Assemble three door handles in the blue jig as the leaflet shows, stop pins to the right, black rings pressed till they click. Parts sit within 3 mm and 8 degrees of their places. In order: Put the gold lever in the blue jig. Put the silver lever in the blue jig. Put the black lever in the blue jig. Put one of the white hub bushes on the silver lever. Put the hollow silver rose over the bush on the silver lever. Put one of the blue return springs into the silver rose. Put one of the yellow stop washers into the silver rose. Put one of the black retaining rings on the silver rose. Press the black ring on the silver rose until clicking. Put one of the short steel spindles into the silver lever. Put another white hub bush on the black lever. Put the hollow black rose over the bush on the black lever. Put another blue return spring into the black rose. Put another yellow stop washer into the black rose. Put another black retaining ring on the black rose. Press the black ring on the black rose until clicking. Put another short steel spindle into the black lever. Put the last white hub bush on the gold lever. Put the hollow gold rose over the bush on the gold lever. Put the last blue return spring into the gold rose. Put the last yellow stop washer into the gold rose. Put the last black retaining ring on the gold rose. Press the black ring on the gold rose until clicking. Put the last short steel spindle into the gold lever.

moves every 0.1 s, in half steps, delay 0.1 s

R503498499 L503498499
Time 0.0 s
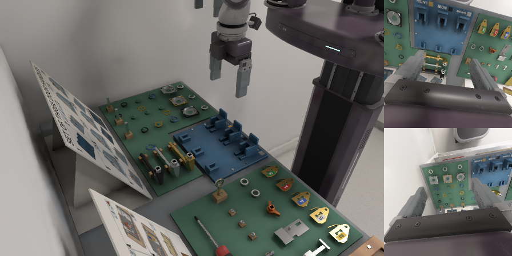C538 R513573493499600500555500416094e561465496 L524596415501600500554500416094e570487416

R506500484 L510494485
R510500463 L521486461
R518502440 L536478435
R526504418 L548472417
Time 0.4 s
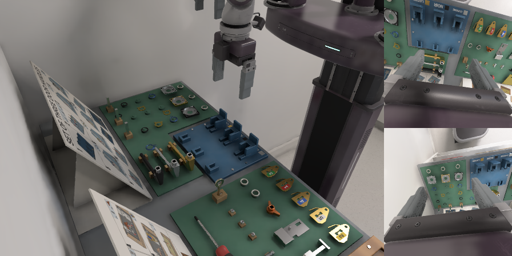C538 R514573488499600500554500416094e561465495 L526595410501600500554500416094e571486414

R534504410 L560468410
R543504411 L566468412
R543504425498500499500 L572468418
R538504443 L576470423
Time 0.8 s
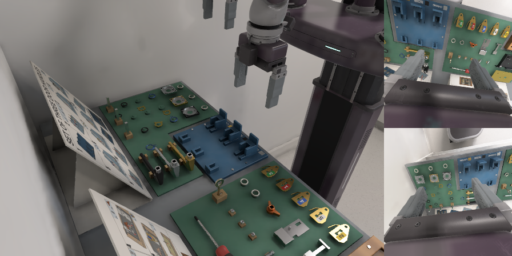C538 R520574471499600501554501416094e562465491 L537589394500600501554501416094e581479405

R525502466 L581470426
R512500486 L584470429
L588472434498498499500
L591472436
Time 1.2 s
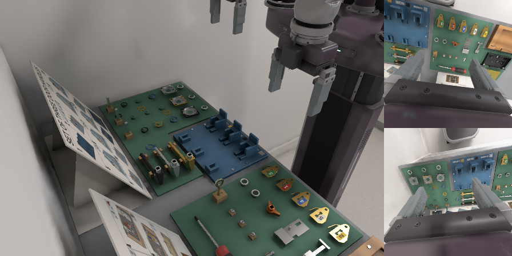C538 R525575463500600500554500416094e563465489 L553583378500600501554501416094e593473399

L595472441
L594474445
L586476454
L572480464
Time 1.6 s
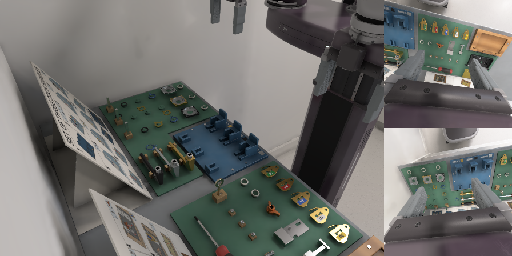C538 R525575463500600500554500416094e563465489 L574577364499600501555501416094e606469397

L546488478
L521494490
L506498499498500499500
hold
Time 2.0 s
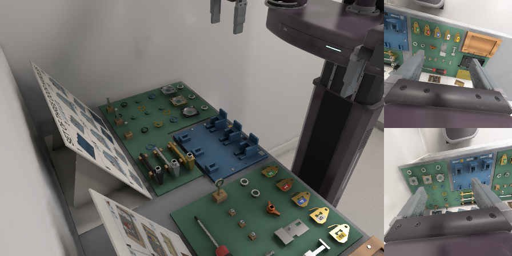C538 R525575463500600500554500416094e563465489 L582575360500600501555501416094e611468398

hold
B505498498
B516492494
B527486489
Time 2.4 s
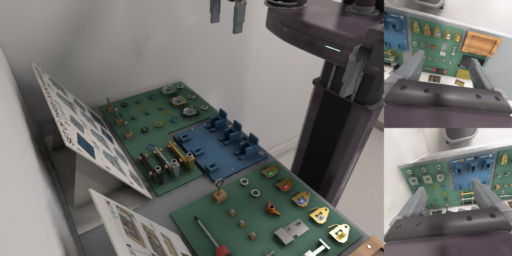C538 R525575464500600500554500416094e562465489 L581575360499600500555501416094e611467398

B532484487
B526488490
hold
hold
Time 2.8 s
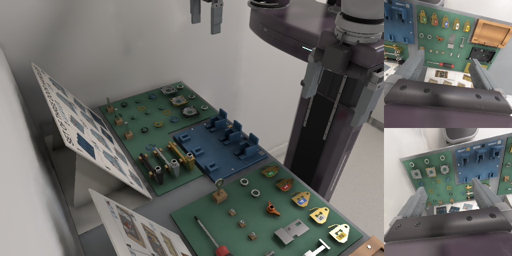C538 R510576465500600500552500414094e550465489 L563575359500600500552500415094e596468396

hold
hold
hold
hold
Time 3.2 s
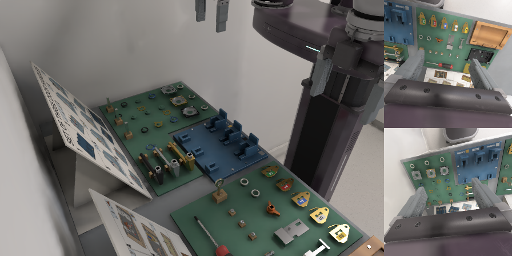C538 R514574465499600500552500414094e551465489 L567575360499600500552501415094e596467397

R487504498
hold
hold
hold
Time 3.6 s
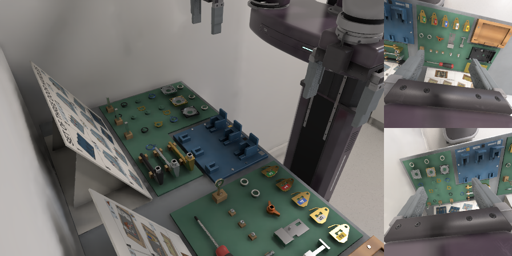C538 R511576464500600500552500414094e550465489 L564575359500600500552500415094e595468396

hold
R499504502 L499504502
R497514501e498514499 L497514501e500514500
R498526499e502530501 L497526501e502528501
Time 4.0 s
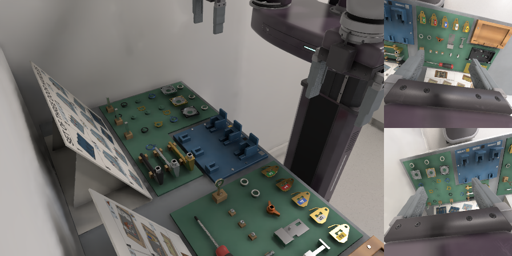C538 R512576465500600500552500414094e550465489 L565576360500600500552500415094e595468396

R502538501e502542501 L502538501e502540501
R503548502e495544497 L503548502e498546496
R503552502e492546494 L502550501e496546495
R500546500e497544498 L500546500e497544498
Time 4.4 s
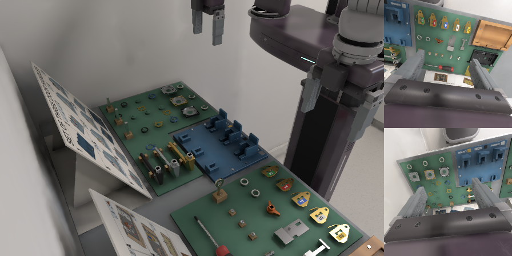C538 R512585465500600500552500414094e549473488 L565585360500600500552500415094e595475396

R500540500e500544500 L500540500e500542500
R501540503e502542501 L502538501e502542501
R501544503e498544499 L503542502e500542500
R502542501e498544499 L503542502e500544500
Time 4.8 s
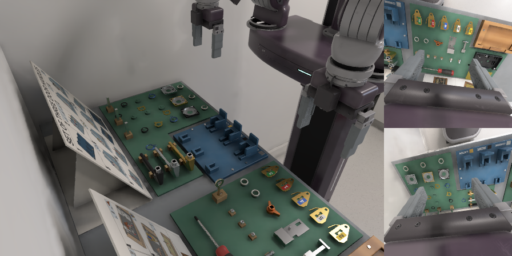C538 R511595465500600500552500414094e549482488 L565594359500600500552500415094e595484395

R502538501e502542501 L502540501e502542501
R502540501e502542501 L499540502e500542500
R502540501e500542500 L499540502e500542500
R502540501e500542500 L502540501e500542500
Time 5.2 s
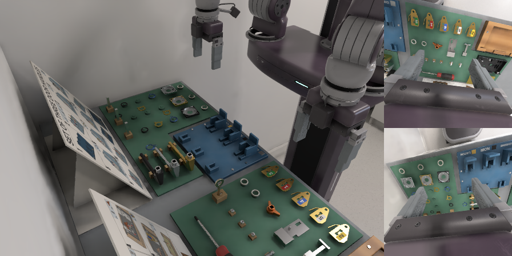C538 R511604465500600500552500414094e549491488 L565604359500600500552500415094e595494395

R502536501e503542502 L502536501e503540502
R502528501e510540507 L502526501e507538507
R502514501e508524506 L502514501e506524506
R501504503
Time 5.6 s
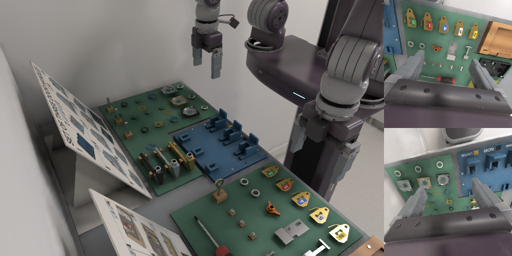C538 R512611465500600500552500414094e549500488 L565611359500600500552500415094e595502396

hold
hold
R500500500
hold
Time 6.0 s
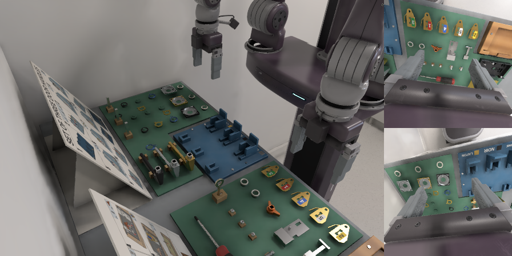C538 R511611465500600500552500414094e550501489 L565611359500600500552500415094e595503396

R496506488500512500500
R489520466500528500500
R478532442500546500500
R470542427500560500460
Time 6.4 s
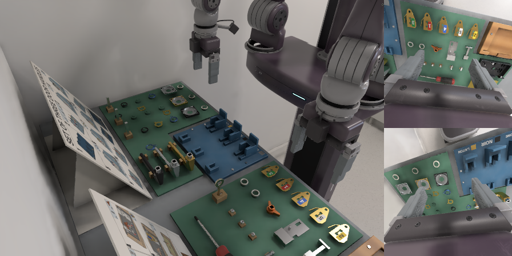C538 R510614460500600500539500408094e547502486 L565611359500600500552500415094e595503396

R467546420500566500460
R467548416499568502460
R467546416499568502480
R469546417499568502500
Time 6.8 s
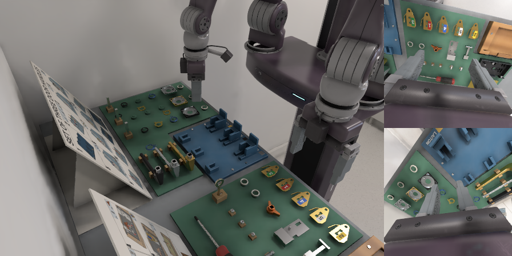C538 R503624442501600501492501400034e535509472 L565611359500600500552500415094e595503396

R468546418499568502500
R467546416498568503500
R467546416498568503500
R468546418499568502500
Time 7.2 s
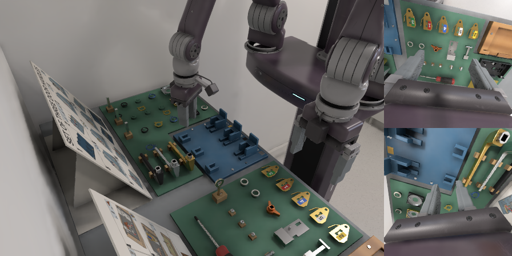C538 R496634425500600501446501416034e526521458 L565611359500600500552500415094e595503396

R472542426497562501500
R476534438496550502500
R483520460498532503500
R494508484499514502500
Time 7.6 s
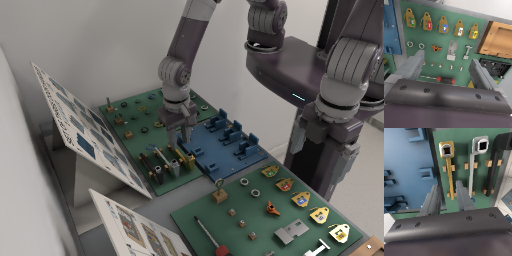C538 R490642410501600501417501444034e521533447 L565611359500600500552500415094e596503396

hold
hold
hold
hold
hold
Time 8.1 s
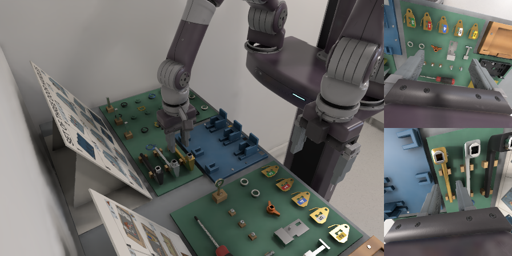C538 R490642409500600500415500447034e521535446 L565611359500600500552500415094e596503396

R499498504
hold
hold
hold
R501522503
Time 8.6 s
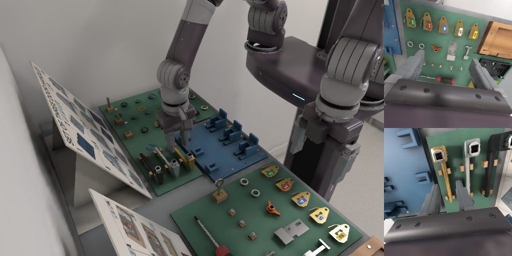C538 R490642409500600500415500447034e520535446 L565611359500600500552500415094e596503396

R499544504
R499550504
R501540503
R502522501
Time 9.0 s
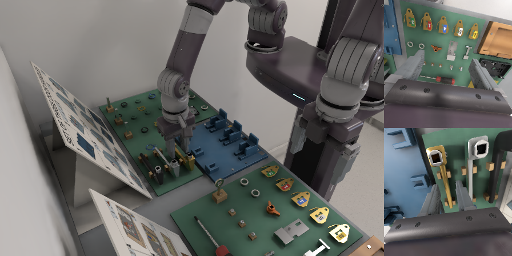C538 R490650409500600501415501447034e519540444 L565611359500600500552500415094e596503396

R502506501
hold
R501498503500500500466
L501498503
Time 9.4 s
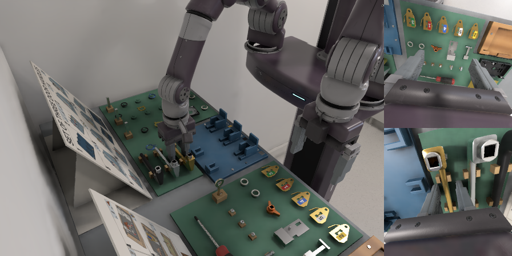C538 R490653409500600500415500447034e518542443 L565611359500600500552500415094e596503396

hold
hold
hold
hold
R497470498
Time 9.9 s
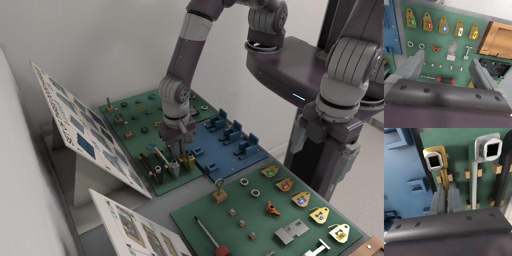C538 R490653410501600501415501447010e518542443 L565611359500600500552500415094e595503396

R497442501497498501500
R503432507496482502500
R511440519499462502500
R518458531500446500500
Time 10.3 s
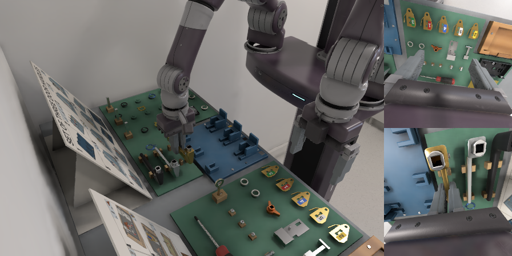C538 R490646409500600500416500446010e520536446 L564611359500600500552500415094e596503396

R522472539501436498500
R524484543499430497500
R526490544499430497500
R528492545500430500500
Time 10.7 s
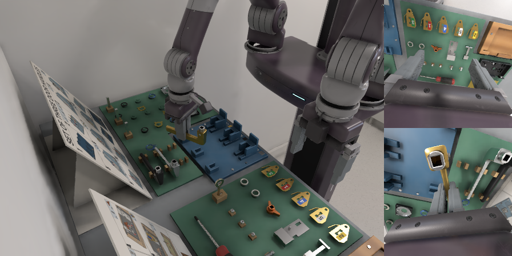C538 R494638417500600500451500413010e523528451 L565611359500600500552500415094e596503396

R528492545500428500500
R526492544498428499500
R526494544499430497500
R526500544501430498500
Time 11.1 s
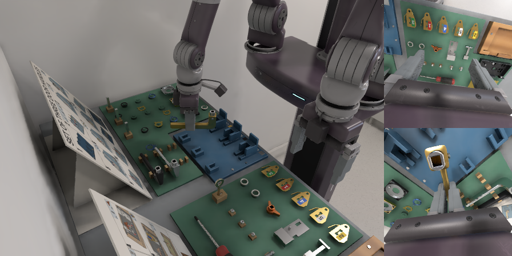C538 R499637426500600499501499400010e526523456 L565611359500600500552500415094e596503396

R526506544501432498500
R519514532500448500500
R514520522500466500500
R508514510500484500500
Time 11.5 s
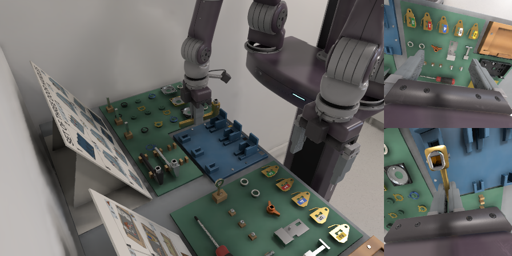C538 R504639435500600500546500411010e527521459 L565611359500600500552500415094e595503396

R504504505
hold
hold
R502518501498500499500
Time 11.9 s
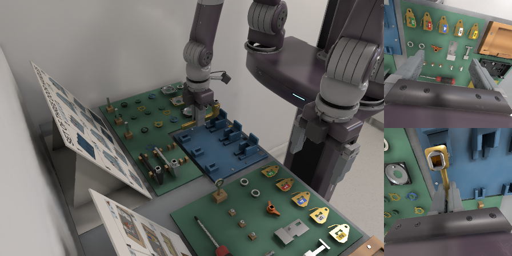C538 R505641436500600500553500415010e527522459 L565611359500600500552500415094e595503396

R503538502497500498500
R503540502
R502530501
R502522501
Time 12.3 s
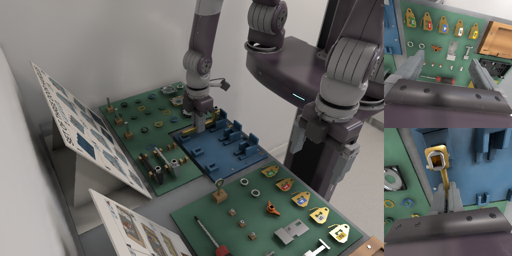C538 R505649435501600498553498415010e524527457 L564611359500600500552500415094e595503396

R503520502
R502510501
hold
hold
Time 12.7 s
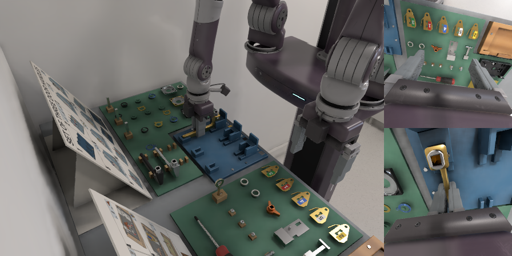C538 R505652436501600498553498415010e522530455 L565611359500600500552500415094e596503396

R502502501501500498516
hold
hold
R501498503
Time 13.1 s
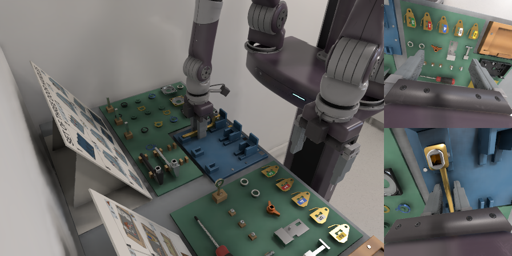C538 R505652435502600499553498415026e522530454 L565611359500600500552500415094e595503396

R501486503
R502462501
R496450492499512502500
R483454479500530500500
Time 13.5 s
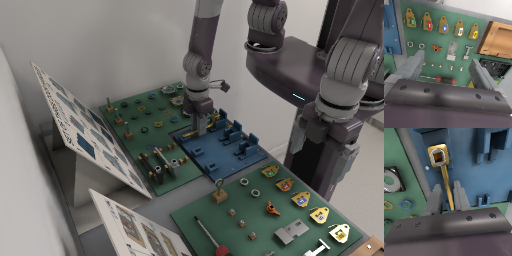C538 R505648435501600499552498415026e523528456 L565611359500600500552500415094e595503396

R473468468500548500508
R466484458500558500500
R463494454502564501500
R465498455502564501500
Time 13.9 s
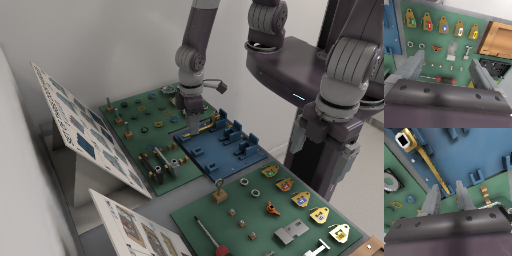C538 R499642428501600498518498402034e524525456 L565611359500600500552500415094e595503396

R465498455500564500500
R464498457500564500500
R464498457499566502500
R465500455501564503500
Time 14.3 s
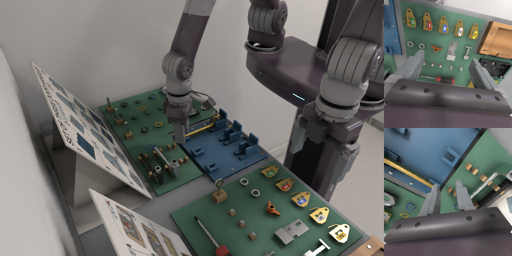C538 R491642418501600499471500404034e521530451 L565611359500600500552500415094e596503396

R465500455500564500500
R463498454500564500500
R466498458499562502500
R468500462499558502500
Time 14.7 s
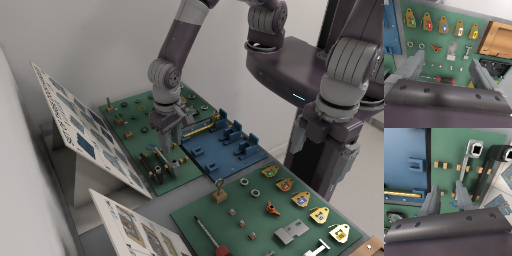C538 R484642408501600500431500428034e518537447 L565611359500600500552500415094e596503396

R476498472499544502500
R489498488
R498498499500504500500
hold
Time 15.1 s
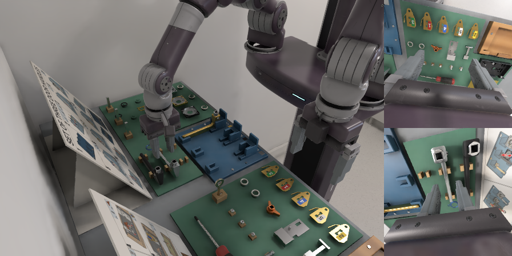C538 R480642403500600500415500447034e516542444 L565611359500600500552500415094e596503396

R502498501
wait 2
R499522504
R499546504
R499552504
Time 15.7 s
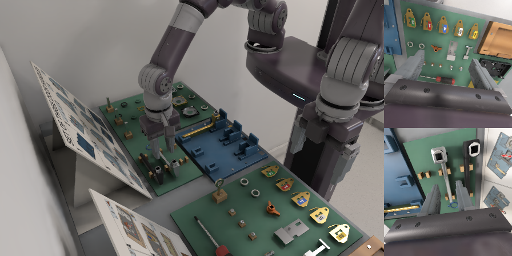C538 R480644403500600500415500447034e515543444 L565611359500600500552500415094e596503396

R501540503
R501522503
hold
hold
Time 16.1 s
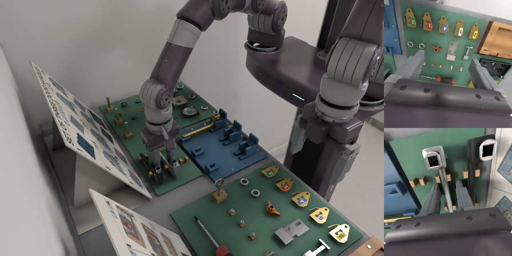C538 R479653403500600500415500447034e514549442 L565611359500600500552500415094e596503396

hold
R502498501499500502466
hold
hold
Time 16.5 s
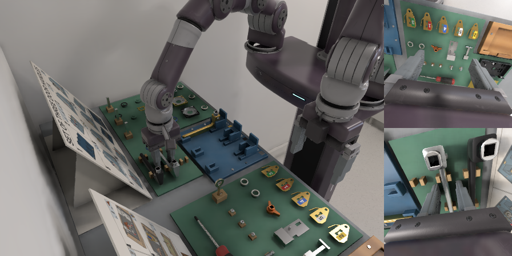C538 R479653403500600500415500447025e514549442 L565611359500600500552500415094e596503396

hold
hold
hold
hold
R497470501
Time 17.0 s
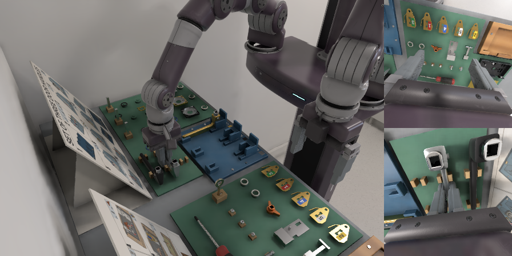C538 R480653403500600500415500447010e514549442 L565611359500600500552500415094e596503396

R500442500500498500500
R516430498497482501500
R538440501498462499500
R554458502500444500500
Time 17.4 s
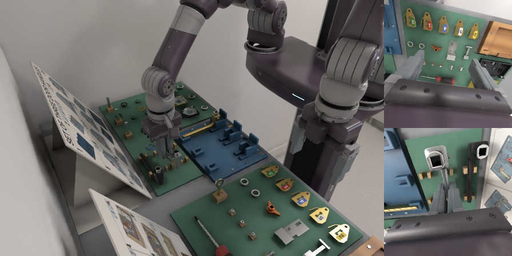C538 R482643403500600499420499440010e516542444 L564611359500600500552500415094e596503396

R565478503501436498500
R573492503501432498500
R572496500499430497500
R572496500499430497500
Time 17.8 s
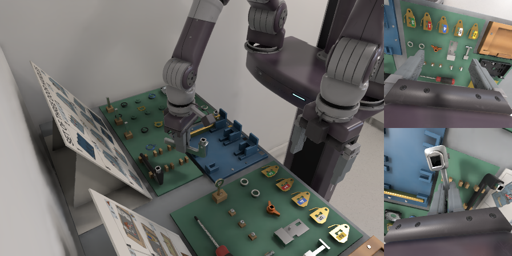C538 R493639403499600500451500413010e524534444 L565611359500600500552500415094e596503396

R573496503498430499500
R573496503498430499500
R573496503501430498500
R571498502501432498500
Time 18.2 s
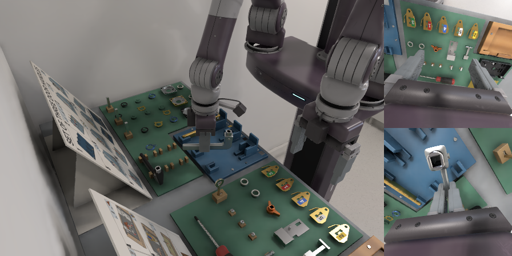C538 R510639403500600499507499400010e532530444 L565611359500600500552500415094e596503396

R568502502499434497500
R555508503499448497500
R541512503501462498500
R521508502500480500500
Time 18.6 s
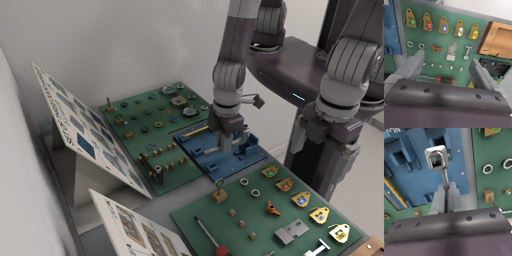C538 R522640403500600500545500411010e539528443 L565611359500600500552500415094e595503396

hold
hold
hold
R505516503499500497500
R505536503
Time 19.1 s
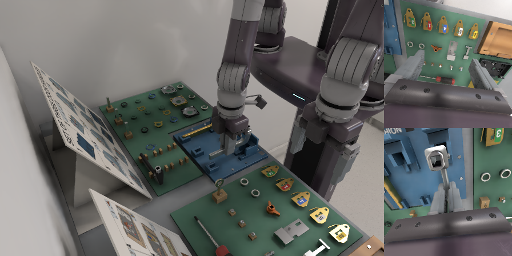C538 R525641403500600500553500415010e540528442 L565611359500600500552500415094e595503396

R503538502498500499500
R502528501
R502522504
R502520504
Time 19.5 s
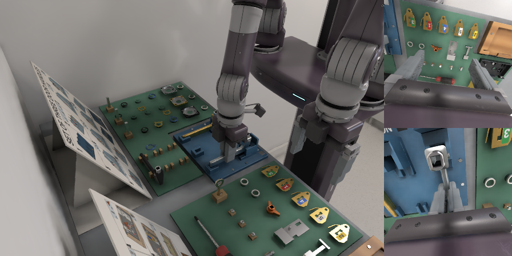C538 R525649403501600499553499415010e539533439 L565611359500600500552500415094e595503396

R501512503
hold
hold
R501498503
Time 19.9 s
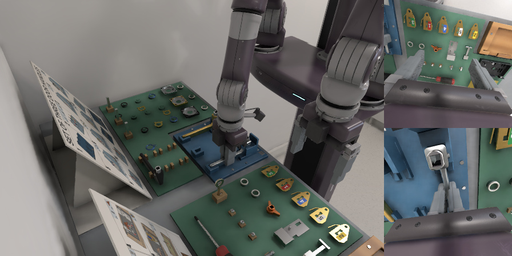C538 R526652403501600499553499415010e539535438 L565611359500600500552500415094e595503396

hold
hold
hold
R501496503
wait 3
R501498503500500500516
hold
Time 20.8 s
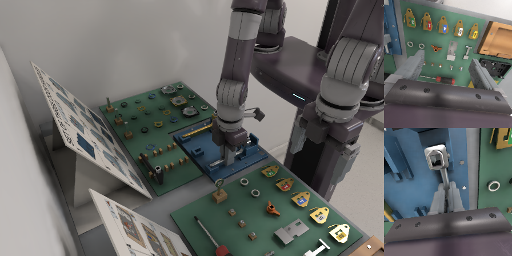C538 R525652403501600499553499415015e539535438 L565611359500600500552500415094e596503396

hold
hold
R502494501
R502472501
R494452501500506500500
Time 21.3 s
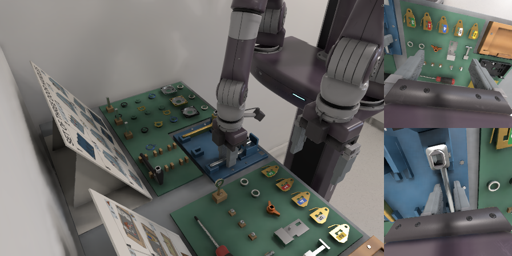C538 R525652403501600499553499415026e539535438 L565611359500600500552500415094e595503396

R469452499500524500500
R445462499500544500508
R428480495500558500500
R422492494500564500500
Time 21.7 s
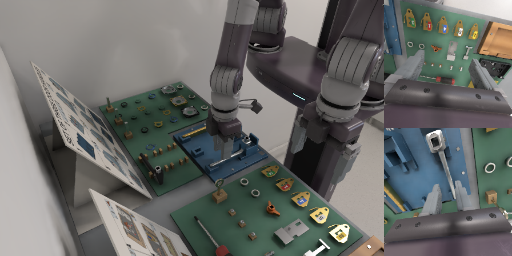C538 R520642403501600499538499407034e537530442 L565611359500600500552500415094e595503396

R422498494502566501500
R424500495502564501500
R422500494501564503500
R422500494501564503500
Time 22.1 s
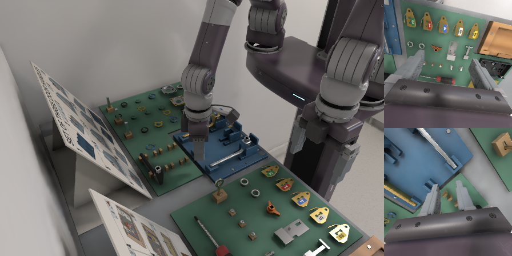C538 R503642401501600499491499400034e528534442 L565611359500600500552500415094e596503396

R422498494501564503500
R421500495499566502500
R421500495499566502500
R425498493502562501500
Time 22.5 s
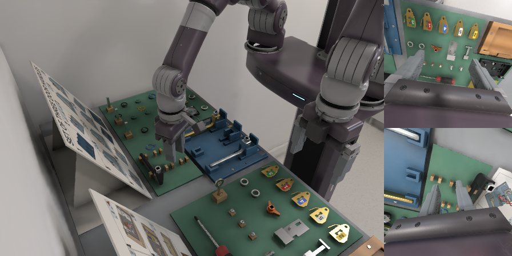C538 R486642399500600499446500416034e519541442 L565611359500600500552500415094e596503396

R432498493502556501500
R447500496499544502500
R471500500499526502500
R492498502
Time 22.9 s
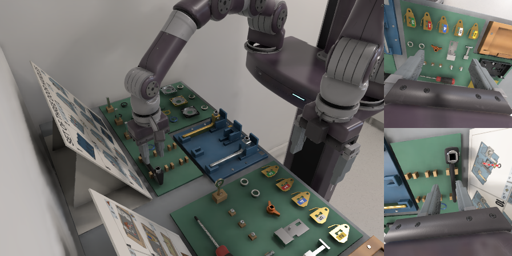C538 R472642398501600500417501444034e512550442 L565611359500600500552500415094e596503396

hold
hold
hold
hold
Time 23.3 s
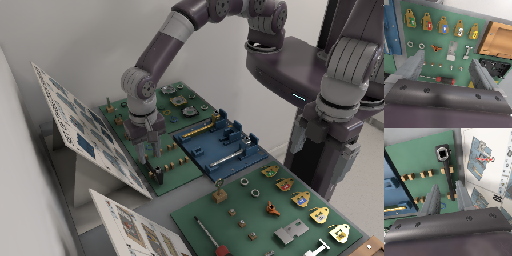C538 R470642397500600500415500448034e512551442 L565611359500600500552500415094e596503397

R502498501
hold
R502498501
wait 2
R497522501
R493546500
R493552500
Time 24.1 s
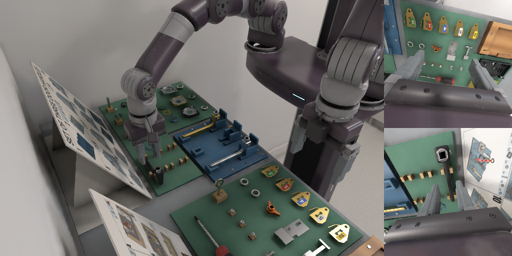C538 R470644397500600500415500448034e511552442 L565611359500600500552500415094e596503396

R497542501
R502522501
hold
hold
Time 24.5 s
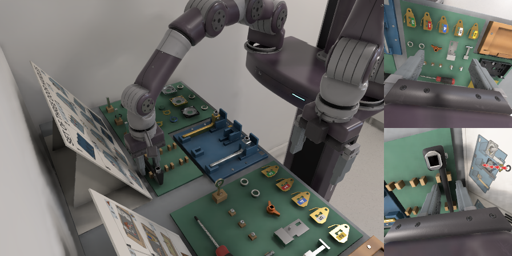C538 R469653397500600500415500448034e510560440 L564611359500600500552500415094e596503396

hold
R501500503500500500466
hold
hold
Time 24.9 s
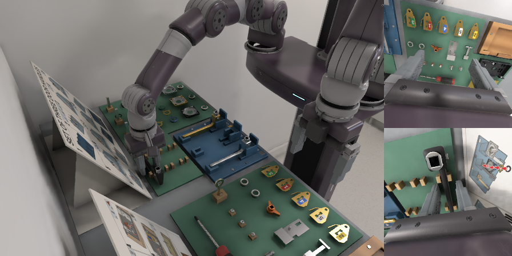C538 R469653397500600500415500448022e510560440 L565611359500600500552500415094e596503396

hold
hold
hold
R497468501
R502442501499496502500
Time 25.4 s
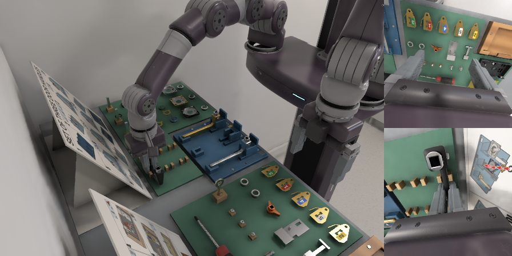C538 R470653397500600500415501447010e510560440 L565611359500600500552500415094e596503396

R518428509497480501500
R542436521498460499500
R558456529500444500500
R569478534501436498500
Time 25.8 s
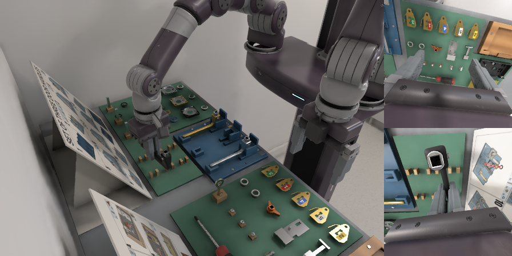C538 R475640399499600499427499432010e513547443 L565611359500600500552500415094e596503397

R572492536501432498500
R574496537499430497500
R574496537499430497500
R574496537501428498500
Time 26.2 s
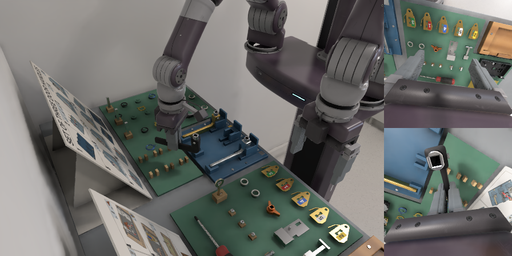C538 R489639406500600499468499405010e521535446 L565611359500600500552500415094e596503396

R575496538501428498500
R575496538501430498500
R574498537499430497500
R569500537499432497500
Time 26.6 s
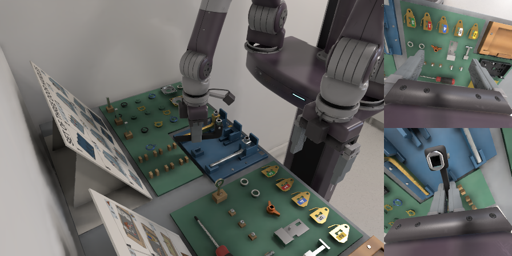C538 R505639414499600500520500402010e529528449 L565611359500600500552500415094e596503396

R557508531501446498500
R539512521501464498500
R521508512501482498500
hold
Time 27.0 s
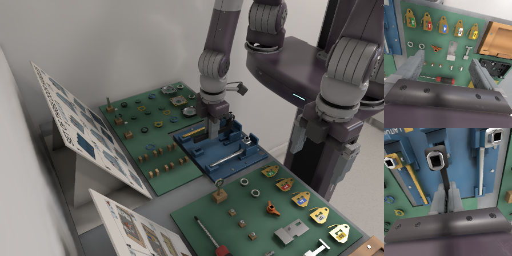C538 R515641419500600500552500415010e534524451 L565611359500600500552500415094e595503396

hold
hold
R501518503497500498500
R502538501495500497500
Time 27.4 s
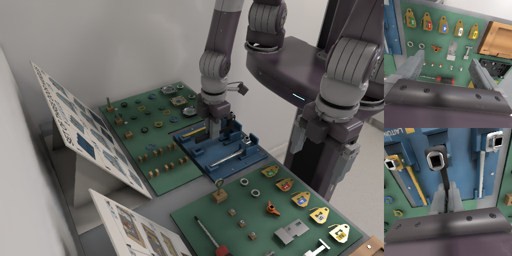C538 R515641419500600500552500415010e534525451 L565611359500600500552500415094e595503396

R502540501
R501530503
R502522504
R503520502
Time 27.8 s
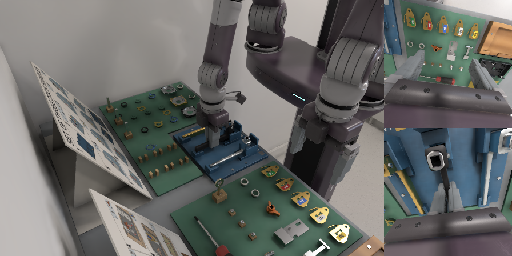C538 R515650419502600498552497415010e531530448 L565611359500600500552500415094e595503396

R502510501
hold
R501498503
hold
R501500503500500500516
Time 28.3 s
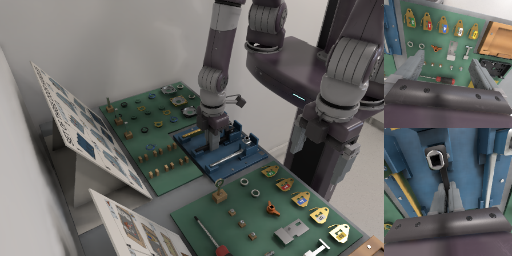C538 R515652419502600498552497415010e531532446 L565611359500600500552500415094e595503396

hold
hold
hold
R501494503
R501474503
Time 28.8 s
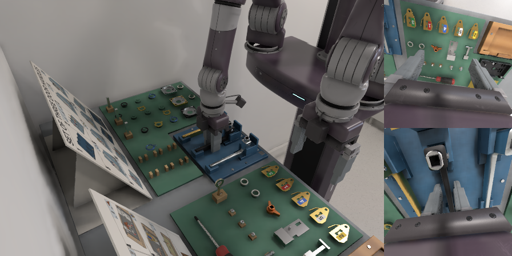C538 R515652419502600498552497415026e531532446 L565611359500600500552500415094e595503396

R502450504
R501426513
R500418529501500498507
R496438560502500497500
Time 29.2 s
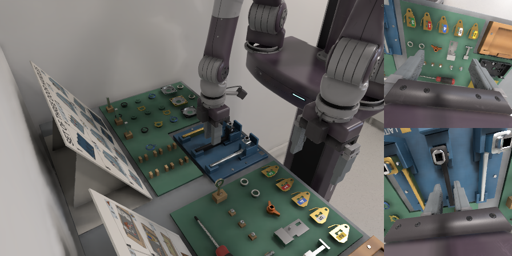C538 R515645420501600498553497415026e533525451 L565611359500600500552500415094e595503396

R493466587503500495500
R492486603505500496500
R492492605505500496500
R494496606505500496500
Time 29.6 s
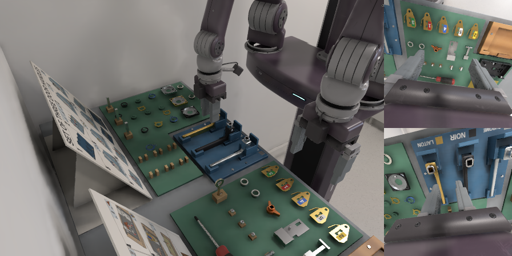C538 R514634436504600499553497415033e534516463 L565611359500600500552500415094e595503396

R494496606505500496500
R494496609505500496500
R495502605507500497500
R495528590507500497500
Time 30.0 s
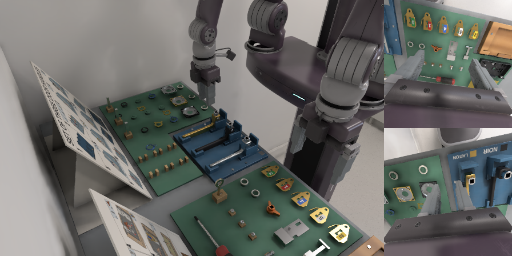C538 R512633458507600501553497415033e532513475 L565611359500600500552500415094e595503396

R495554572507500497500
R498562542504500498500
R501554517
R501532506
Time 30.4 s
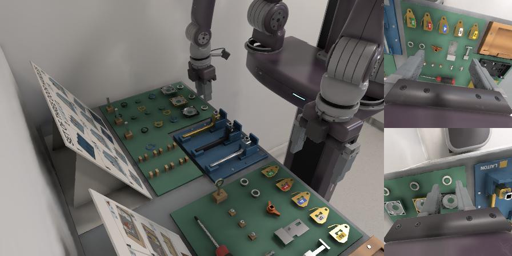C538 R511642472509599504553499415033e523518478 L565611359500600500552500415094e595503396

R502510504502500501500
R503500502
hold
R500500500
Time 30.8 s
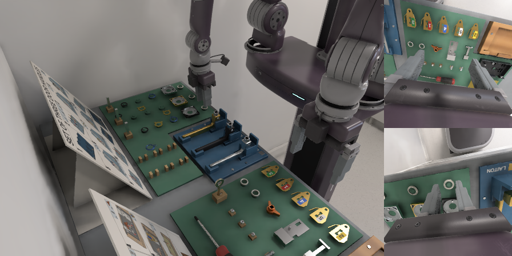C538 R511646473509599505553500415033e520522477 L565611359500600500552500415094e595503396

R500512500
R503524499
R503526499
R503520502
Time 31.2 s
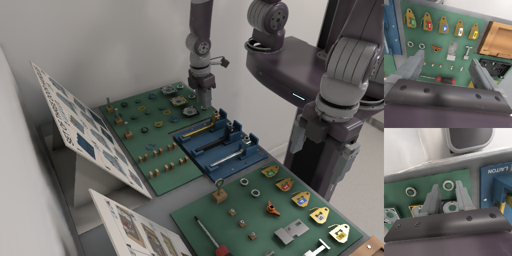C538 R511649473509599505553500415033e519524476 L565611359500600500552500415094e595503396

hold
hold
hold
R502500501500500500481
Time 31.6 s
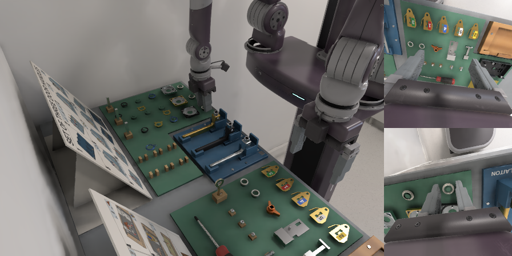C538 R511652473509599505553500415033e517526475 L565611359500600500552500415094e595503396

hold
hold
R500498500
hold
hold
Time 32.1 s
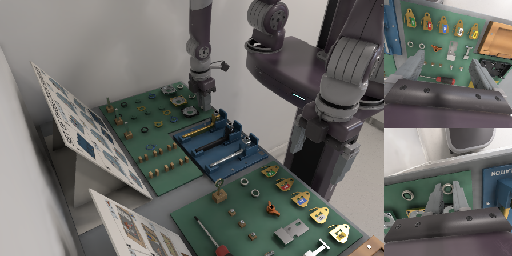C538 R511652473509599505553500415023e517526475 L565611359500600500552500415094e595503396

hold
R502470501
R504440498
R511420483
R520416463
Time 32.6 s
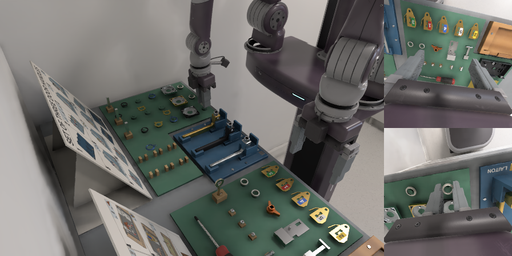C538 R511646473509599505553500415023e521521477 L564611359500600500552500415094e595503396

R533440433
R544470409
R549488398
R548492395498500499500
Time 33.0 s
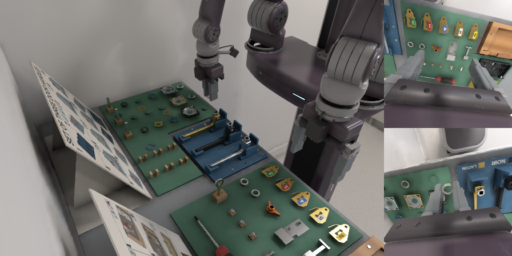C538 R517634460508599506553501415023e534513474 L565611360500600500552500415094e595503396

R550492396
R553492396
R553494396
R550494396
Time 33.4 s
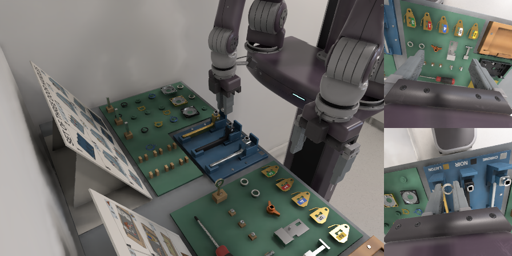C538 R527632438508599506553501415023e541514462 L565611359500600500552500415094e595503396

R548498400
R545504407
R533516433
R518526466
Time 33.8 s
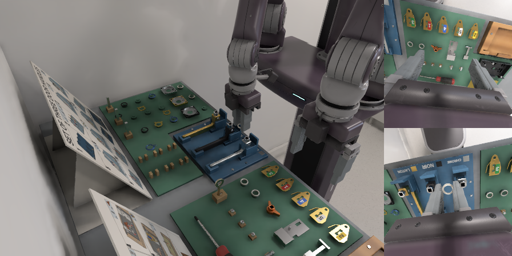C538 R537632416509599506553501415023e546519451 L565611359500600500552500415094e595503396

R508520488
hold
hold
hold
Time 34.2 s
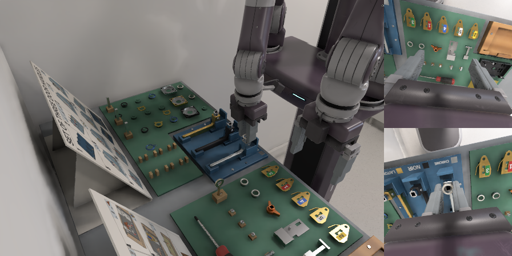C538 R540636412509599505553500415023e547522447 L565611359500600500552500415094e595503396

hold
R500500500
R500502500
R499504502
R501506503
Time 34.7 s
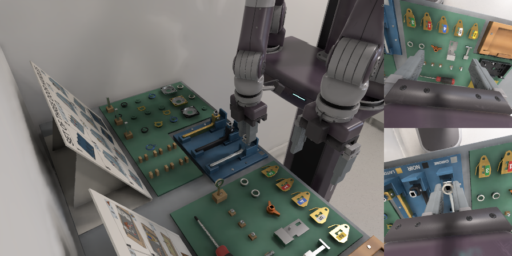C538 R540636411509599505553500415023e547522447 L565611359500600500552500415094e595503396

R501506503
R501508503
R501508503
R501508503
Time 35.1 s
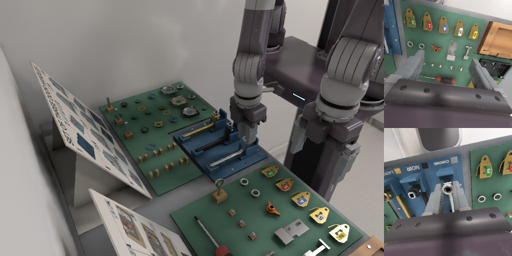C538 R540637411509599505553500415023e546523446 L565611359500600500552500415094e595503396

hold
R501500503500500500510
R502498501500500500507
hold
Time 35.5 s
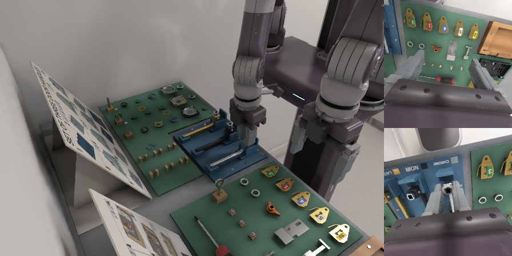C538 R540639411509599505553500415032e546524445 L565611359500600500552500415094e595503396

hold
hold
hold
R499470504
R495446511499502502500
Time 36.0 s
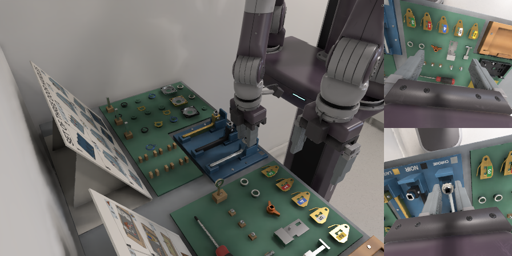C538 R540639411509599506553500415030e546524445 L565611359500600500552500415094e595503396

R476450539499518502500
R455472571499534502500
R441494588501544503500
R436508592501548503533
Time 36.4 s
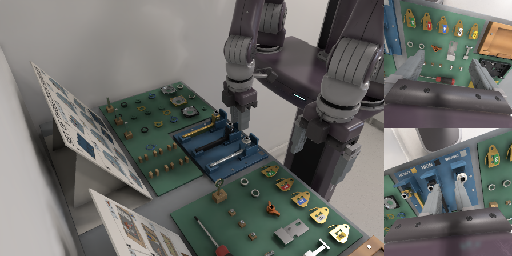C538 R533630421509600503538499408030e545517454 L565611359500600500552501415094e595503396

R435514594501550503500
R437514595501548506500
R438514593501548506500
R438514593502548504500
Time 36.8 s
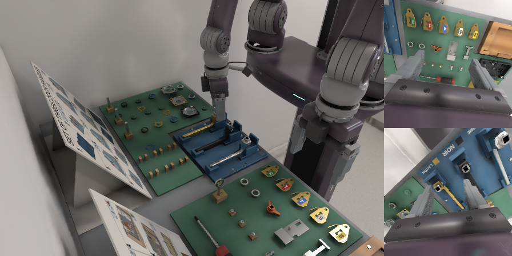C538 R519633440508600500504499400063e537515464 L565611359500600500552500415094e595503396

R437514595502548504500
R437514595504548505500
R437514595504548505500
R437516595504548505500
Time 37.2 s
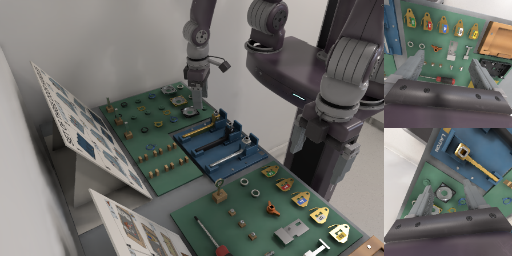C538 R506636459506600498469500405063e528515474 L565611359500600500552500415094e595503396

R437516595504548505500
R436514596504550505500
R436514596504550505500
R434514595504548505500
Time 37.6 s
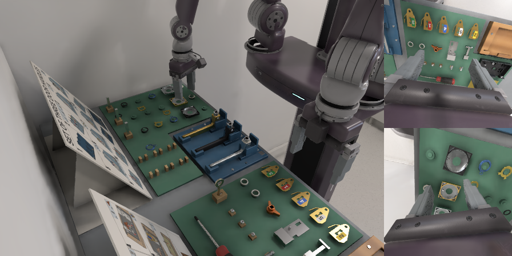C538 R492639479503600498438500422063e519518485 L565611359500600500552500415094e595503396

R435516594505548503500
R439516591505546503500
R452520576505538503500
R466524554503526502500
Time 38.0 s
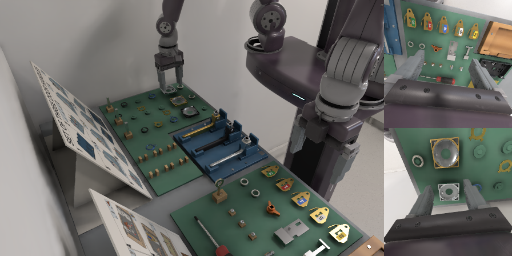C538 R479643498501600499416500446063e511523497 L564611359500600500552500415094e595503396

R481516528503516502500
R493506510
R502500501502500501500
hold
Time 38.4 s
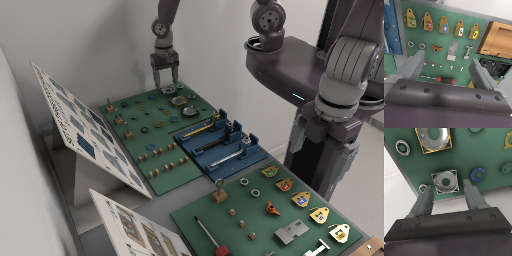C538 R475646503500600500411500455063e508527501 L564611360500600500552500415094e595503396

hold
R506512499
R510524499
R508526498
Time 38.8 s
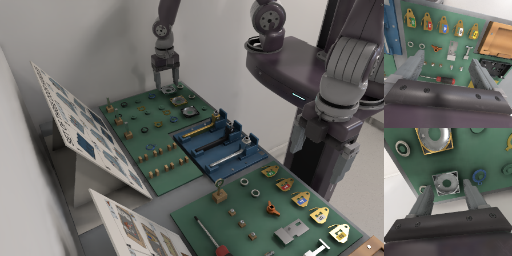C538 R475647503500600500411500454063e507527501 L565611360500600500552500415094e595503396

R504518501
R503510499
hold
hold
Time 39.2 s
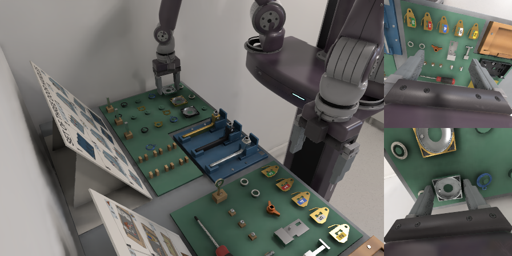C538 R476651502500600500411500454063e505530501 L564611360500600500552500415094e595503396

R502496501500500500481
hold
hold
hold
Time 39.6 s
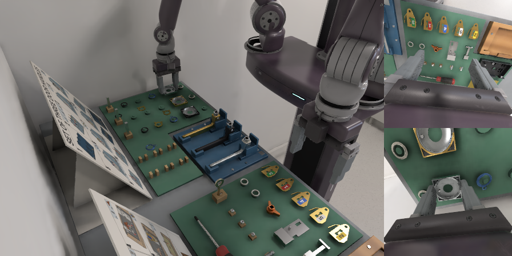C538 R476651503500600500411500454051e505530501 L564611359500600500552500415094e595503396

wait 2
R502498501500500500490
R502494501
R503472499
R506450494499496502500
R524442468500482500500
R544450441500468500500
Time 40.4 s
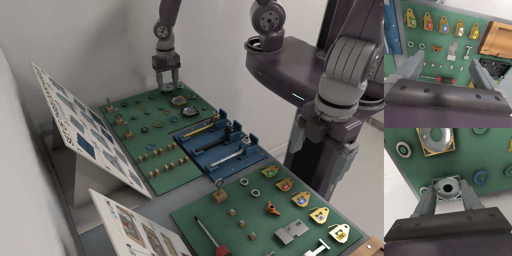C538 R476646502499600500412500453051e508526500 L564611360500600500552500415094e595503396

R555464421500460500500e537460452 Le500502500
R562480414498456499500
R563486412499454497500
R563486412498454499500
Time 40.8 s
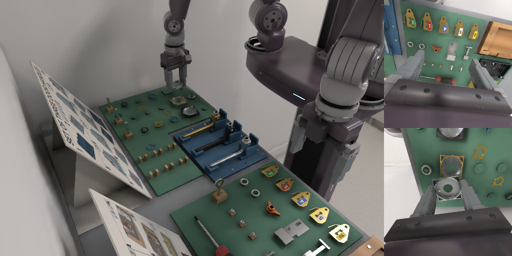C538 R487638487499600501427500432051e517518491 L565611359500600500552500415094e595503396

R563486412497454498500
R564486411497454498500
R563486412498454499500
R564486411498454499500
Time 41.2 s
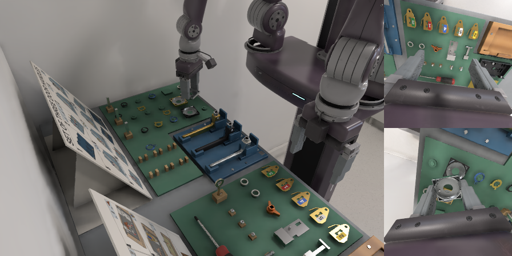C538 R500636469499600501454500411051e525514480 L565611359500600500552500415094e595503396

R563488412499454497500
R562488411497454498500
R563486410497452498500
R563486412498454499500
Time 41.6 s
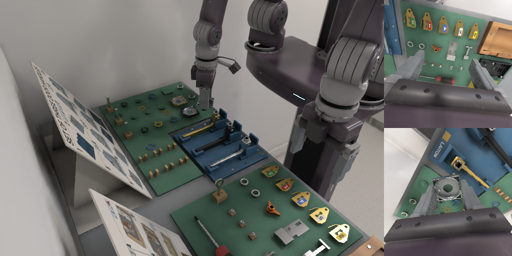C538 R513633450499600501485501401051e535513470 L565611359500600500552500415094e596503396

R563486412499454497500
R563486410499454497500
R562488411497454498500
R561490413497454498500
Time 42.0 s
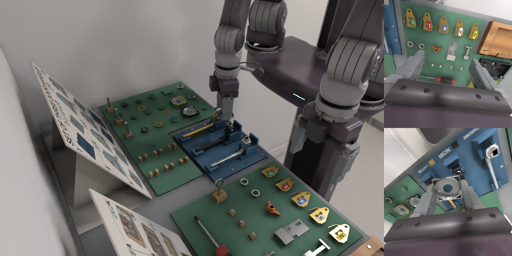C538 R526630431499600501519501402051e543513462 L565611359500600500552500415094e596503396

R557502418499456497500
R551516428498460499500
R534528453498474499500
R516530479
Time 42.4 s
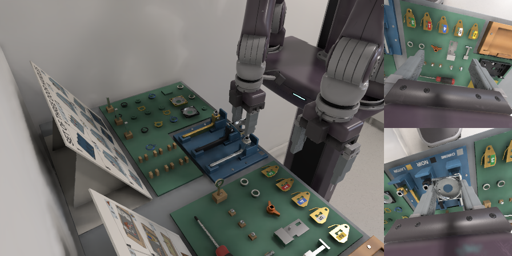C538 R538630414499600501549501413051e549516452 L565611359500600500552500415094e596503396

R505520496498498499500
hold
hold
hold
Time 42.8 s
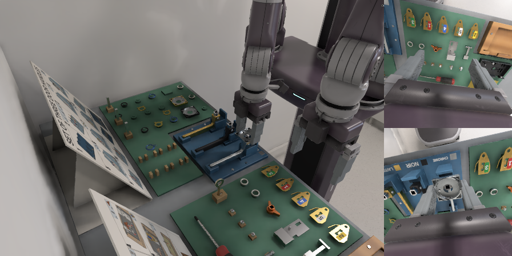C538 R540635411500600500553500415051e550519448 L565611359500600500552500415094e596503396

R501502503
R499506502
R499510502
R501512503
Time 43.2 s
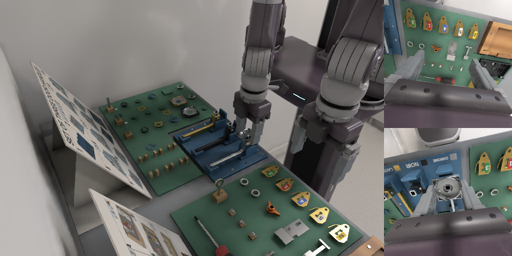C538 R540636411500600500553500415051e549520448 L565611359500600500552500415094e596503396

R501512503
R501508503
R501504503
R501500503500500500510
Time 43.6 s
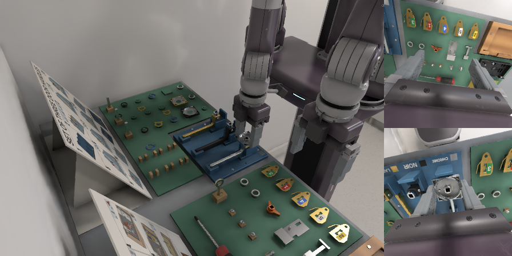C538 R540638411500600500553500415051e549522447 L565611359500600500552500415094e596503396

R501498503500500500507
hold
hold
hold
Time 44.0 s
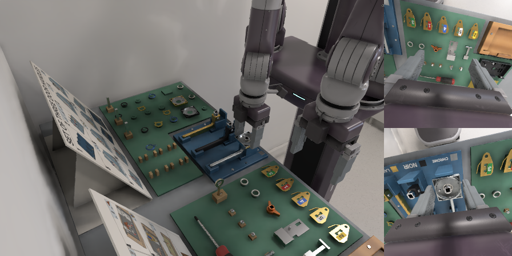C538 R540638411500600500553500415058e549522446 L565611359500600500552500415094e596503396

hold
R497476505
R487458513
R461468534
R436492556500500500486
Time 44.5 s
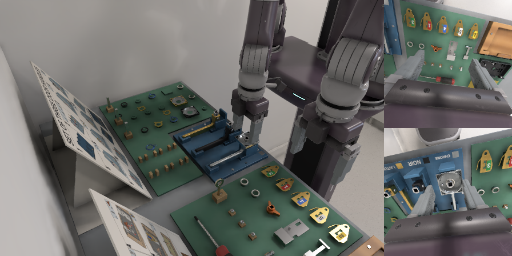C538 R537633413500600500553500415058e549519449 L565611359500600500552500415094e596503396

R422508566
R420514566
R420518569
R418518568500502500500
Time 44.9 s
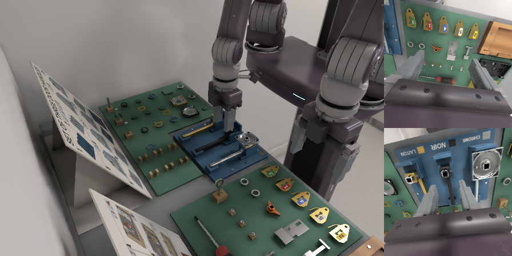C538 R521635426501600500553499415044e540517456 L565611359500600500552500415094e596503396

R420518569
R420518569
R420518566
R420516566
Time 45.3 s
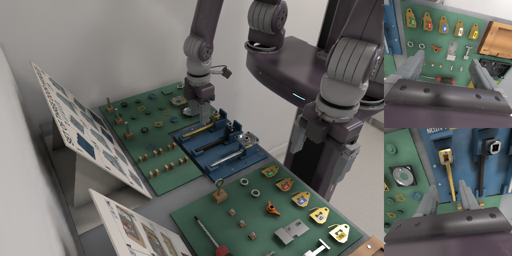C538 R504639440501600499552499414044e528520462 L565611359500600500552500415094e596503396

R420518566
R423520564501502503500
R438524553
R457524536
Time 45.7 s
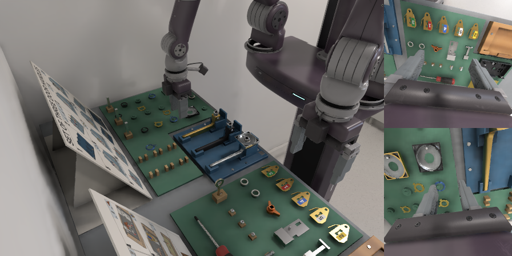C538 R487643453501600499551499414044e517524469 L565611359500600500552500415094e596503396

R478516519
hold
hold
hold
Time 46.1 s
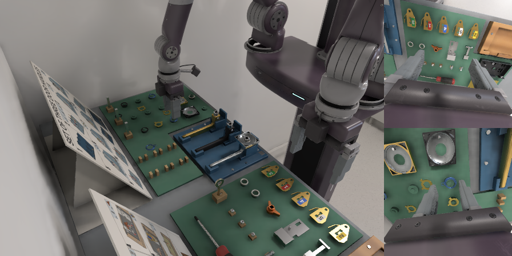C538 R483646456501600500551499414044e512527471 L565611359500600500552500415094e596503397

R502514501502506501500
R501526503502512501500
R501528503500510500500
R502520501
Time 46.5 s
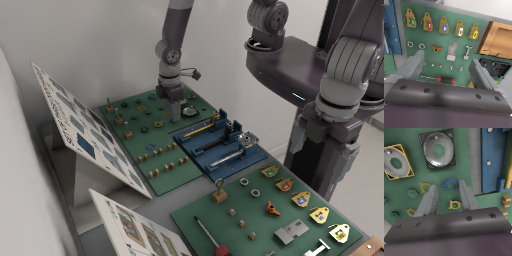C538 R483650456500600500546500411044e511529470 L565611359500600500552500415094e596503396

R503510502
hold
hold
R502498501499500502481
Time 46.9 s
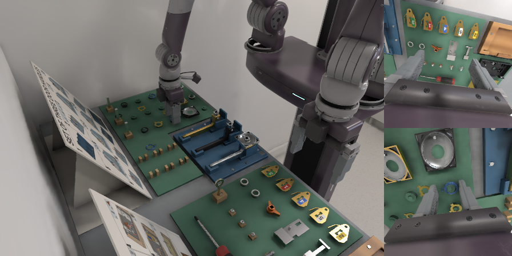C538 R483652456500600500546500411044e509531470 L565611359500600500552500415094e596503397

hold
hold
hold
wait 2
R502470501
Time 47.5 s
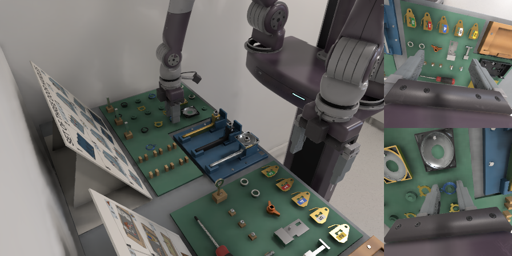C538 R483652456500600500546500411035e510531470 L565611359500600500552500415094e596503396

R508444496
R534438475
R564448451501498498500
R580464438501496498500
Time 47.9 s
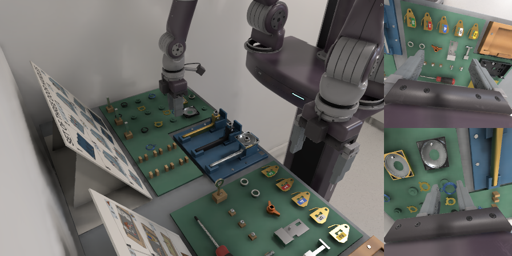C538 R488642453499600500546500411035e515524471 L565611360500600500552500415094e596503397

R587476431501494498500
R590482430498494499500
R590482430498496499500
R592482431498496499500
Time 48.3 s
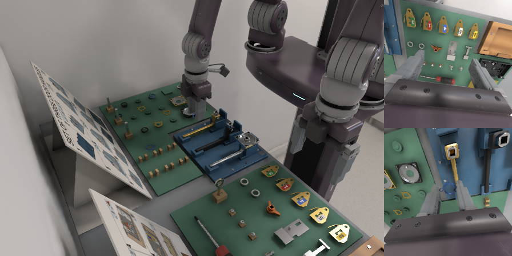C538 R506637438499600501549501413035e528519463 L565611359500600500552500415094e595503396

R590482430498496499500
R589482432499496497500
R589484432499496497500
R586490432499496497500
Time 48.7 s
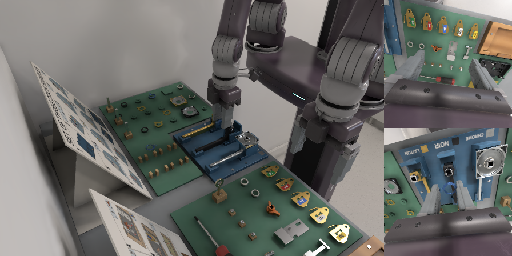C538 R524633424499600501551501414035e540517457 L565611359500600500552500415094e595503396

R580496438498496499500
R558510457
R532522478497498498500
R512518493
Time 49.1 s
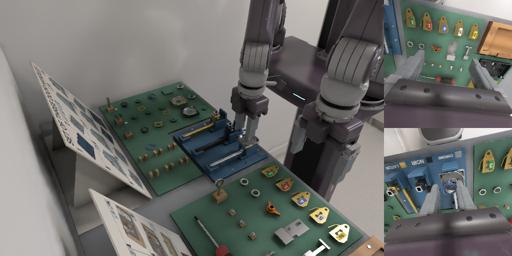C538 R539634413499600501553501415035e549518450 L565611359500600500552500415094e595503396

hold
R501500503500500500500
hold
R502498501
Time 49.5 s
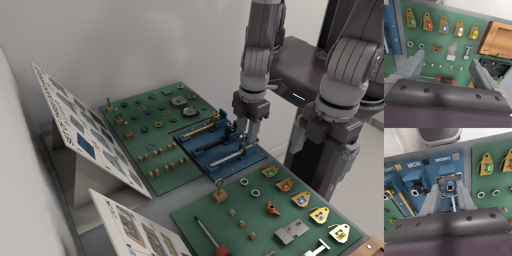C538 R539636412500600500554500416035e549520449 L565611359500600500552500415094e596503396

hold
R499500502
R499502502500498500500
R499504502
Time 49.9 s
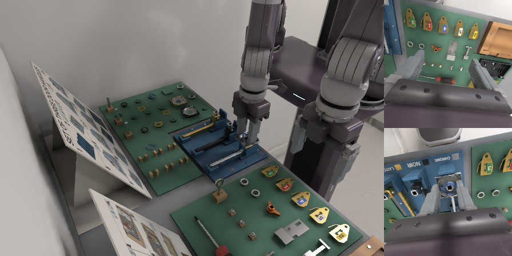C538 R539636412500600500554500416035e549520449 L565611359500600500552500415094e596503396

R501504503
R501502503
R501500503500500500510
R501498503498500499505
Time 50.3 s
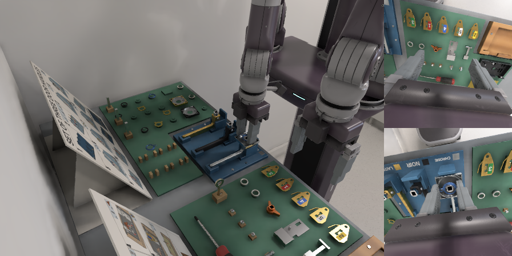C538 R539637412500600500554500416035e549521448 L565611359500600500552500415094e596503396

hold
R501498503500500500500
hold
R502500501
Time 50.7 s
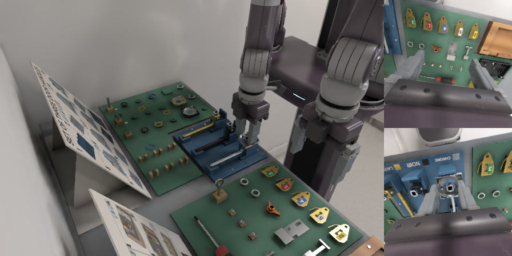C538 R539637412500600500554500416040e549521448 L565611359500600500552500415094e596503396

hold
hold
hold
R494474506
R482456512500502500500
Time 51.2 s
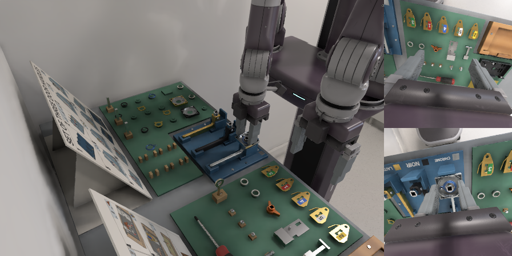C538 R539637412500600500554500416040e549521448 L565611359500600500552500415094e596503396

R452470528500508500500
R424498545500514500497
R407516553500516500500
R404522554501516503500
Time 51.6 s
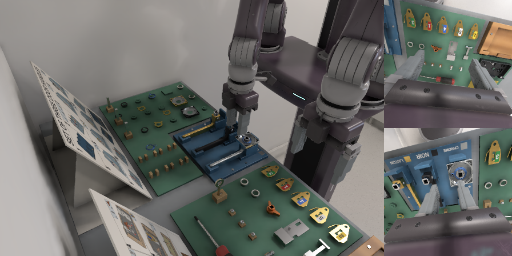C538 R530632417501600500550500413037e544517454 L565611359500600500552500415094e596503396

R404522554501516503500
R407522553502516501500
R407522553502516501500
R404524554501516503500
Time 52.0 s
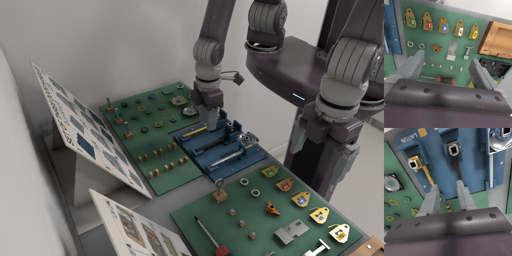C538 R509636428501600500539500408037e532520457 L565611359500600500552500415094e596503396

R405524552501516503500
R407522553501516503500
R407522553501516503500
R408522551501516503500
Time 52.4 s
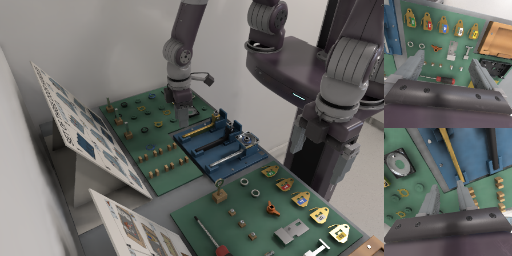C538 R489641438501600500528500404037e519526462 L565611359500600500552500415094e596503396

R421520543501514503500
R442514533501510503500
R468506519
hold
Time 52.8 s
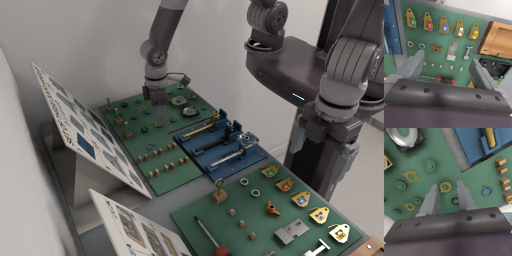C538 R473646447500600500519500402037e509532467 L564611359500600500552500415094e596503397

hold
R502500501500500500500
hold
hold
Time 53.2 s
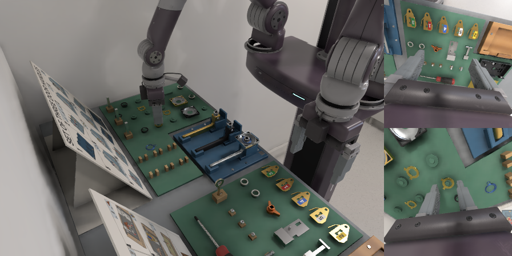C538 R471646448500600500518500402037e508533468 L565611359500600500552500415094e596503397

R502512501
R503524502
R502526501500502500500
R499520502
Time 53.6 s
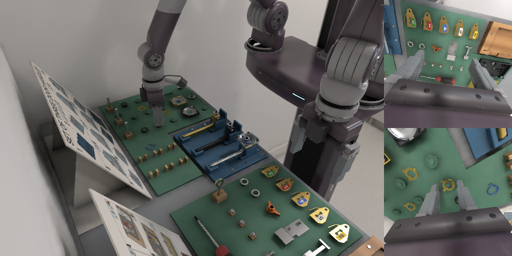C538 R471649448500600500518500402037e507535467 L565611359500600500552500415094e596503397

R501510503
R503502502
hold
hold
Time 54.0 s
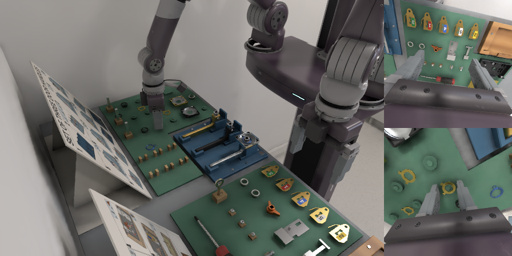C538 R471652448500600500518500402037e506537467 L564611359500600500552500415094e596503397

R502498501500500500481
hold
hold
hold
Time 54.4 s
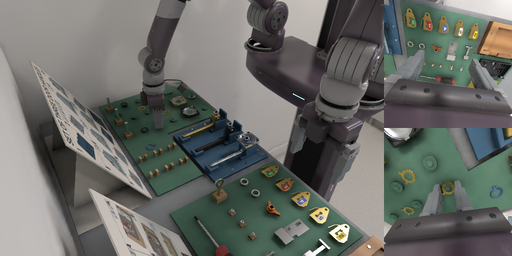C538 R471651448500600500518500402028e506537467 L565611359500600500552500415094e596503397

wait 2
R504476498
R513454494
R542450480
R572460464
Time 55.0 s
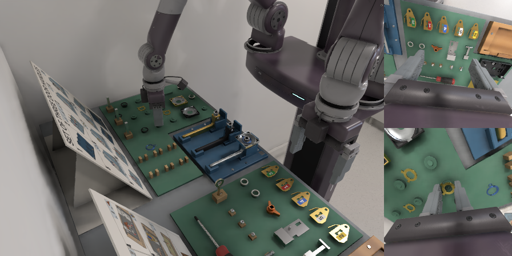C538 R472647447500600500517500402028e508533467 L564611359500600500552500415094e596503397

R589470453
R592478453
R593480451
R592482453
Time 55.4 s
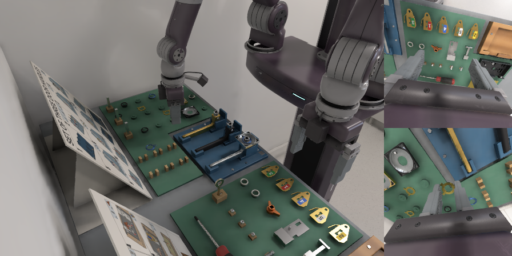C538 R489640439499600500517500402028e519525463 L565611359500600500552500415094e596503397

R592482453
R593482451
R593480451
R594480452
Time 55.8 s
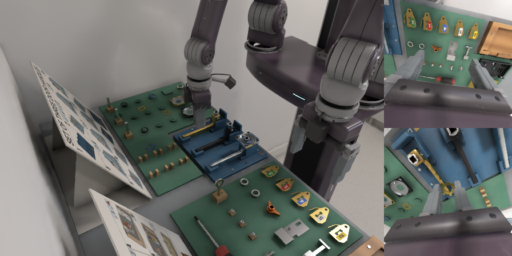C538 R508637428500600500517500402028e531521458 L565611359500600500552500415094e596503396

R593482451500500500500
R593482451
R589488453
R581496458
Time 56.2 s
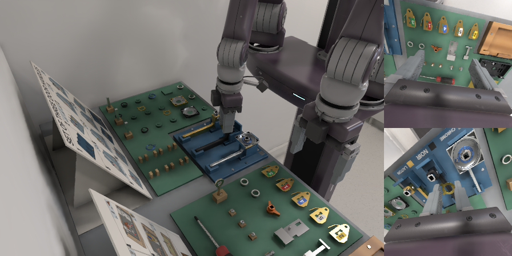C538 R527633418499600501517501402028e544518454 L565611359500600500552500415094e595503396

R557510473
R531520487
R512516496
hold
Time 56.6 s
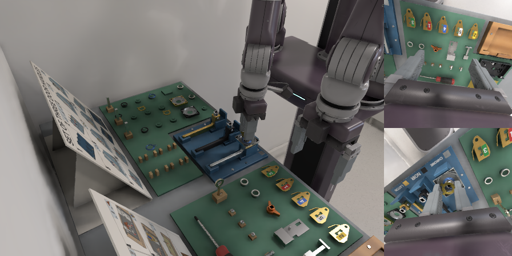C538 R539634412499600501517501402028e550520449 L565611359500600500552500415094e596503396

hold
hold
hold
R499502502
R499504502
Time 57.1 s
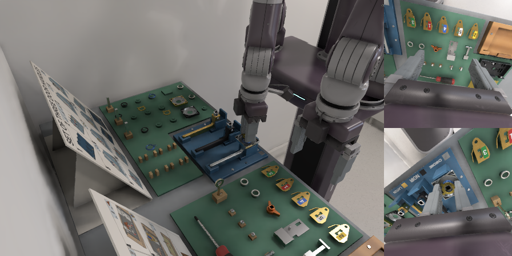C538 R540635411500600500517500402028e550520449 L565611359500600500552500415094e596503396

R501506503
R501506503
R501504503
hold
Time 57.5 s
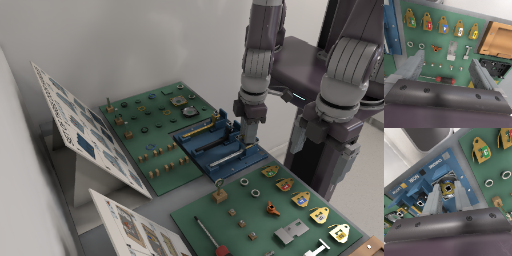C538 R540636411500600500517500402028e550521448 L565611359500600500552500415094e596503396

hold
hold
R501498503498500499510
R501498503498500499505
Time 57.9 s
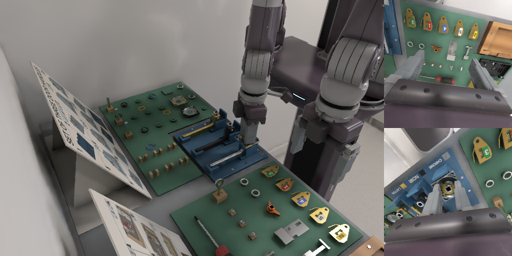C538 R540637412500600500517500402028e549521448 L565611359500600500552500415094e596503396

hold
hold
R499496502
R495476504
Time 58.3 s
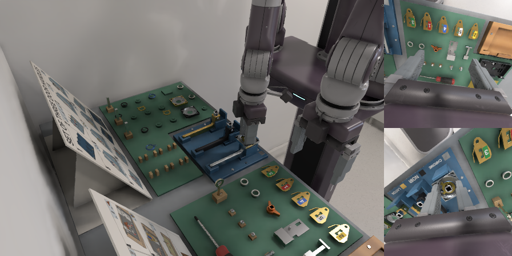C538 R540637412500600500517500402033e549521448 L565611359500600500552500415094e596503396

R485458512500498500500
R458468534500494500500
R428488553500492500500
R414504560500492500500
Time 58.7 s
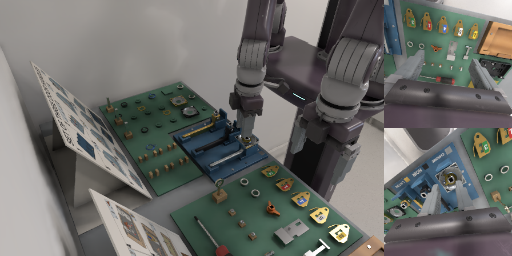C538 R535631414500600500519499402033e548517453 L565611359500600500552501415094e596503396

R408512561502490501500
R410514563502490501500
R410514563502490501500
R412514564501490503500
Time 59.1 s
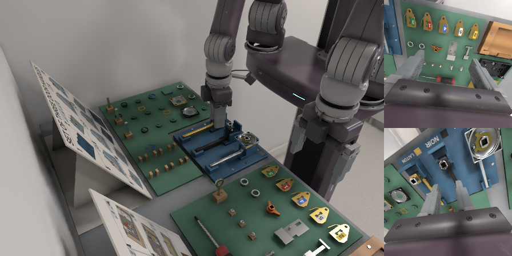C538 R516633427501600500526499403033e537517458 L565611359500600500552500415094e596503396

R410514563501490503500
R410514563501490503500
R410514563502490501500
R410514563502490501500
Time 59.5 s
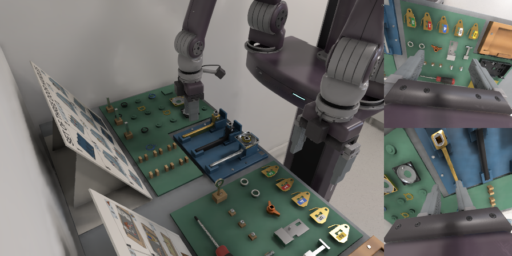C538 R497636439501600500533499406033e525520464 L565611359500600500552500415094e596503396

R410514563501490503500
R410514560501490503500
R408514561501490503500
R408514561501490503500
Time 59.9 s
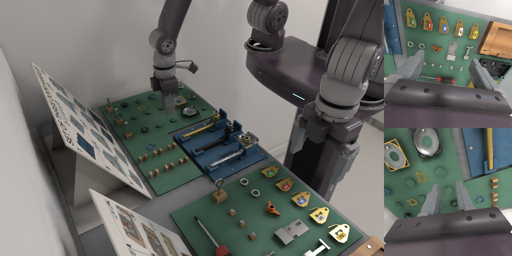C538 R478639452501600500539499408033e514525471 L565611359500600500552500415094e596503397

R410514563500490500500
R410514563500490500500
R410516563501492503500
R408514561501492503500
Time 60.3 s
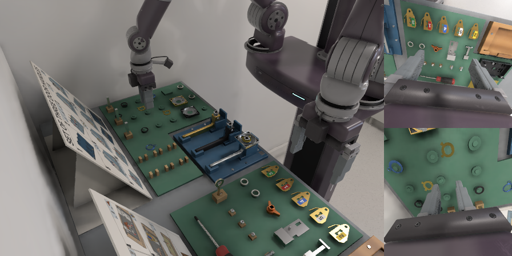C538 R459642465501600499546499411033e502533479 L565611359500600500552500415094e596503397

R412514559501490503500
R426512549501492503500
R444510537501494503500
R471504522
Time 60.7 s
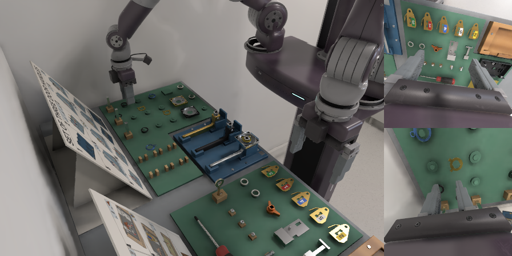C538 R441645476501600499551499414033e493544486 L564611360500600500552500415094e596503397

hold
hold
R501498498
hold
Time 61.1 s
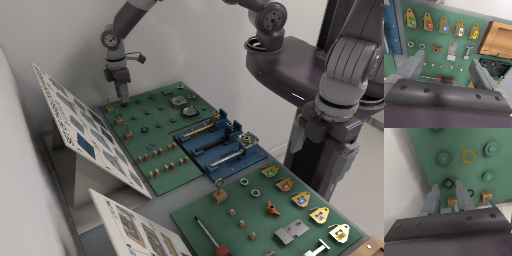C538 R437646479500600499552499415033e492546487 L564611360500600500552500415094e596503397

R500502500
R503514499
R503524499
R500524500
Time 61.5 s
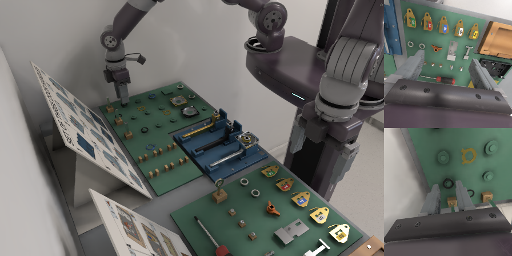C538 R437647479500600500552500415033e491547487 L564611359500600500552500415094e596503397

R500518500
R502510501
hold
hold
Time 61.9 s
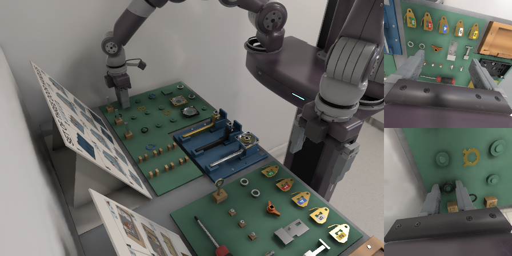C538 R436652479500600500552500415033e490551487 L564611359500600500552500415094e596503397

R503496499500500500480
hold
hold
hold
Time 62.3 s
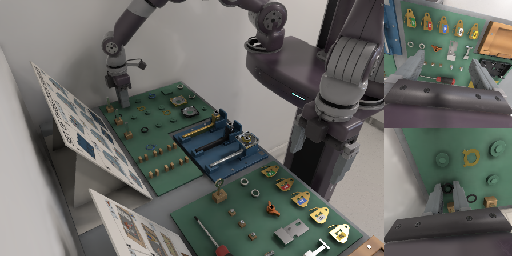C538 R437652479500600500552500415023e490551487 L565611360500600500552500415094e596503397

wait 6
R508472496
R518450488
R550450468
R579466450
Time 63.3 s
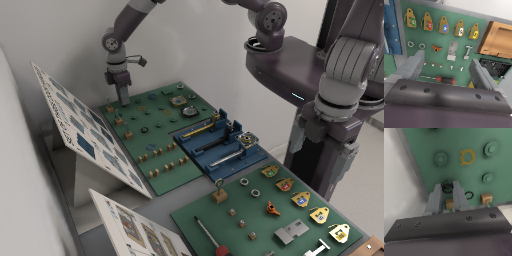C538 R438647478500600499552500415023e492546486 L564611360500600500552500415094e596503397

R593478440501500498500
R597482437
R600486437
R600486437
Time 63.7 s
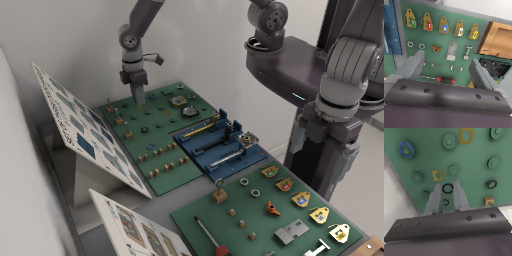C538 R455641466499600500552501415023e502534480 L565611359500600500552500415094e596503397

R597486437
R597486437e546464461 Le500502500
R596486439
R597486437
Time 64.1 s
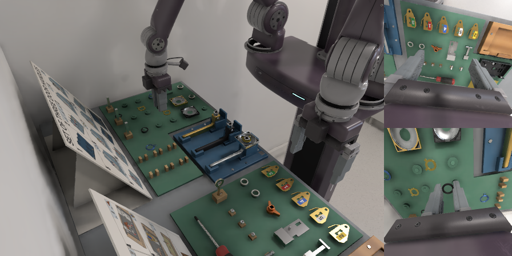C538 R476639453500600500552500415023e513525472 L565611359500600500552500415094e596503397

R597488437
R597486437500500500500
R597486437
R596488439
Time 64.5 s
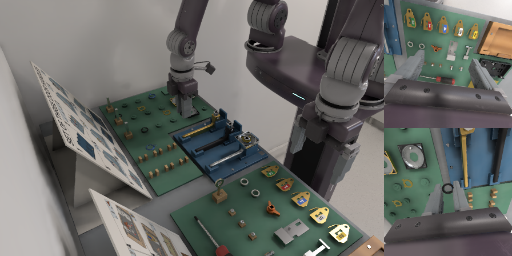C538 R496636440499600500552501415023e525520464 L565611359500600500552500415094e596504397

R596488439
R597486437
R597486437
R597486437
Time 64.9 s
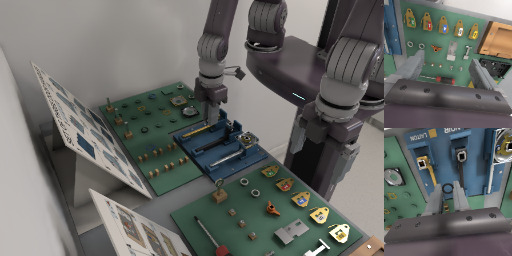C538 R516633427499600501552501415023e537517458 L565611359500600500552500415094e596504397

R593490440
R587498445
R564514461
R536524478
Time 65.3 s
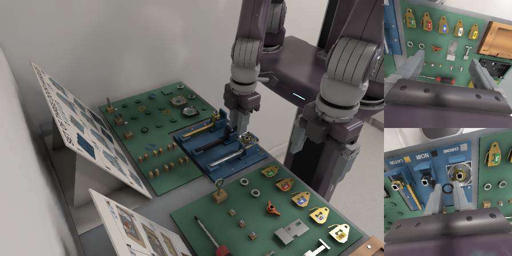C538 R535632414499600500552501415023e548517452 L565611359500600500552500415094e596504397

R514518490
R504506498
R501500503
hold
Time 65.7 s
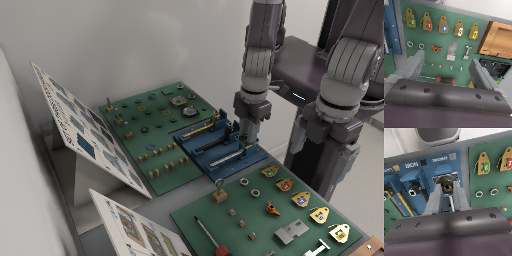C538 R540635411500600500552500415023e550520448 L565611359500600500552500415094e596504397

hold
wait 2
R499498504
hold
hold
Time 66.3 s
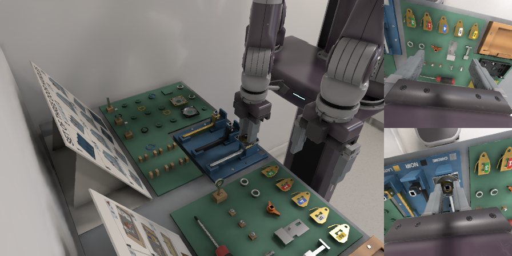C538 R540635411500600500552500415023e550520448 L565611359500600500552500415094e596504397

hold
R499502502
R499504502
R499506502
R501508503
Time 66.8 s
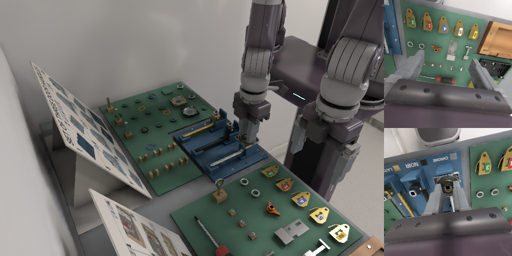C538 R540636411500600500552500415023e549520448 L565611359500600500552500415094e596504397

hold
hold
R502500501500498500500
hold
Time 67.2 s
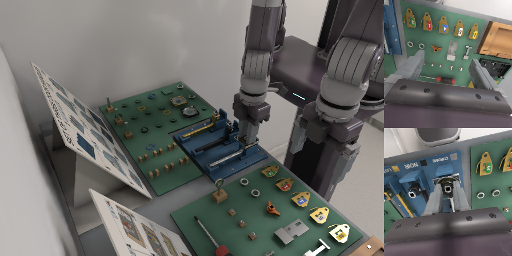C538 R540637411500600500552500415023e549521447 L565611359500600500552500415094e596504397

R500498500500500500500
hold
hold
R501500503500500500510
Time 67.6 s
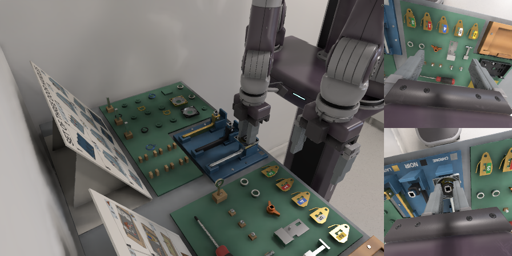C538 R539637411500600501553500415023e549521447 L565611359500600500552500415094e596504397

R501500503500500500505
R501498503
R501494503
R499488502
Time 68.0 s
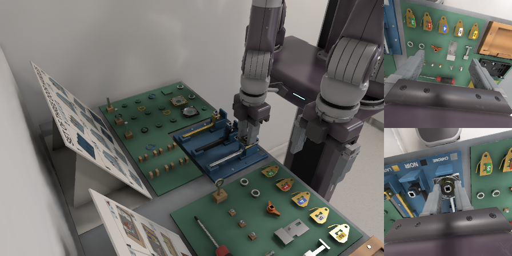C538 R539637411500600501553501415028e549521447 L565611359500600500552500415094e596504397

hold
hold
hold
R501498503498500499489
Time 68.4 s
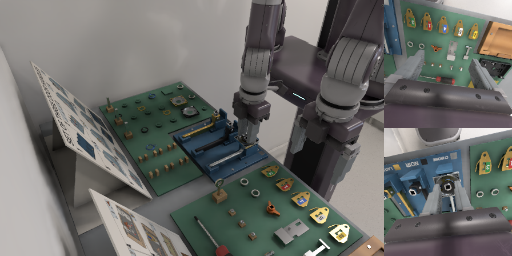C538 R539636411500600501553501415028e549520448 L565611359500600500552500415094e596504397

hold
hold
hold
R501502503
R501506503
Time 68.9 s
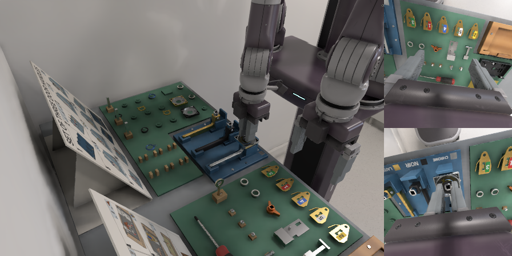C538 R539636411500600500553500415017e549520448 L565611359500600500552500415094e596504397

R501510503
R501512503
R501514503
R501518503
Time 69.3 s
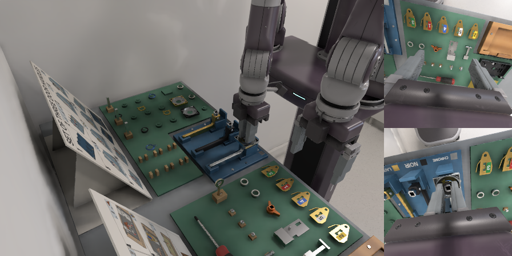C538 R539637411500600500553500415017e549521447 L565611359500600500552500415094e596503397

R501520503
hold
hold
hold
R501506503
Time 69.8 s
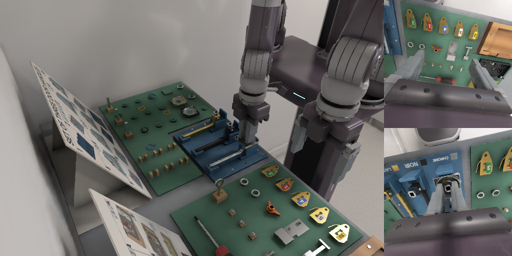C538 R539637411500600500553500415017e549521447 L565611360500600500552500415094e596504396

R499490502
R493468503500500500500
R481450507
R446462517499500502500
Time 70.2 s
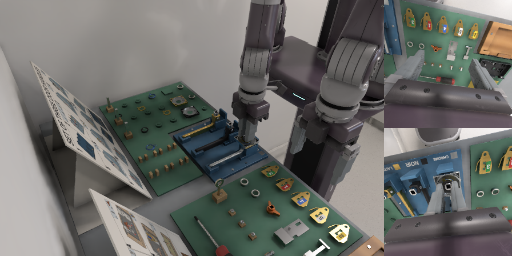C538 R538634411500600500553500415017e549519449 L565611359500600500552500415094e596504397

R410484527499500502506
R389500529
R386508530499500502500
R388510531
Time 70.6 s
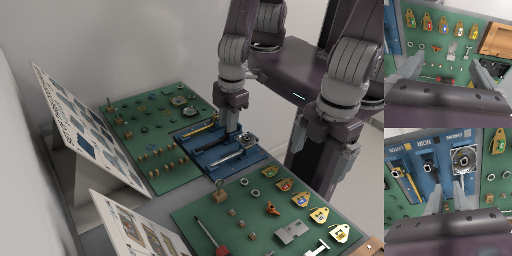C538 R522630415500600499553499415023e541517454 L565611359500600500552500415094e596504397

R389508529499500504500
R388508531
R388508531499500504500
R388508531
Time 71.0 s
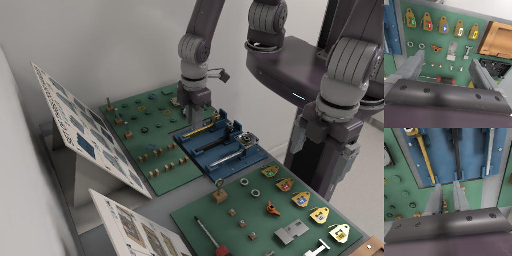C538 R502631420499600499553500415023e528521456 L565611359500600500552500415094e596504397

R389508529
R386508530498500503500
R389508529
R389508529499502504500
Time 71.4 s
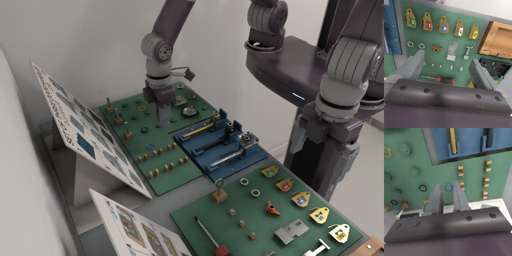C538 R475633427498600498553499415023e515528459 L565611359500600500552500415094e596503397

R391508530499500504500
R408506525499500504500
R432504519
R462502511
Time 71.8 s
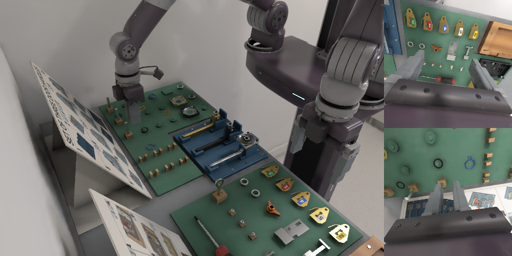C538 R453635433497600498553499415023e504538463 L564611359500600500552500415094e596503397

hold
R499498502
R502498501499500502500
hold
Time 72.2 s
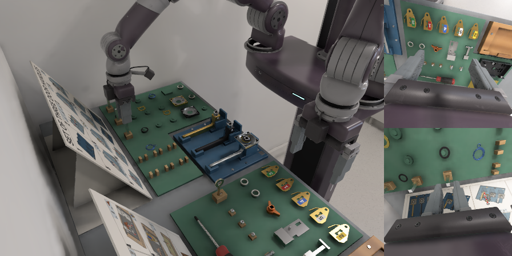C538 R448636434496600498553500415023e501541463 L565611359500600500552500415094e596503397

hold
R502516501
R502534501
R502540501
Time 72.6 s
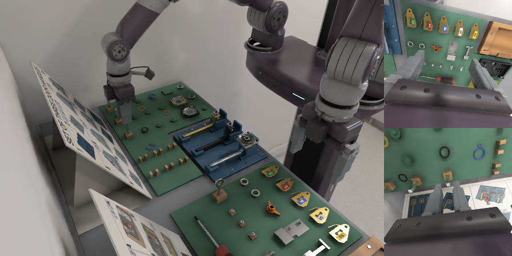C538 R448637434496600497553500415023e501541463 L565611359500600500552500415094e596503397

R502532501
R502518501
hold
hold
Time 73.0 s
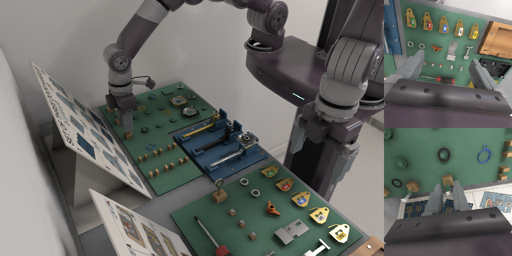C538 R448644434496600497553500415023e500545462 L564611359500600500552500415094e596503397

R502498501500500500476
hold
hold
hold
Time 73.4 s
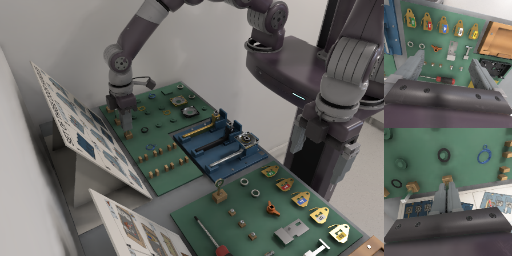C538 R448644434496600497553500415007e499546462 L565611359500600500552500415094e596503397

hold
hold
R502470501
R506442499
R531428494
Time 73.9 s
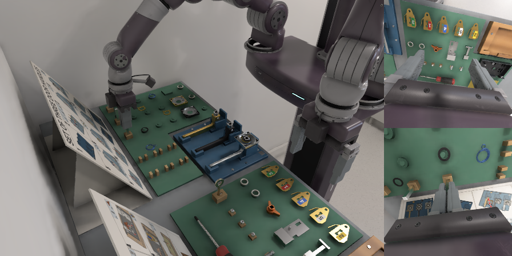C538 R448640434496600497553500415007e500544463 L564611359500600500552500415094e596503397

R561434488
R588452480
R604476473
R610488472
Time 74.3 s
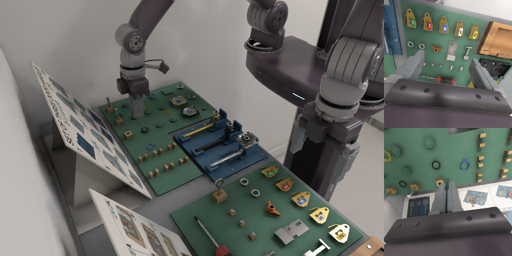C538 R461629430495600497553500415006e509531463 L565611359500600500552500415094e596503397

R610490472
R610488472
R612488473
R612490473
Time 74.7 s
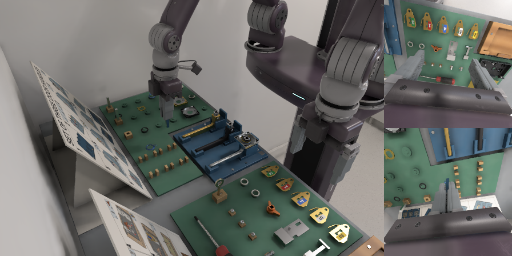C538 R484627424495600497553500415006e522522460 L565611359500600500552500415094e596504397

R612490473500500500500
R612490473
R610490472
R612490473
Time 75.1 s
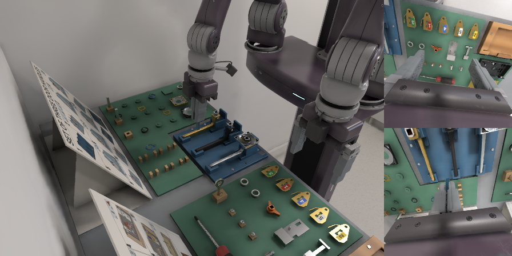C538 R507625418494600497553501415006e535516459 L565611359500600500552500415094e596504397

R609490474
R606492475
R600494476
R574502482
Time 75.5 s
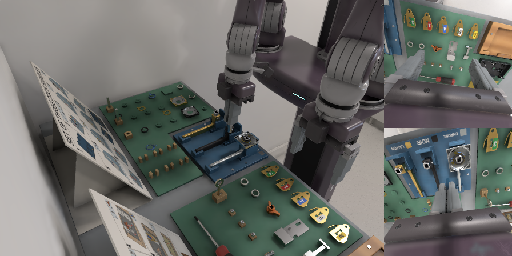C538 R530623413494600497553501415006e547513457 L565611359500600500552500415094e596504397

R547510491
R524510497
hold
hold
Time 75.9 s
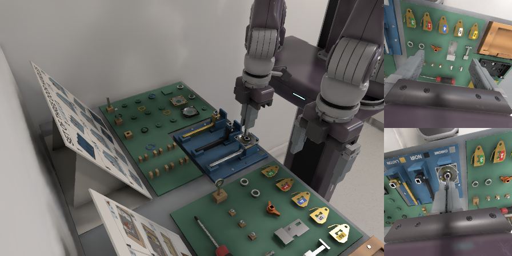C538 R538625410495600497553500415006e552514455 L565611359500600500552500415094e596504397

hold
R502500504
R506504506
R507506507
R506508506
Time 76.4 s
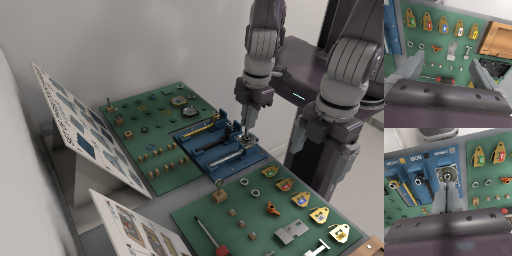C538 R539625411495600497553500415006e552514455 L565611359500600500552500415094e596504397

R502508504
R501510503
R499510502
R501510503
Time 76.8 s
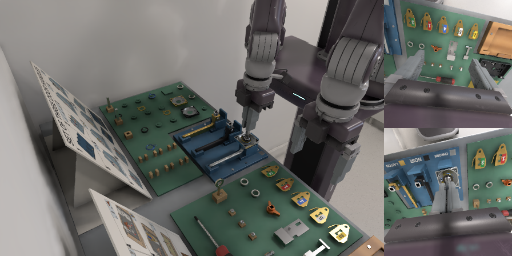C538 R539627411495600497553500415006e552515454 L565611359500600500552500415094e596504397

R501510503
R501510503
R501510503
R501510503
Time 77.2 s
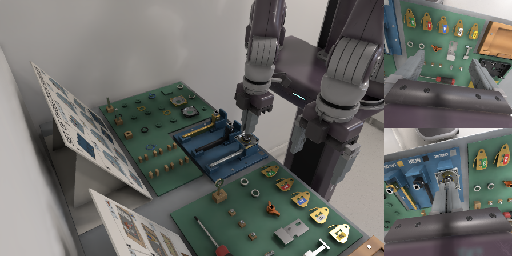C538 R539630411495600497553500415006e552516453 L565611359500600500552500415094e596504397

R501510503
R501510503
R501510503
R501510503
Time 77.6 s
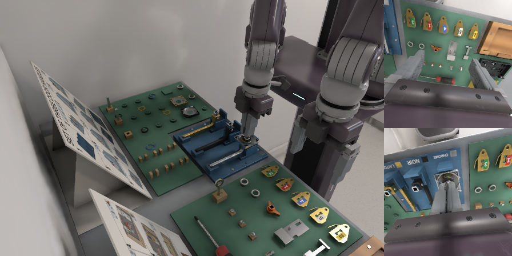C538 R539632411495600497553500415006e551518451 L565611359500600500552500415094e596504397

R501508503
hold
hold
hold
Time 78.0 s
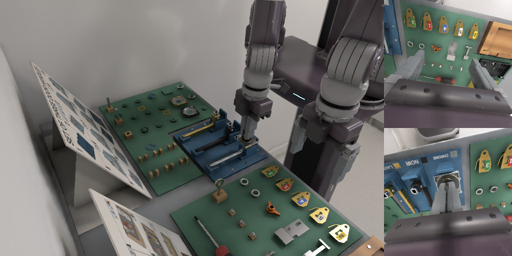C538 R539634411495600497553500415006e551519450 L565611359500600500552500415094e596504397

R501498503500500500513
hold
hold
hold
R502486501
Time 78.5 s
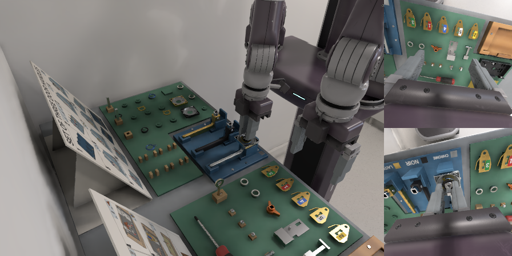C538 R539634411495600497553500415019e551519450 L565611359500600500552500415094e596504397

R502462501
R496438509
R487426530501500498500
R476442554
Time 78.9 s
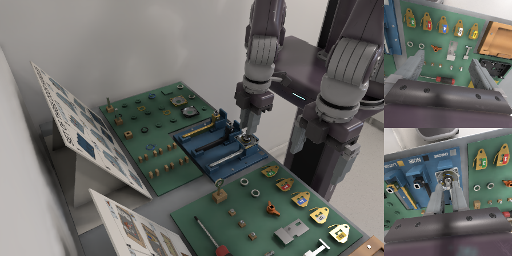C538 R539627412495600497553500415019e552515455 L565611359500600500552500415094e596504397

R465484578502500497500
R457518594503500495514
R454532597503500495500
R454534597505500496500
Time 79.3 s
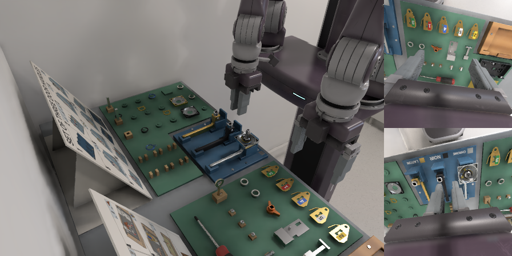C538 R532622426498600498553499415021e549509466 L565611359500600500552500415094e596504397

R454534597505502496500
R454534597505500496500
R456534598505500496500
R455534600504500498500
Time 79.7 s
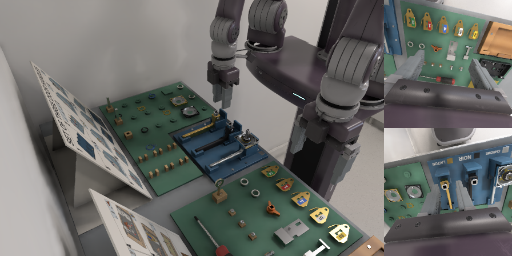C538 R522629446502600500553499415033e541510471 L565611359500600500552500415094e596504397

R456534598504500498500e440516525 Le500502500
R454534597505500496500
R454536597505500496500
R454536597504500498500
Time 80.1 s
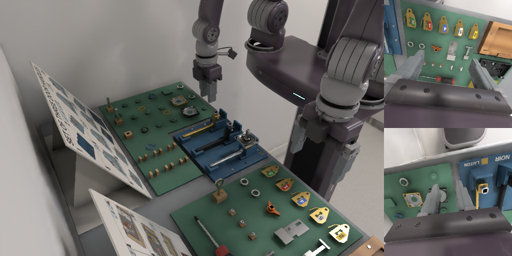C538 R512637466505600502553499415033e529514477 L565611359500600500552500415094e596504397

R456534598504500498500
R459530590504500498500
R467526574506500499500
R478516550506500499500
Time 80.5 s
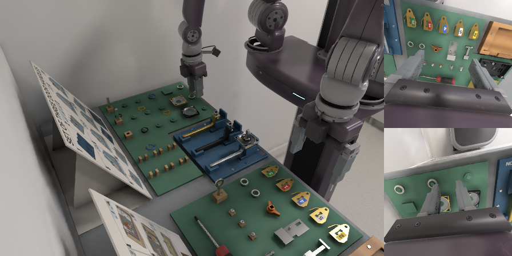C538 R502644485508600503553498415033e517520487 L565611359500600500552500415094e596504397

R491508525
hold
hold
hold
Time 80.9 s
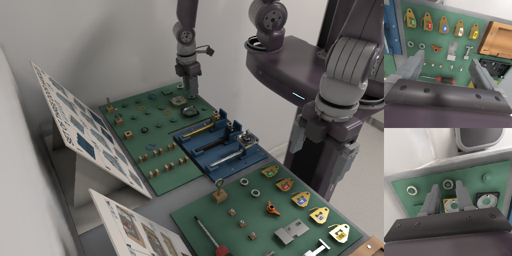C538 R499646492509599505553500415033e513522491 L564611359500600500552500415094e596504397

R502498501
R502500501
R502512501
R499524502
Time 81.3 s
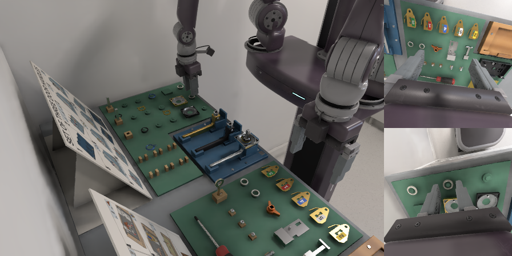C538 R499646492509599506553500415033e513522491 L565611359500600500552500415094e596504397

R501526503
R502520501
R503512499
R502502501
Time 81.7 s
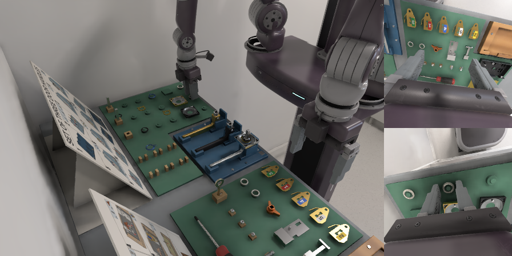C538 R499652492509599506553500415033e510527490 L564611359500600500552500415094e596504397

hold
R502498501
R502498501499500502480
hold
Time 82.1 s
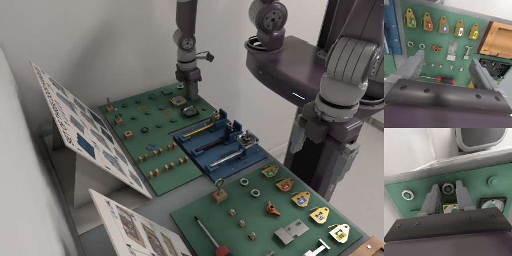C538 R499652492509599506553500415033e510527490 L565611359500600500552500415094e596504397

hold
hold
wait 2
R502470501
R503442495
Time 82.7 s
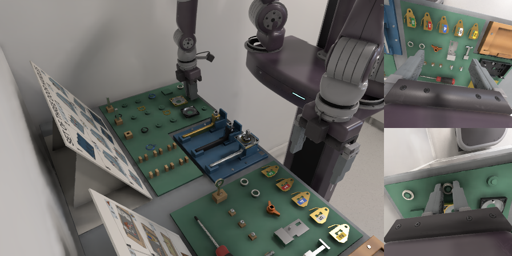C538 R499652492508600505553500415023e510527491 L565611359500600500552500415094e596504397

R517430471
R532434442
R541452417
R548474402499500497500
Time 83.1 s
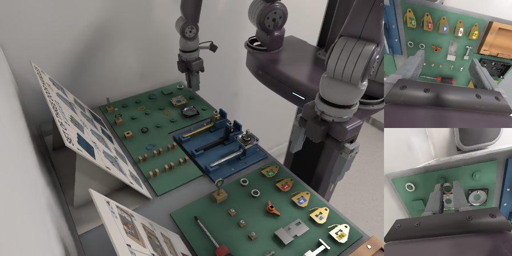C538 R502639486507600506553501415023e520516487 L565611360500600500552500415094e596504397

R552486397
R550488396
R550488396
R552486397
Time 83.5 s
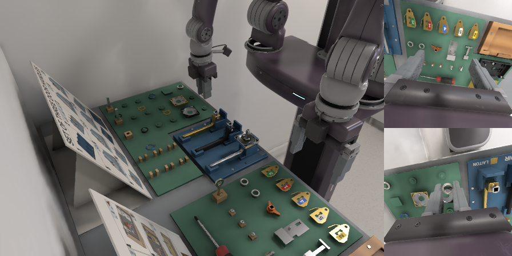C538 R512635465508599507553502415023e529513475 L565611359500600500552500415094e596504397

R553486396
R550488396
R550492396
R546498406
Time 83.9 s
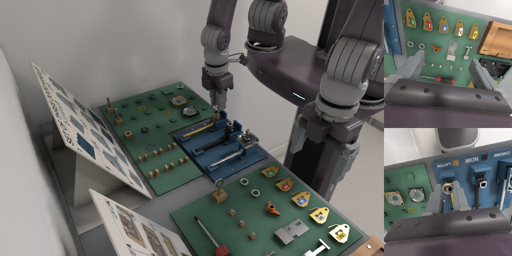C538 R522632443508599506553501415023e537514464 L565611359500600500552500415094e596504397

R534512434
R519524465
R509518487
hold
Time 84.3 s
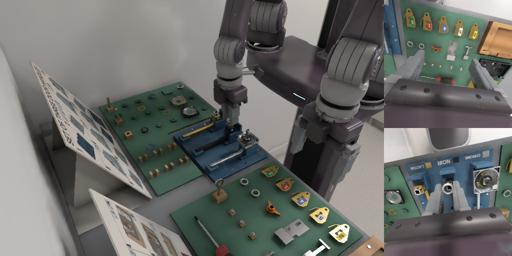C538 R529635428509599506553500415023e540517455 L565611359500600500552500415094e596504397

hold
hold
R501500503
R498502503
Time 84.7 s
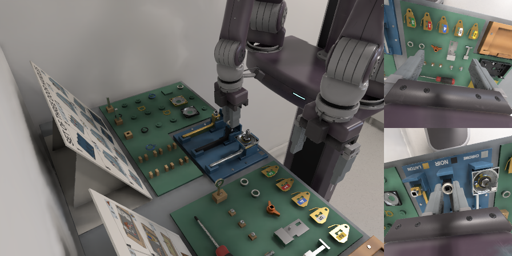C538 R530636428509599505553500415023e540518455 L565611359500600500552500415094e596504397

R496502502
R496504502
R499504502
R502506501
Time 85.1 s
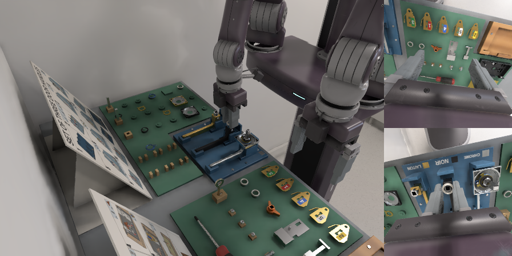C538 R529636428509599505553500415023e540518454 L565611359500600500552500415094e596504397

R502508501
R501508503
R501508503
hold
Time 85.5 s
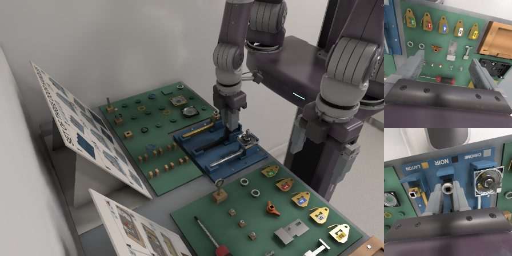C538 R529638428509599505553500415023e539520453 L565611359500600500552500415094e596504397

R502500501500500500510
R502498501500500500507
hold
hold
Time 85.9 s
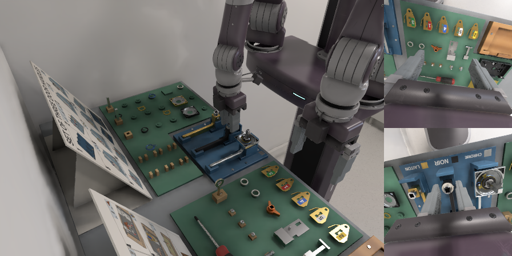C538 R529639428509599505553500415030e539520453 L565611359500600500552500415094e596504397

hold
hold
R501472503
R497448508500504500500
R483454525501526503500
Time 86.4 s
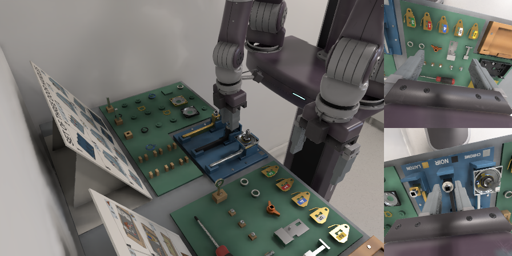C538 R529635428509599505552500415030e540519454 L565611359500600500552500415094e596504397

R468478544499550504533
R457500550499564504500
R454512554499568504500
R456518555501570506500
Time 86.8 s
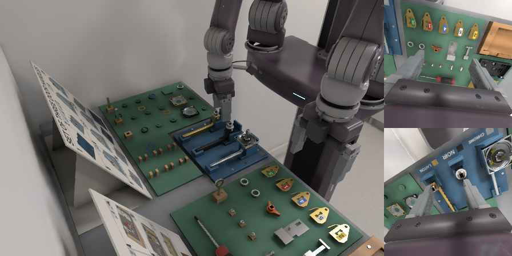C538 R522632436508600502519500402063e538514462 L565611359500600500552500415094e596504397

R456520555501570506500
R456522555501570506500
R455522557501570506500
R455520557504572505500
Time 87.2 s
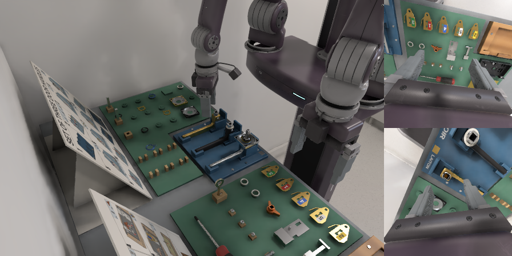C538 R512636447505600498468500405063e531515467 L565611359500600500552500415094e596504397

R455520557504572505500
R456522555504570505500
R458524556504568505500
R463528548505560503500
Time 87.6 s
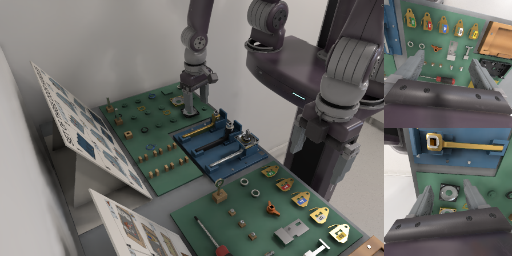C538 R503641459502600498426500433063e524518472 L565611359500600500552500415094e596504397

R472530539505548503500
R484518523503528502500
R496506509
hold
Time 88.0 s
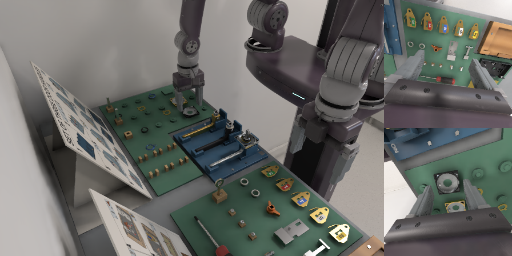C538 R497646465501600500410501457063e517522475 L564611359500600500552500415094e596504397

hold
hold
hold
R502514501
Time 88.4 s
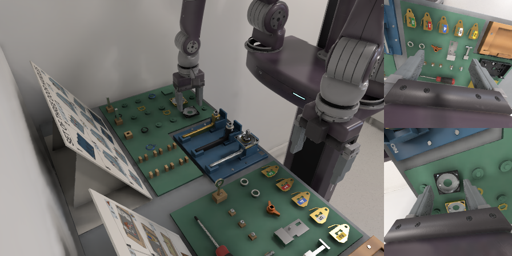C538 R497646465501600500410501457063e517522475 L565611359500600500552500415094e596504397

R503526499
R503526499
R503520499
R502510501
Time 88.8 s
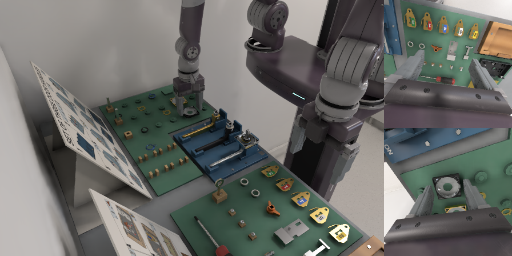C538 R498650465501600500410501457063e514526473 L564611359500600500552500415094e596504397

hold
hold
hold
R502498501499500502481
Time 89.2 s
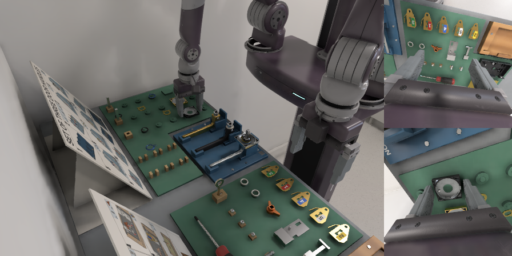C538 R498651465501600500410501457063e514527473 L565611359500600500552500415094e596504397

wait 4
R502498501500500500490
hold
hold
R502472501
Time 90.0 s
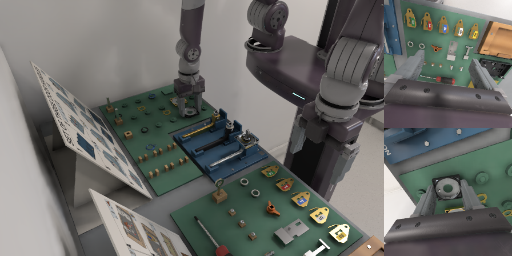C538 R498651465500600500410500457051e514527473 L565611359500600500552500415094e596504397

R503446499500498500500
R511434491500482500500
R522436478500464500500
R532450463501448498500
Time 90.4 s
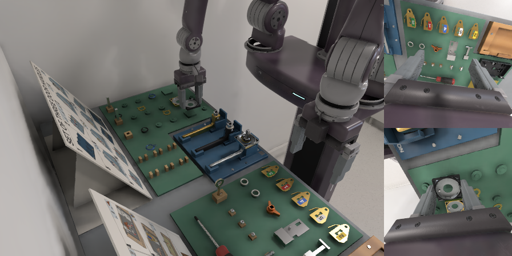C538 R499641463499600500414499449051e520520475 L565611359500600500552500415094e596504397

R540468455501438498500
R543480450501432498500
R547484447498430499500
R547484447498432499500
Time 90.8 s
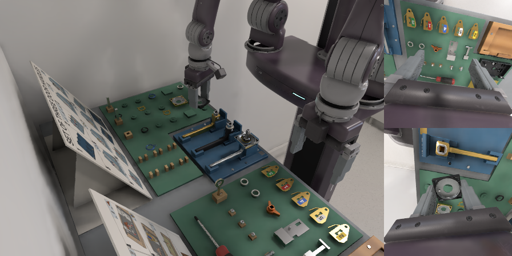C538 R507634454499600501445500417051e529514472 L565611359500600500552500415094e596504397

R547484447498432499500
R547484447499432497500
R547486447499432497500
R547486447499432497500
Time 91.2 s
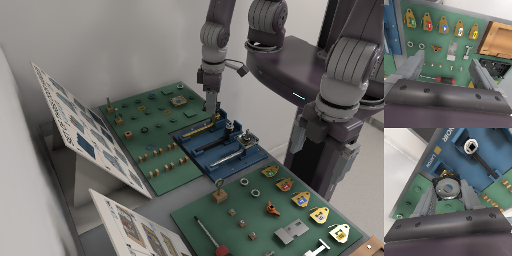C538 R517631442499600501491501400051e537512467 L565611359500600500552500415094e596504397

R547488447498432499500
R546498449498432499500
R541510453498436499500
R528524468499456497500
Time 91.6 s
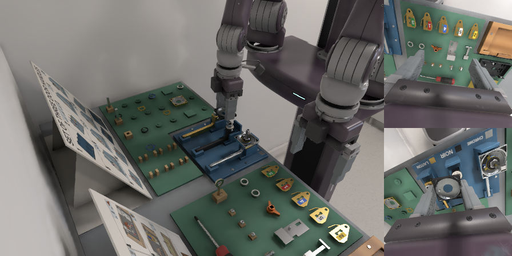C538 R526630431499600500539501408051e543512462 L565611359500600500552500415094e596504397

R514530486499478497500
R505522496
R502508501
hold
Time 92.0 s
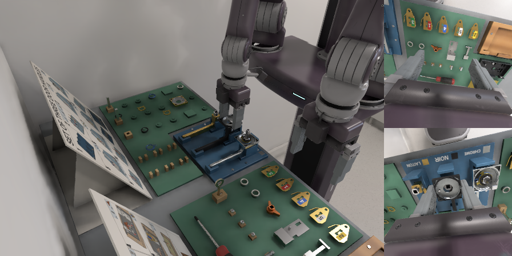C538 R529635428500600500552500415051e543516457 L565611359500600500552500415094e596504397

hold
R502500501
R500504500
R499510502
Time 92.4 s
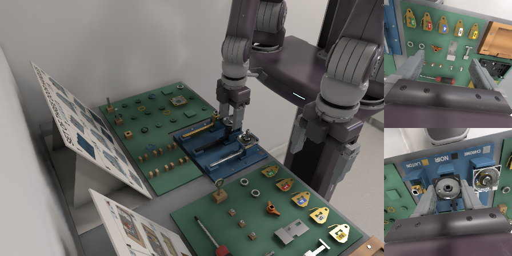C538 R529635428500600500552500415051e543516456 L565611359500600500552500415094e596504397

R501514503
R502512504499500502500
R501508503
R501504503
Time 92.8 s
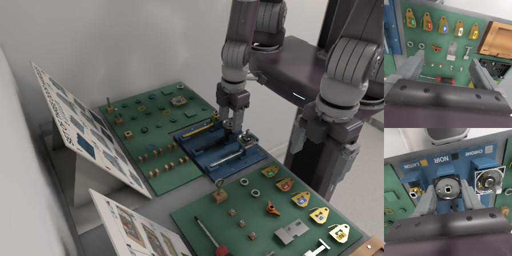C538 R529638428500600500552500415051e542518455 L565611359500600500552500415094e596504397

R502500501500500500510
R502498501500500500507
hold
hold
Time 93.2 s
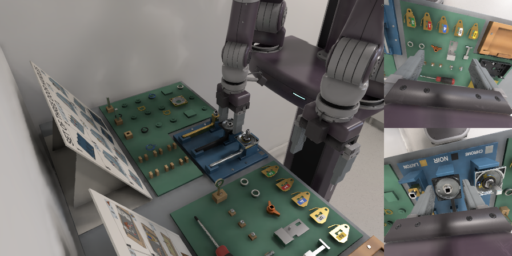C538 R529638428499600500552500415058e542518454 L565611359500600500552500415094e596504397

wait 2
R501472503
R494450508
R472454532
R445472557
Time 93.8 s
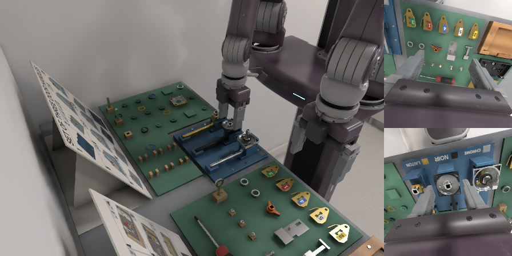C538 R528633428499600500552500415058e543515458 L565611359500600500552500415094e596504397

R429494570
R426510575500500500486
R424516577
R424516577
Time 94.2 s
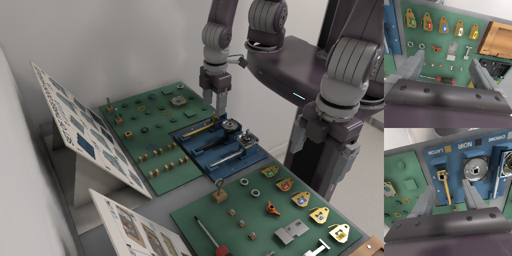C538 R515631441500600499552499415053e536512467 L565611359500600500552500415094e596504397

R424518577502500501500
R423518579
R422518578
R422516578
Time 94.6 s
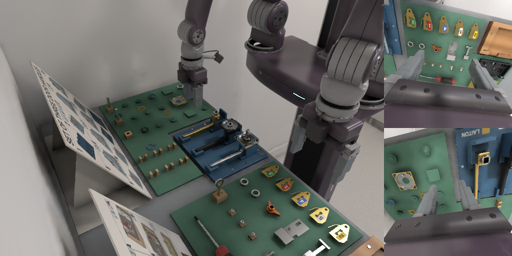C538 R499635457501600499552499415044e525515474 L565611359500600500552500415094e596504397

R422516578
R423518579
R424518577
R424516577
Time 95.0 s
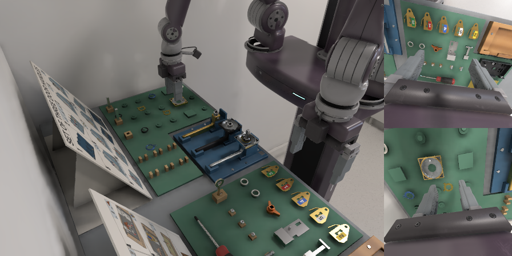C538 R482639473501600499552499415044e514520483 L565611359500600500552500415094e596504397

R423516576
R427520574
R441524559
R459526543
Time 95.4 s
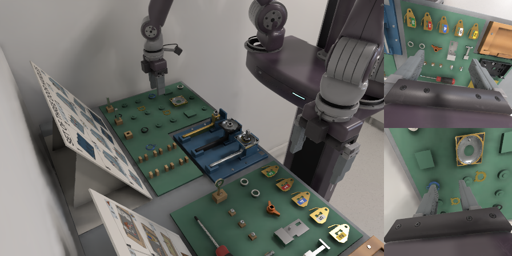C538 R466642488501600500552499415044e505527492 L565611359500600500552500415094e596504397

R480516523
hold
hold
hold
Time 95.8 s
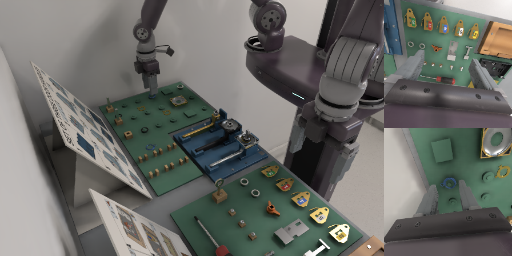C538 R460646494500600500552500415044e501532495 L564611360500600500552500415094e596504397

hold
hold
hold
R501498498
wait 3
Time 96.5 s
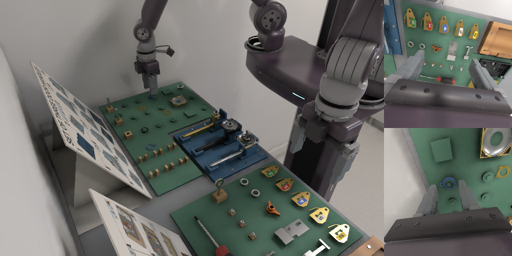C538 R460646494500600500552500415044e501532495 L565611359500600500552500415094e596504397

R502514501498496499500
R502526504498494499500
R502528504500494500500
R502518501
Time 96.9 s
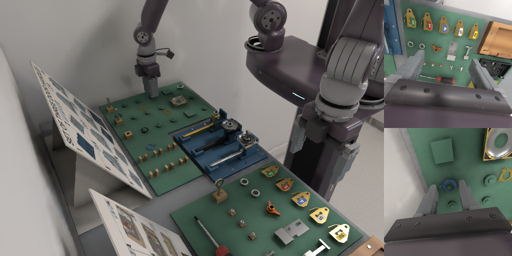C538 R460649494501600500554499416044e499534495 L565611359500600500552500415094e596504397

R503510499
hold
hold
R502498501500500500481
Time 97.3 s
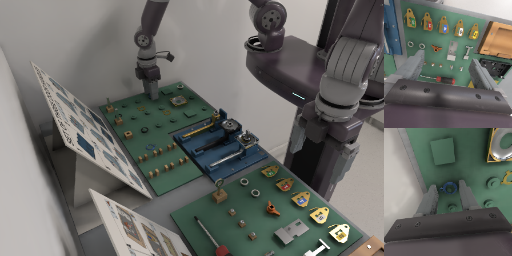C538 R460652494500600500555500417044e498536495 L565611359500600500552500415094e596504397

hold
hold
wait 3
R503470499
R509444494
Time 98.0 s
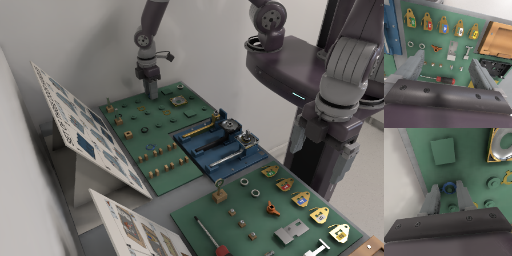C538 R460652494500600500555500417035e498536495 L565611360500600500552500415094e596504397

R532438471
R558450445500502500500
R574466429
R580480424
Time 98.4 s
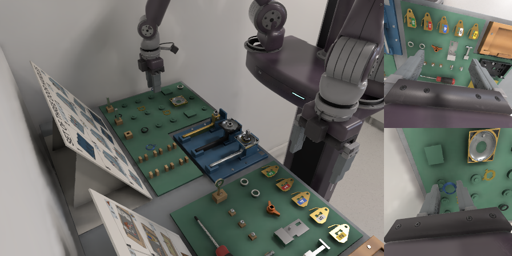C538 R466641489499600500555501416035e506526492 L565611360500600500552500415094e596504397

R583486423
R583488423
R584486421498502499500
R584486421
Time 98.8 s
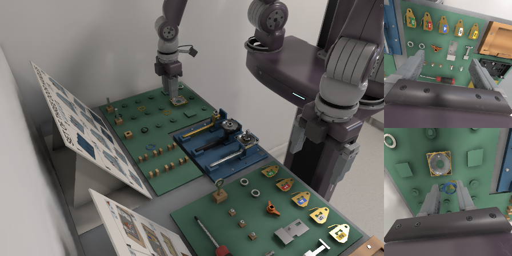C538 R483638472499600501555501416035e516519482 L564611359500600500552500415094e596504397

R583486423
R583488423
R584488424
R583488423498502499500
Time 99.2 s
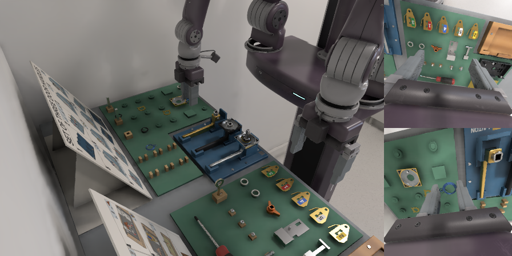C538 R500635456499600501554501416035e527515473 L565611359500600500552500415094e596504397

R583486423
R583486423
R582492425
R573500431
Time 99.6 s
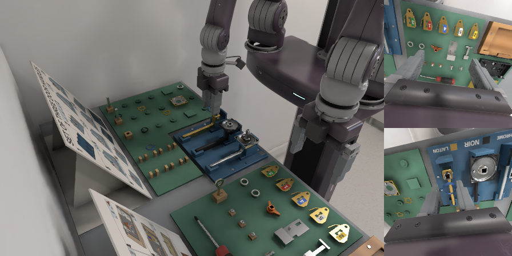C538 R517632440499600501553501415035e538513465 L565611359500600500552500415094e596504397

R552514451
R529524474
R511518491498502499500
R504506498
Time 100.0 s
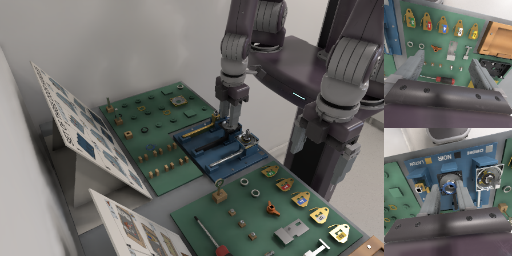C538 R528634429499600500553501415035e543515458 L565611359500600500552500415094e596504397

hold
hold
hold
hold
hold
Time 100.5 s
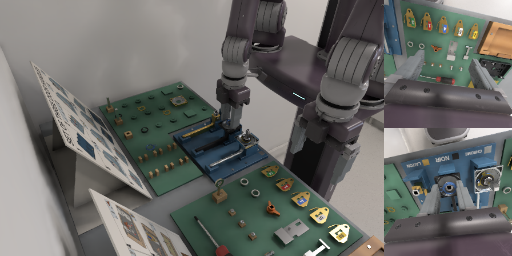C538 R529636428500600500552500415035e543516457 L565611359500600500552500415094e596504397

R499500504
hold
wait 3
R499502502
R499504502
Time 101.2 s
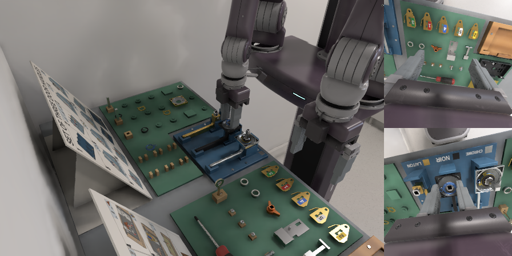C538 R529636429500600500552500415035e543516457 L565611359500600500552500415094e596504397

R502504501
R502502501
hold
R501498503500500500510
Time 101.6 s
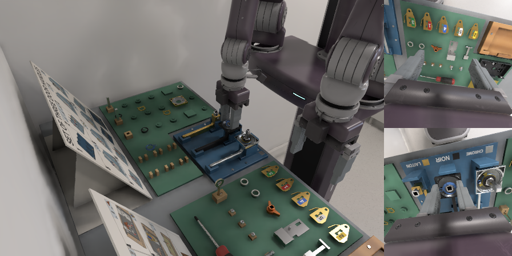C538 R529637429500600500552500415035e542517456 L565611359500600500552500415094e596504397

R501498503500500500505
hold
hold
hold
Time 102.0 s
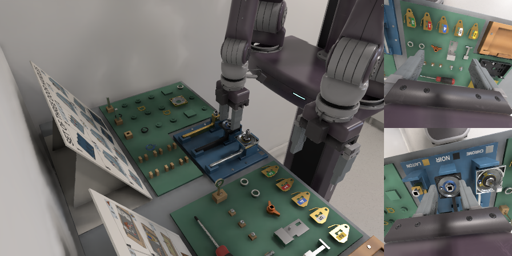C538 R529637429500600500552500415045e542517456 L565611359500600500552500415094e596504397

hold
hold
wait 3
R494476506
R484456513500504500500
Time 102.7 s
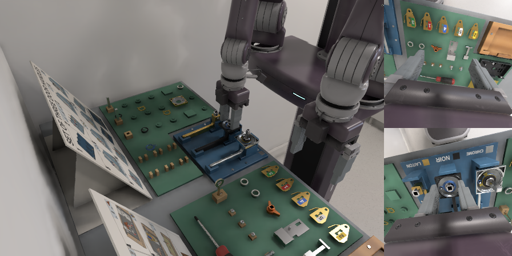C538 R529637429500600500552500415040e542517456 L565611359500600500552500415094e596504397

R454468532500514500500
R426496549500524500500
R411512558500528500500
R405518559500528500500
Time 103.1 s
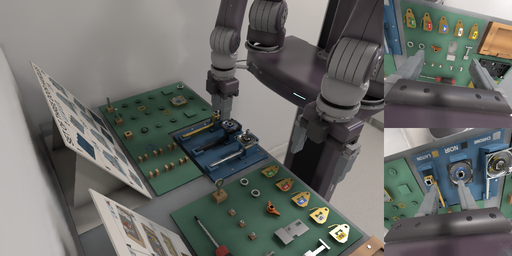C538 R520631434500600500544500410040e539514463 L565611359500600500552500415094e596504397

R407520560500528500500
R407520560502528501500
R408520561501528503500
R408520561501528503500
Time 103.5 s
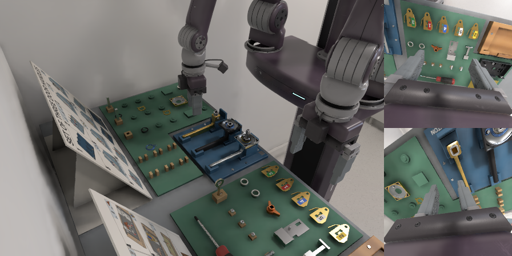C538 R499635447501600499525499403040e526517468 L565611359500600500552500415094e596504397

R407520560502528501500
R408520559503528502500
R410520560502528504500
R407520560501530503500
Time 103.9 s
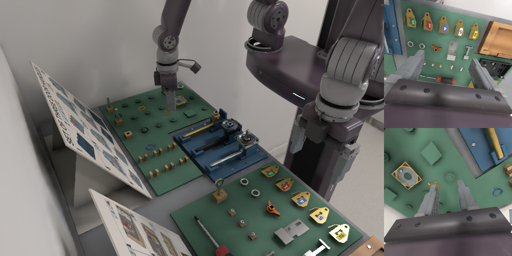C538 R482639457501600499508499400040e513524475 L565611359500600500552500415094e596504397

R407520560501528503500
R411522558502526501500
R427526548502522501500
R450528532501516503500
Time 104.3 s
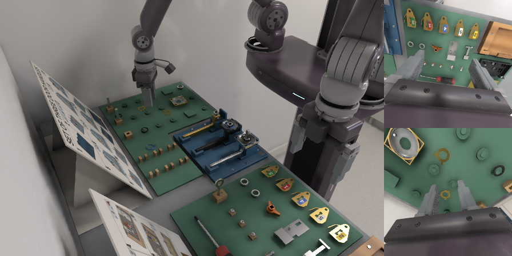C538 R460644471501600499485500401040e502532482 L565611359500600500552500415094e596504397

R476518518501508503500
hold
hold
hold
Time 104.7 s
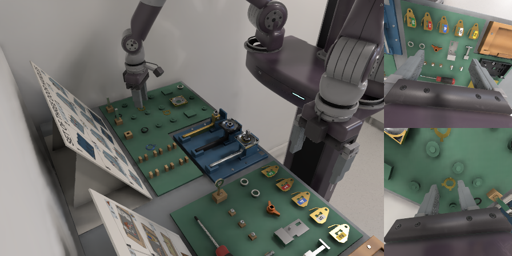C538 R453648475501600499478500403040e498538484 L564611360500600500552500415094e596504397

hold
R500500500
R501508498
R501520498
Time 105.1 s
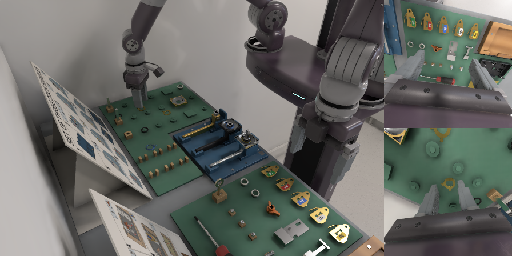C538 R453648475500600500478500402040e498538484 L564611359500600500552500415094e596504397

R501526498
R500524500
R502514501
R502504501
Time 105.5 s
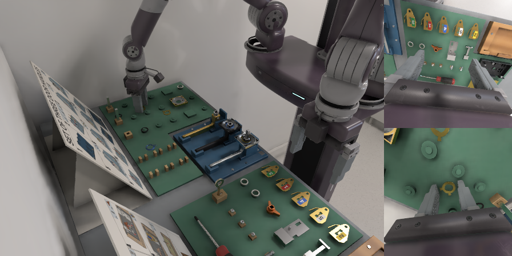C538 R453653475500600500478500402040e496541484 L564611359500600500552500415094e596504397

hold
hold
R502502501500500500482
hold
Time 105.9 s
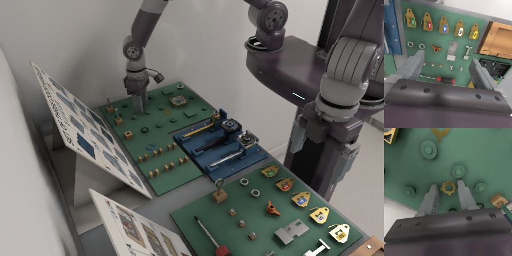C538 R453653475500600500478500402039e496542484 L565611359500600500552500415094e596504397

hold
hold
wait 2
R504476501
R508452498
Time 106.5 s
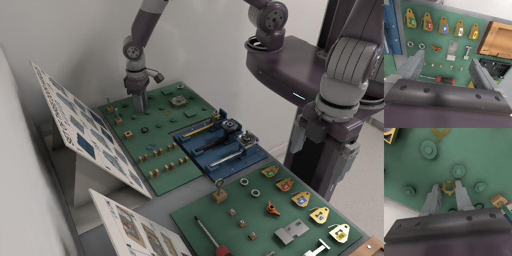C538 R453653475500600500478500402031e496542484 L565611359500600500552500415094e596504397

R532440481500504500500
R562446462500510500500
R583460452501512498500
R590474447501512498500
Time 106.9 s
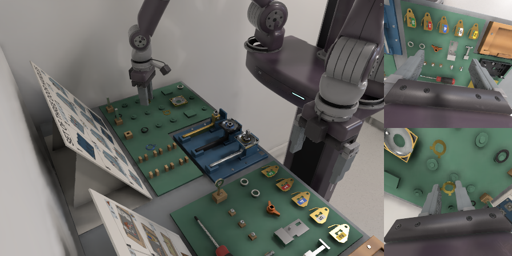C538 R459643471499600500475500403031e502532482 L564611360500600500552500415094e596504397

R593482444499512497500
R591484443498512499500
R593484444498512499500
R593482447498512499500e548468465 Le500502500
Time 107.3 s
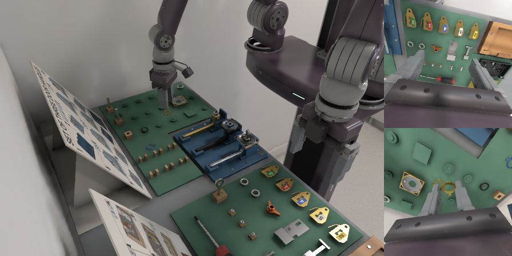C538 R480639458499600500465500406031e514523475 L565611359500600500552500415094e596504397

R594482445499512497500
R592484446499512497500
R593484444501514498500
R590484445498512499500
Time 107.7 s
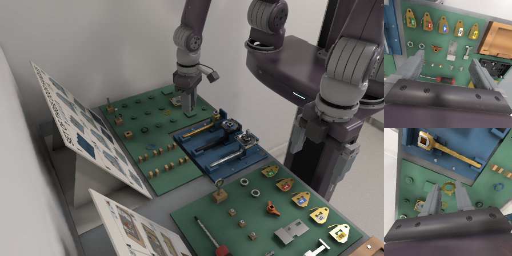C538 R500635446499600500457500410031e525517468 L565611359500600500552500415094e596504397

R592484446498512499500
R592484446498512499500
R589488446499512497500
R583496452499512497500
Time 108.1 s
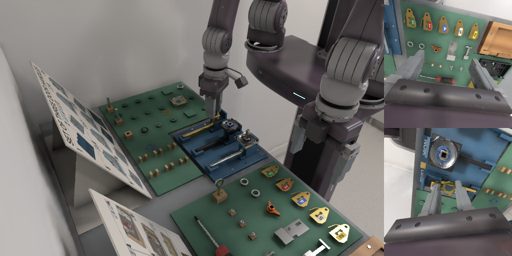C538 R516632436499600500450500413031e537514462 L565611359500600500552500415094e596504397

R557512466498508499500
R531522482498504499500
R513518494
hold
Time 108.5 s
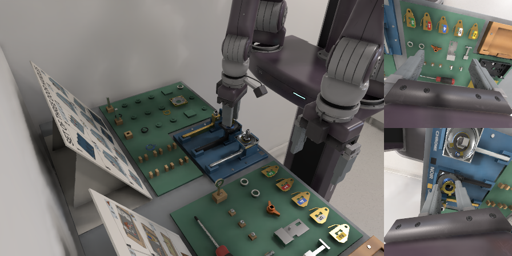C538 R529635428500600501445500416031e543515457 L565611359500600500552500415094e596504397

hold
hold
R501500503
R501502503
R501506503
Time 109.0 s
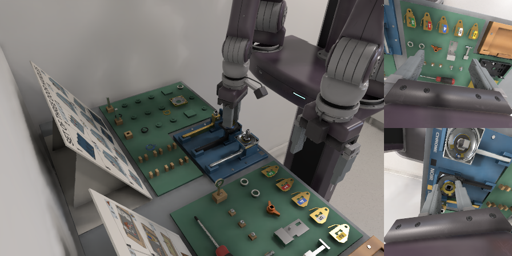C538 R529635428500600500445500416031e543516456 L565611359500600500552500415094e596504397

R501508503
hold
hold
hold
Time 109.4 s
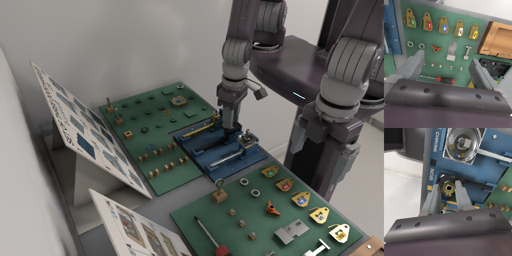C538 R529636428500600500445500416031e543516456 L565611359500600500552500415094e596504397

R499498502
R499496502
R499494502
R501496503
R501502503
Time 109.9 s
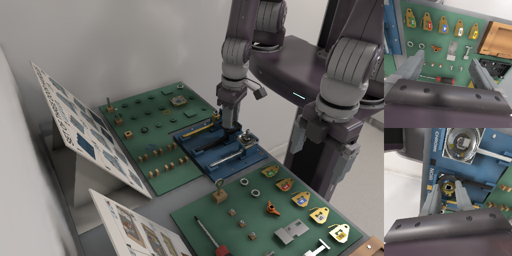C538 R529636428500600500445500416031e543516456 L565611359500600500552500415094e596504397

R501506503
hold
hold
R502500501
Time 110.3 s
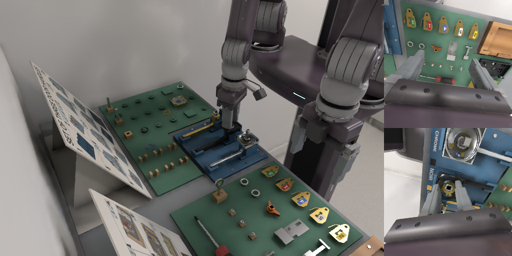C538 R529637429500600500445500416031e542517455 L565611359500600500552500415094e596504397

hold
hold
R501498503
R501498503500498500510
R501498503500498500505
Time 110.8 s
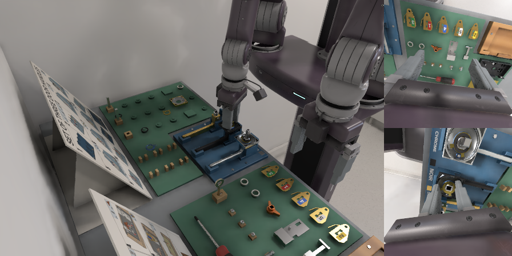C538 R529637428500600500445500416031e542517455 L565611359500600500552500415094e596504397

hold
hold
R499488502
R495466504
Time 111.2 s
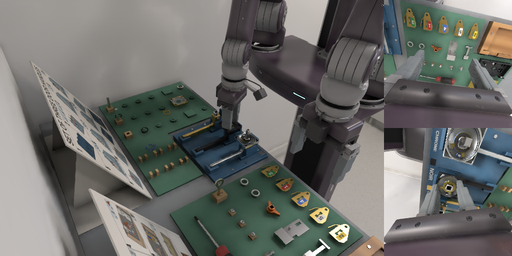C538 R529637429500600500446500416036e542517455 L565611359500600500552500415094e596504397

R473464508500490500500
R438484514498472499500
R411506518498458499497
R402518521500452500500
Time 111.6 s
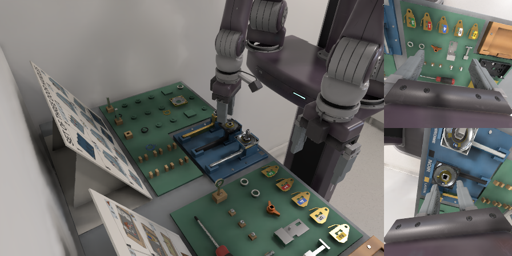C538 R523632430500600500454500411036e540514460 L565611359500600500552500415094e596504397

R399522522501452503500
R402522521501454503500
R402522521499452502500
R403522519499452502500
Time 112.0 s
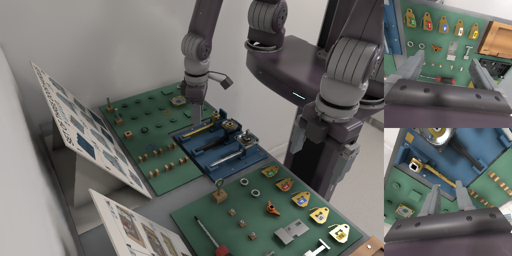C538 R502636434501600500486500401033e527520460 L565611359500600500552500415094e596504397

R402522521501452503500
R402524521501454503500
R403524522499454502500
R405522520499452502500
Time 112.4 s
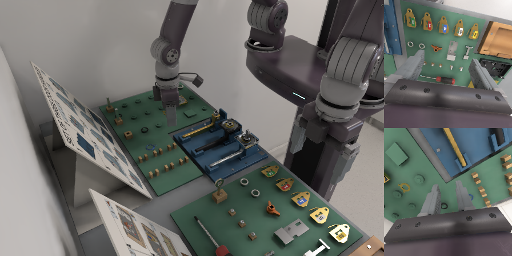C538 R481641437501600500521500402033e514528462 L565611359500600500552500415094e596504397

R413520519501458503500
R432516515501466503500
R456510509501478503500
R479504506
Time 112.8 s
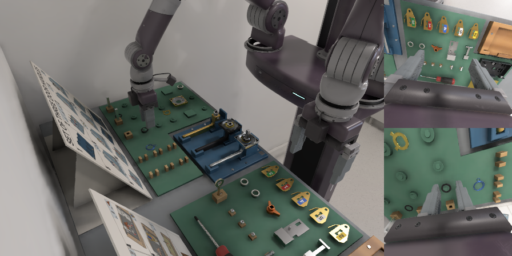C538 R464645441501600500546500411033e504537464 L564611359500600500552500415094e596504397

R496500502500498500500
hold
hold
hold
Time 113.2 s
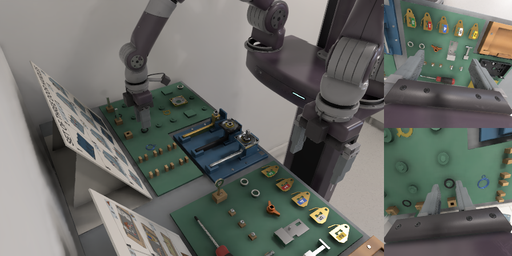C538 R460646441501600500552500415033e503539465 L565611359500600500552500415094e596504397

R500512500
R500526500501500503500
R502528501
R503520499
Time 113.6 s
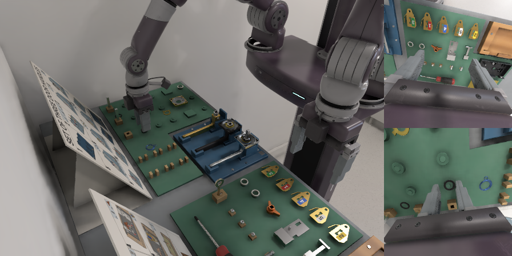C538 R460649441500600500552500415033e502541464 L565611359500600500552500415094e596504397

hold
R502502501
R502498501500500500480
hold
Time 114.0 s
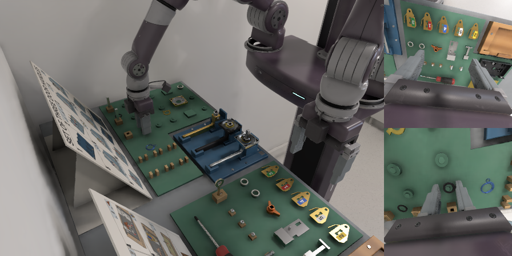C538 R460652441500600500552500415028e501543463 L565611359500600500552500415094e596504397

R502498501
hold
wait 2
R506474502
R517450499
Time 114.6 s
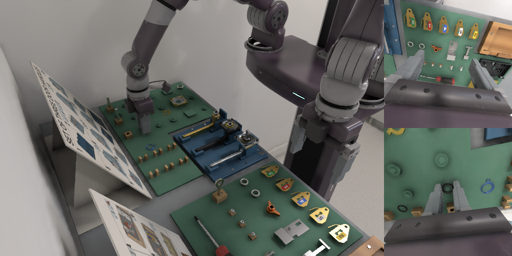C538 R460651441500600500552500415024e501543463 L565611359500600500552500415094e596504397

R552446491
R585460485
R603470480
R607474480
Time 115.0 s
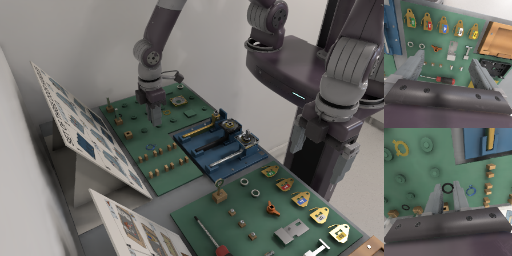C538 R472642439499600500552501415024e509532463 L565611359500600500552500415094e596504397

R609478481
R609478481
R607478480
R607478480
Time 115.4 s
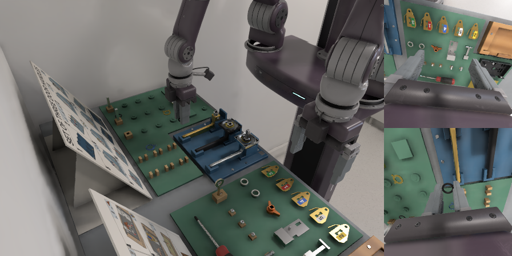C538 R492638435499600500552501415024e522523461 L565611359500600500552500415094e596504397

R609478481
R607480480
R604484481
R596492482
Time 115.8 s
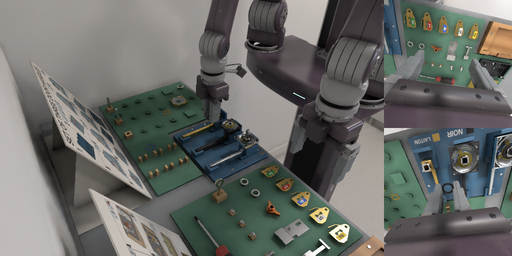C538 R517633430499600500552501415024e536516460 L565611359500600500552500415094e596504397

R567508490
R537520496
R513516499
R504506501
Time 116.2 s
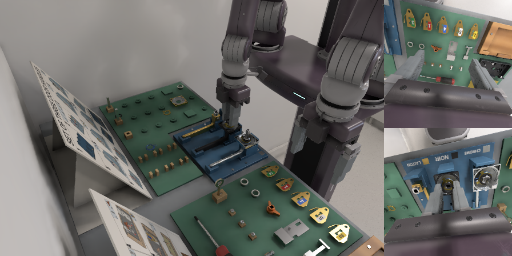C538 R529635428500600500552500415024e543515457 L565611359500600500552500415094e596504397

hold
hold
R499502502
R499504502
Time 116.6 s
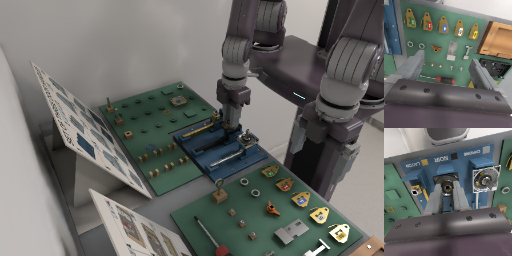C538 R529635428500600500552500415024e543516456 L565611359500600500552500415094e596504397

R499506502
R499508502
hold
hold
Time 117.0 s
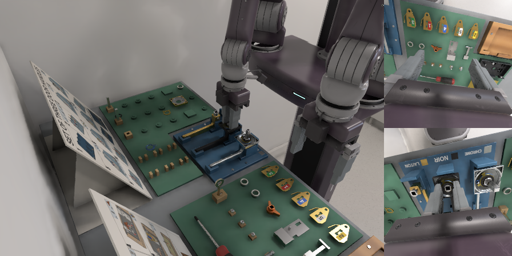C538 R529637428500600500552500415024e542517455 L565611359500600500552500415094e596504397

hold
R502498501500500500510
R502498501500500500505
hold
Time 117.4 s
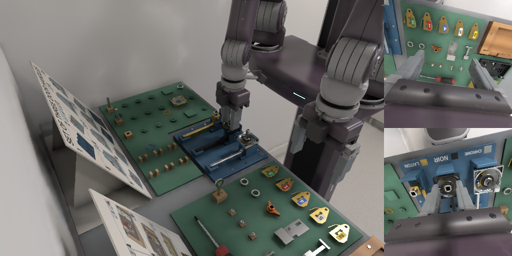C538 R529637428500600500552500415034e542517455 L565611359500600500552500415094e596504397

hold
R501496503
R501490503
R502490501
R502494501
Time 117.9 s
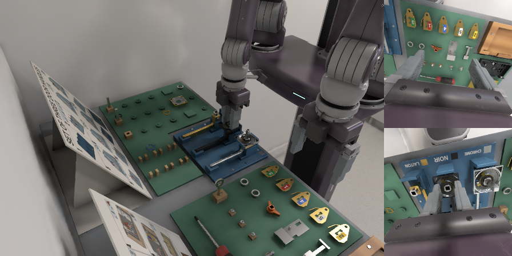C538 R529637428500600500552500415029e543517456 L565611359500600500552500415094e596504397

hold
R499498502500500500489
hold
hold
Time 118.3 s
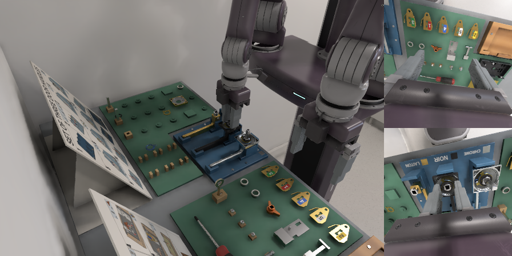C538 R529635428500600500552500415018e543516456 L565611359500600500552500415094e596504397

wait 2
R501504503
R501510503
R502512501
R502510501
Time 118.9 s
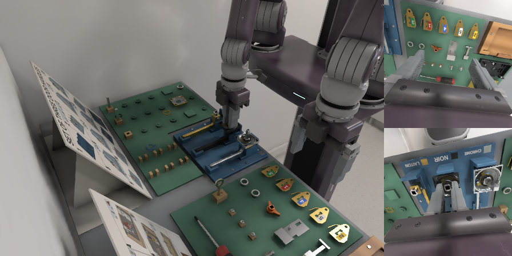C538 R529637428500600500552500415018e542517455 L565611359500600500552500415094e596504397

R501516503
R499520504500500500500
hold
R499520504
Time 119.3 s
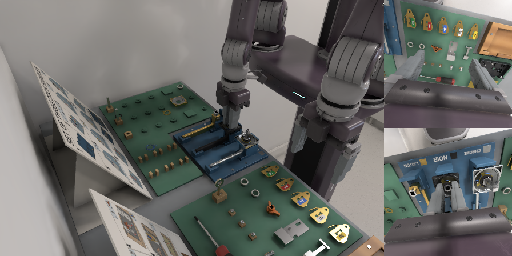C538 R529637427500600500552500415018e542517455 L565611360500600500552500415094e596504397

hold
hold
R499506504
R499490504
R497468505
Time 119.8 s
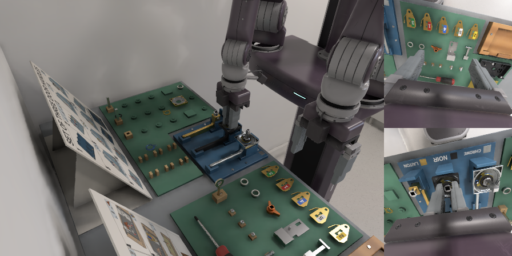C538 R529637427500600500552500415018e542517455 L565611359500600500552500415094e596504397

R487452506
R456464516
R421482524499500502500
R401498530
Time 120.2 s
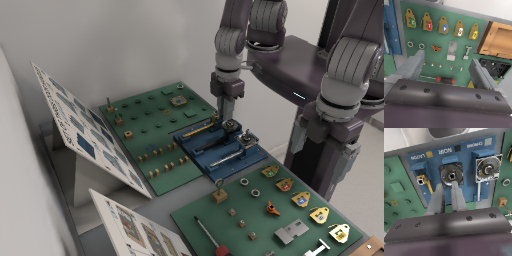C538 R522630429500600500552500415018e542513460 L565611359500600500552500415094e596504397

R398504530499500502506
R398506530
R401508530
R401508530499500504500
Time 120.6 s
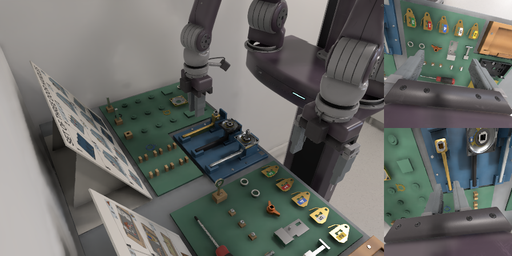C538 R501630435500600499552499415024e531516464 L565611359500600500552500415094e596504397

R399508529
R398506530
R398508530499500504500
R398506530
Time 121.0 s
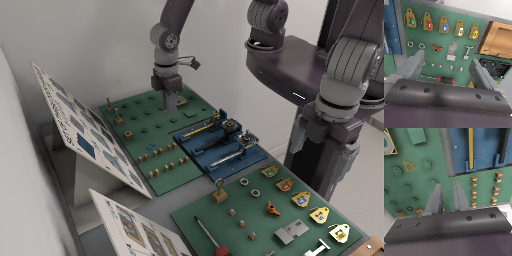C538 R479632441499600498552499415024e519521467 L565611359500600500552500415094e596504397

R399508529
R399506529
R398508530499500504500
R401508530
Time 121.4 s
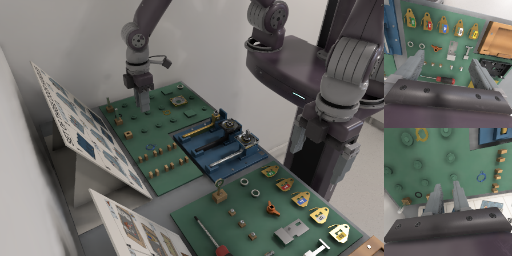C538 R458634447498600498552499415024e507529470 L565611359500600500552500415094e596504397

R402508528499500504500
R418506525
R439504519
R467500509
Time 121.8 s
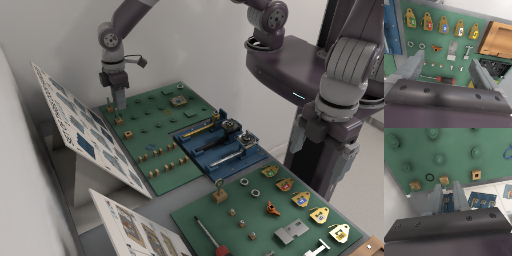C538 R439635452497600497552500415024e497540473 L564611359500600500552500415094e596504397

hold
hold
R503498499499500502500
hold
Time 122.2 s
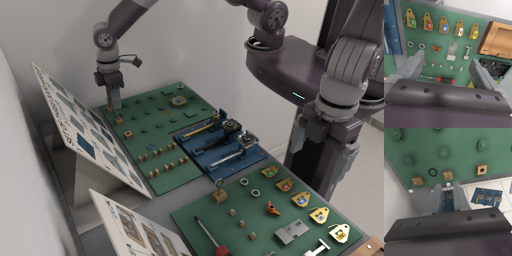C538 R436635453496600497552500415024e495543474 L565611359500600500552500415094e596504397

hold
R502518501
R502534501
R502540501
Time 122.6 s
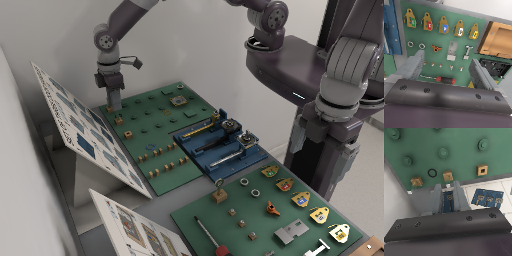C538 R436638453496600497552500415024e495543474 L565611359500600500552500415094e596504397

R502532501
R502518501
hold
hold
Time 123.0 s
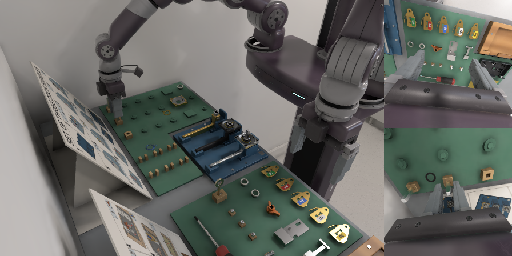C538 R436644453496600497552500415024e493548473 L564611359500600500552500415094e596504397

R503498499500500500476
hold
hold
hold
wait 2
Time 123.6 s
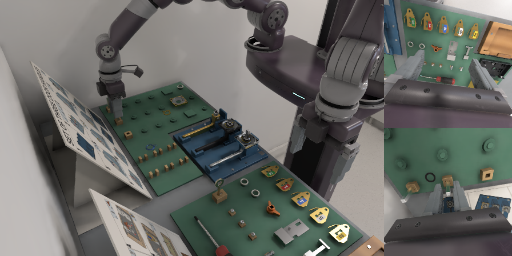C538 R436644453496600497552500415024e493548473 L565611359500600500552500415094e596504397

hold
hold
R502498501
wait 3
R503470499
R507442500
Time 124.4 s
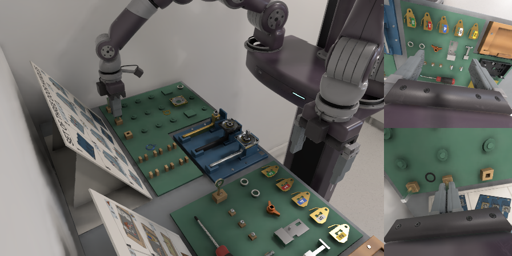C538 R436644453496600497552500415006e493548473 L565611359500600500552500415094e596504397

R533428493
R564434483
R589452475
R605474472
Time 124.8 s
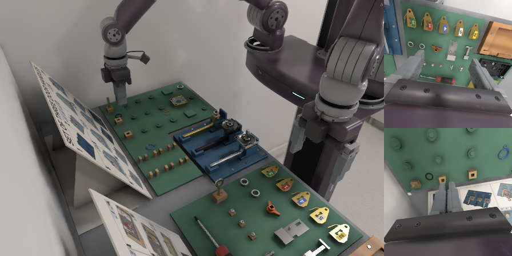C538 R445630450495600497552500415006e500536473 L565611360500600500552500415094e596504397

R611486471
R612490469
R612490469
R611490471
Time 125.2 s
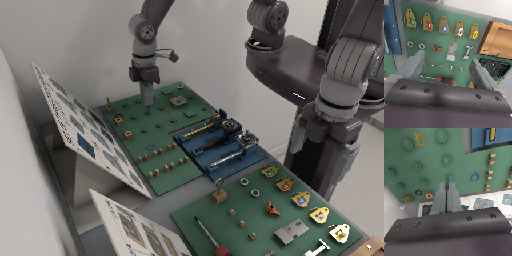C538 R468627444495600497552500415006e513523471 L565611359500600500552500415094e596504397

R612488469
R612488469501500498500
R611490471
R611490471
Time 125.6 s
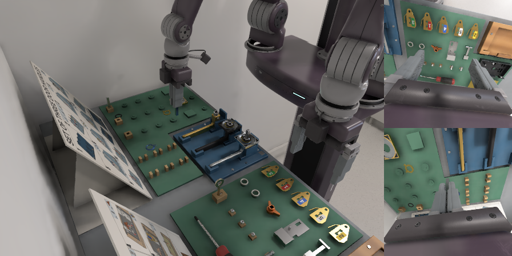C538 R491625437494600498552501415006e526516468 L565611359500600500552500415094e596504397

R611490471
R611490471
R608490471
R602494474
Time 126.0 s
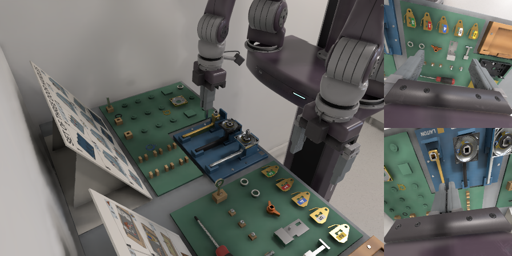C538 R513623431494600498552501415006e539511466 L565611359500600500552500415094e596504397

R578504480
R548510489
R525508495
hold
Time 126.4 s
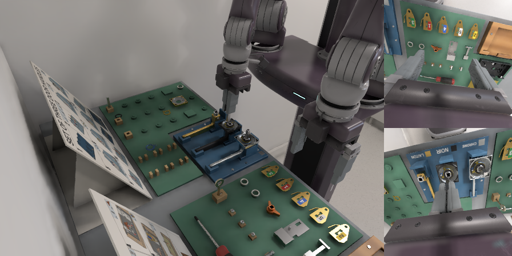C538 R528624427495600497552500415006e547510465 L565611359500600500552500415094e596504397

R502500501
hold
hold
R502502504
R506506506
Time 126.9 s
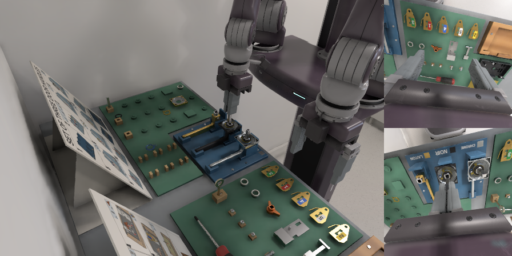C538 R528625427496600497552500415006e547510464 L565611359500600500552500415094e596504397

R506508506
R505510503
R502510501
R502510501
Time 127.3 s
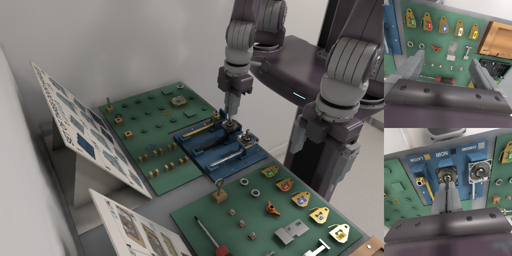C538 R529626428496600497552500415006e547511463 L565611359500600500552500415094e596504397

R501510503
R501510503
R502510501e494502487
R502510501
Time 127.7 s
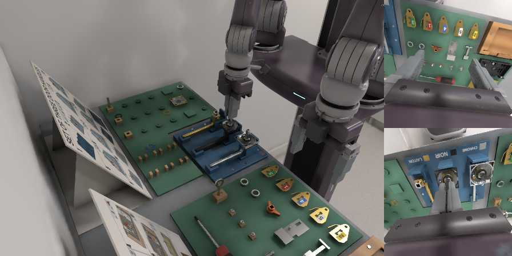C538 R529629428496600497552500415006e546512462 L565611359500600500552500415094e596504397

R502510501
R501510503
R501510503
R501510503
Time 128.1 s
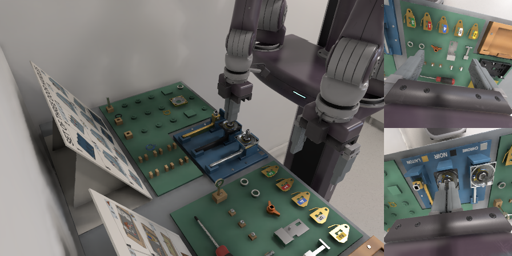C538 R529631427496600497552500415006e545513459 L565611359500600500552500415094e595503396

R502510501
R502508501
R502504501
hold
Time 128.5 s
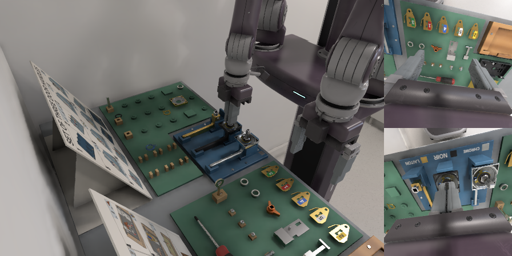C538 R529634427496600497552500415006e545515458 L565611359500600500552500415094e595503396

hold
R501500503500500500513
hold
hold
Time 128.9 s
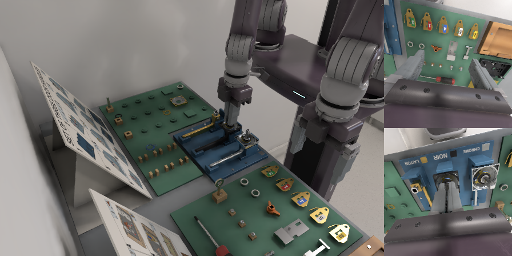C538 R529634427496600497552500415019e545515458 L565611359500600500552500415094e595503396

hold
R501492503
R501468503
R497446508
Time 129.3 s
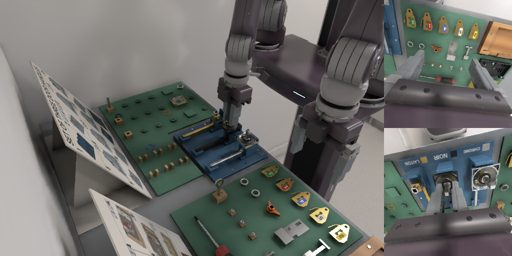C538 R529634427496600497552500415019e545515458 L565611359500600500552500415094e595503396

R485444533
R472456563502500497500
R461486584503500495500
R454512597503500495514
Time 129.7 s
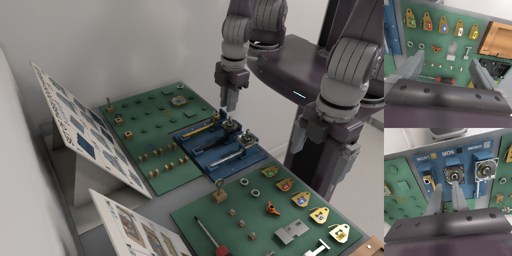C538 R527624432496600497553500415019e546508468 L565611359500600500552500415094e595503396

R452524600
R454524601505500496500
R455524600505500496500
R454524601505500496500
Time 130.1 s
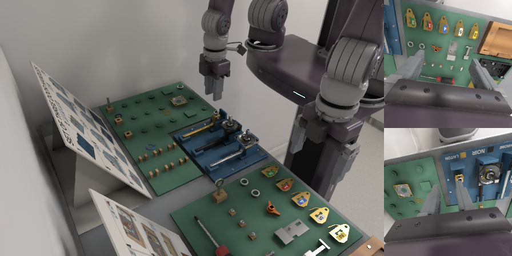C538 R516627454500600499553499415033e539508476 L565611359500600500552500415094e595503396

R454524601505500496500
R452526600
R452526600504500498500
R454524601507500497500
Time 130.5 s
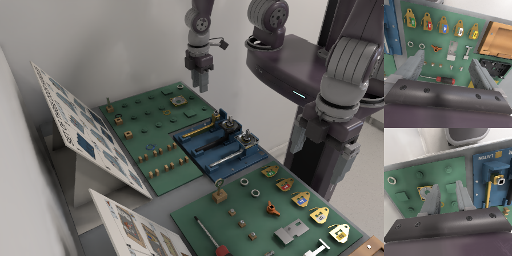C538 R506632474504600501553499415033e529511484 L565611359500600500552500415094e595503396

R452524600507500497500
R452524600505500496500
R452526600505500496500
R458532592
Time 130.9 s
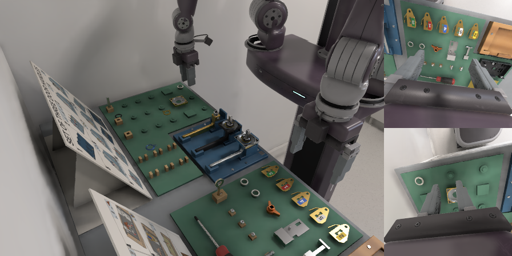C538 R495637495507600503553499415033e518516495 L565611359500600500552500415094e595503396

R469540568506500499500
R481540543
R494526520
hold
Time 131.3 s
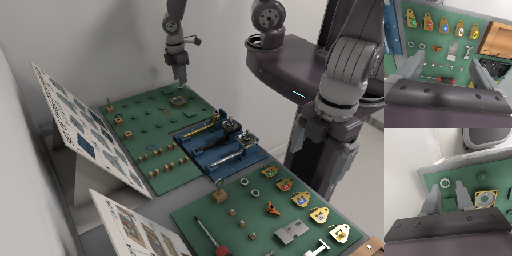C538 R488644509509599505552499415033e510524504 L564611360500600500552500415094e595503396

hold
hold
R499514502500500500500e500516500 Le507510507
R497528501
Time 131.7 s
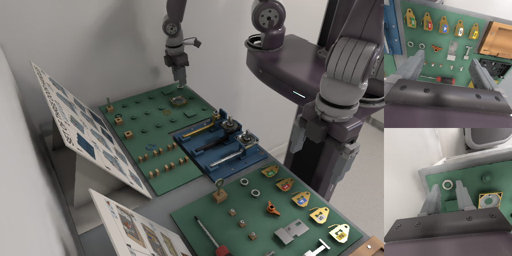C538 R488646510509599506553500415033e509525504 L565611359500600500552500415094e595503396

R499528502
R502518501
R504510501
hold
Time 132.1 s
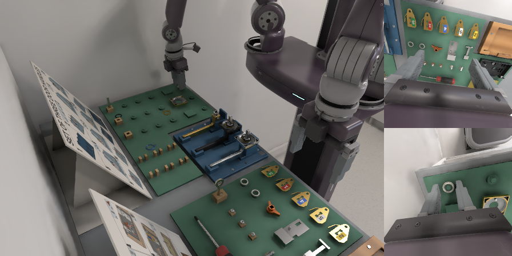C538 R487652511509599505553500415033e507530504 L564611360500600500552500415094e596504397

hold
R502498501500500500480
hold
hold
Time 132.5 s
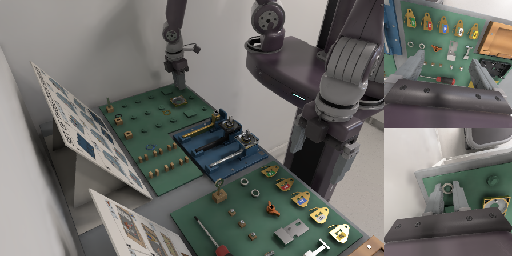C538 R488652511509599505553500415023e507530504 L565611360500600500552500415094e596504397

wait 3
R503470499
R506442492
R522438460
R537448426
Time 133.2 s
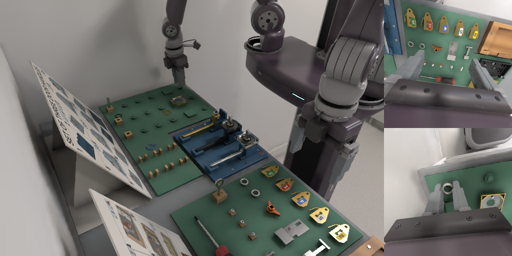C538 R488648511509599506553500415023e510525503 L564611360500600500552500415094e596504397

R547464404
R550476396
R551482395
R553482396
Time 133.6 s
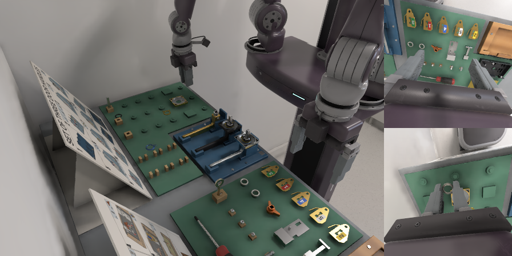C538 R496638492508599507553501415023e519518492 L565611359500600500552500415094e596504397

R553482396
R553482396498500499500
R552482397
R550482396
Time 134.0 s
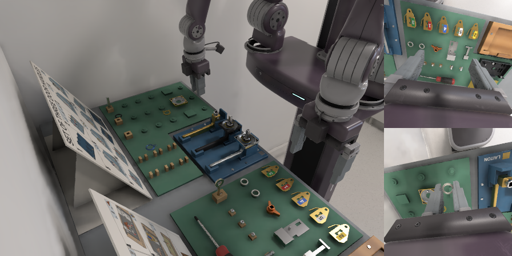C538 R507635470508599507553501415023e528514479 L565611359500600500552500415094e596504397

R549488398
R547494404
R536508432
R520522463
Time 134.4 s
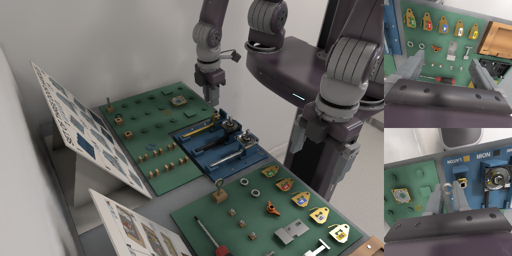C538 R517632449508599507553501415023e535514469 L565611359500600500552500415094e596504397

R509518487
R504506498
hold
hold
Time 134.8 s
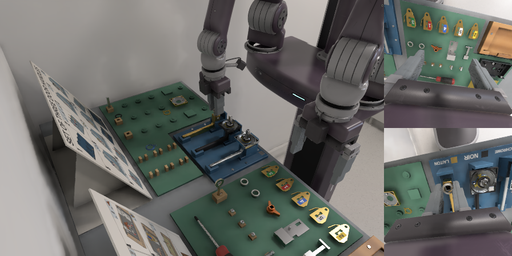C538 R520636444509599506553500415023e535516464 L565611359500600500552500415094e596504397

R502500501
R500502500
R497504501
R499504502
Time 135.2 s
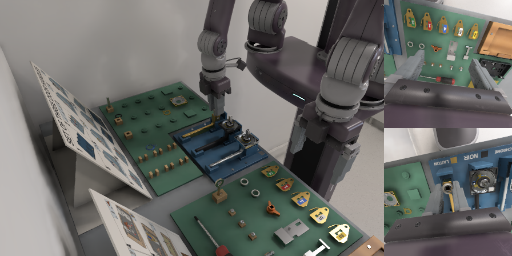C538 R520636444509599506553500415023e535517464 L565611359500600500552500415094e596504397

R501504503
R502506501
R502508501
R502508501
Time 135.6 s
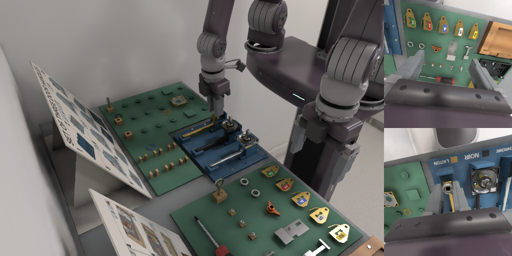C538 R519637444509599506553500415023e534517464 L565611359500600500552500415094e596504397

R502508501
hold
R501500503500500500510
R501498503500500500507
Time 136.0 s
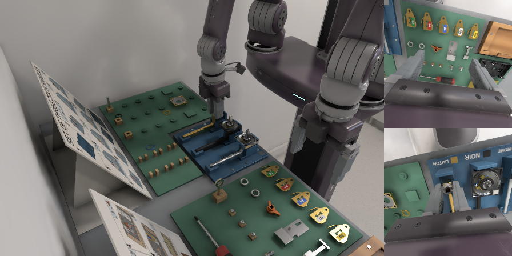C538 R519639444509599506553500415023e533519462 L565611359500600500552500415094e596504397

hold
hold
hold
hold
R500472500
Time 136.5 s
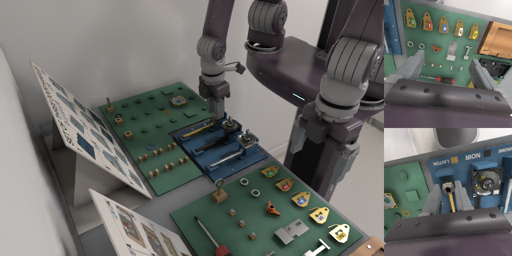C538 R519639444509599506553500415030e533519463 L565611359500600500552500415094e596504397

R497450505499504502500
R484458523499524502500
R468478544499546502533
R457500553499560504500
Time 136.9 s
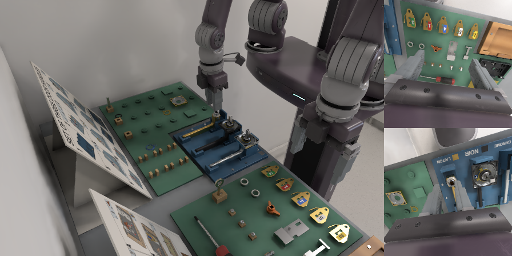C538 R517632447509600504542500409030e536514468 L565611359500600500552500415094e596504397

R456516555499566504500
R456524555501568506500
R454524554502568504500
R455524557502568504500
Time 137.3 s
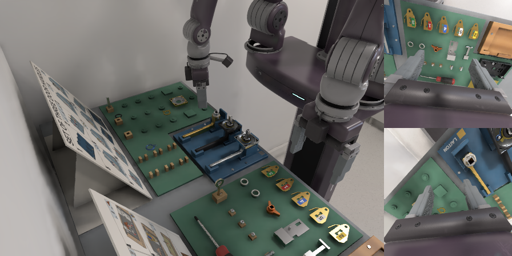C538 R507635458507600499496500400063e530515474 L565611359500600500552500415094e596504397

R455524557503568507500
R455524557503568507500
R455524557504568505500
R454522558504568505500
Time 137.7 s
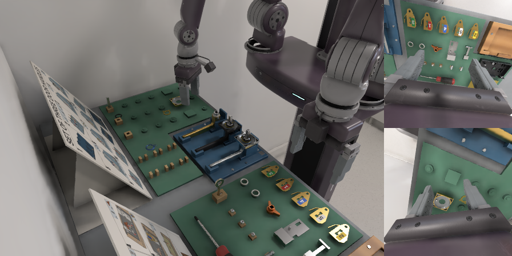C538 R497640469503600498449500414063e522518480 L565611359500600500552500415094e596504397

R455522557505566503500
R458522552505562503500
R466518544505552503500
R481510528503532502500
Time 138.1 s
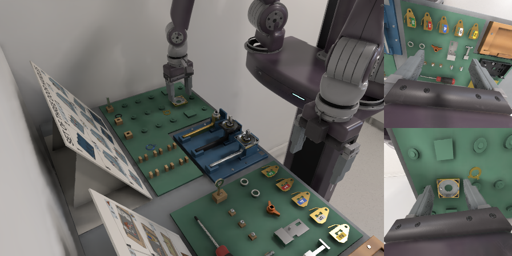C538 R489644479502600499419501441063e514522486 L565611359500600500552500415094e596504397

hold
hold
R502500501501500503500
R502500501
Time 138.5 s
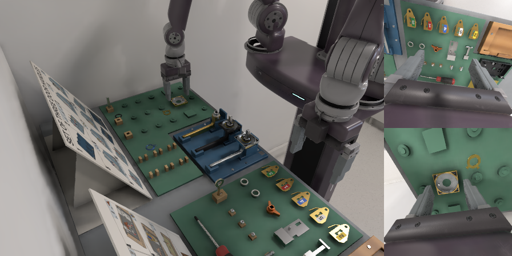C538 R486645482501600500412500453063e512524488 L565611359500600500552500415094e596504397

hold
R503500499
R506512499
R507524500
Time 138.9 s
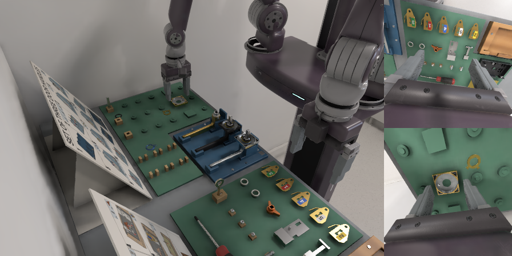C538 R486646482500600500412500453063e512524487 L565611359500600500552500415094e596504397

R507526500
R504520501
hold
hold
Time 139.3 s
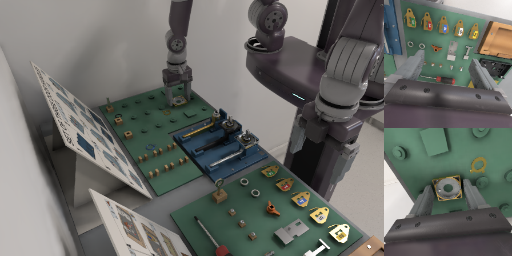C538 R487651482500600500412500453063e509528487 L564611359500600500552500415094e596504397

hold
R502498501500500500481
hold
hold
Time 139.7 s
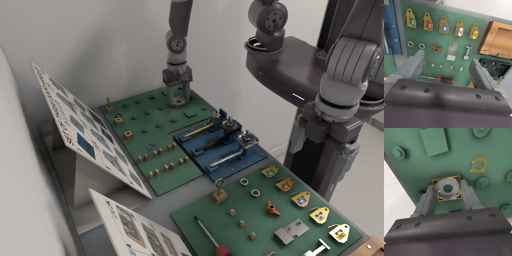C538 R487651482500600500412500453051e509528487 L565611359500600500552500415094e596504397

hold
hold
R502500501500500500490
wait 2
R504474498500496500500
R508452491500488500500
R525450473500466500500
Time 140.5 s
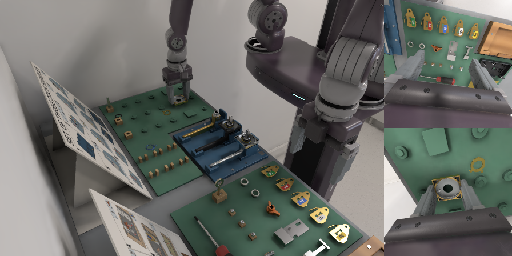C538 R487648482500600500413500452051e510526487 L564611359500600500552500415094e596505397

R541460457500444500500
R547468447500432500500
R548476443499430497500
R549480444499430497500
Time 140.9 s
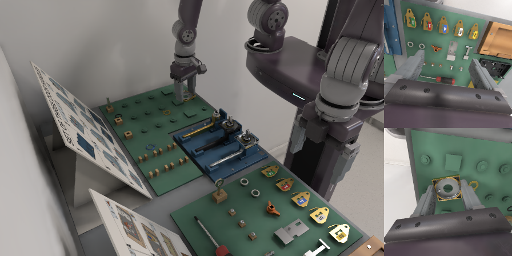C538 R495640473499600501439500421051e520519482 L565611359500600500552500415094e596504397

R549478444498430499500
R549478444498430499500
R551478442498428499500
R549478444499428497500
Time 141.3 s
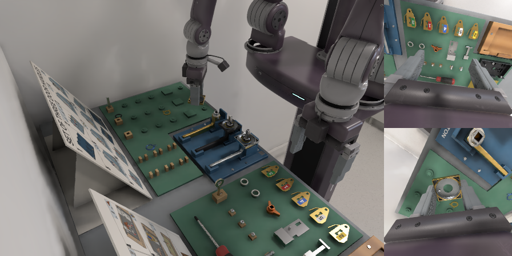C538 R504636462499600501479501402051e528515476 L565611359500600500552500415094e596504397

R549478444499430497500
R551484442499430497500
R549490444498432499500
R537504460497450498500
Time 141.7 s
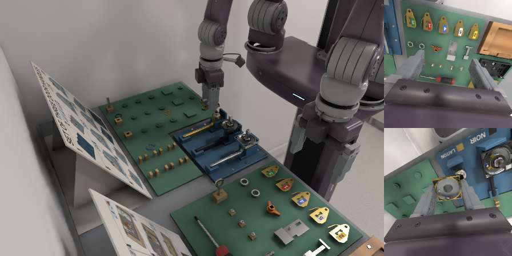C538 R516632449499600501535501406051e536512471 L565611359500600500552500415094e596504397

R521518476497472498500
R509516489498488499500
hold
hold
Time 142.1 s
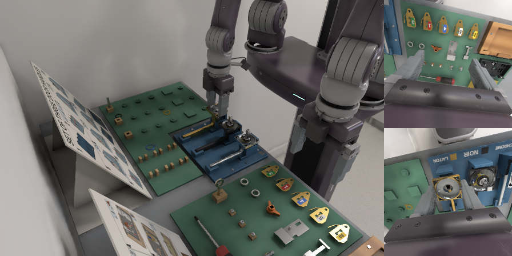C538 R520635444500600500552500415051e538514466 L565611359500600500552500415094e596504397

hold
R501502503
R499506502
R499510502
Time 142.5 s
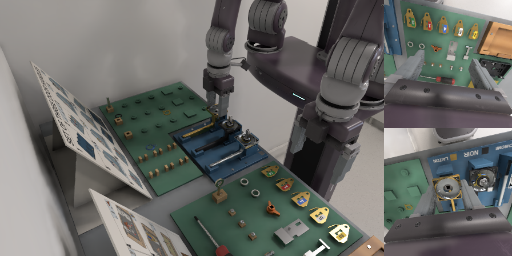C538 R520635444500600500552500415051e538514466 L565611359500600500552500415094e596504397

R500512500
R502512501
R502510501
hold
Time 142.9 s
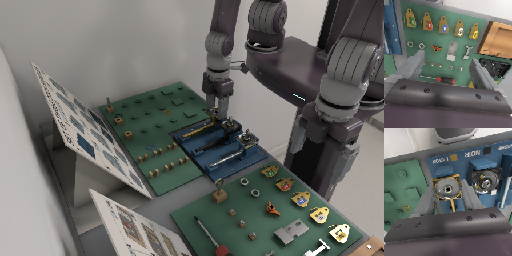C538 R520638444500600500552500415051e536516465 L565611359500600500552500415094e596504397

R502500501500500500510
R501498503500500500507
hold
hold
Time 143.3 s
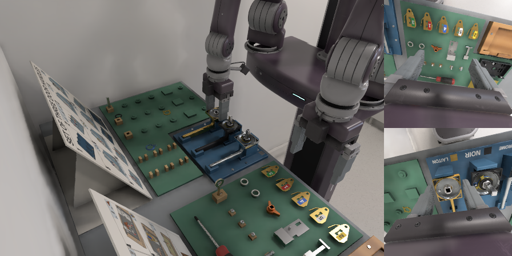C538 R520638444500600500552500415058e536516464 L565611359500600500552500415094e596504397

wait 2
R498478499
R489460495500506500500
R464470486500530500500
R441494477500552500486
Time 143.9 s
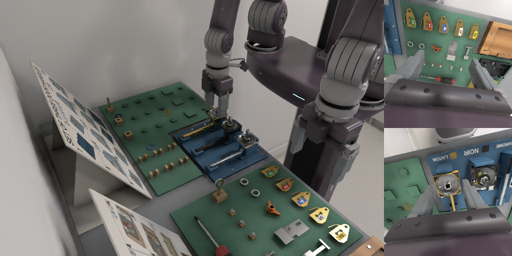C538 R518634443500600500551500414058e538514466 L565611359500600500552500415094e596504397

R428512471500562500500
R425518469499564502500
R426520470501564503500
R428520471501564503500
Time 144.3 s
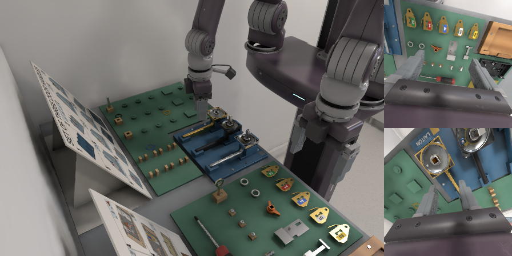C538 R504635437500600500512500401044e530518463 L565611359500600500552500415094e596504397

R428520471499564502500
R428520471499564502500
R426520470501564503500
R426522470501564503500
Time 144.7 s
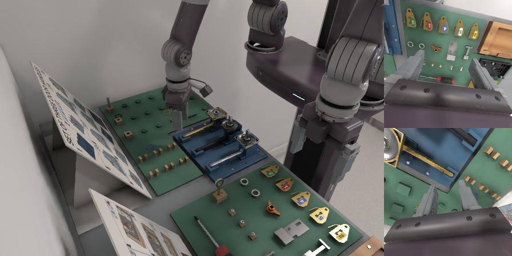C538 R489639431501600500466500406044e520527459 L565611359500600500552500415094e596504397

R426522470499564502500
R430522472499562502500
R441526477499552502500
R458528484499538502500
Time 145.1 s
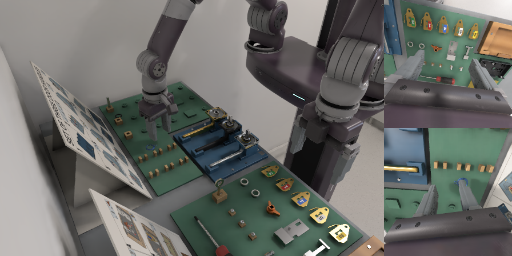C538 R475644425501600501431501428044e511538455 L565611359500600500552500415094e596504397

R479518491499522502500
R494506498
hold
hold
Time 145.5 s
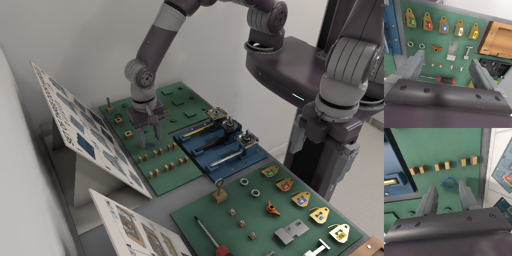C538 R468648422501600500416501446044e507544454 L564611359500600500552500415094e596504397

R503512499
R503526499499500502500
R503528499
R502518501
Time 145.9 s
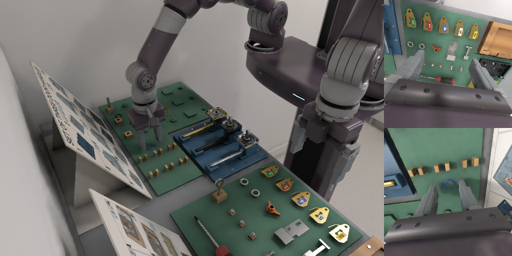C538 R468651422500600500416500446044e507546453 L565611359500600500552500415094e596504397

R503510502
hold
hold
hold
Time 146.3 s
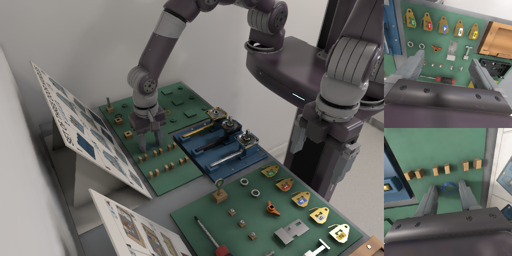C538 R468653421499600500416499446044e507547452 L565611359500600500552500415094e596504397

R502502501501500498481
hold
hold
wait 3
R507476504500498500500
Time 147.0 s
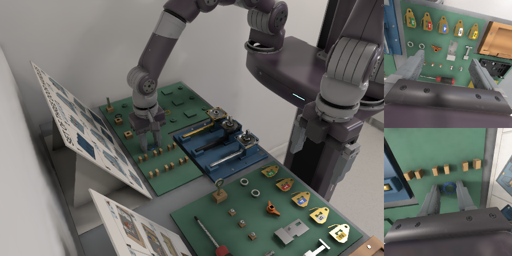C538 R468653421500600500416500446035e507547452 L565611359500600500552500415094e596504397

R516454508500490500500
R538446518500466500500
R562456529501444498500
R573464534501434498500
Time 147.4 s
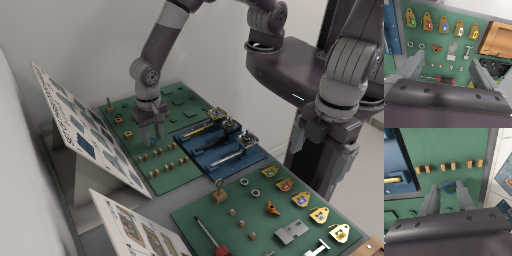C538 R471647423499600500422499437035e510540454 L564611359500600500552500415094e596504397

R576470534501434498500
R578474535501432498500
R578476538501432498500
R580476539501430498500
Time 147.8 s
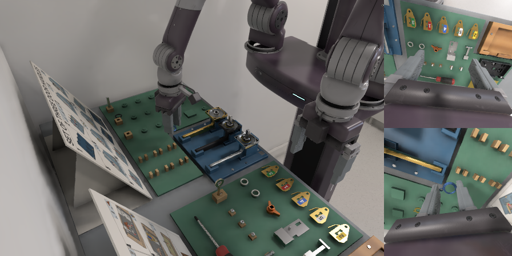C538 R487640430499600500460500408035e519528458 L565611359500600500552500415094e596504397

R579474536499430497500
R579474536499430497500
R579474536501432498500
R578480538501432498500
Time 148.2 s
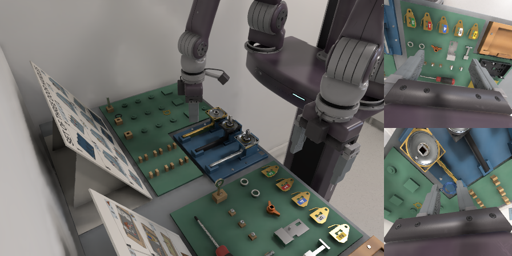C538 R503635437499600499510499400035e529519464 L565611359500600500552500415094e596504397

R575486536501436498500
R555504525501454498500
R533518515501474498500
R514516507
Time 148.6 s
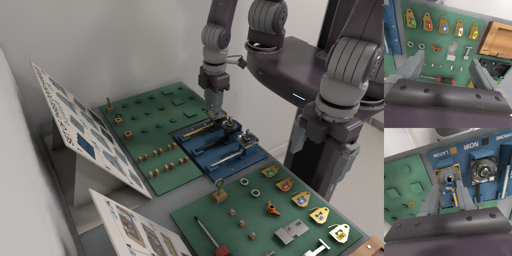C538 R518633444499600500550500413035e538514468 L565611359500600500552500415094e596504397

hold
hold
hold
hold
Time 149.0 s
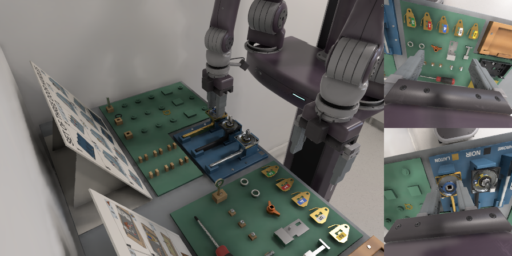C538 R519635445500600500554500416035e538515467 L565611359500600500552500415094e596504397

R501502503500498500500
R499504502
R499506502
R500506500
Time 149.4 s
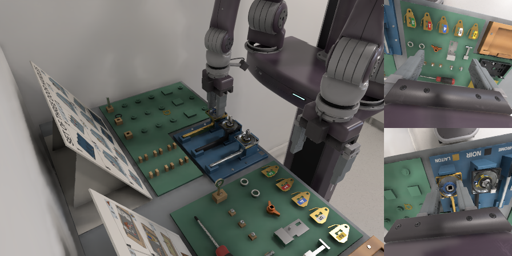C538 R519636445500600500555500416035e537515466 L565611359500600500552500415094e596504397

R502504501
R502500501499500502510
R501498503499500502505
hold
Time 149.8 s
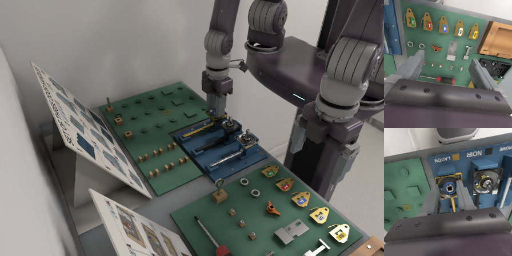C538 R519637445500600500555500416045e537516466 L565611359500600500552500415094e596504397

hold
R502500501
hold
hold
hold
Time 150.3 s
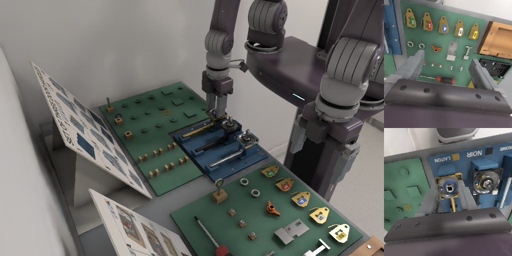C538 R519637445499600500555500416040e537516466 L565611359500600500552500415094e596504397

R497476505498502499500
R486458510498508499500
R458474527500528500500
R428502543502550501500
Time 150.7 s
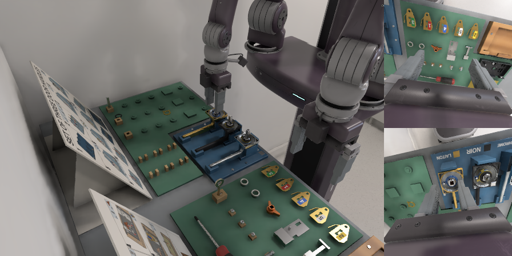C538 R517632446500600499550499414040e538513469 L565611359500600500552500415094e596504397

R412520552500562500500
R408528554500564500500
R411530554502564501500
R412530552502564501500
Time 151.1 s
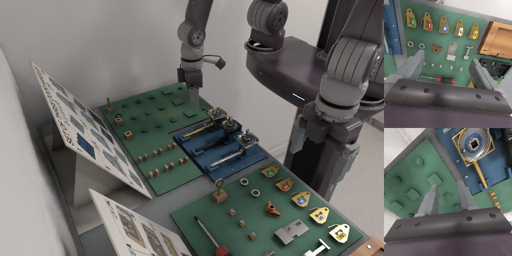C538 R498636456501600499509499400040e527516473 L565611359500600500552500415094e596504397

R414532553502564501500
R418536551502560501500
R438540538501546503500
R463542523501530503500
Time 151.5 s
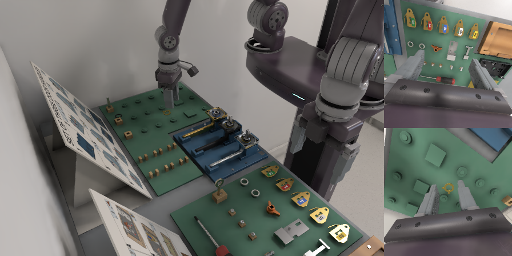C538 R480643467501600499466500406040e514524478 L565611359500600500552500415094e596504397

R486528510
R498510503502504501500
R502500501502502501500
hold
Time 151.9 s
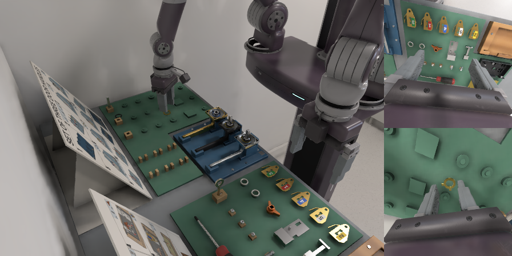C538 R477648468501600500457500409040e508529479 L564611359500600500552500415094e596504397

hold
R503512499
R503526499
R500528500
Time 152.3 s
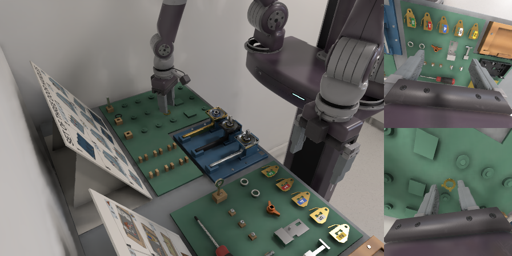C538 R478650468500600500457500410040e508530479 L565611359500600500552500415094e596504397

R500520500
hold
hold
R502502501500500500482
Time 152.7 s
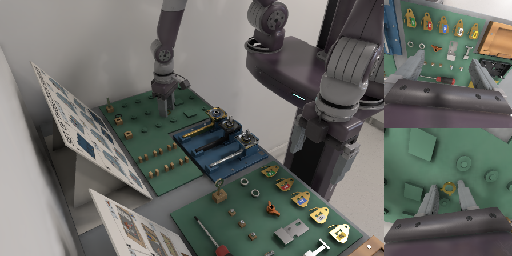C538 R477654468500600500457500410040e506533478 L565611359500600500552500415094e596504397

hold
hold
hold
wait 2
R503478502
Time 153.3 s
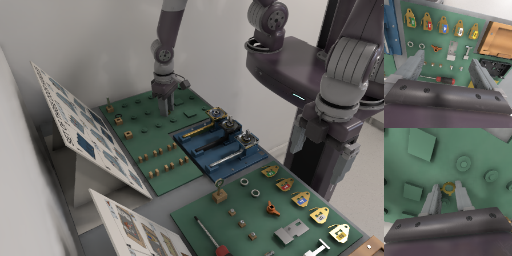C538 R477654468500600500457500410031e506533478 L565611359500600500552500415094e596504397

R507454500
R528440487500502500500
R552440472500504500500
R572450461500506500500
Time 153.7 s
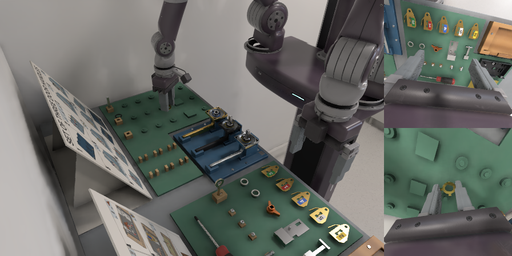C538 R479646467500600500456500410031e511527478 L564611360500600500552500415094e596504397

R580464455500508500500
R584472453501508498500
R585474451499508497500
R587474452499506497500
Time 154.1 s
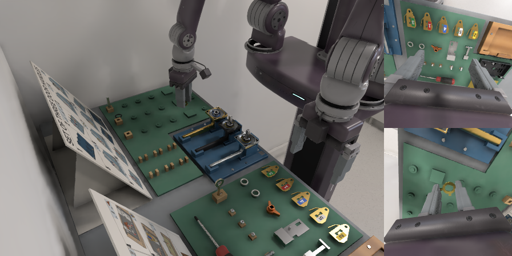C538 R493638459499600500453500412031e523519474 L565611359500600500552500415094e596504397

R586474454498506499500
R582480456498508499500
R574490461
R551508474499504497500
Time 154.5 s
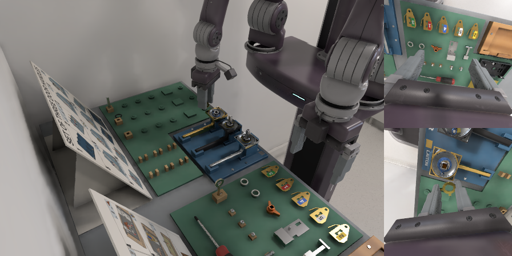C538 R513633448499600501448500415031e536513470 L565611359500600500552500415094e596504397

R526518486
R509516494
hold
hold
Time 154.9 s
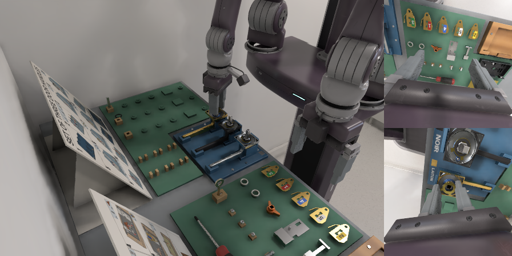C538 R520635444500600501446500416031e538515467 L565611359500600500552500415094e596504397

hold
R502500504
R501502506
R499506504
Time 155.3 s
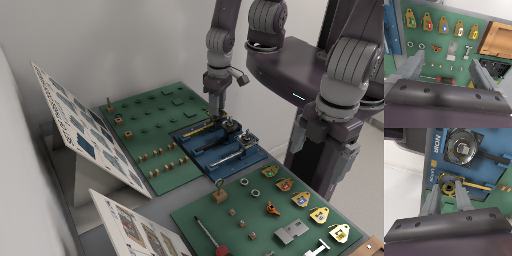C538 R520635444500600500446500416031e538515466 L565611359500600500552500415094e596504397

R501508503
hold
R502504501
hold
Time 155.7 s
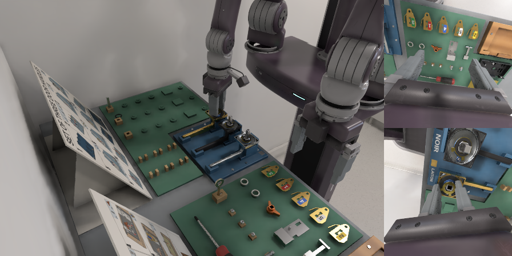C538 R520636445500600500446500416031e537515466 L565611359500600500552500415094e596504397

hold
R502500501
R502496501
R500496500
hold
R500502500
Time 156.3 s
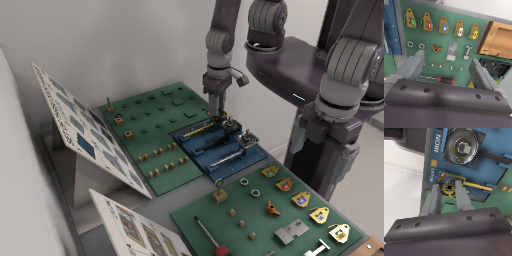C538 R520636444500600500446500416031e538515466 L565611359500600500552500415094e596505397

R500506500
R502504501
R502500501
hold
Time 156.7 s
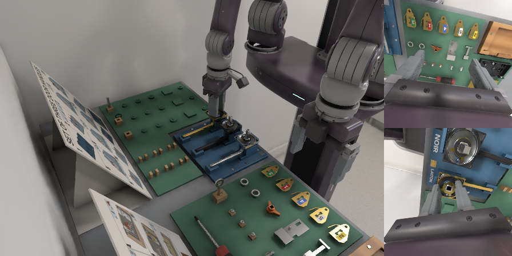C538 R520637444500600500446500416031e537516466 L565611359500600500552500415094e596504397

hold
R502498501498500499510
R502498501498500499505
hold
hold
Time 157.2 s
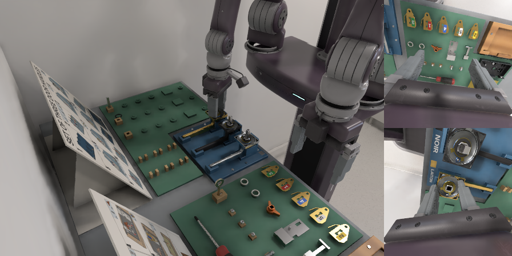C538 R520637444500600500446500416041e537516466 L565611359500600500552500415094e596504397

hold
hold
hold
hold
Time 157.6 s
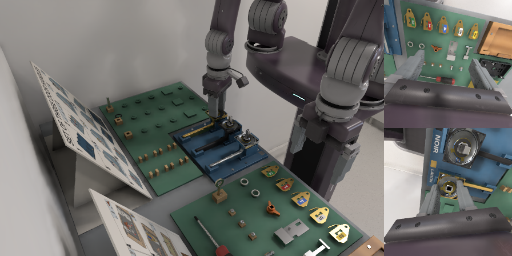C538 R520637444500600500446500416036e537516466 L565611359500600500552500415094e596504397

R496486502499498502500
R491464503499496502500
R467462509500482500500
R430484518500462500500
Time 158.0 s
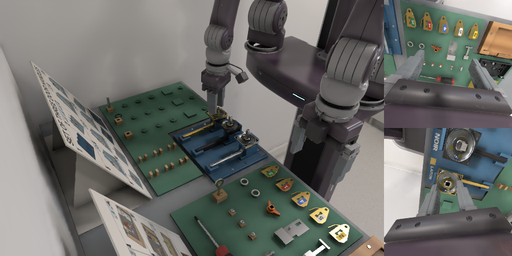C538 R518632444500600499448499414036e538514468 L565611359500600500552500415094e596504397

R401506523500446500497
R391516526500440500500
R391520526502440501500
R394520525501440503500
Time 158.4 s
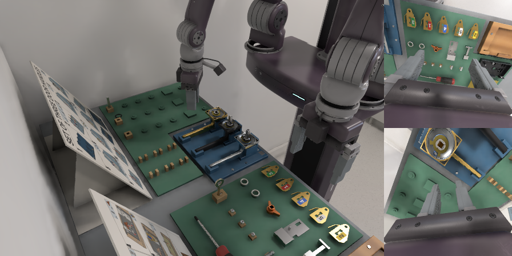C538 R498633449501600499484499401033e529516471 L565611359500600500552500415094e596504397

R394520525501440503500
R394520525499440502500
R393520527499440502500
R394520525501442503500
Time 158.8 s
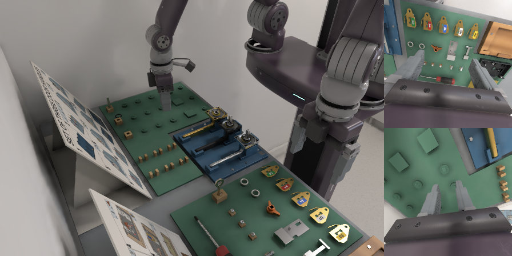C538 R475638454501600499528499404033e515524473 L565611359500600500552500415094e596504397

R394520525501442503500
R394522525499440502500
R394522525499440502500
R394522525501440503500
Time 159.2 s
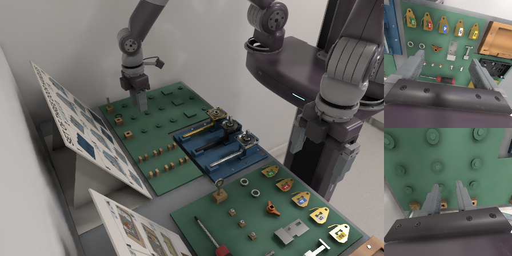C538 R453642459502600499565499424033e502536475 L565611359500600500552500415094e596504397

R408524523501448503500
R431528517501460503500
R459524511499474502500
R482512505
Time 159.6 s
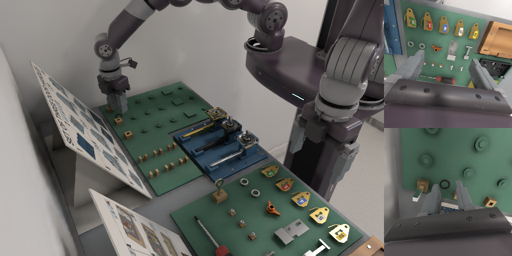C538 R435647463501600500587499451033e491551478 L564611359500600500552500415094e596504397

hold
R503498499501500503500
hold
hold
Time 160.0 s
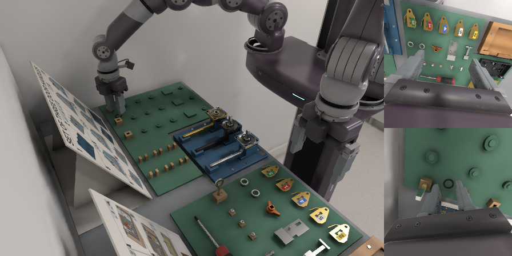C538 R434648463501600500588499453033e490554478 L565611359500600500552500415094e596504397

R501514498
R503526499
R503526499
R502518501
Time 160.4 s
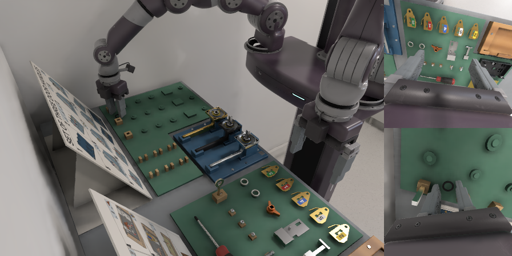C538 R434652463501600500588500453033e490556478 L564611359500600500552500415094e596504397

R503510499
hold
R502502501500500500480
hold
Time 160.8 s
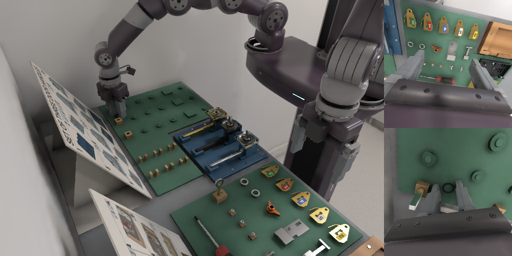C538 R434653463500600500588500453030e489557478 L565611360500600500552500415094e596504397

hold
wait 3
R503476499
R508452498500502500500
R537440491500506500500
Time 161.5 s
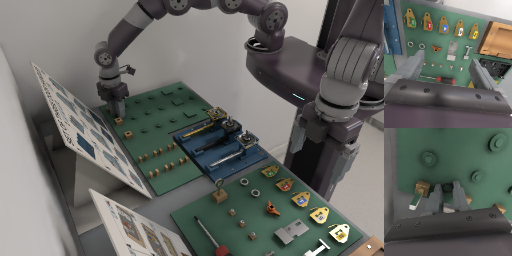C538 R434652463500600500588500453023e490556478 L564611359500600500552500415094e596504397

R572446486500512500500
R594458481500516500500
R604474478499518497500
R605482476499518497500
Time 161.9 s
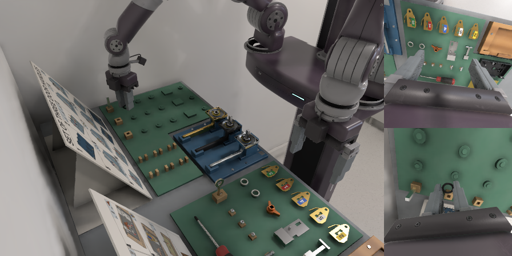C538 R446642460499600500584501446023e498540477 L565611360500600500552500415094e596504397

R605484476501518498500
R605482476501518498500
R607482477499518497500
R607482477499518497500
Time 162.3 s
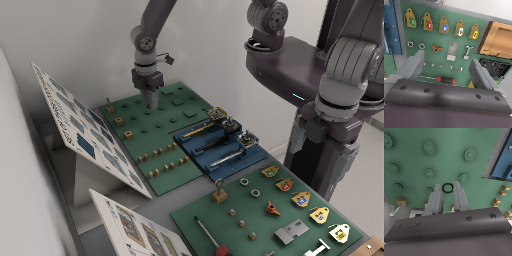C538 R468638455499600500576501436023e510528474 L564611359500600500552500415094e596504397

R605484479499518497500
R604484478499518497500
R607482477501518498500e555464486 Le500502500
R607482477501518498500
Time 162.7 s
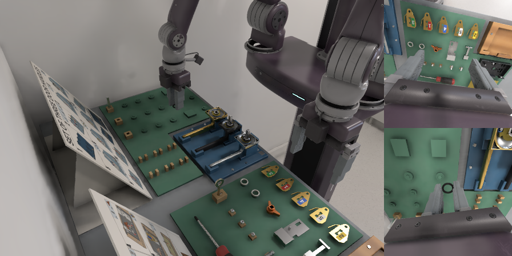C538 R489635450499600500567500426023e522520471 L565611359500600500552500415094e596504397

R604484478498518499500
R598490479498518499500
R592498482499516497500
R564512487499512497500
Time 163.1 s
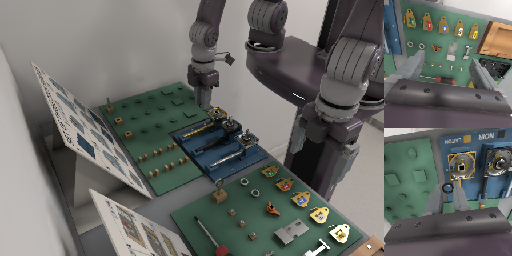C538 R511632446499600500557501418023e535513469 L565611359500600500552500415094e596505397

R532522492
R513518499
hold
hold
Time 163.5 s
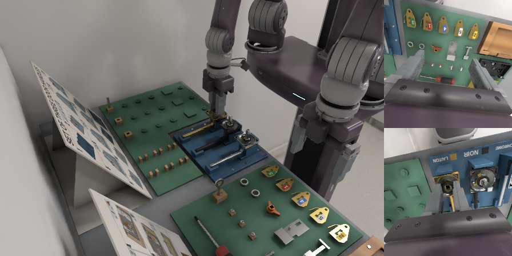C538 R520635444500600500553500415023e538514466 L565611359500600500552500415094e596505397

hold
R500500500
R497504501
R499506502
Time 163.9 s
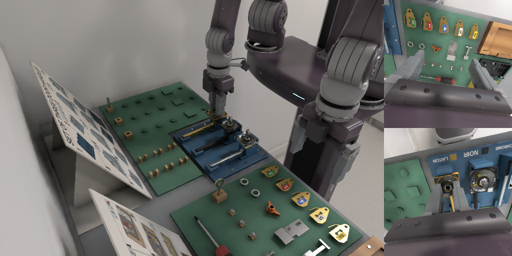C538 R520635444500600500553500415023e537515466 L565611359500600500552500415094e596505397

R501508503
hold
R502502501
hold
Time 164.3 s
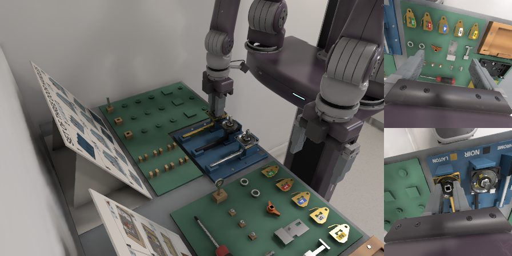C538 R519637444500600500553500415023e537516465 L565611359500600500552500415094e596505397

hold
R502498501500500500510
R502498501500500500505
hold
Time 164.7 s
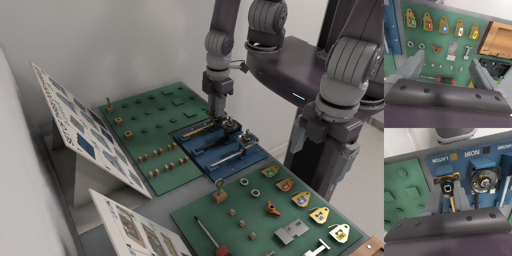C538 R519637444500600500553500415030e537516465 L565611359500600500552500415094e596505397

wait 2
R501494503
R501490503
R501490503
hold
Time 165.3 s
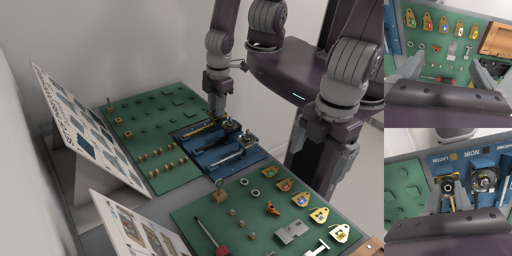C538 R519636444500600500553500415028e537515466 L565611359500600500552500415094e596505397

hold
R501500503500500500489
hold
hold
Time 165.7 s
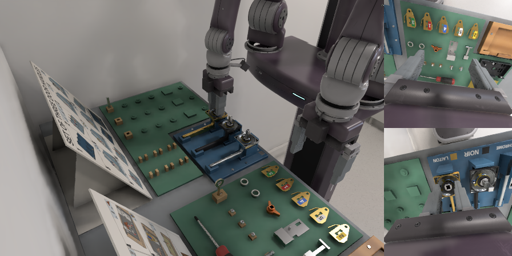C538 R519636444500600500553500415018e537515466 L565611359500600500552500415094e596505397

R502498501
hold
R500504500
R500508500
R502510501
R501512503
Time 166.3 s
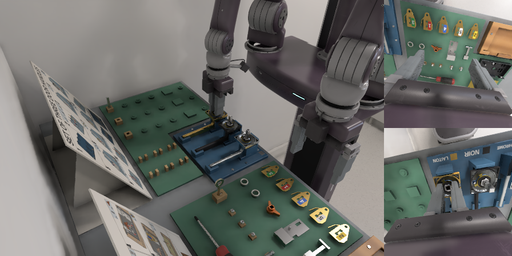C538 R519636444500600500553500415017e537515465 L565611359500600500552500415094e596505397

R502516504
R502520504
hold
hold
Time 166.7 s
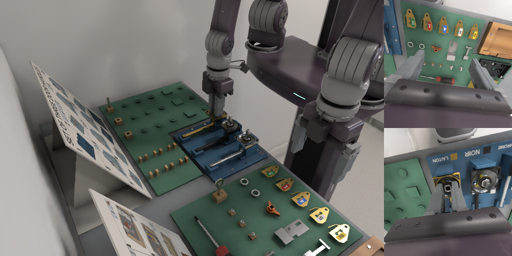C538 R519637444499600500553500415018e536516465 L565611359500600500552500415094e596505397

hold
R502504501
R501490503
R497468505
R486452507
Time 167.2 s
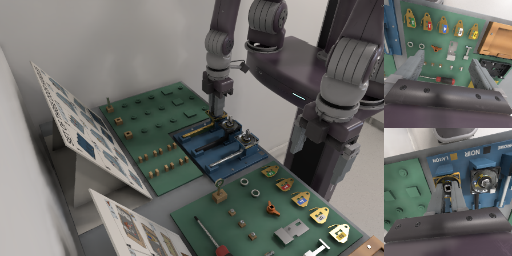C538 R519636444500600500553500415017e537515465 L565611359500600500552500415094e596505397

R454462515499500502500
R420482526498500503500
R400498532498500503500
R395506531498500503506
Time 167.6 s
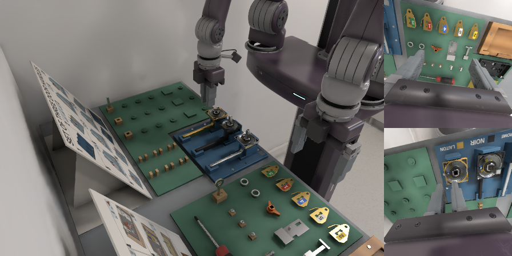C538 R510629447499600499553500415017e536512471 L565611359500600500552500415094e596505397

R395508531498500506500
R397508532
R397506535498500506500
R397506532498500506500
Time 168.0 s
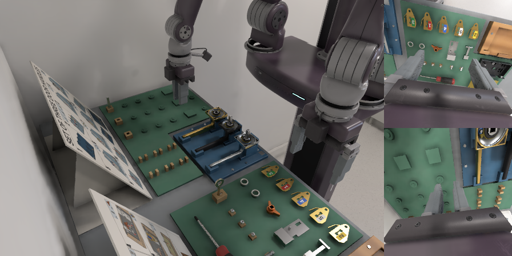C538 R490631452497600497553499415023e524516474 L564611359500600500552500415094e596505397

R397508532498500506500
R397508532498500506500
R396508534498502506500
R397506532498500506500
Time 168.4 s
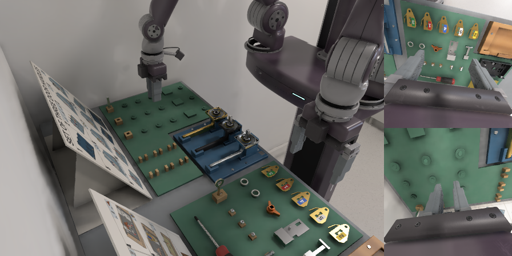C538 R466632459495600496553499415023e512523478 L564611359500600500552500415094e596505397

R397506532498500506500
R397508532498500506500
R397508532498500506500
R400508532498500506500
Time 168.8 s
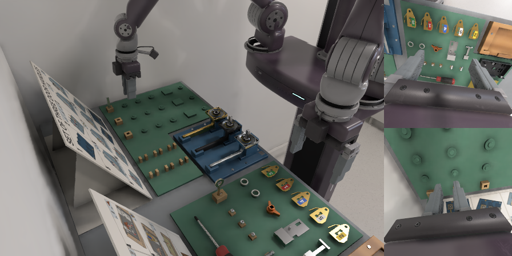C538 R444634466492600494553499415023e501533482 L565611359500600500552500415094e596505398

R417506527498500506500
R439504519498500506500
R466500511
hold
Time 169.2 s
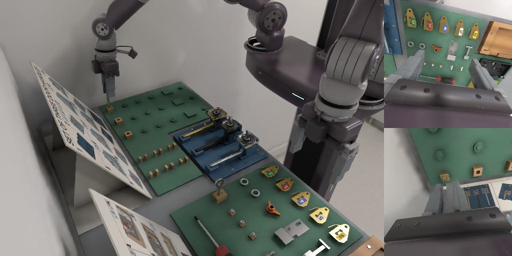C538 R426635471490599493553499415023e492544485 L564611360500600500552500415094e596505398

hold
hold
hold
hold
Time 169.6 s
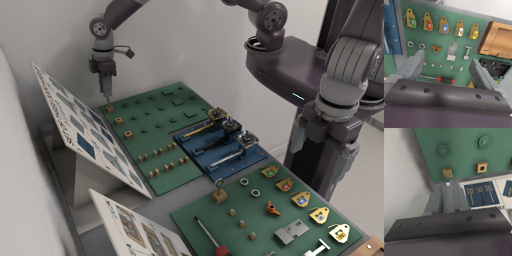C538 R425635472488599493553500415023e492545486 L565611359500600500552500415094e596505398

R501500498
hold
hold
hold
R502516501500502500500
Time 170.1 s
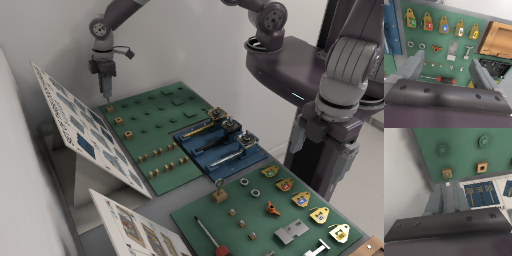C538 R424636471488599493553500415023e491546485 L564611359500600500552500415094e596505398

R503534502
R503540502
R502530501
R503518499
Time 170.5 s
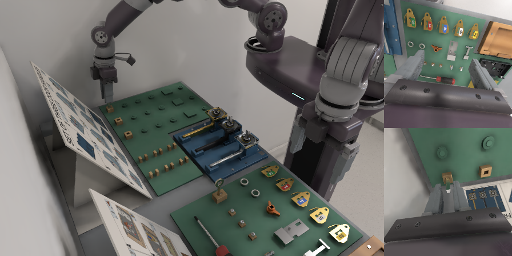C538 R425642472489599493552500415023e490549485 L564611359500600500552500415094e596505398

hold
hold
hold
R502496501500500500476
hold
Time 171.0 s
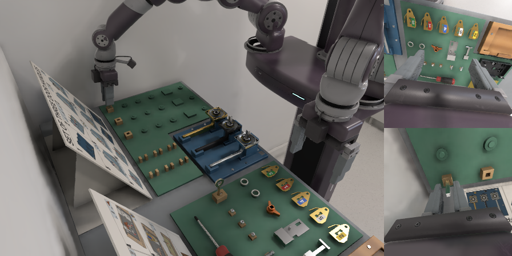C538 R425644471488599493552500415023e490550485 L565611360500600500552500415094e596505398

R502498501
hold
hold
hold
R503474499
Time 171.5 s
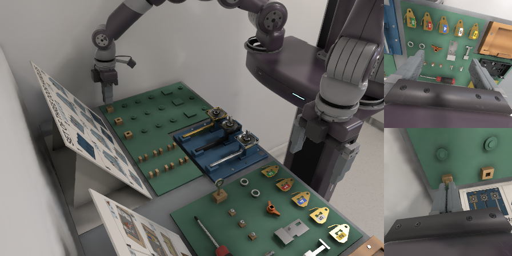C538 R425644471488599493552500415006e490550485 L565611359500600500552500415094e596505398

R506448499
R526430493
R553430485
R579448476
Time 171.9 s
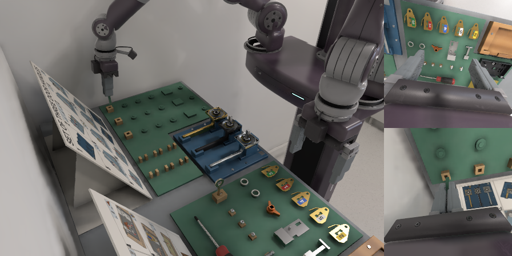C538 R428634471488599493552500415006e493543485 L564611360500600500552500415094e596505398

R595472472
R602488470
R605490469
R605490469
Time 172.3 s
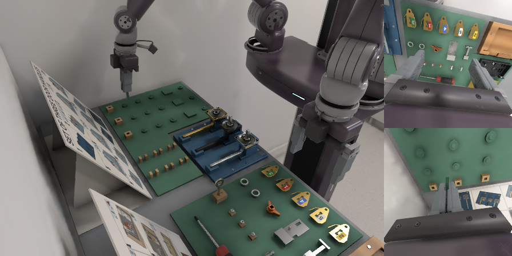C538 R447628465487599493552501415006e504528483 L565611359500600500552500415094e596505397

R605490469
R605492469
R605492469
R605490469
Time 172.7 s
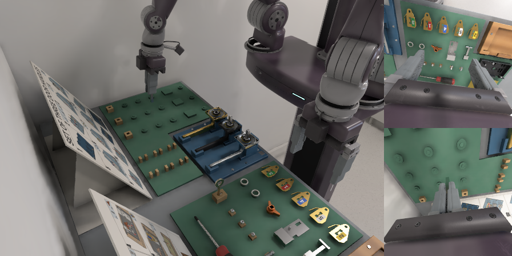C538 R466626459487599493552500415006e517518480 L565611359500600500552500415094e596505397

R604490471
R604490471
R604490471
R602492470
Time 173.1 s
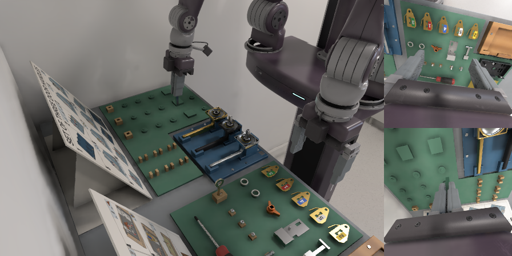C538 R487625452487599493552500415006e530512478 L565611359500600500552500415094e596505397

R602492470
R601494471
R592496475500498500500
R568504481
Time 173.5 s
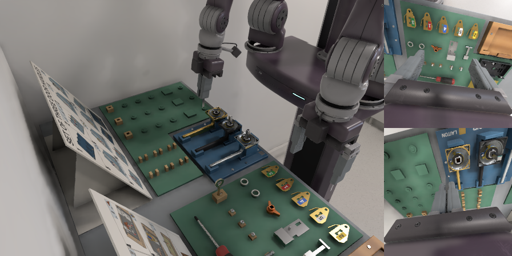C538 R511623445487599493552500415006e543508477 L565611359500600500552500415094e596505397

R542510487499500497500
R521510494
hold
hold
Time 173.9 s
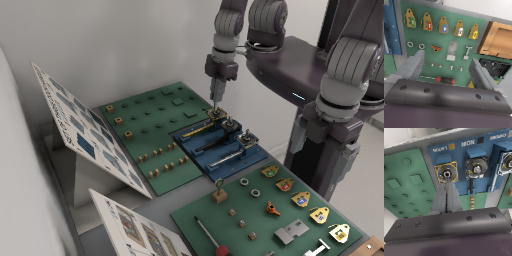C538 R518624443488599493553500415006e547508476 L565611359500600500552500415094e596505397

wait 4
R501498503
hold
hold
R502500501
hold
R503500502
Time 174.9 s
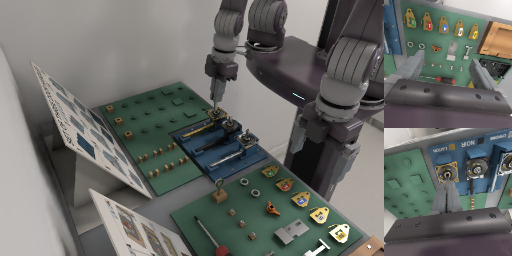C538 R519625443488599493553500415006e547508476 L565611359500600500552500415094e596505397

R505504503
R507508504
R504510505
R501510503
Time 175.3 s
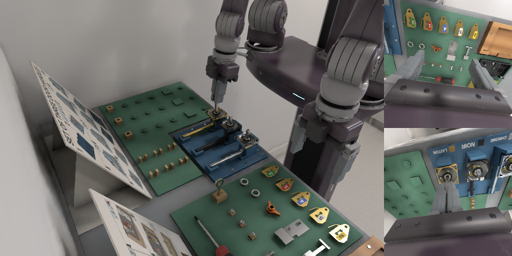C538 R519626444488599493553500415006e547508475 L565611359500600500552500415094e596505397

R499510502
R502510501
R502510501
R501510503
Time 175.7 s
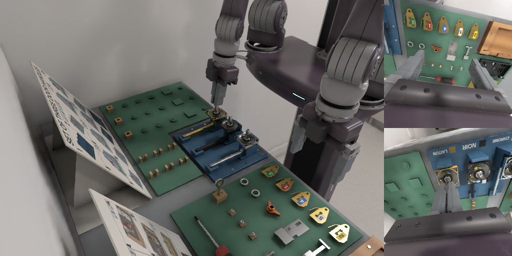C538 R519629444488599493553500415006e545510474 L565611359500600500552500415094e596505397

R501510503
R501510503
R502510501
R502510501
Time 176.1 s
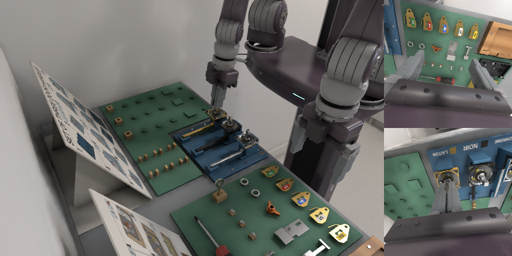C538 R519631444488599493553500415006e544511472 L565611359500600500552500415094e596505397

R501510503
R501512503
R501510503
R502506501
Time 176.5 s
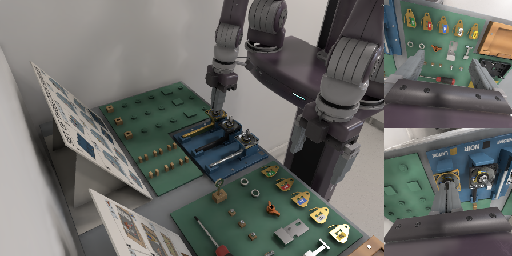C538 R519634444488599493553500415006e543513471 L565611359500600500552500415094e596505397

hold
hold
R502498501500500500513
hold
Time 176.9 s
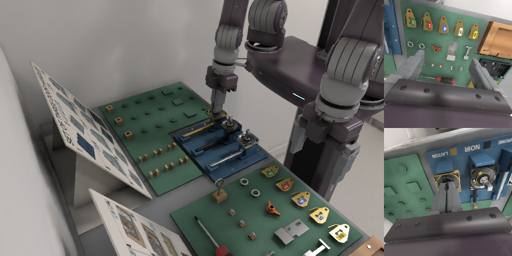C538 R519634444488599493553500415006e543514470 L565611359500600500552500415094e596505397

hold
hold
R499498502
R501482503
R501462503
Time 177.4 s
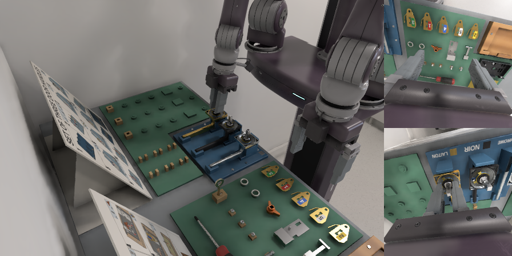C538 R519634444488599493552500415019e543513470 L565611359500600500552500415094e596505397

R496440509
R492428519500500500540
R483430539
R474444557
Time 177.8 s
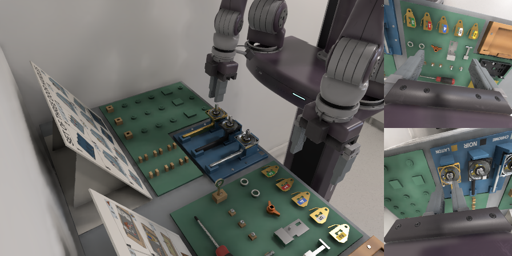C538 R518625445488599493553500415019e548507478 L565611359500600500552500415094e596505397

R474458557
R479470546
R488482526
hold
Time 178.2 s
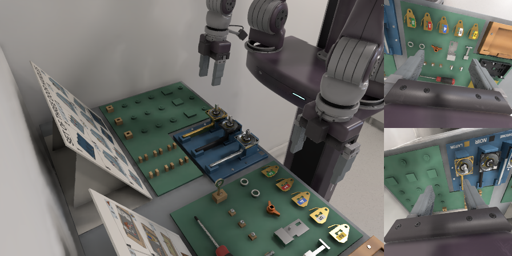C538 R513613456488599492553500415059e553502489 L565611360500600500552500415094e596505397

hold
R499500502500500500500
hold
hold
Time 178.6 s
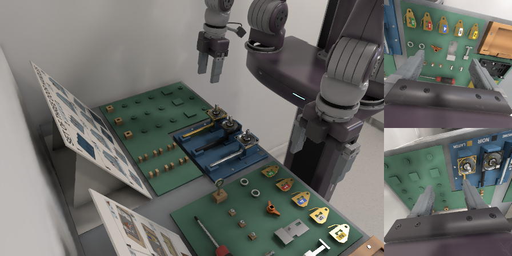C538 R513612457488599493553500415059e554502489 L565611359500600500552500415094e596505397

hold
hold
hold
hold
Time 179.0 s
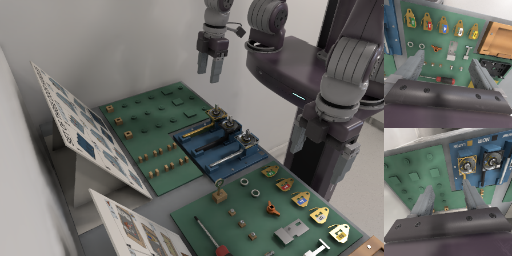C538 R512612457488599493553500415059e554502489 L565611359500600500552500415094e596505397

hold
hold
hold
hold
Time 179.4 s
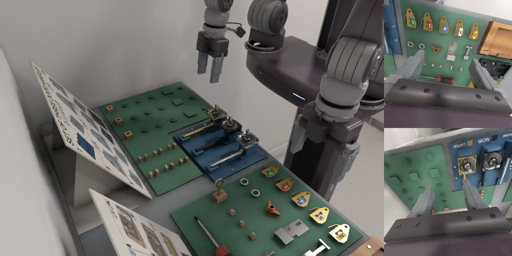C538 R512612457488599493553500415059e554502489 L565611359500600500552500415094e596505397

done
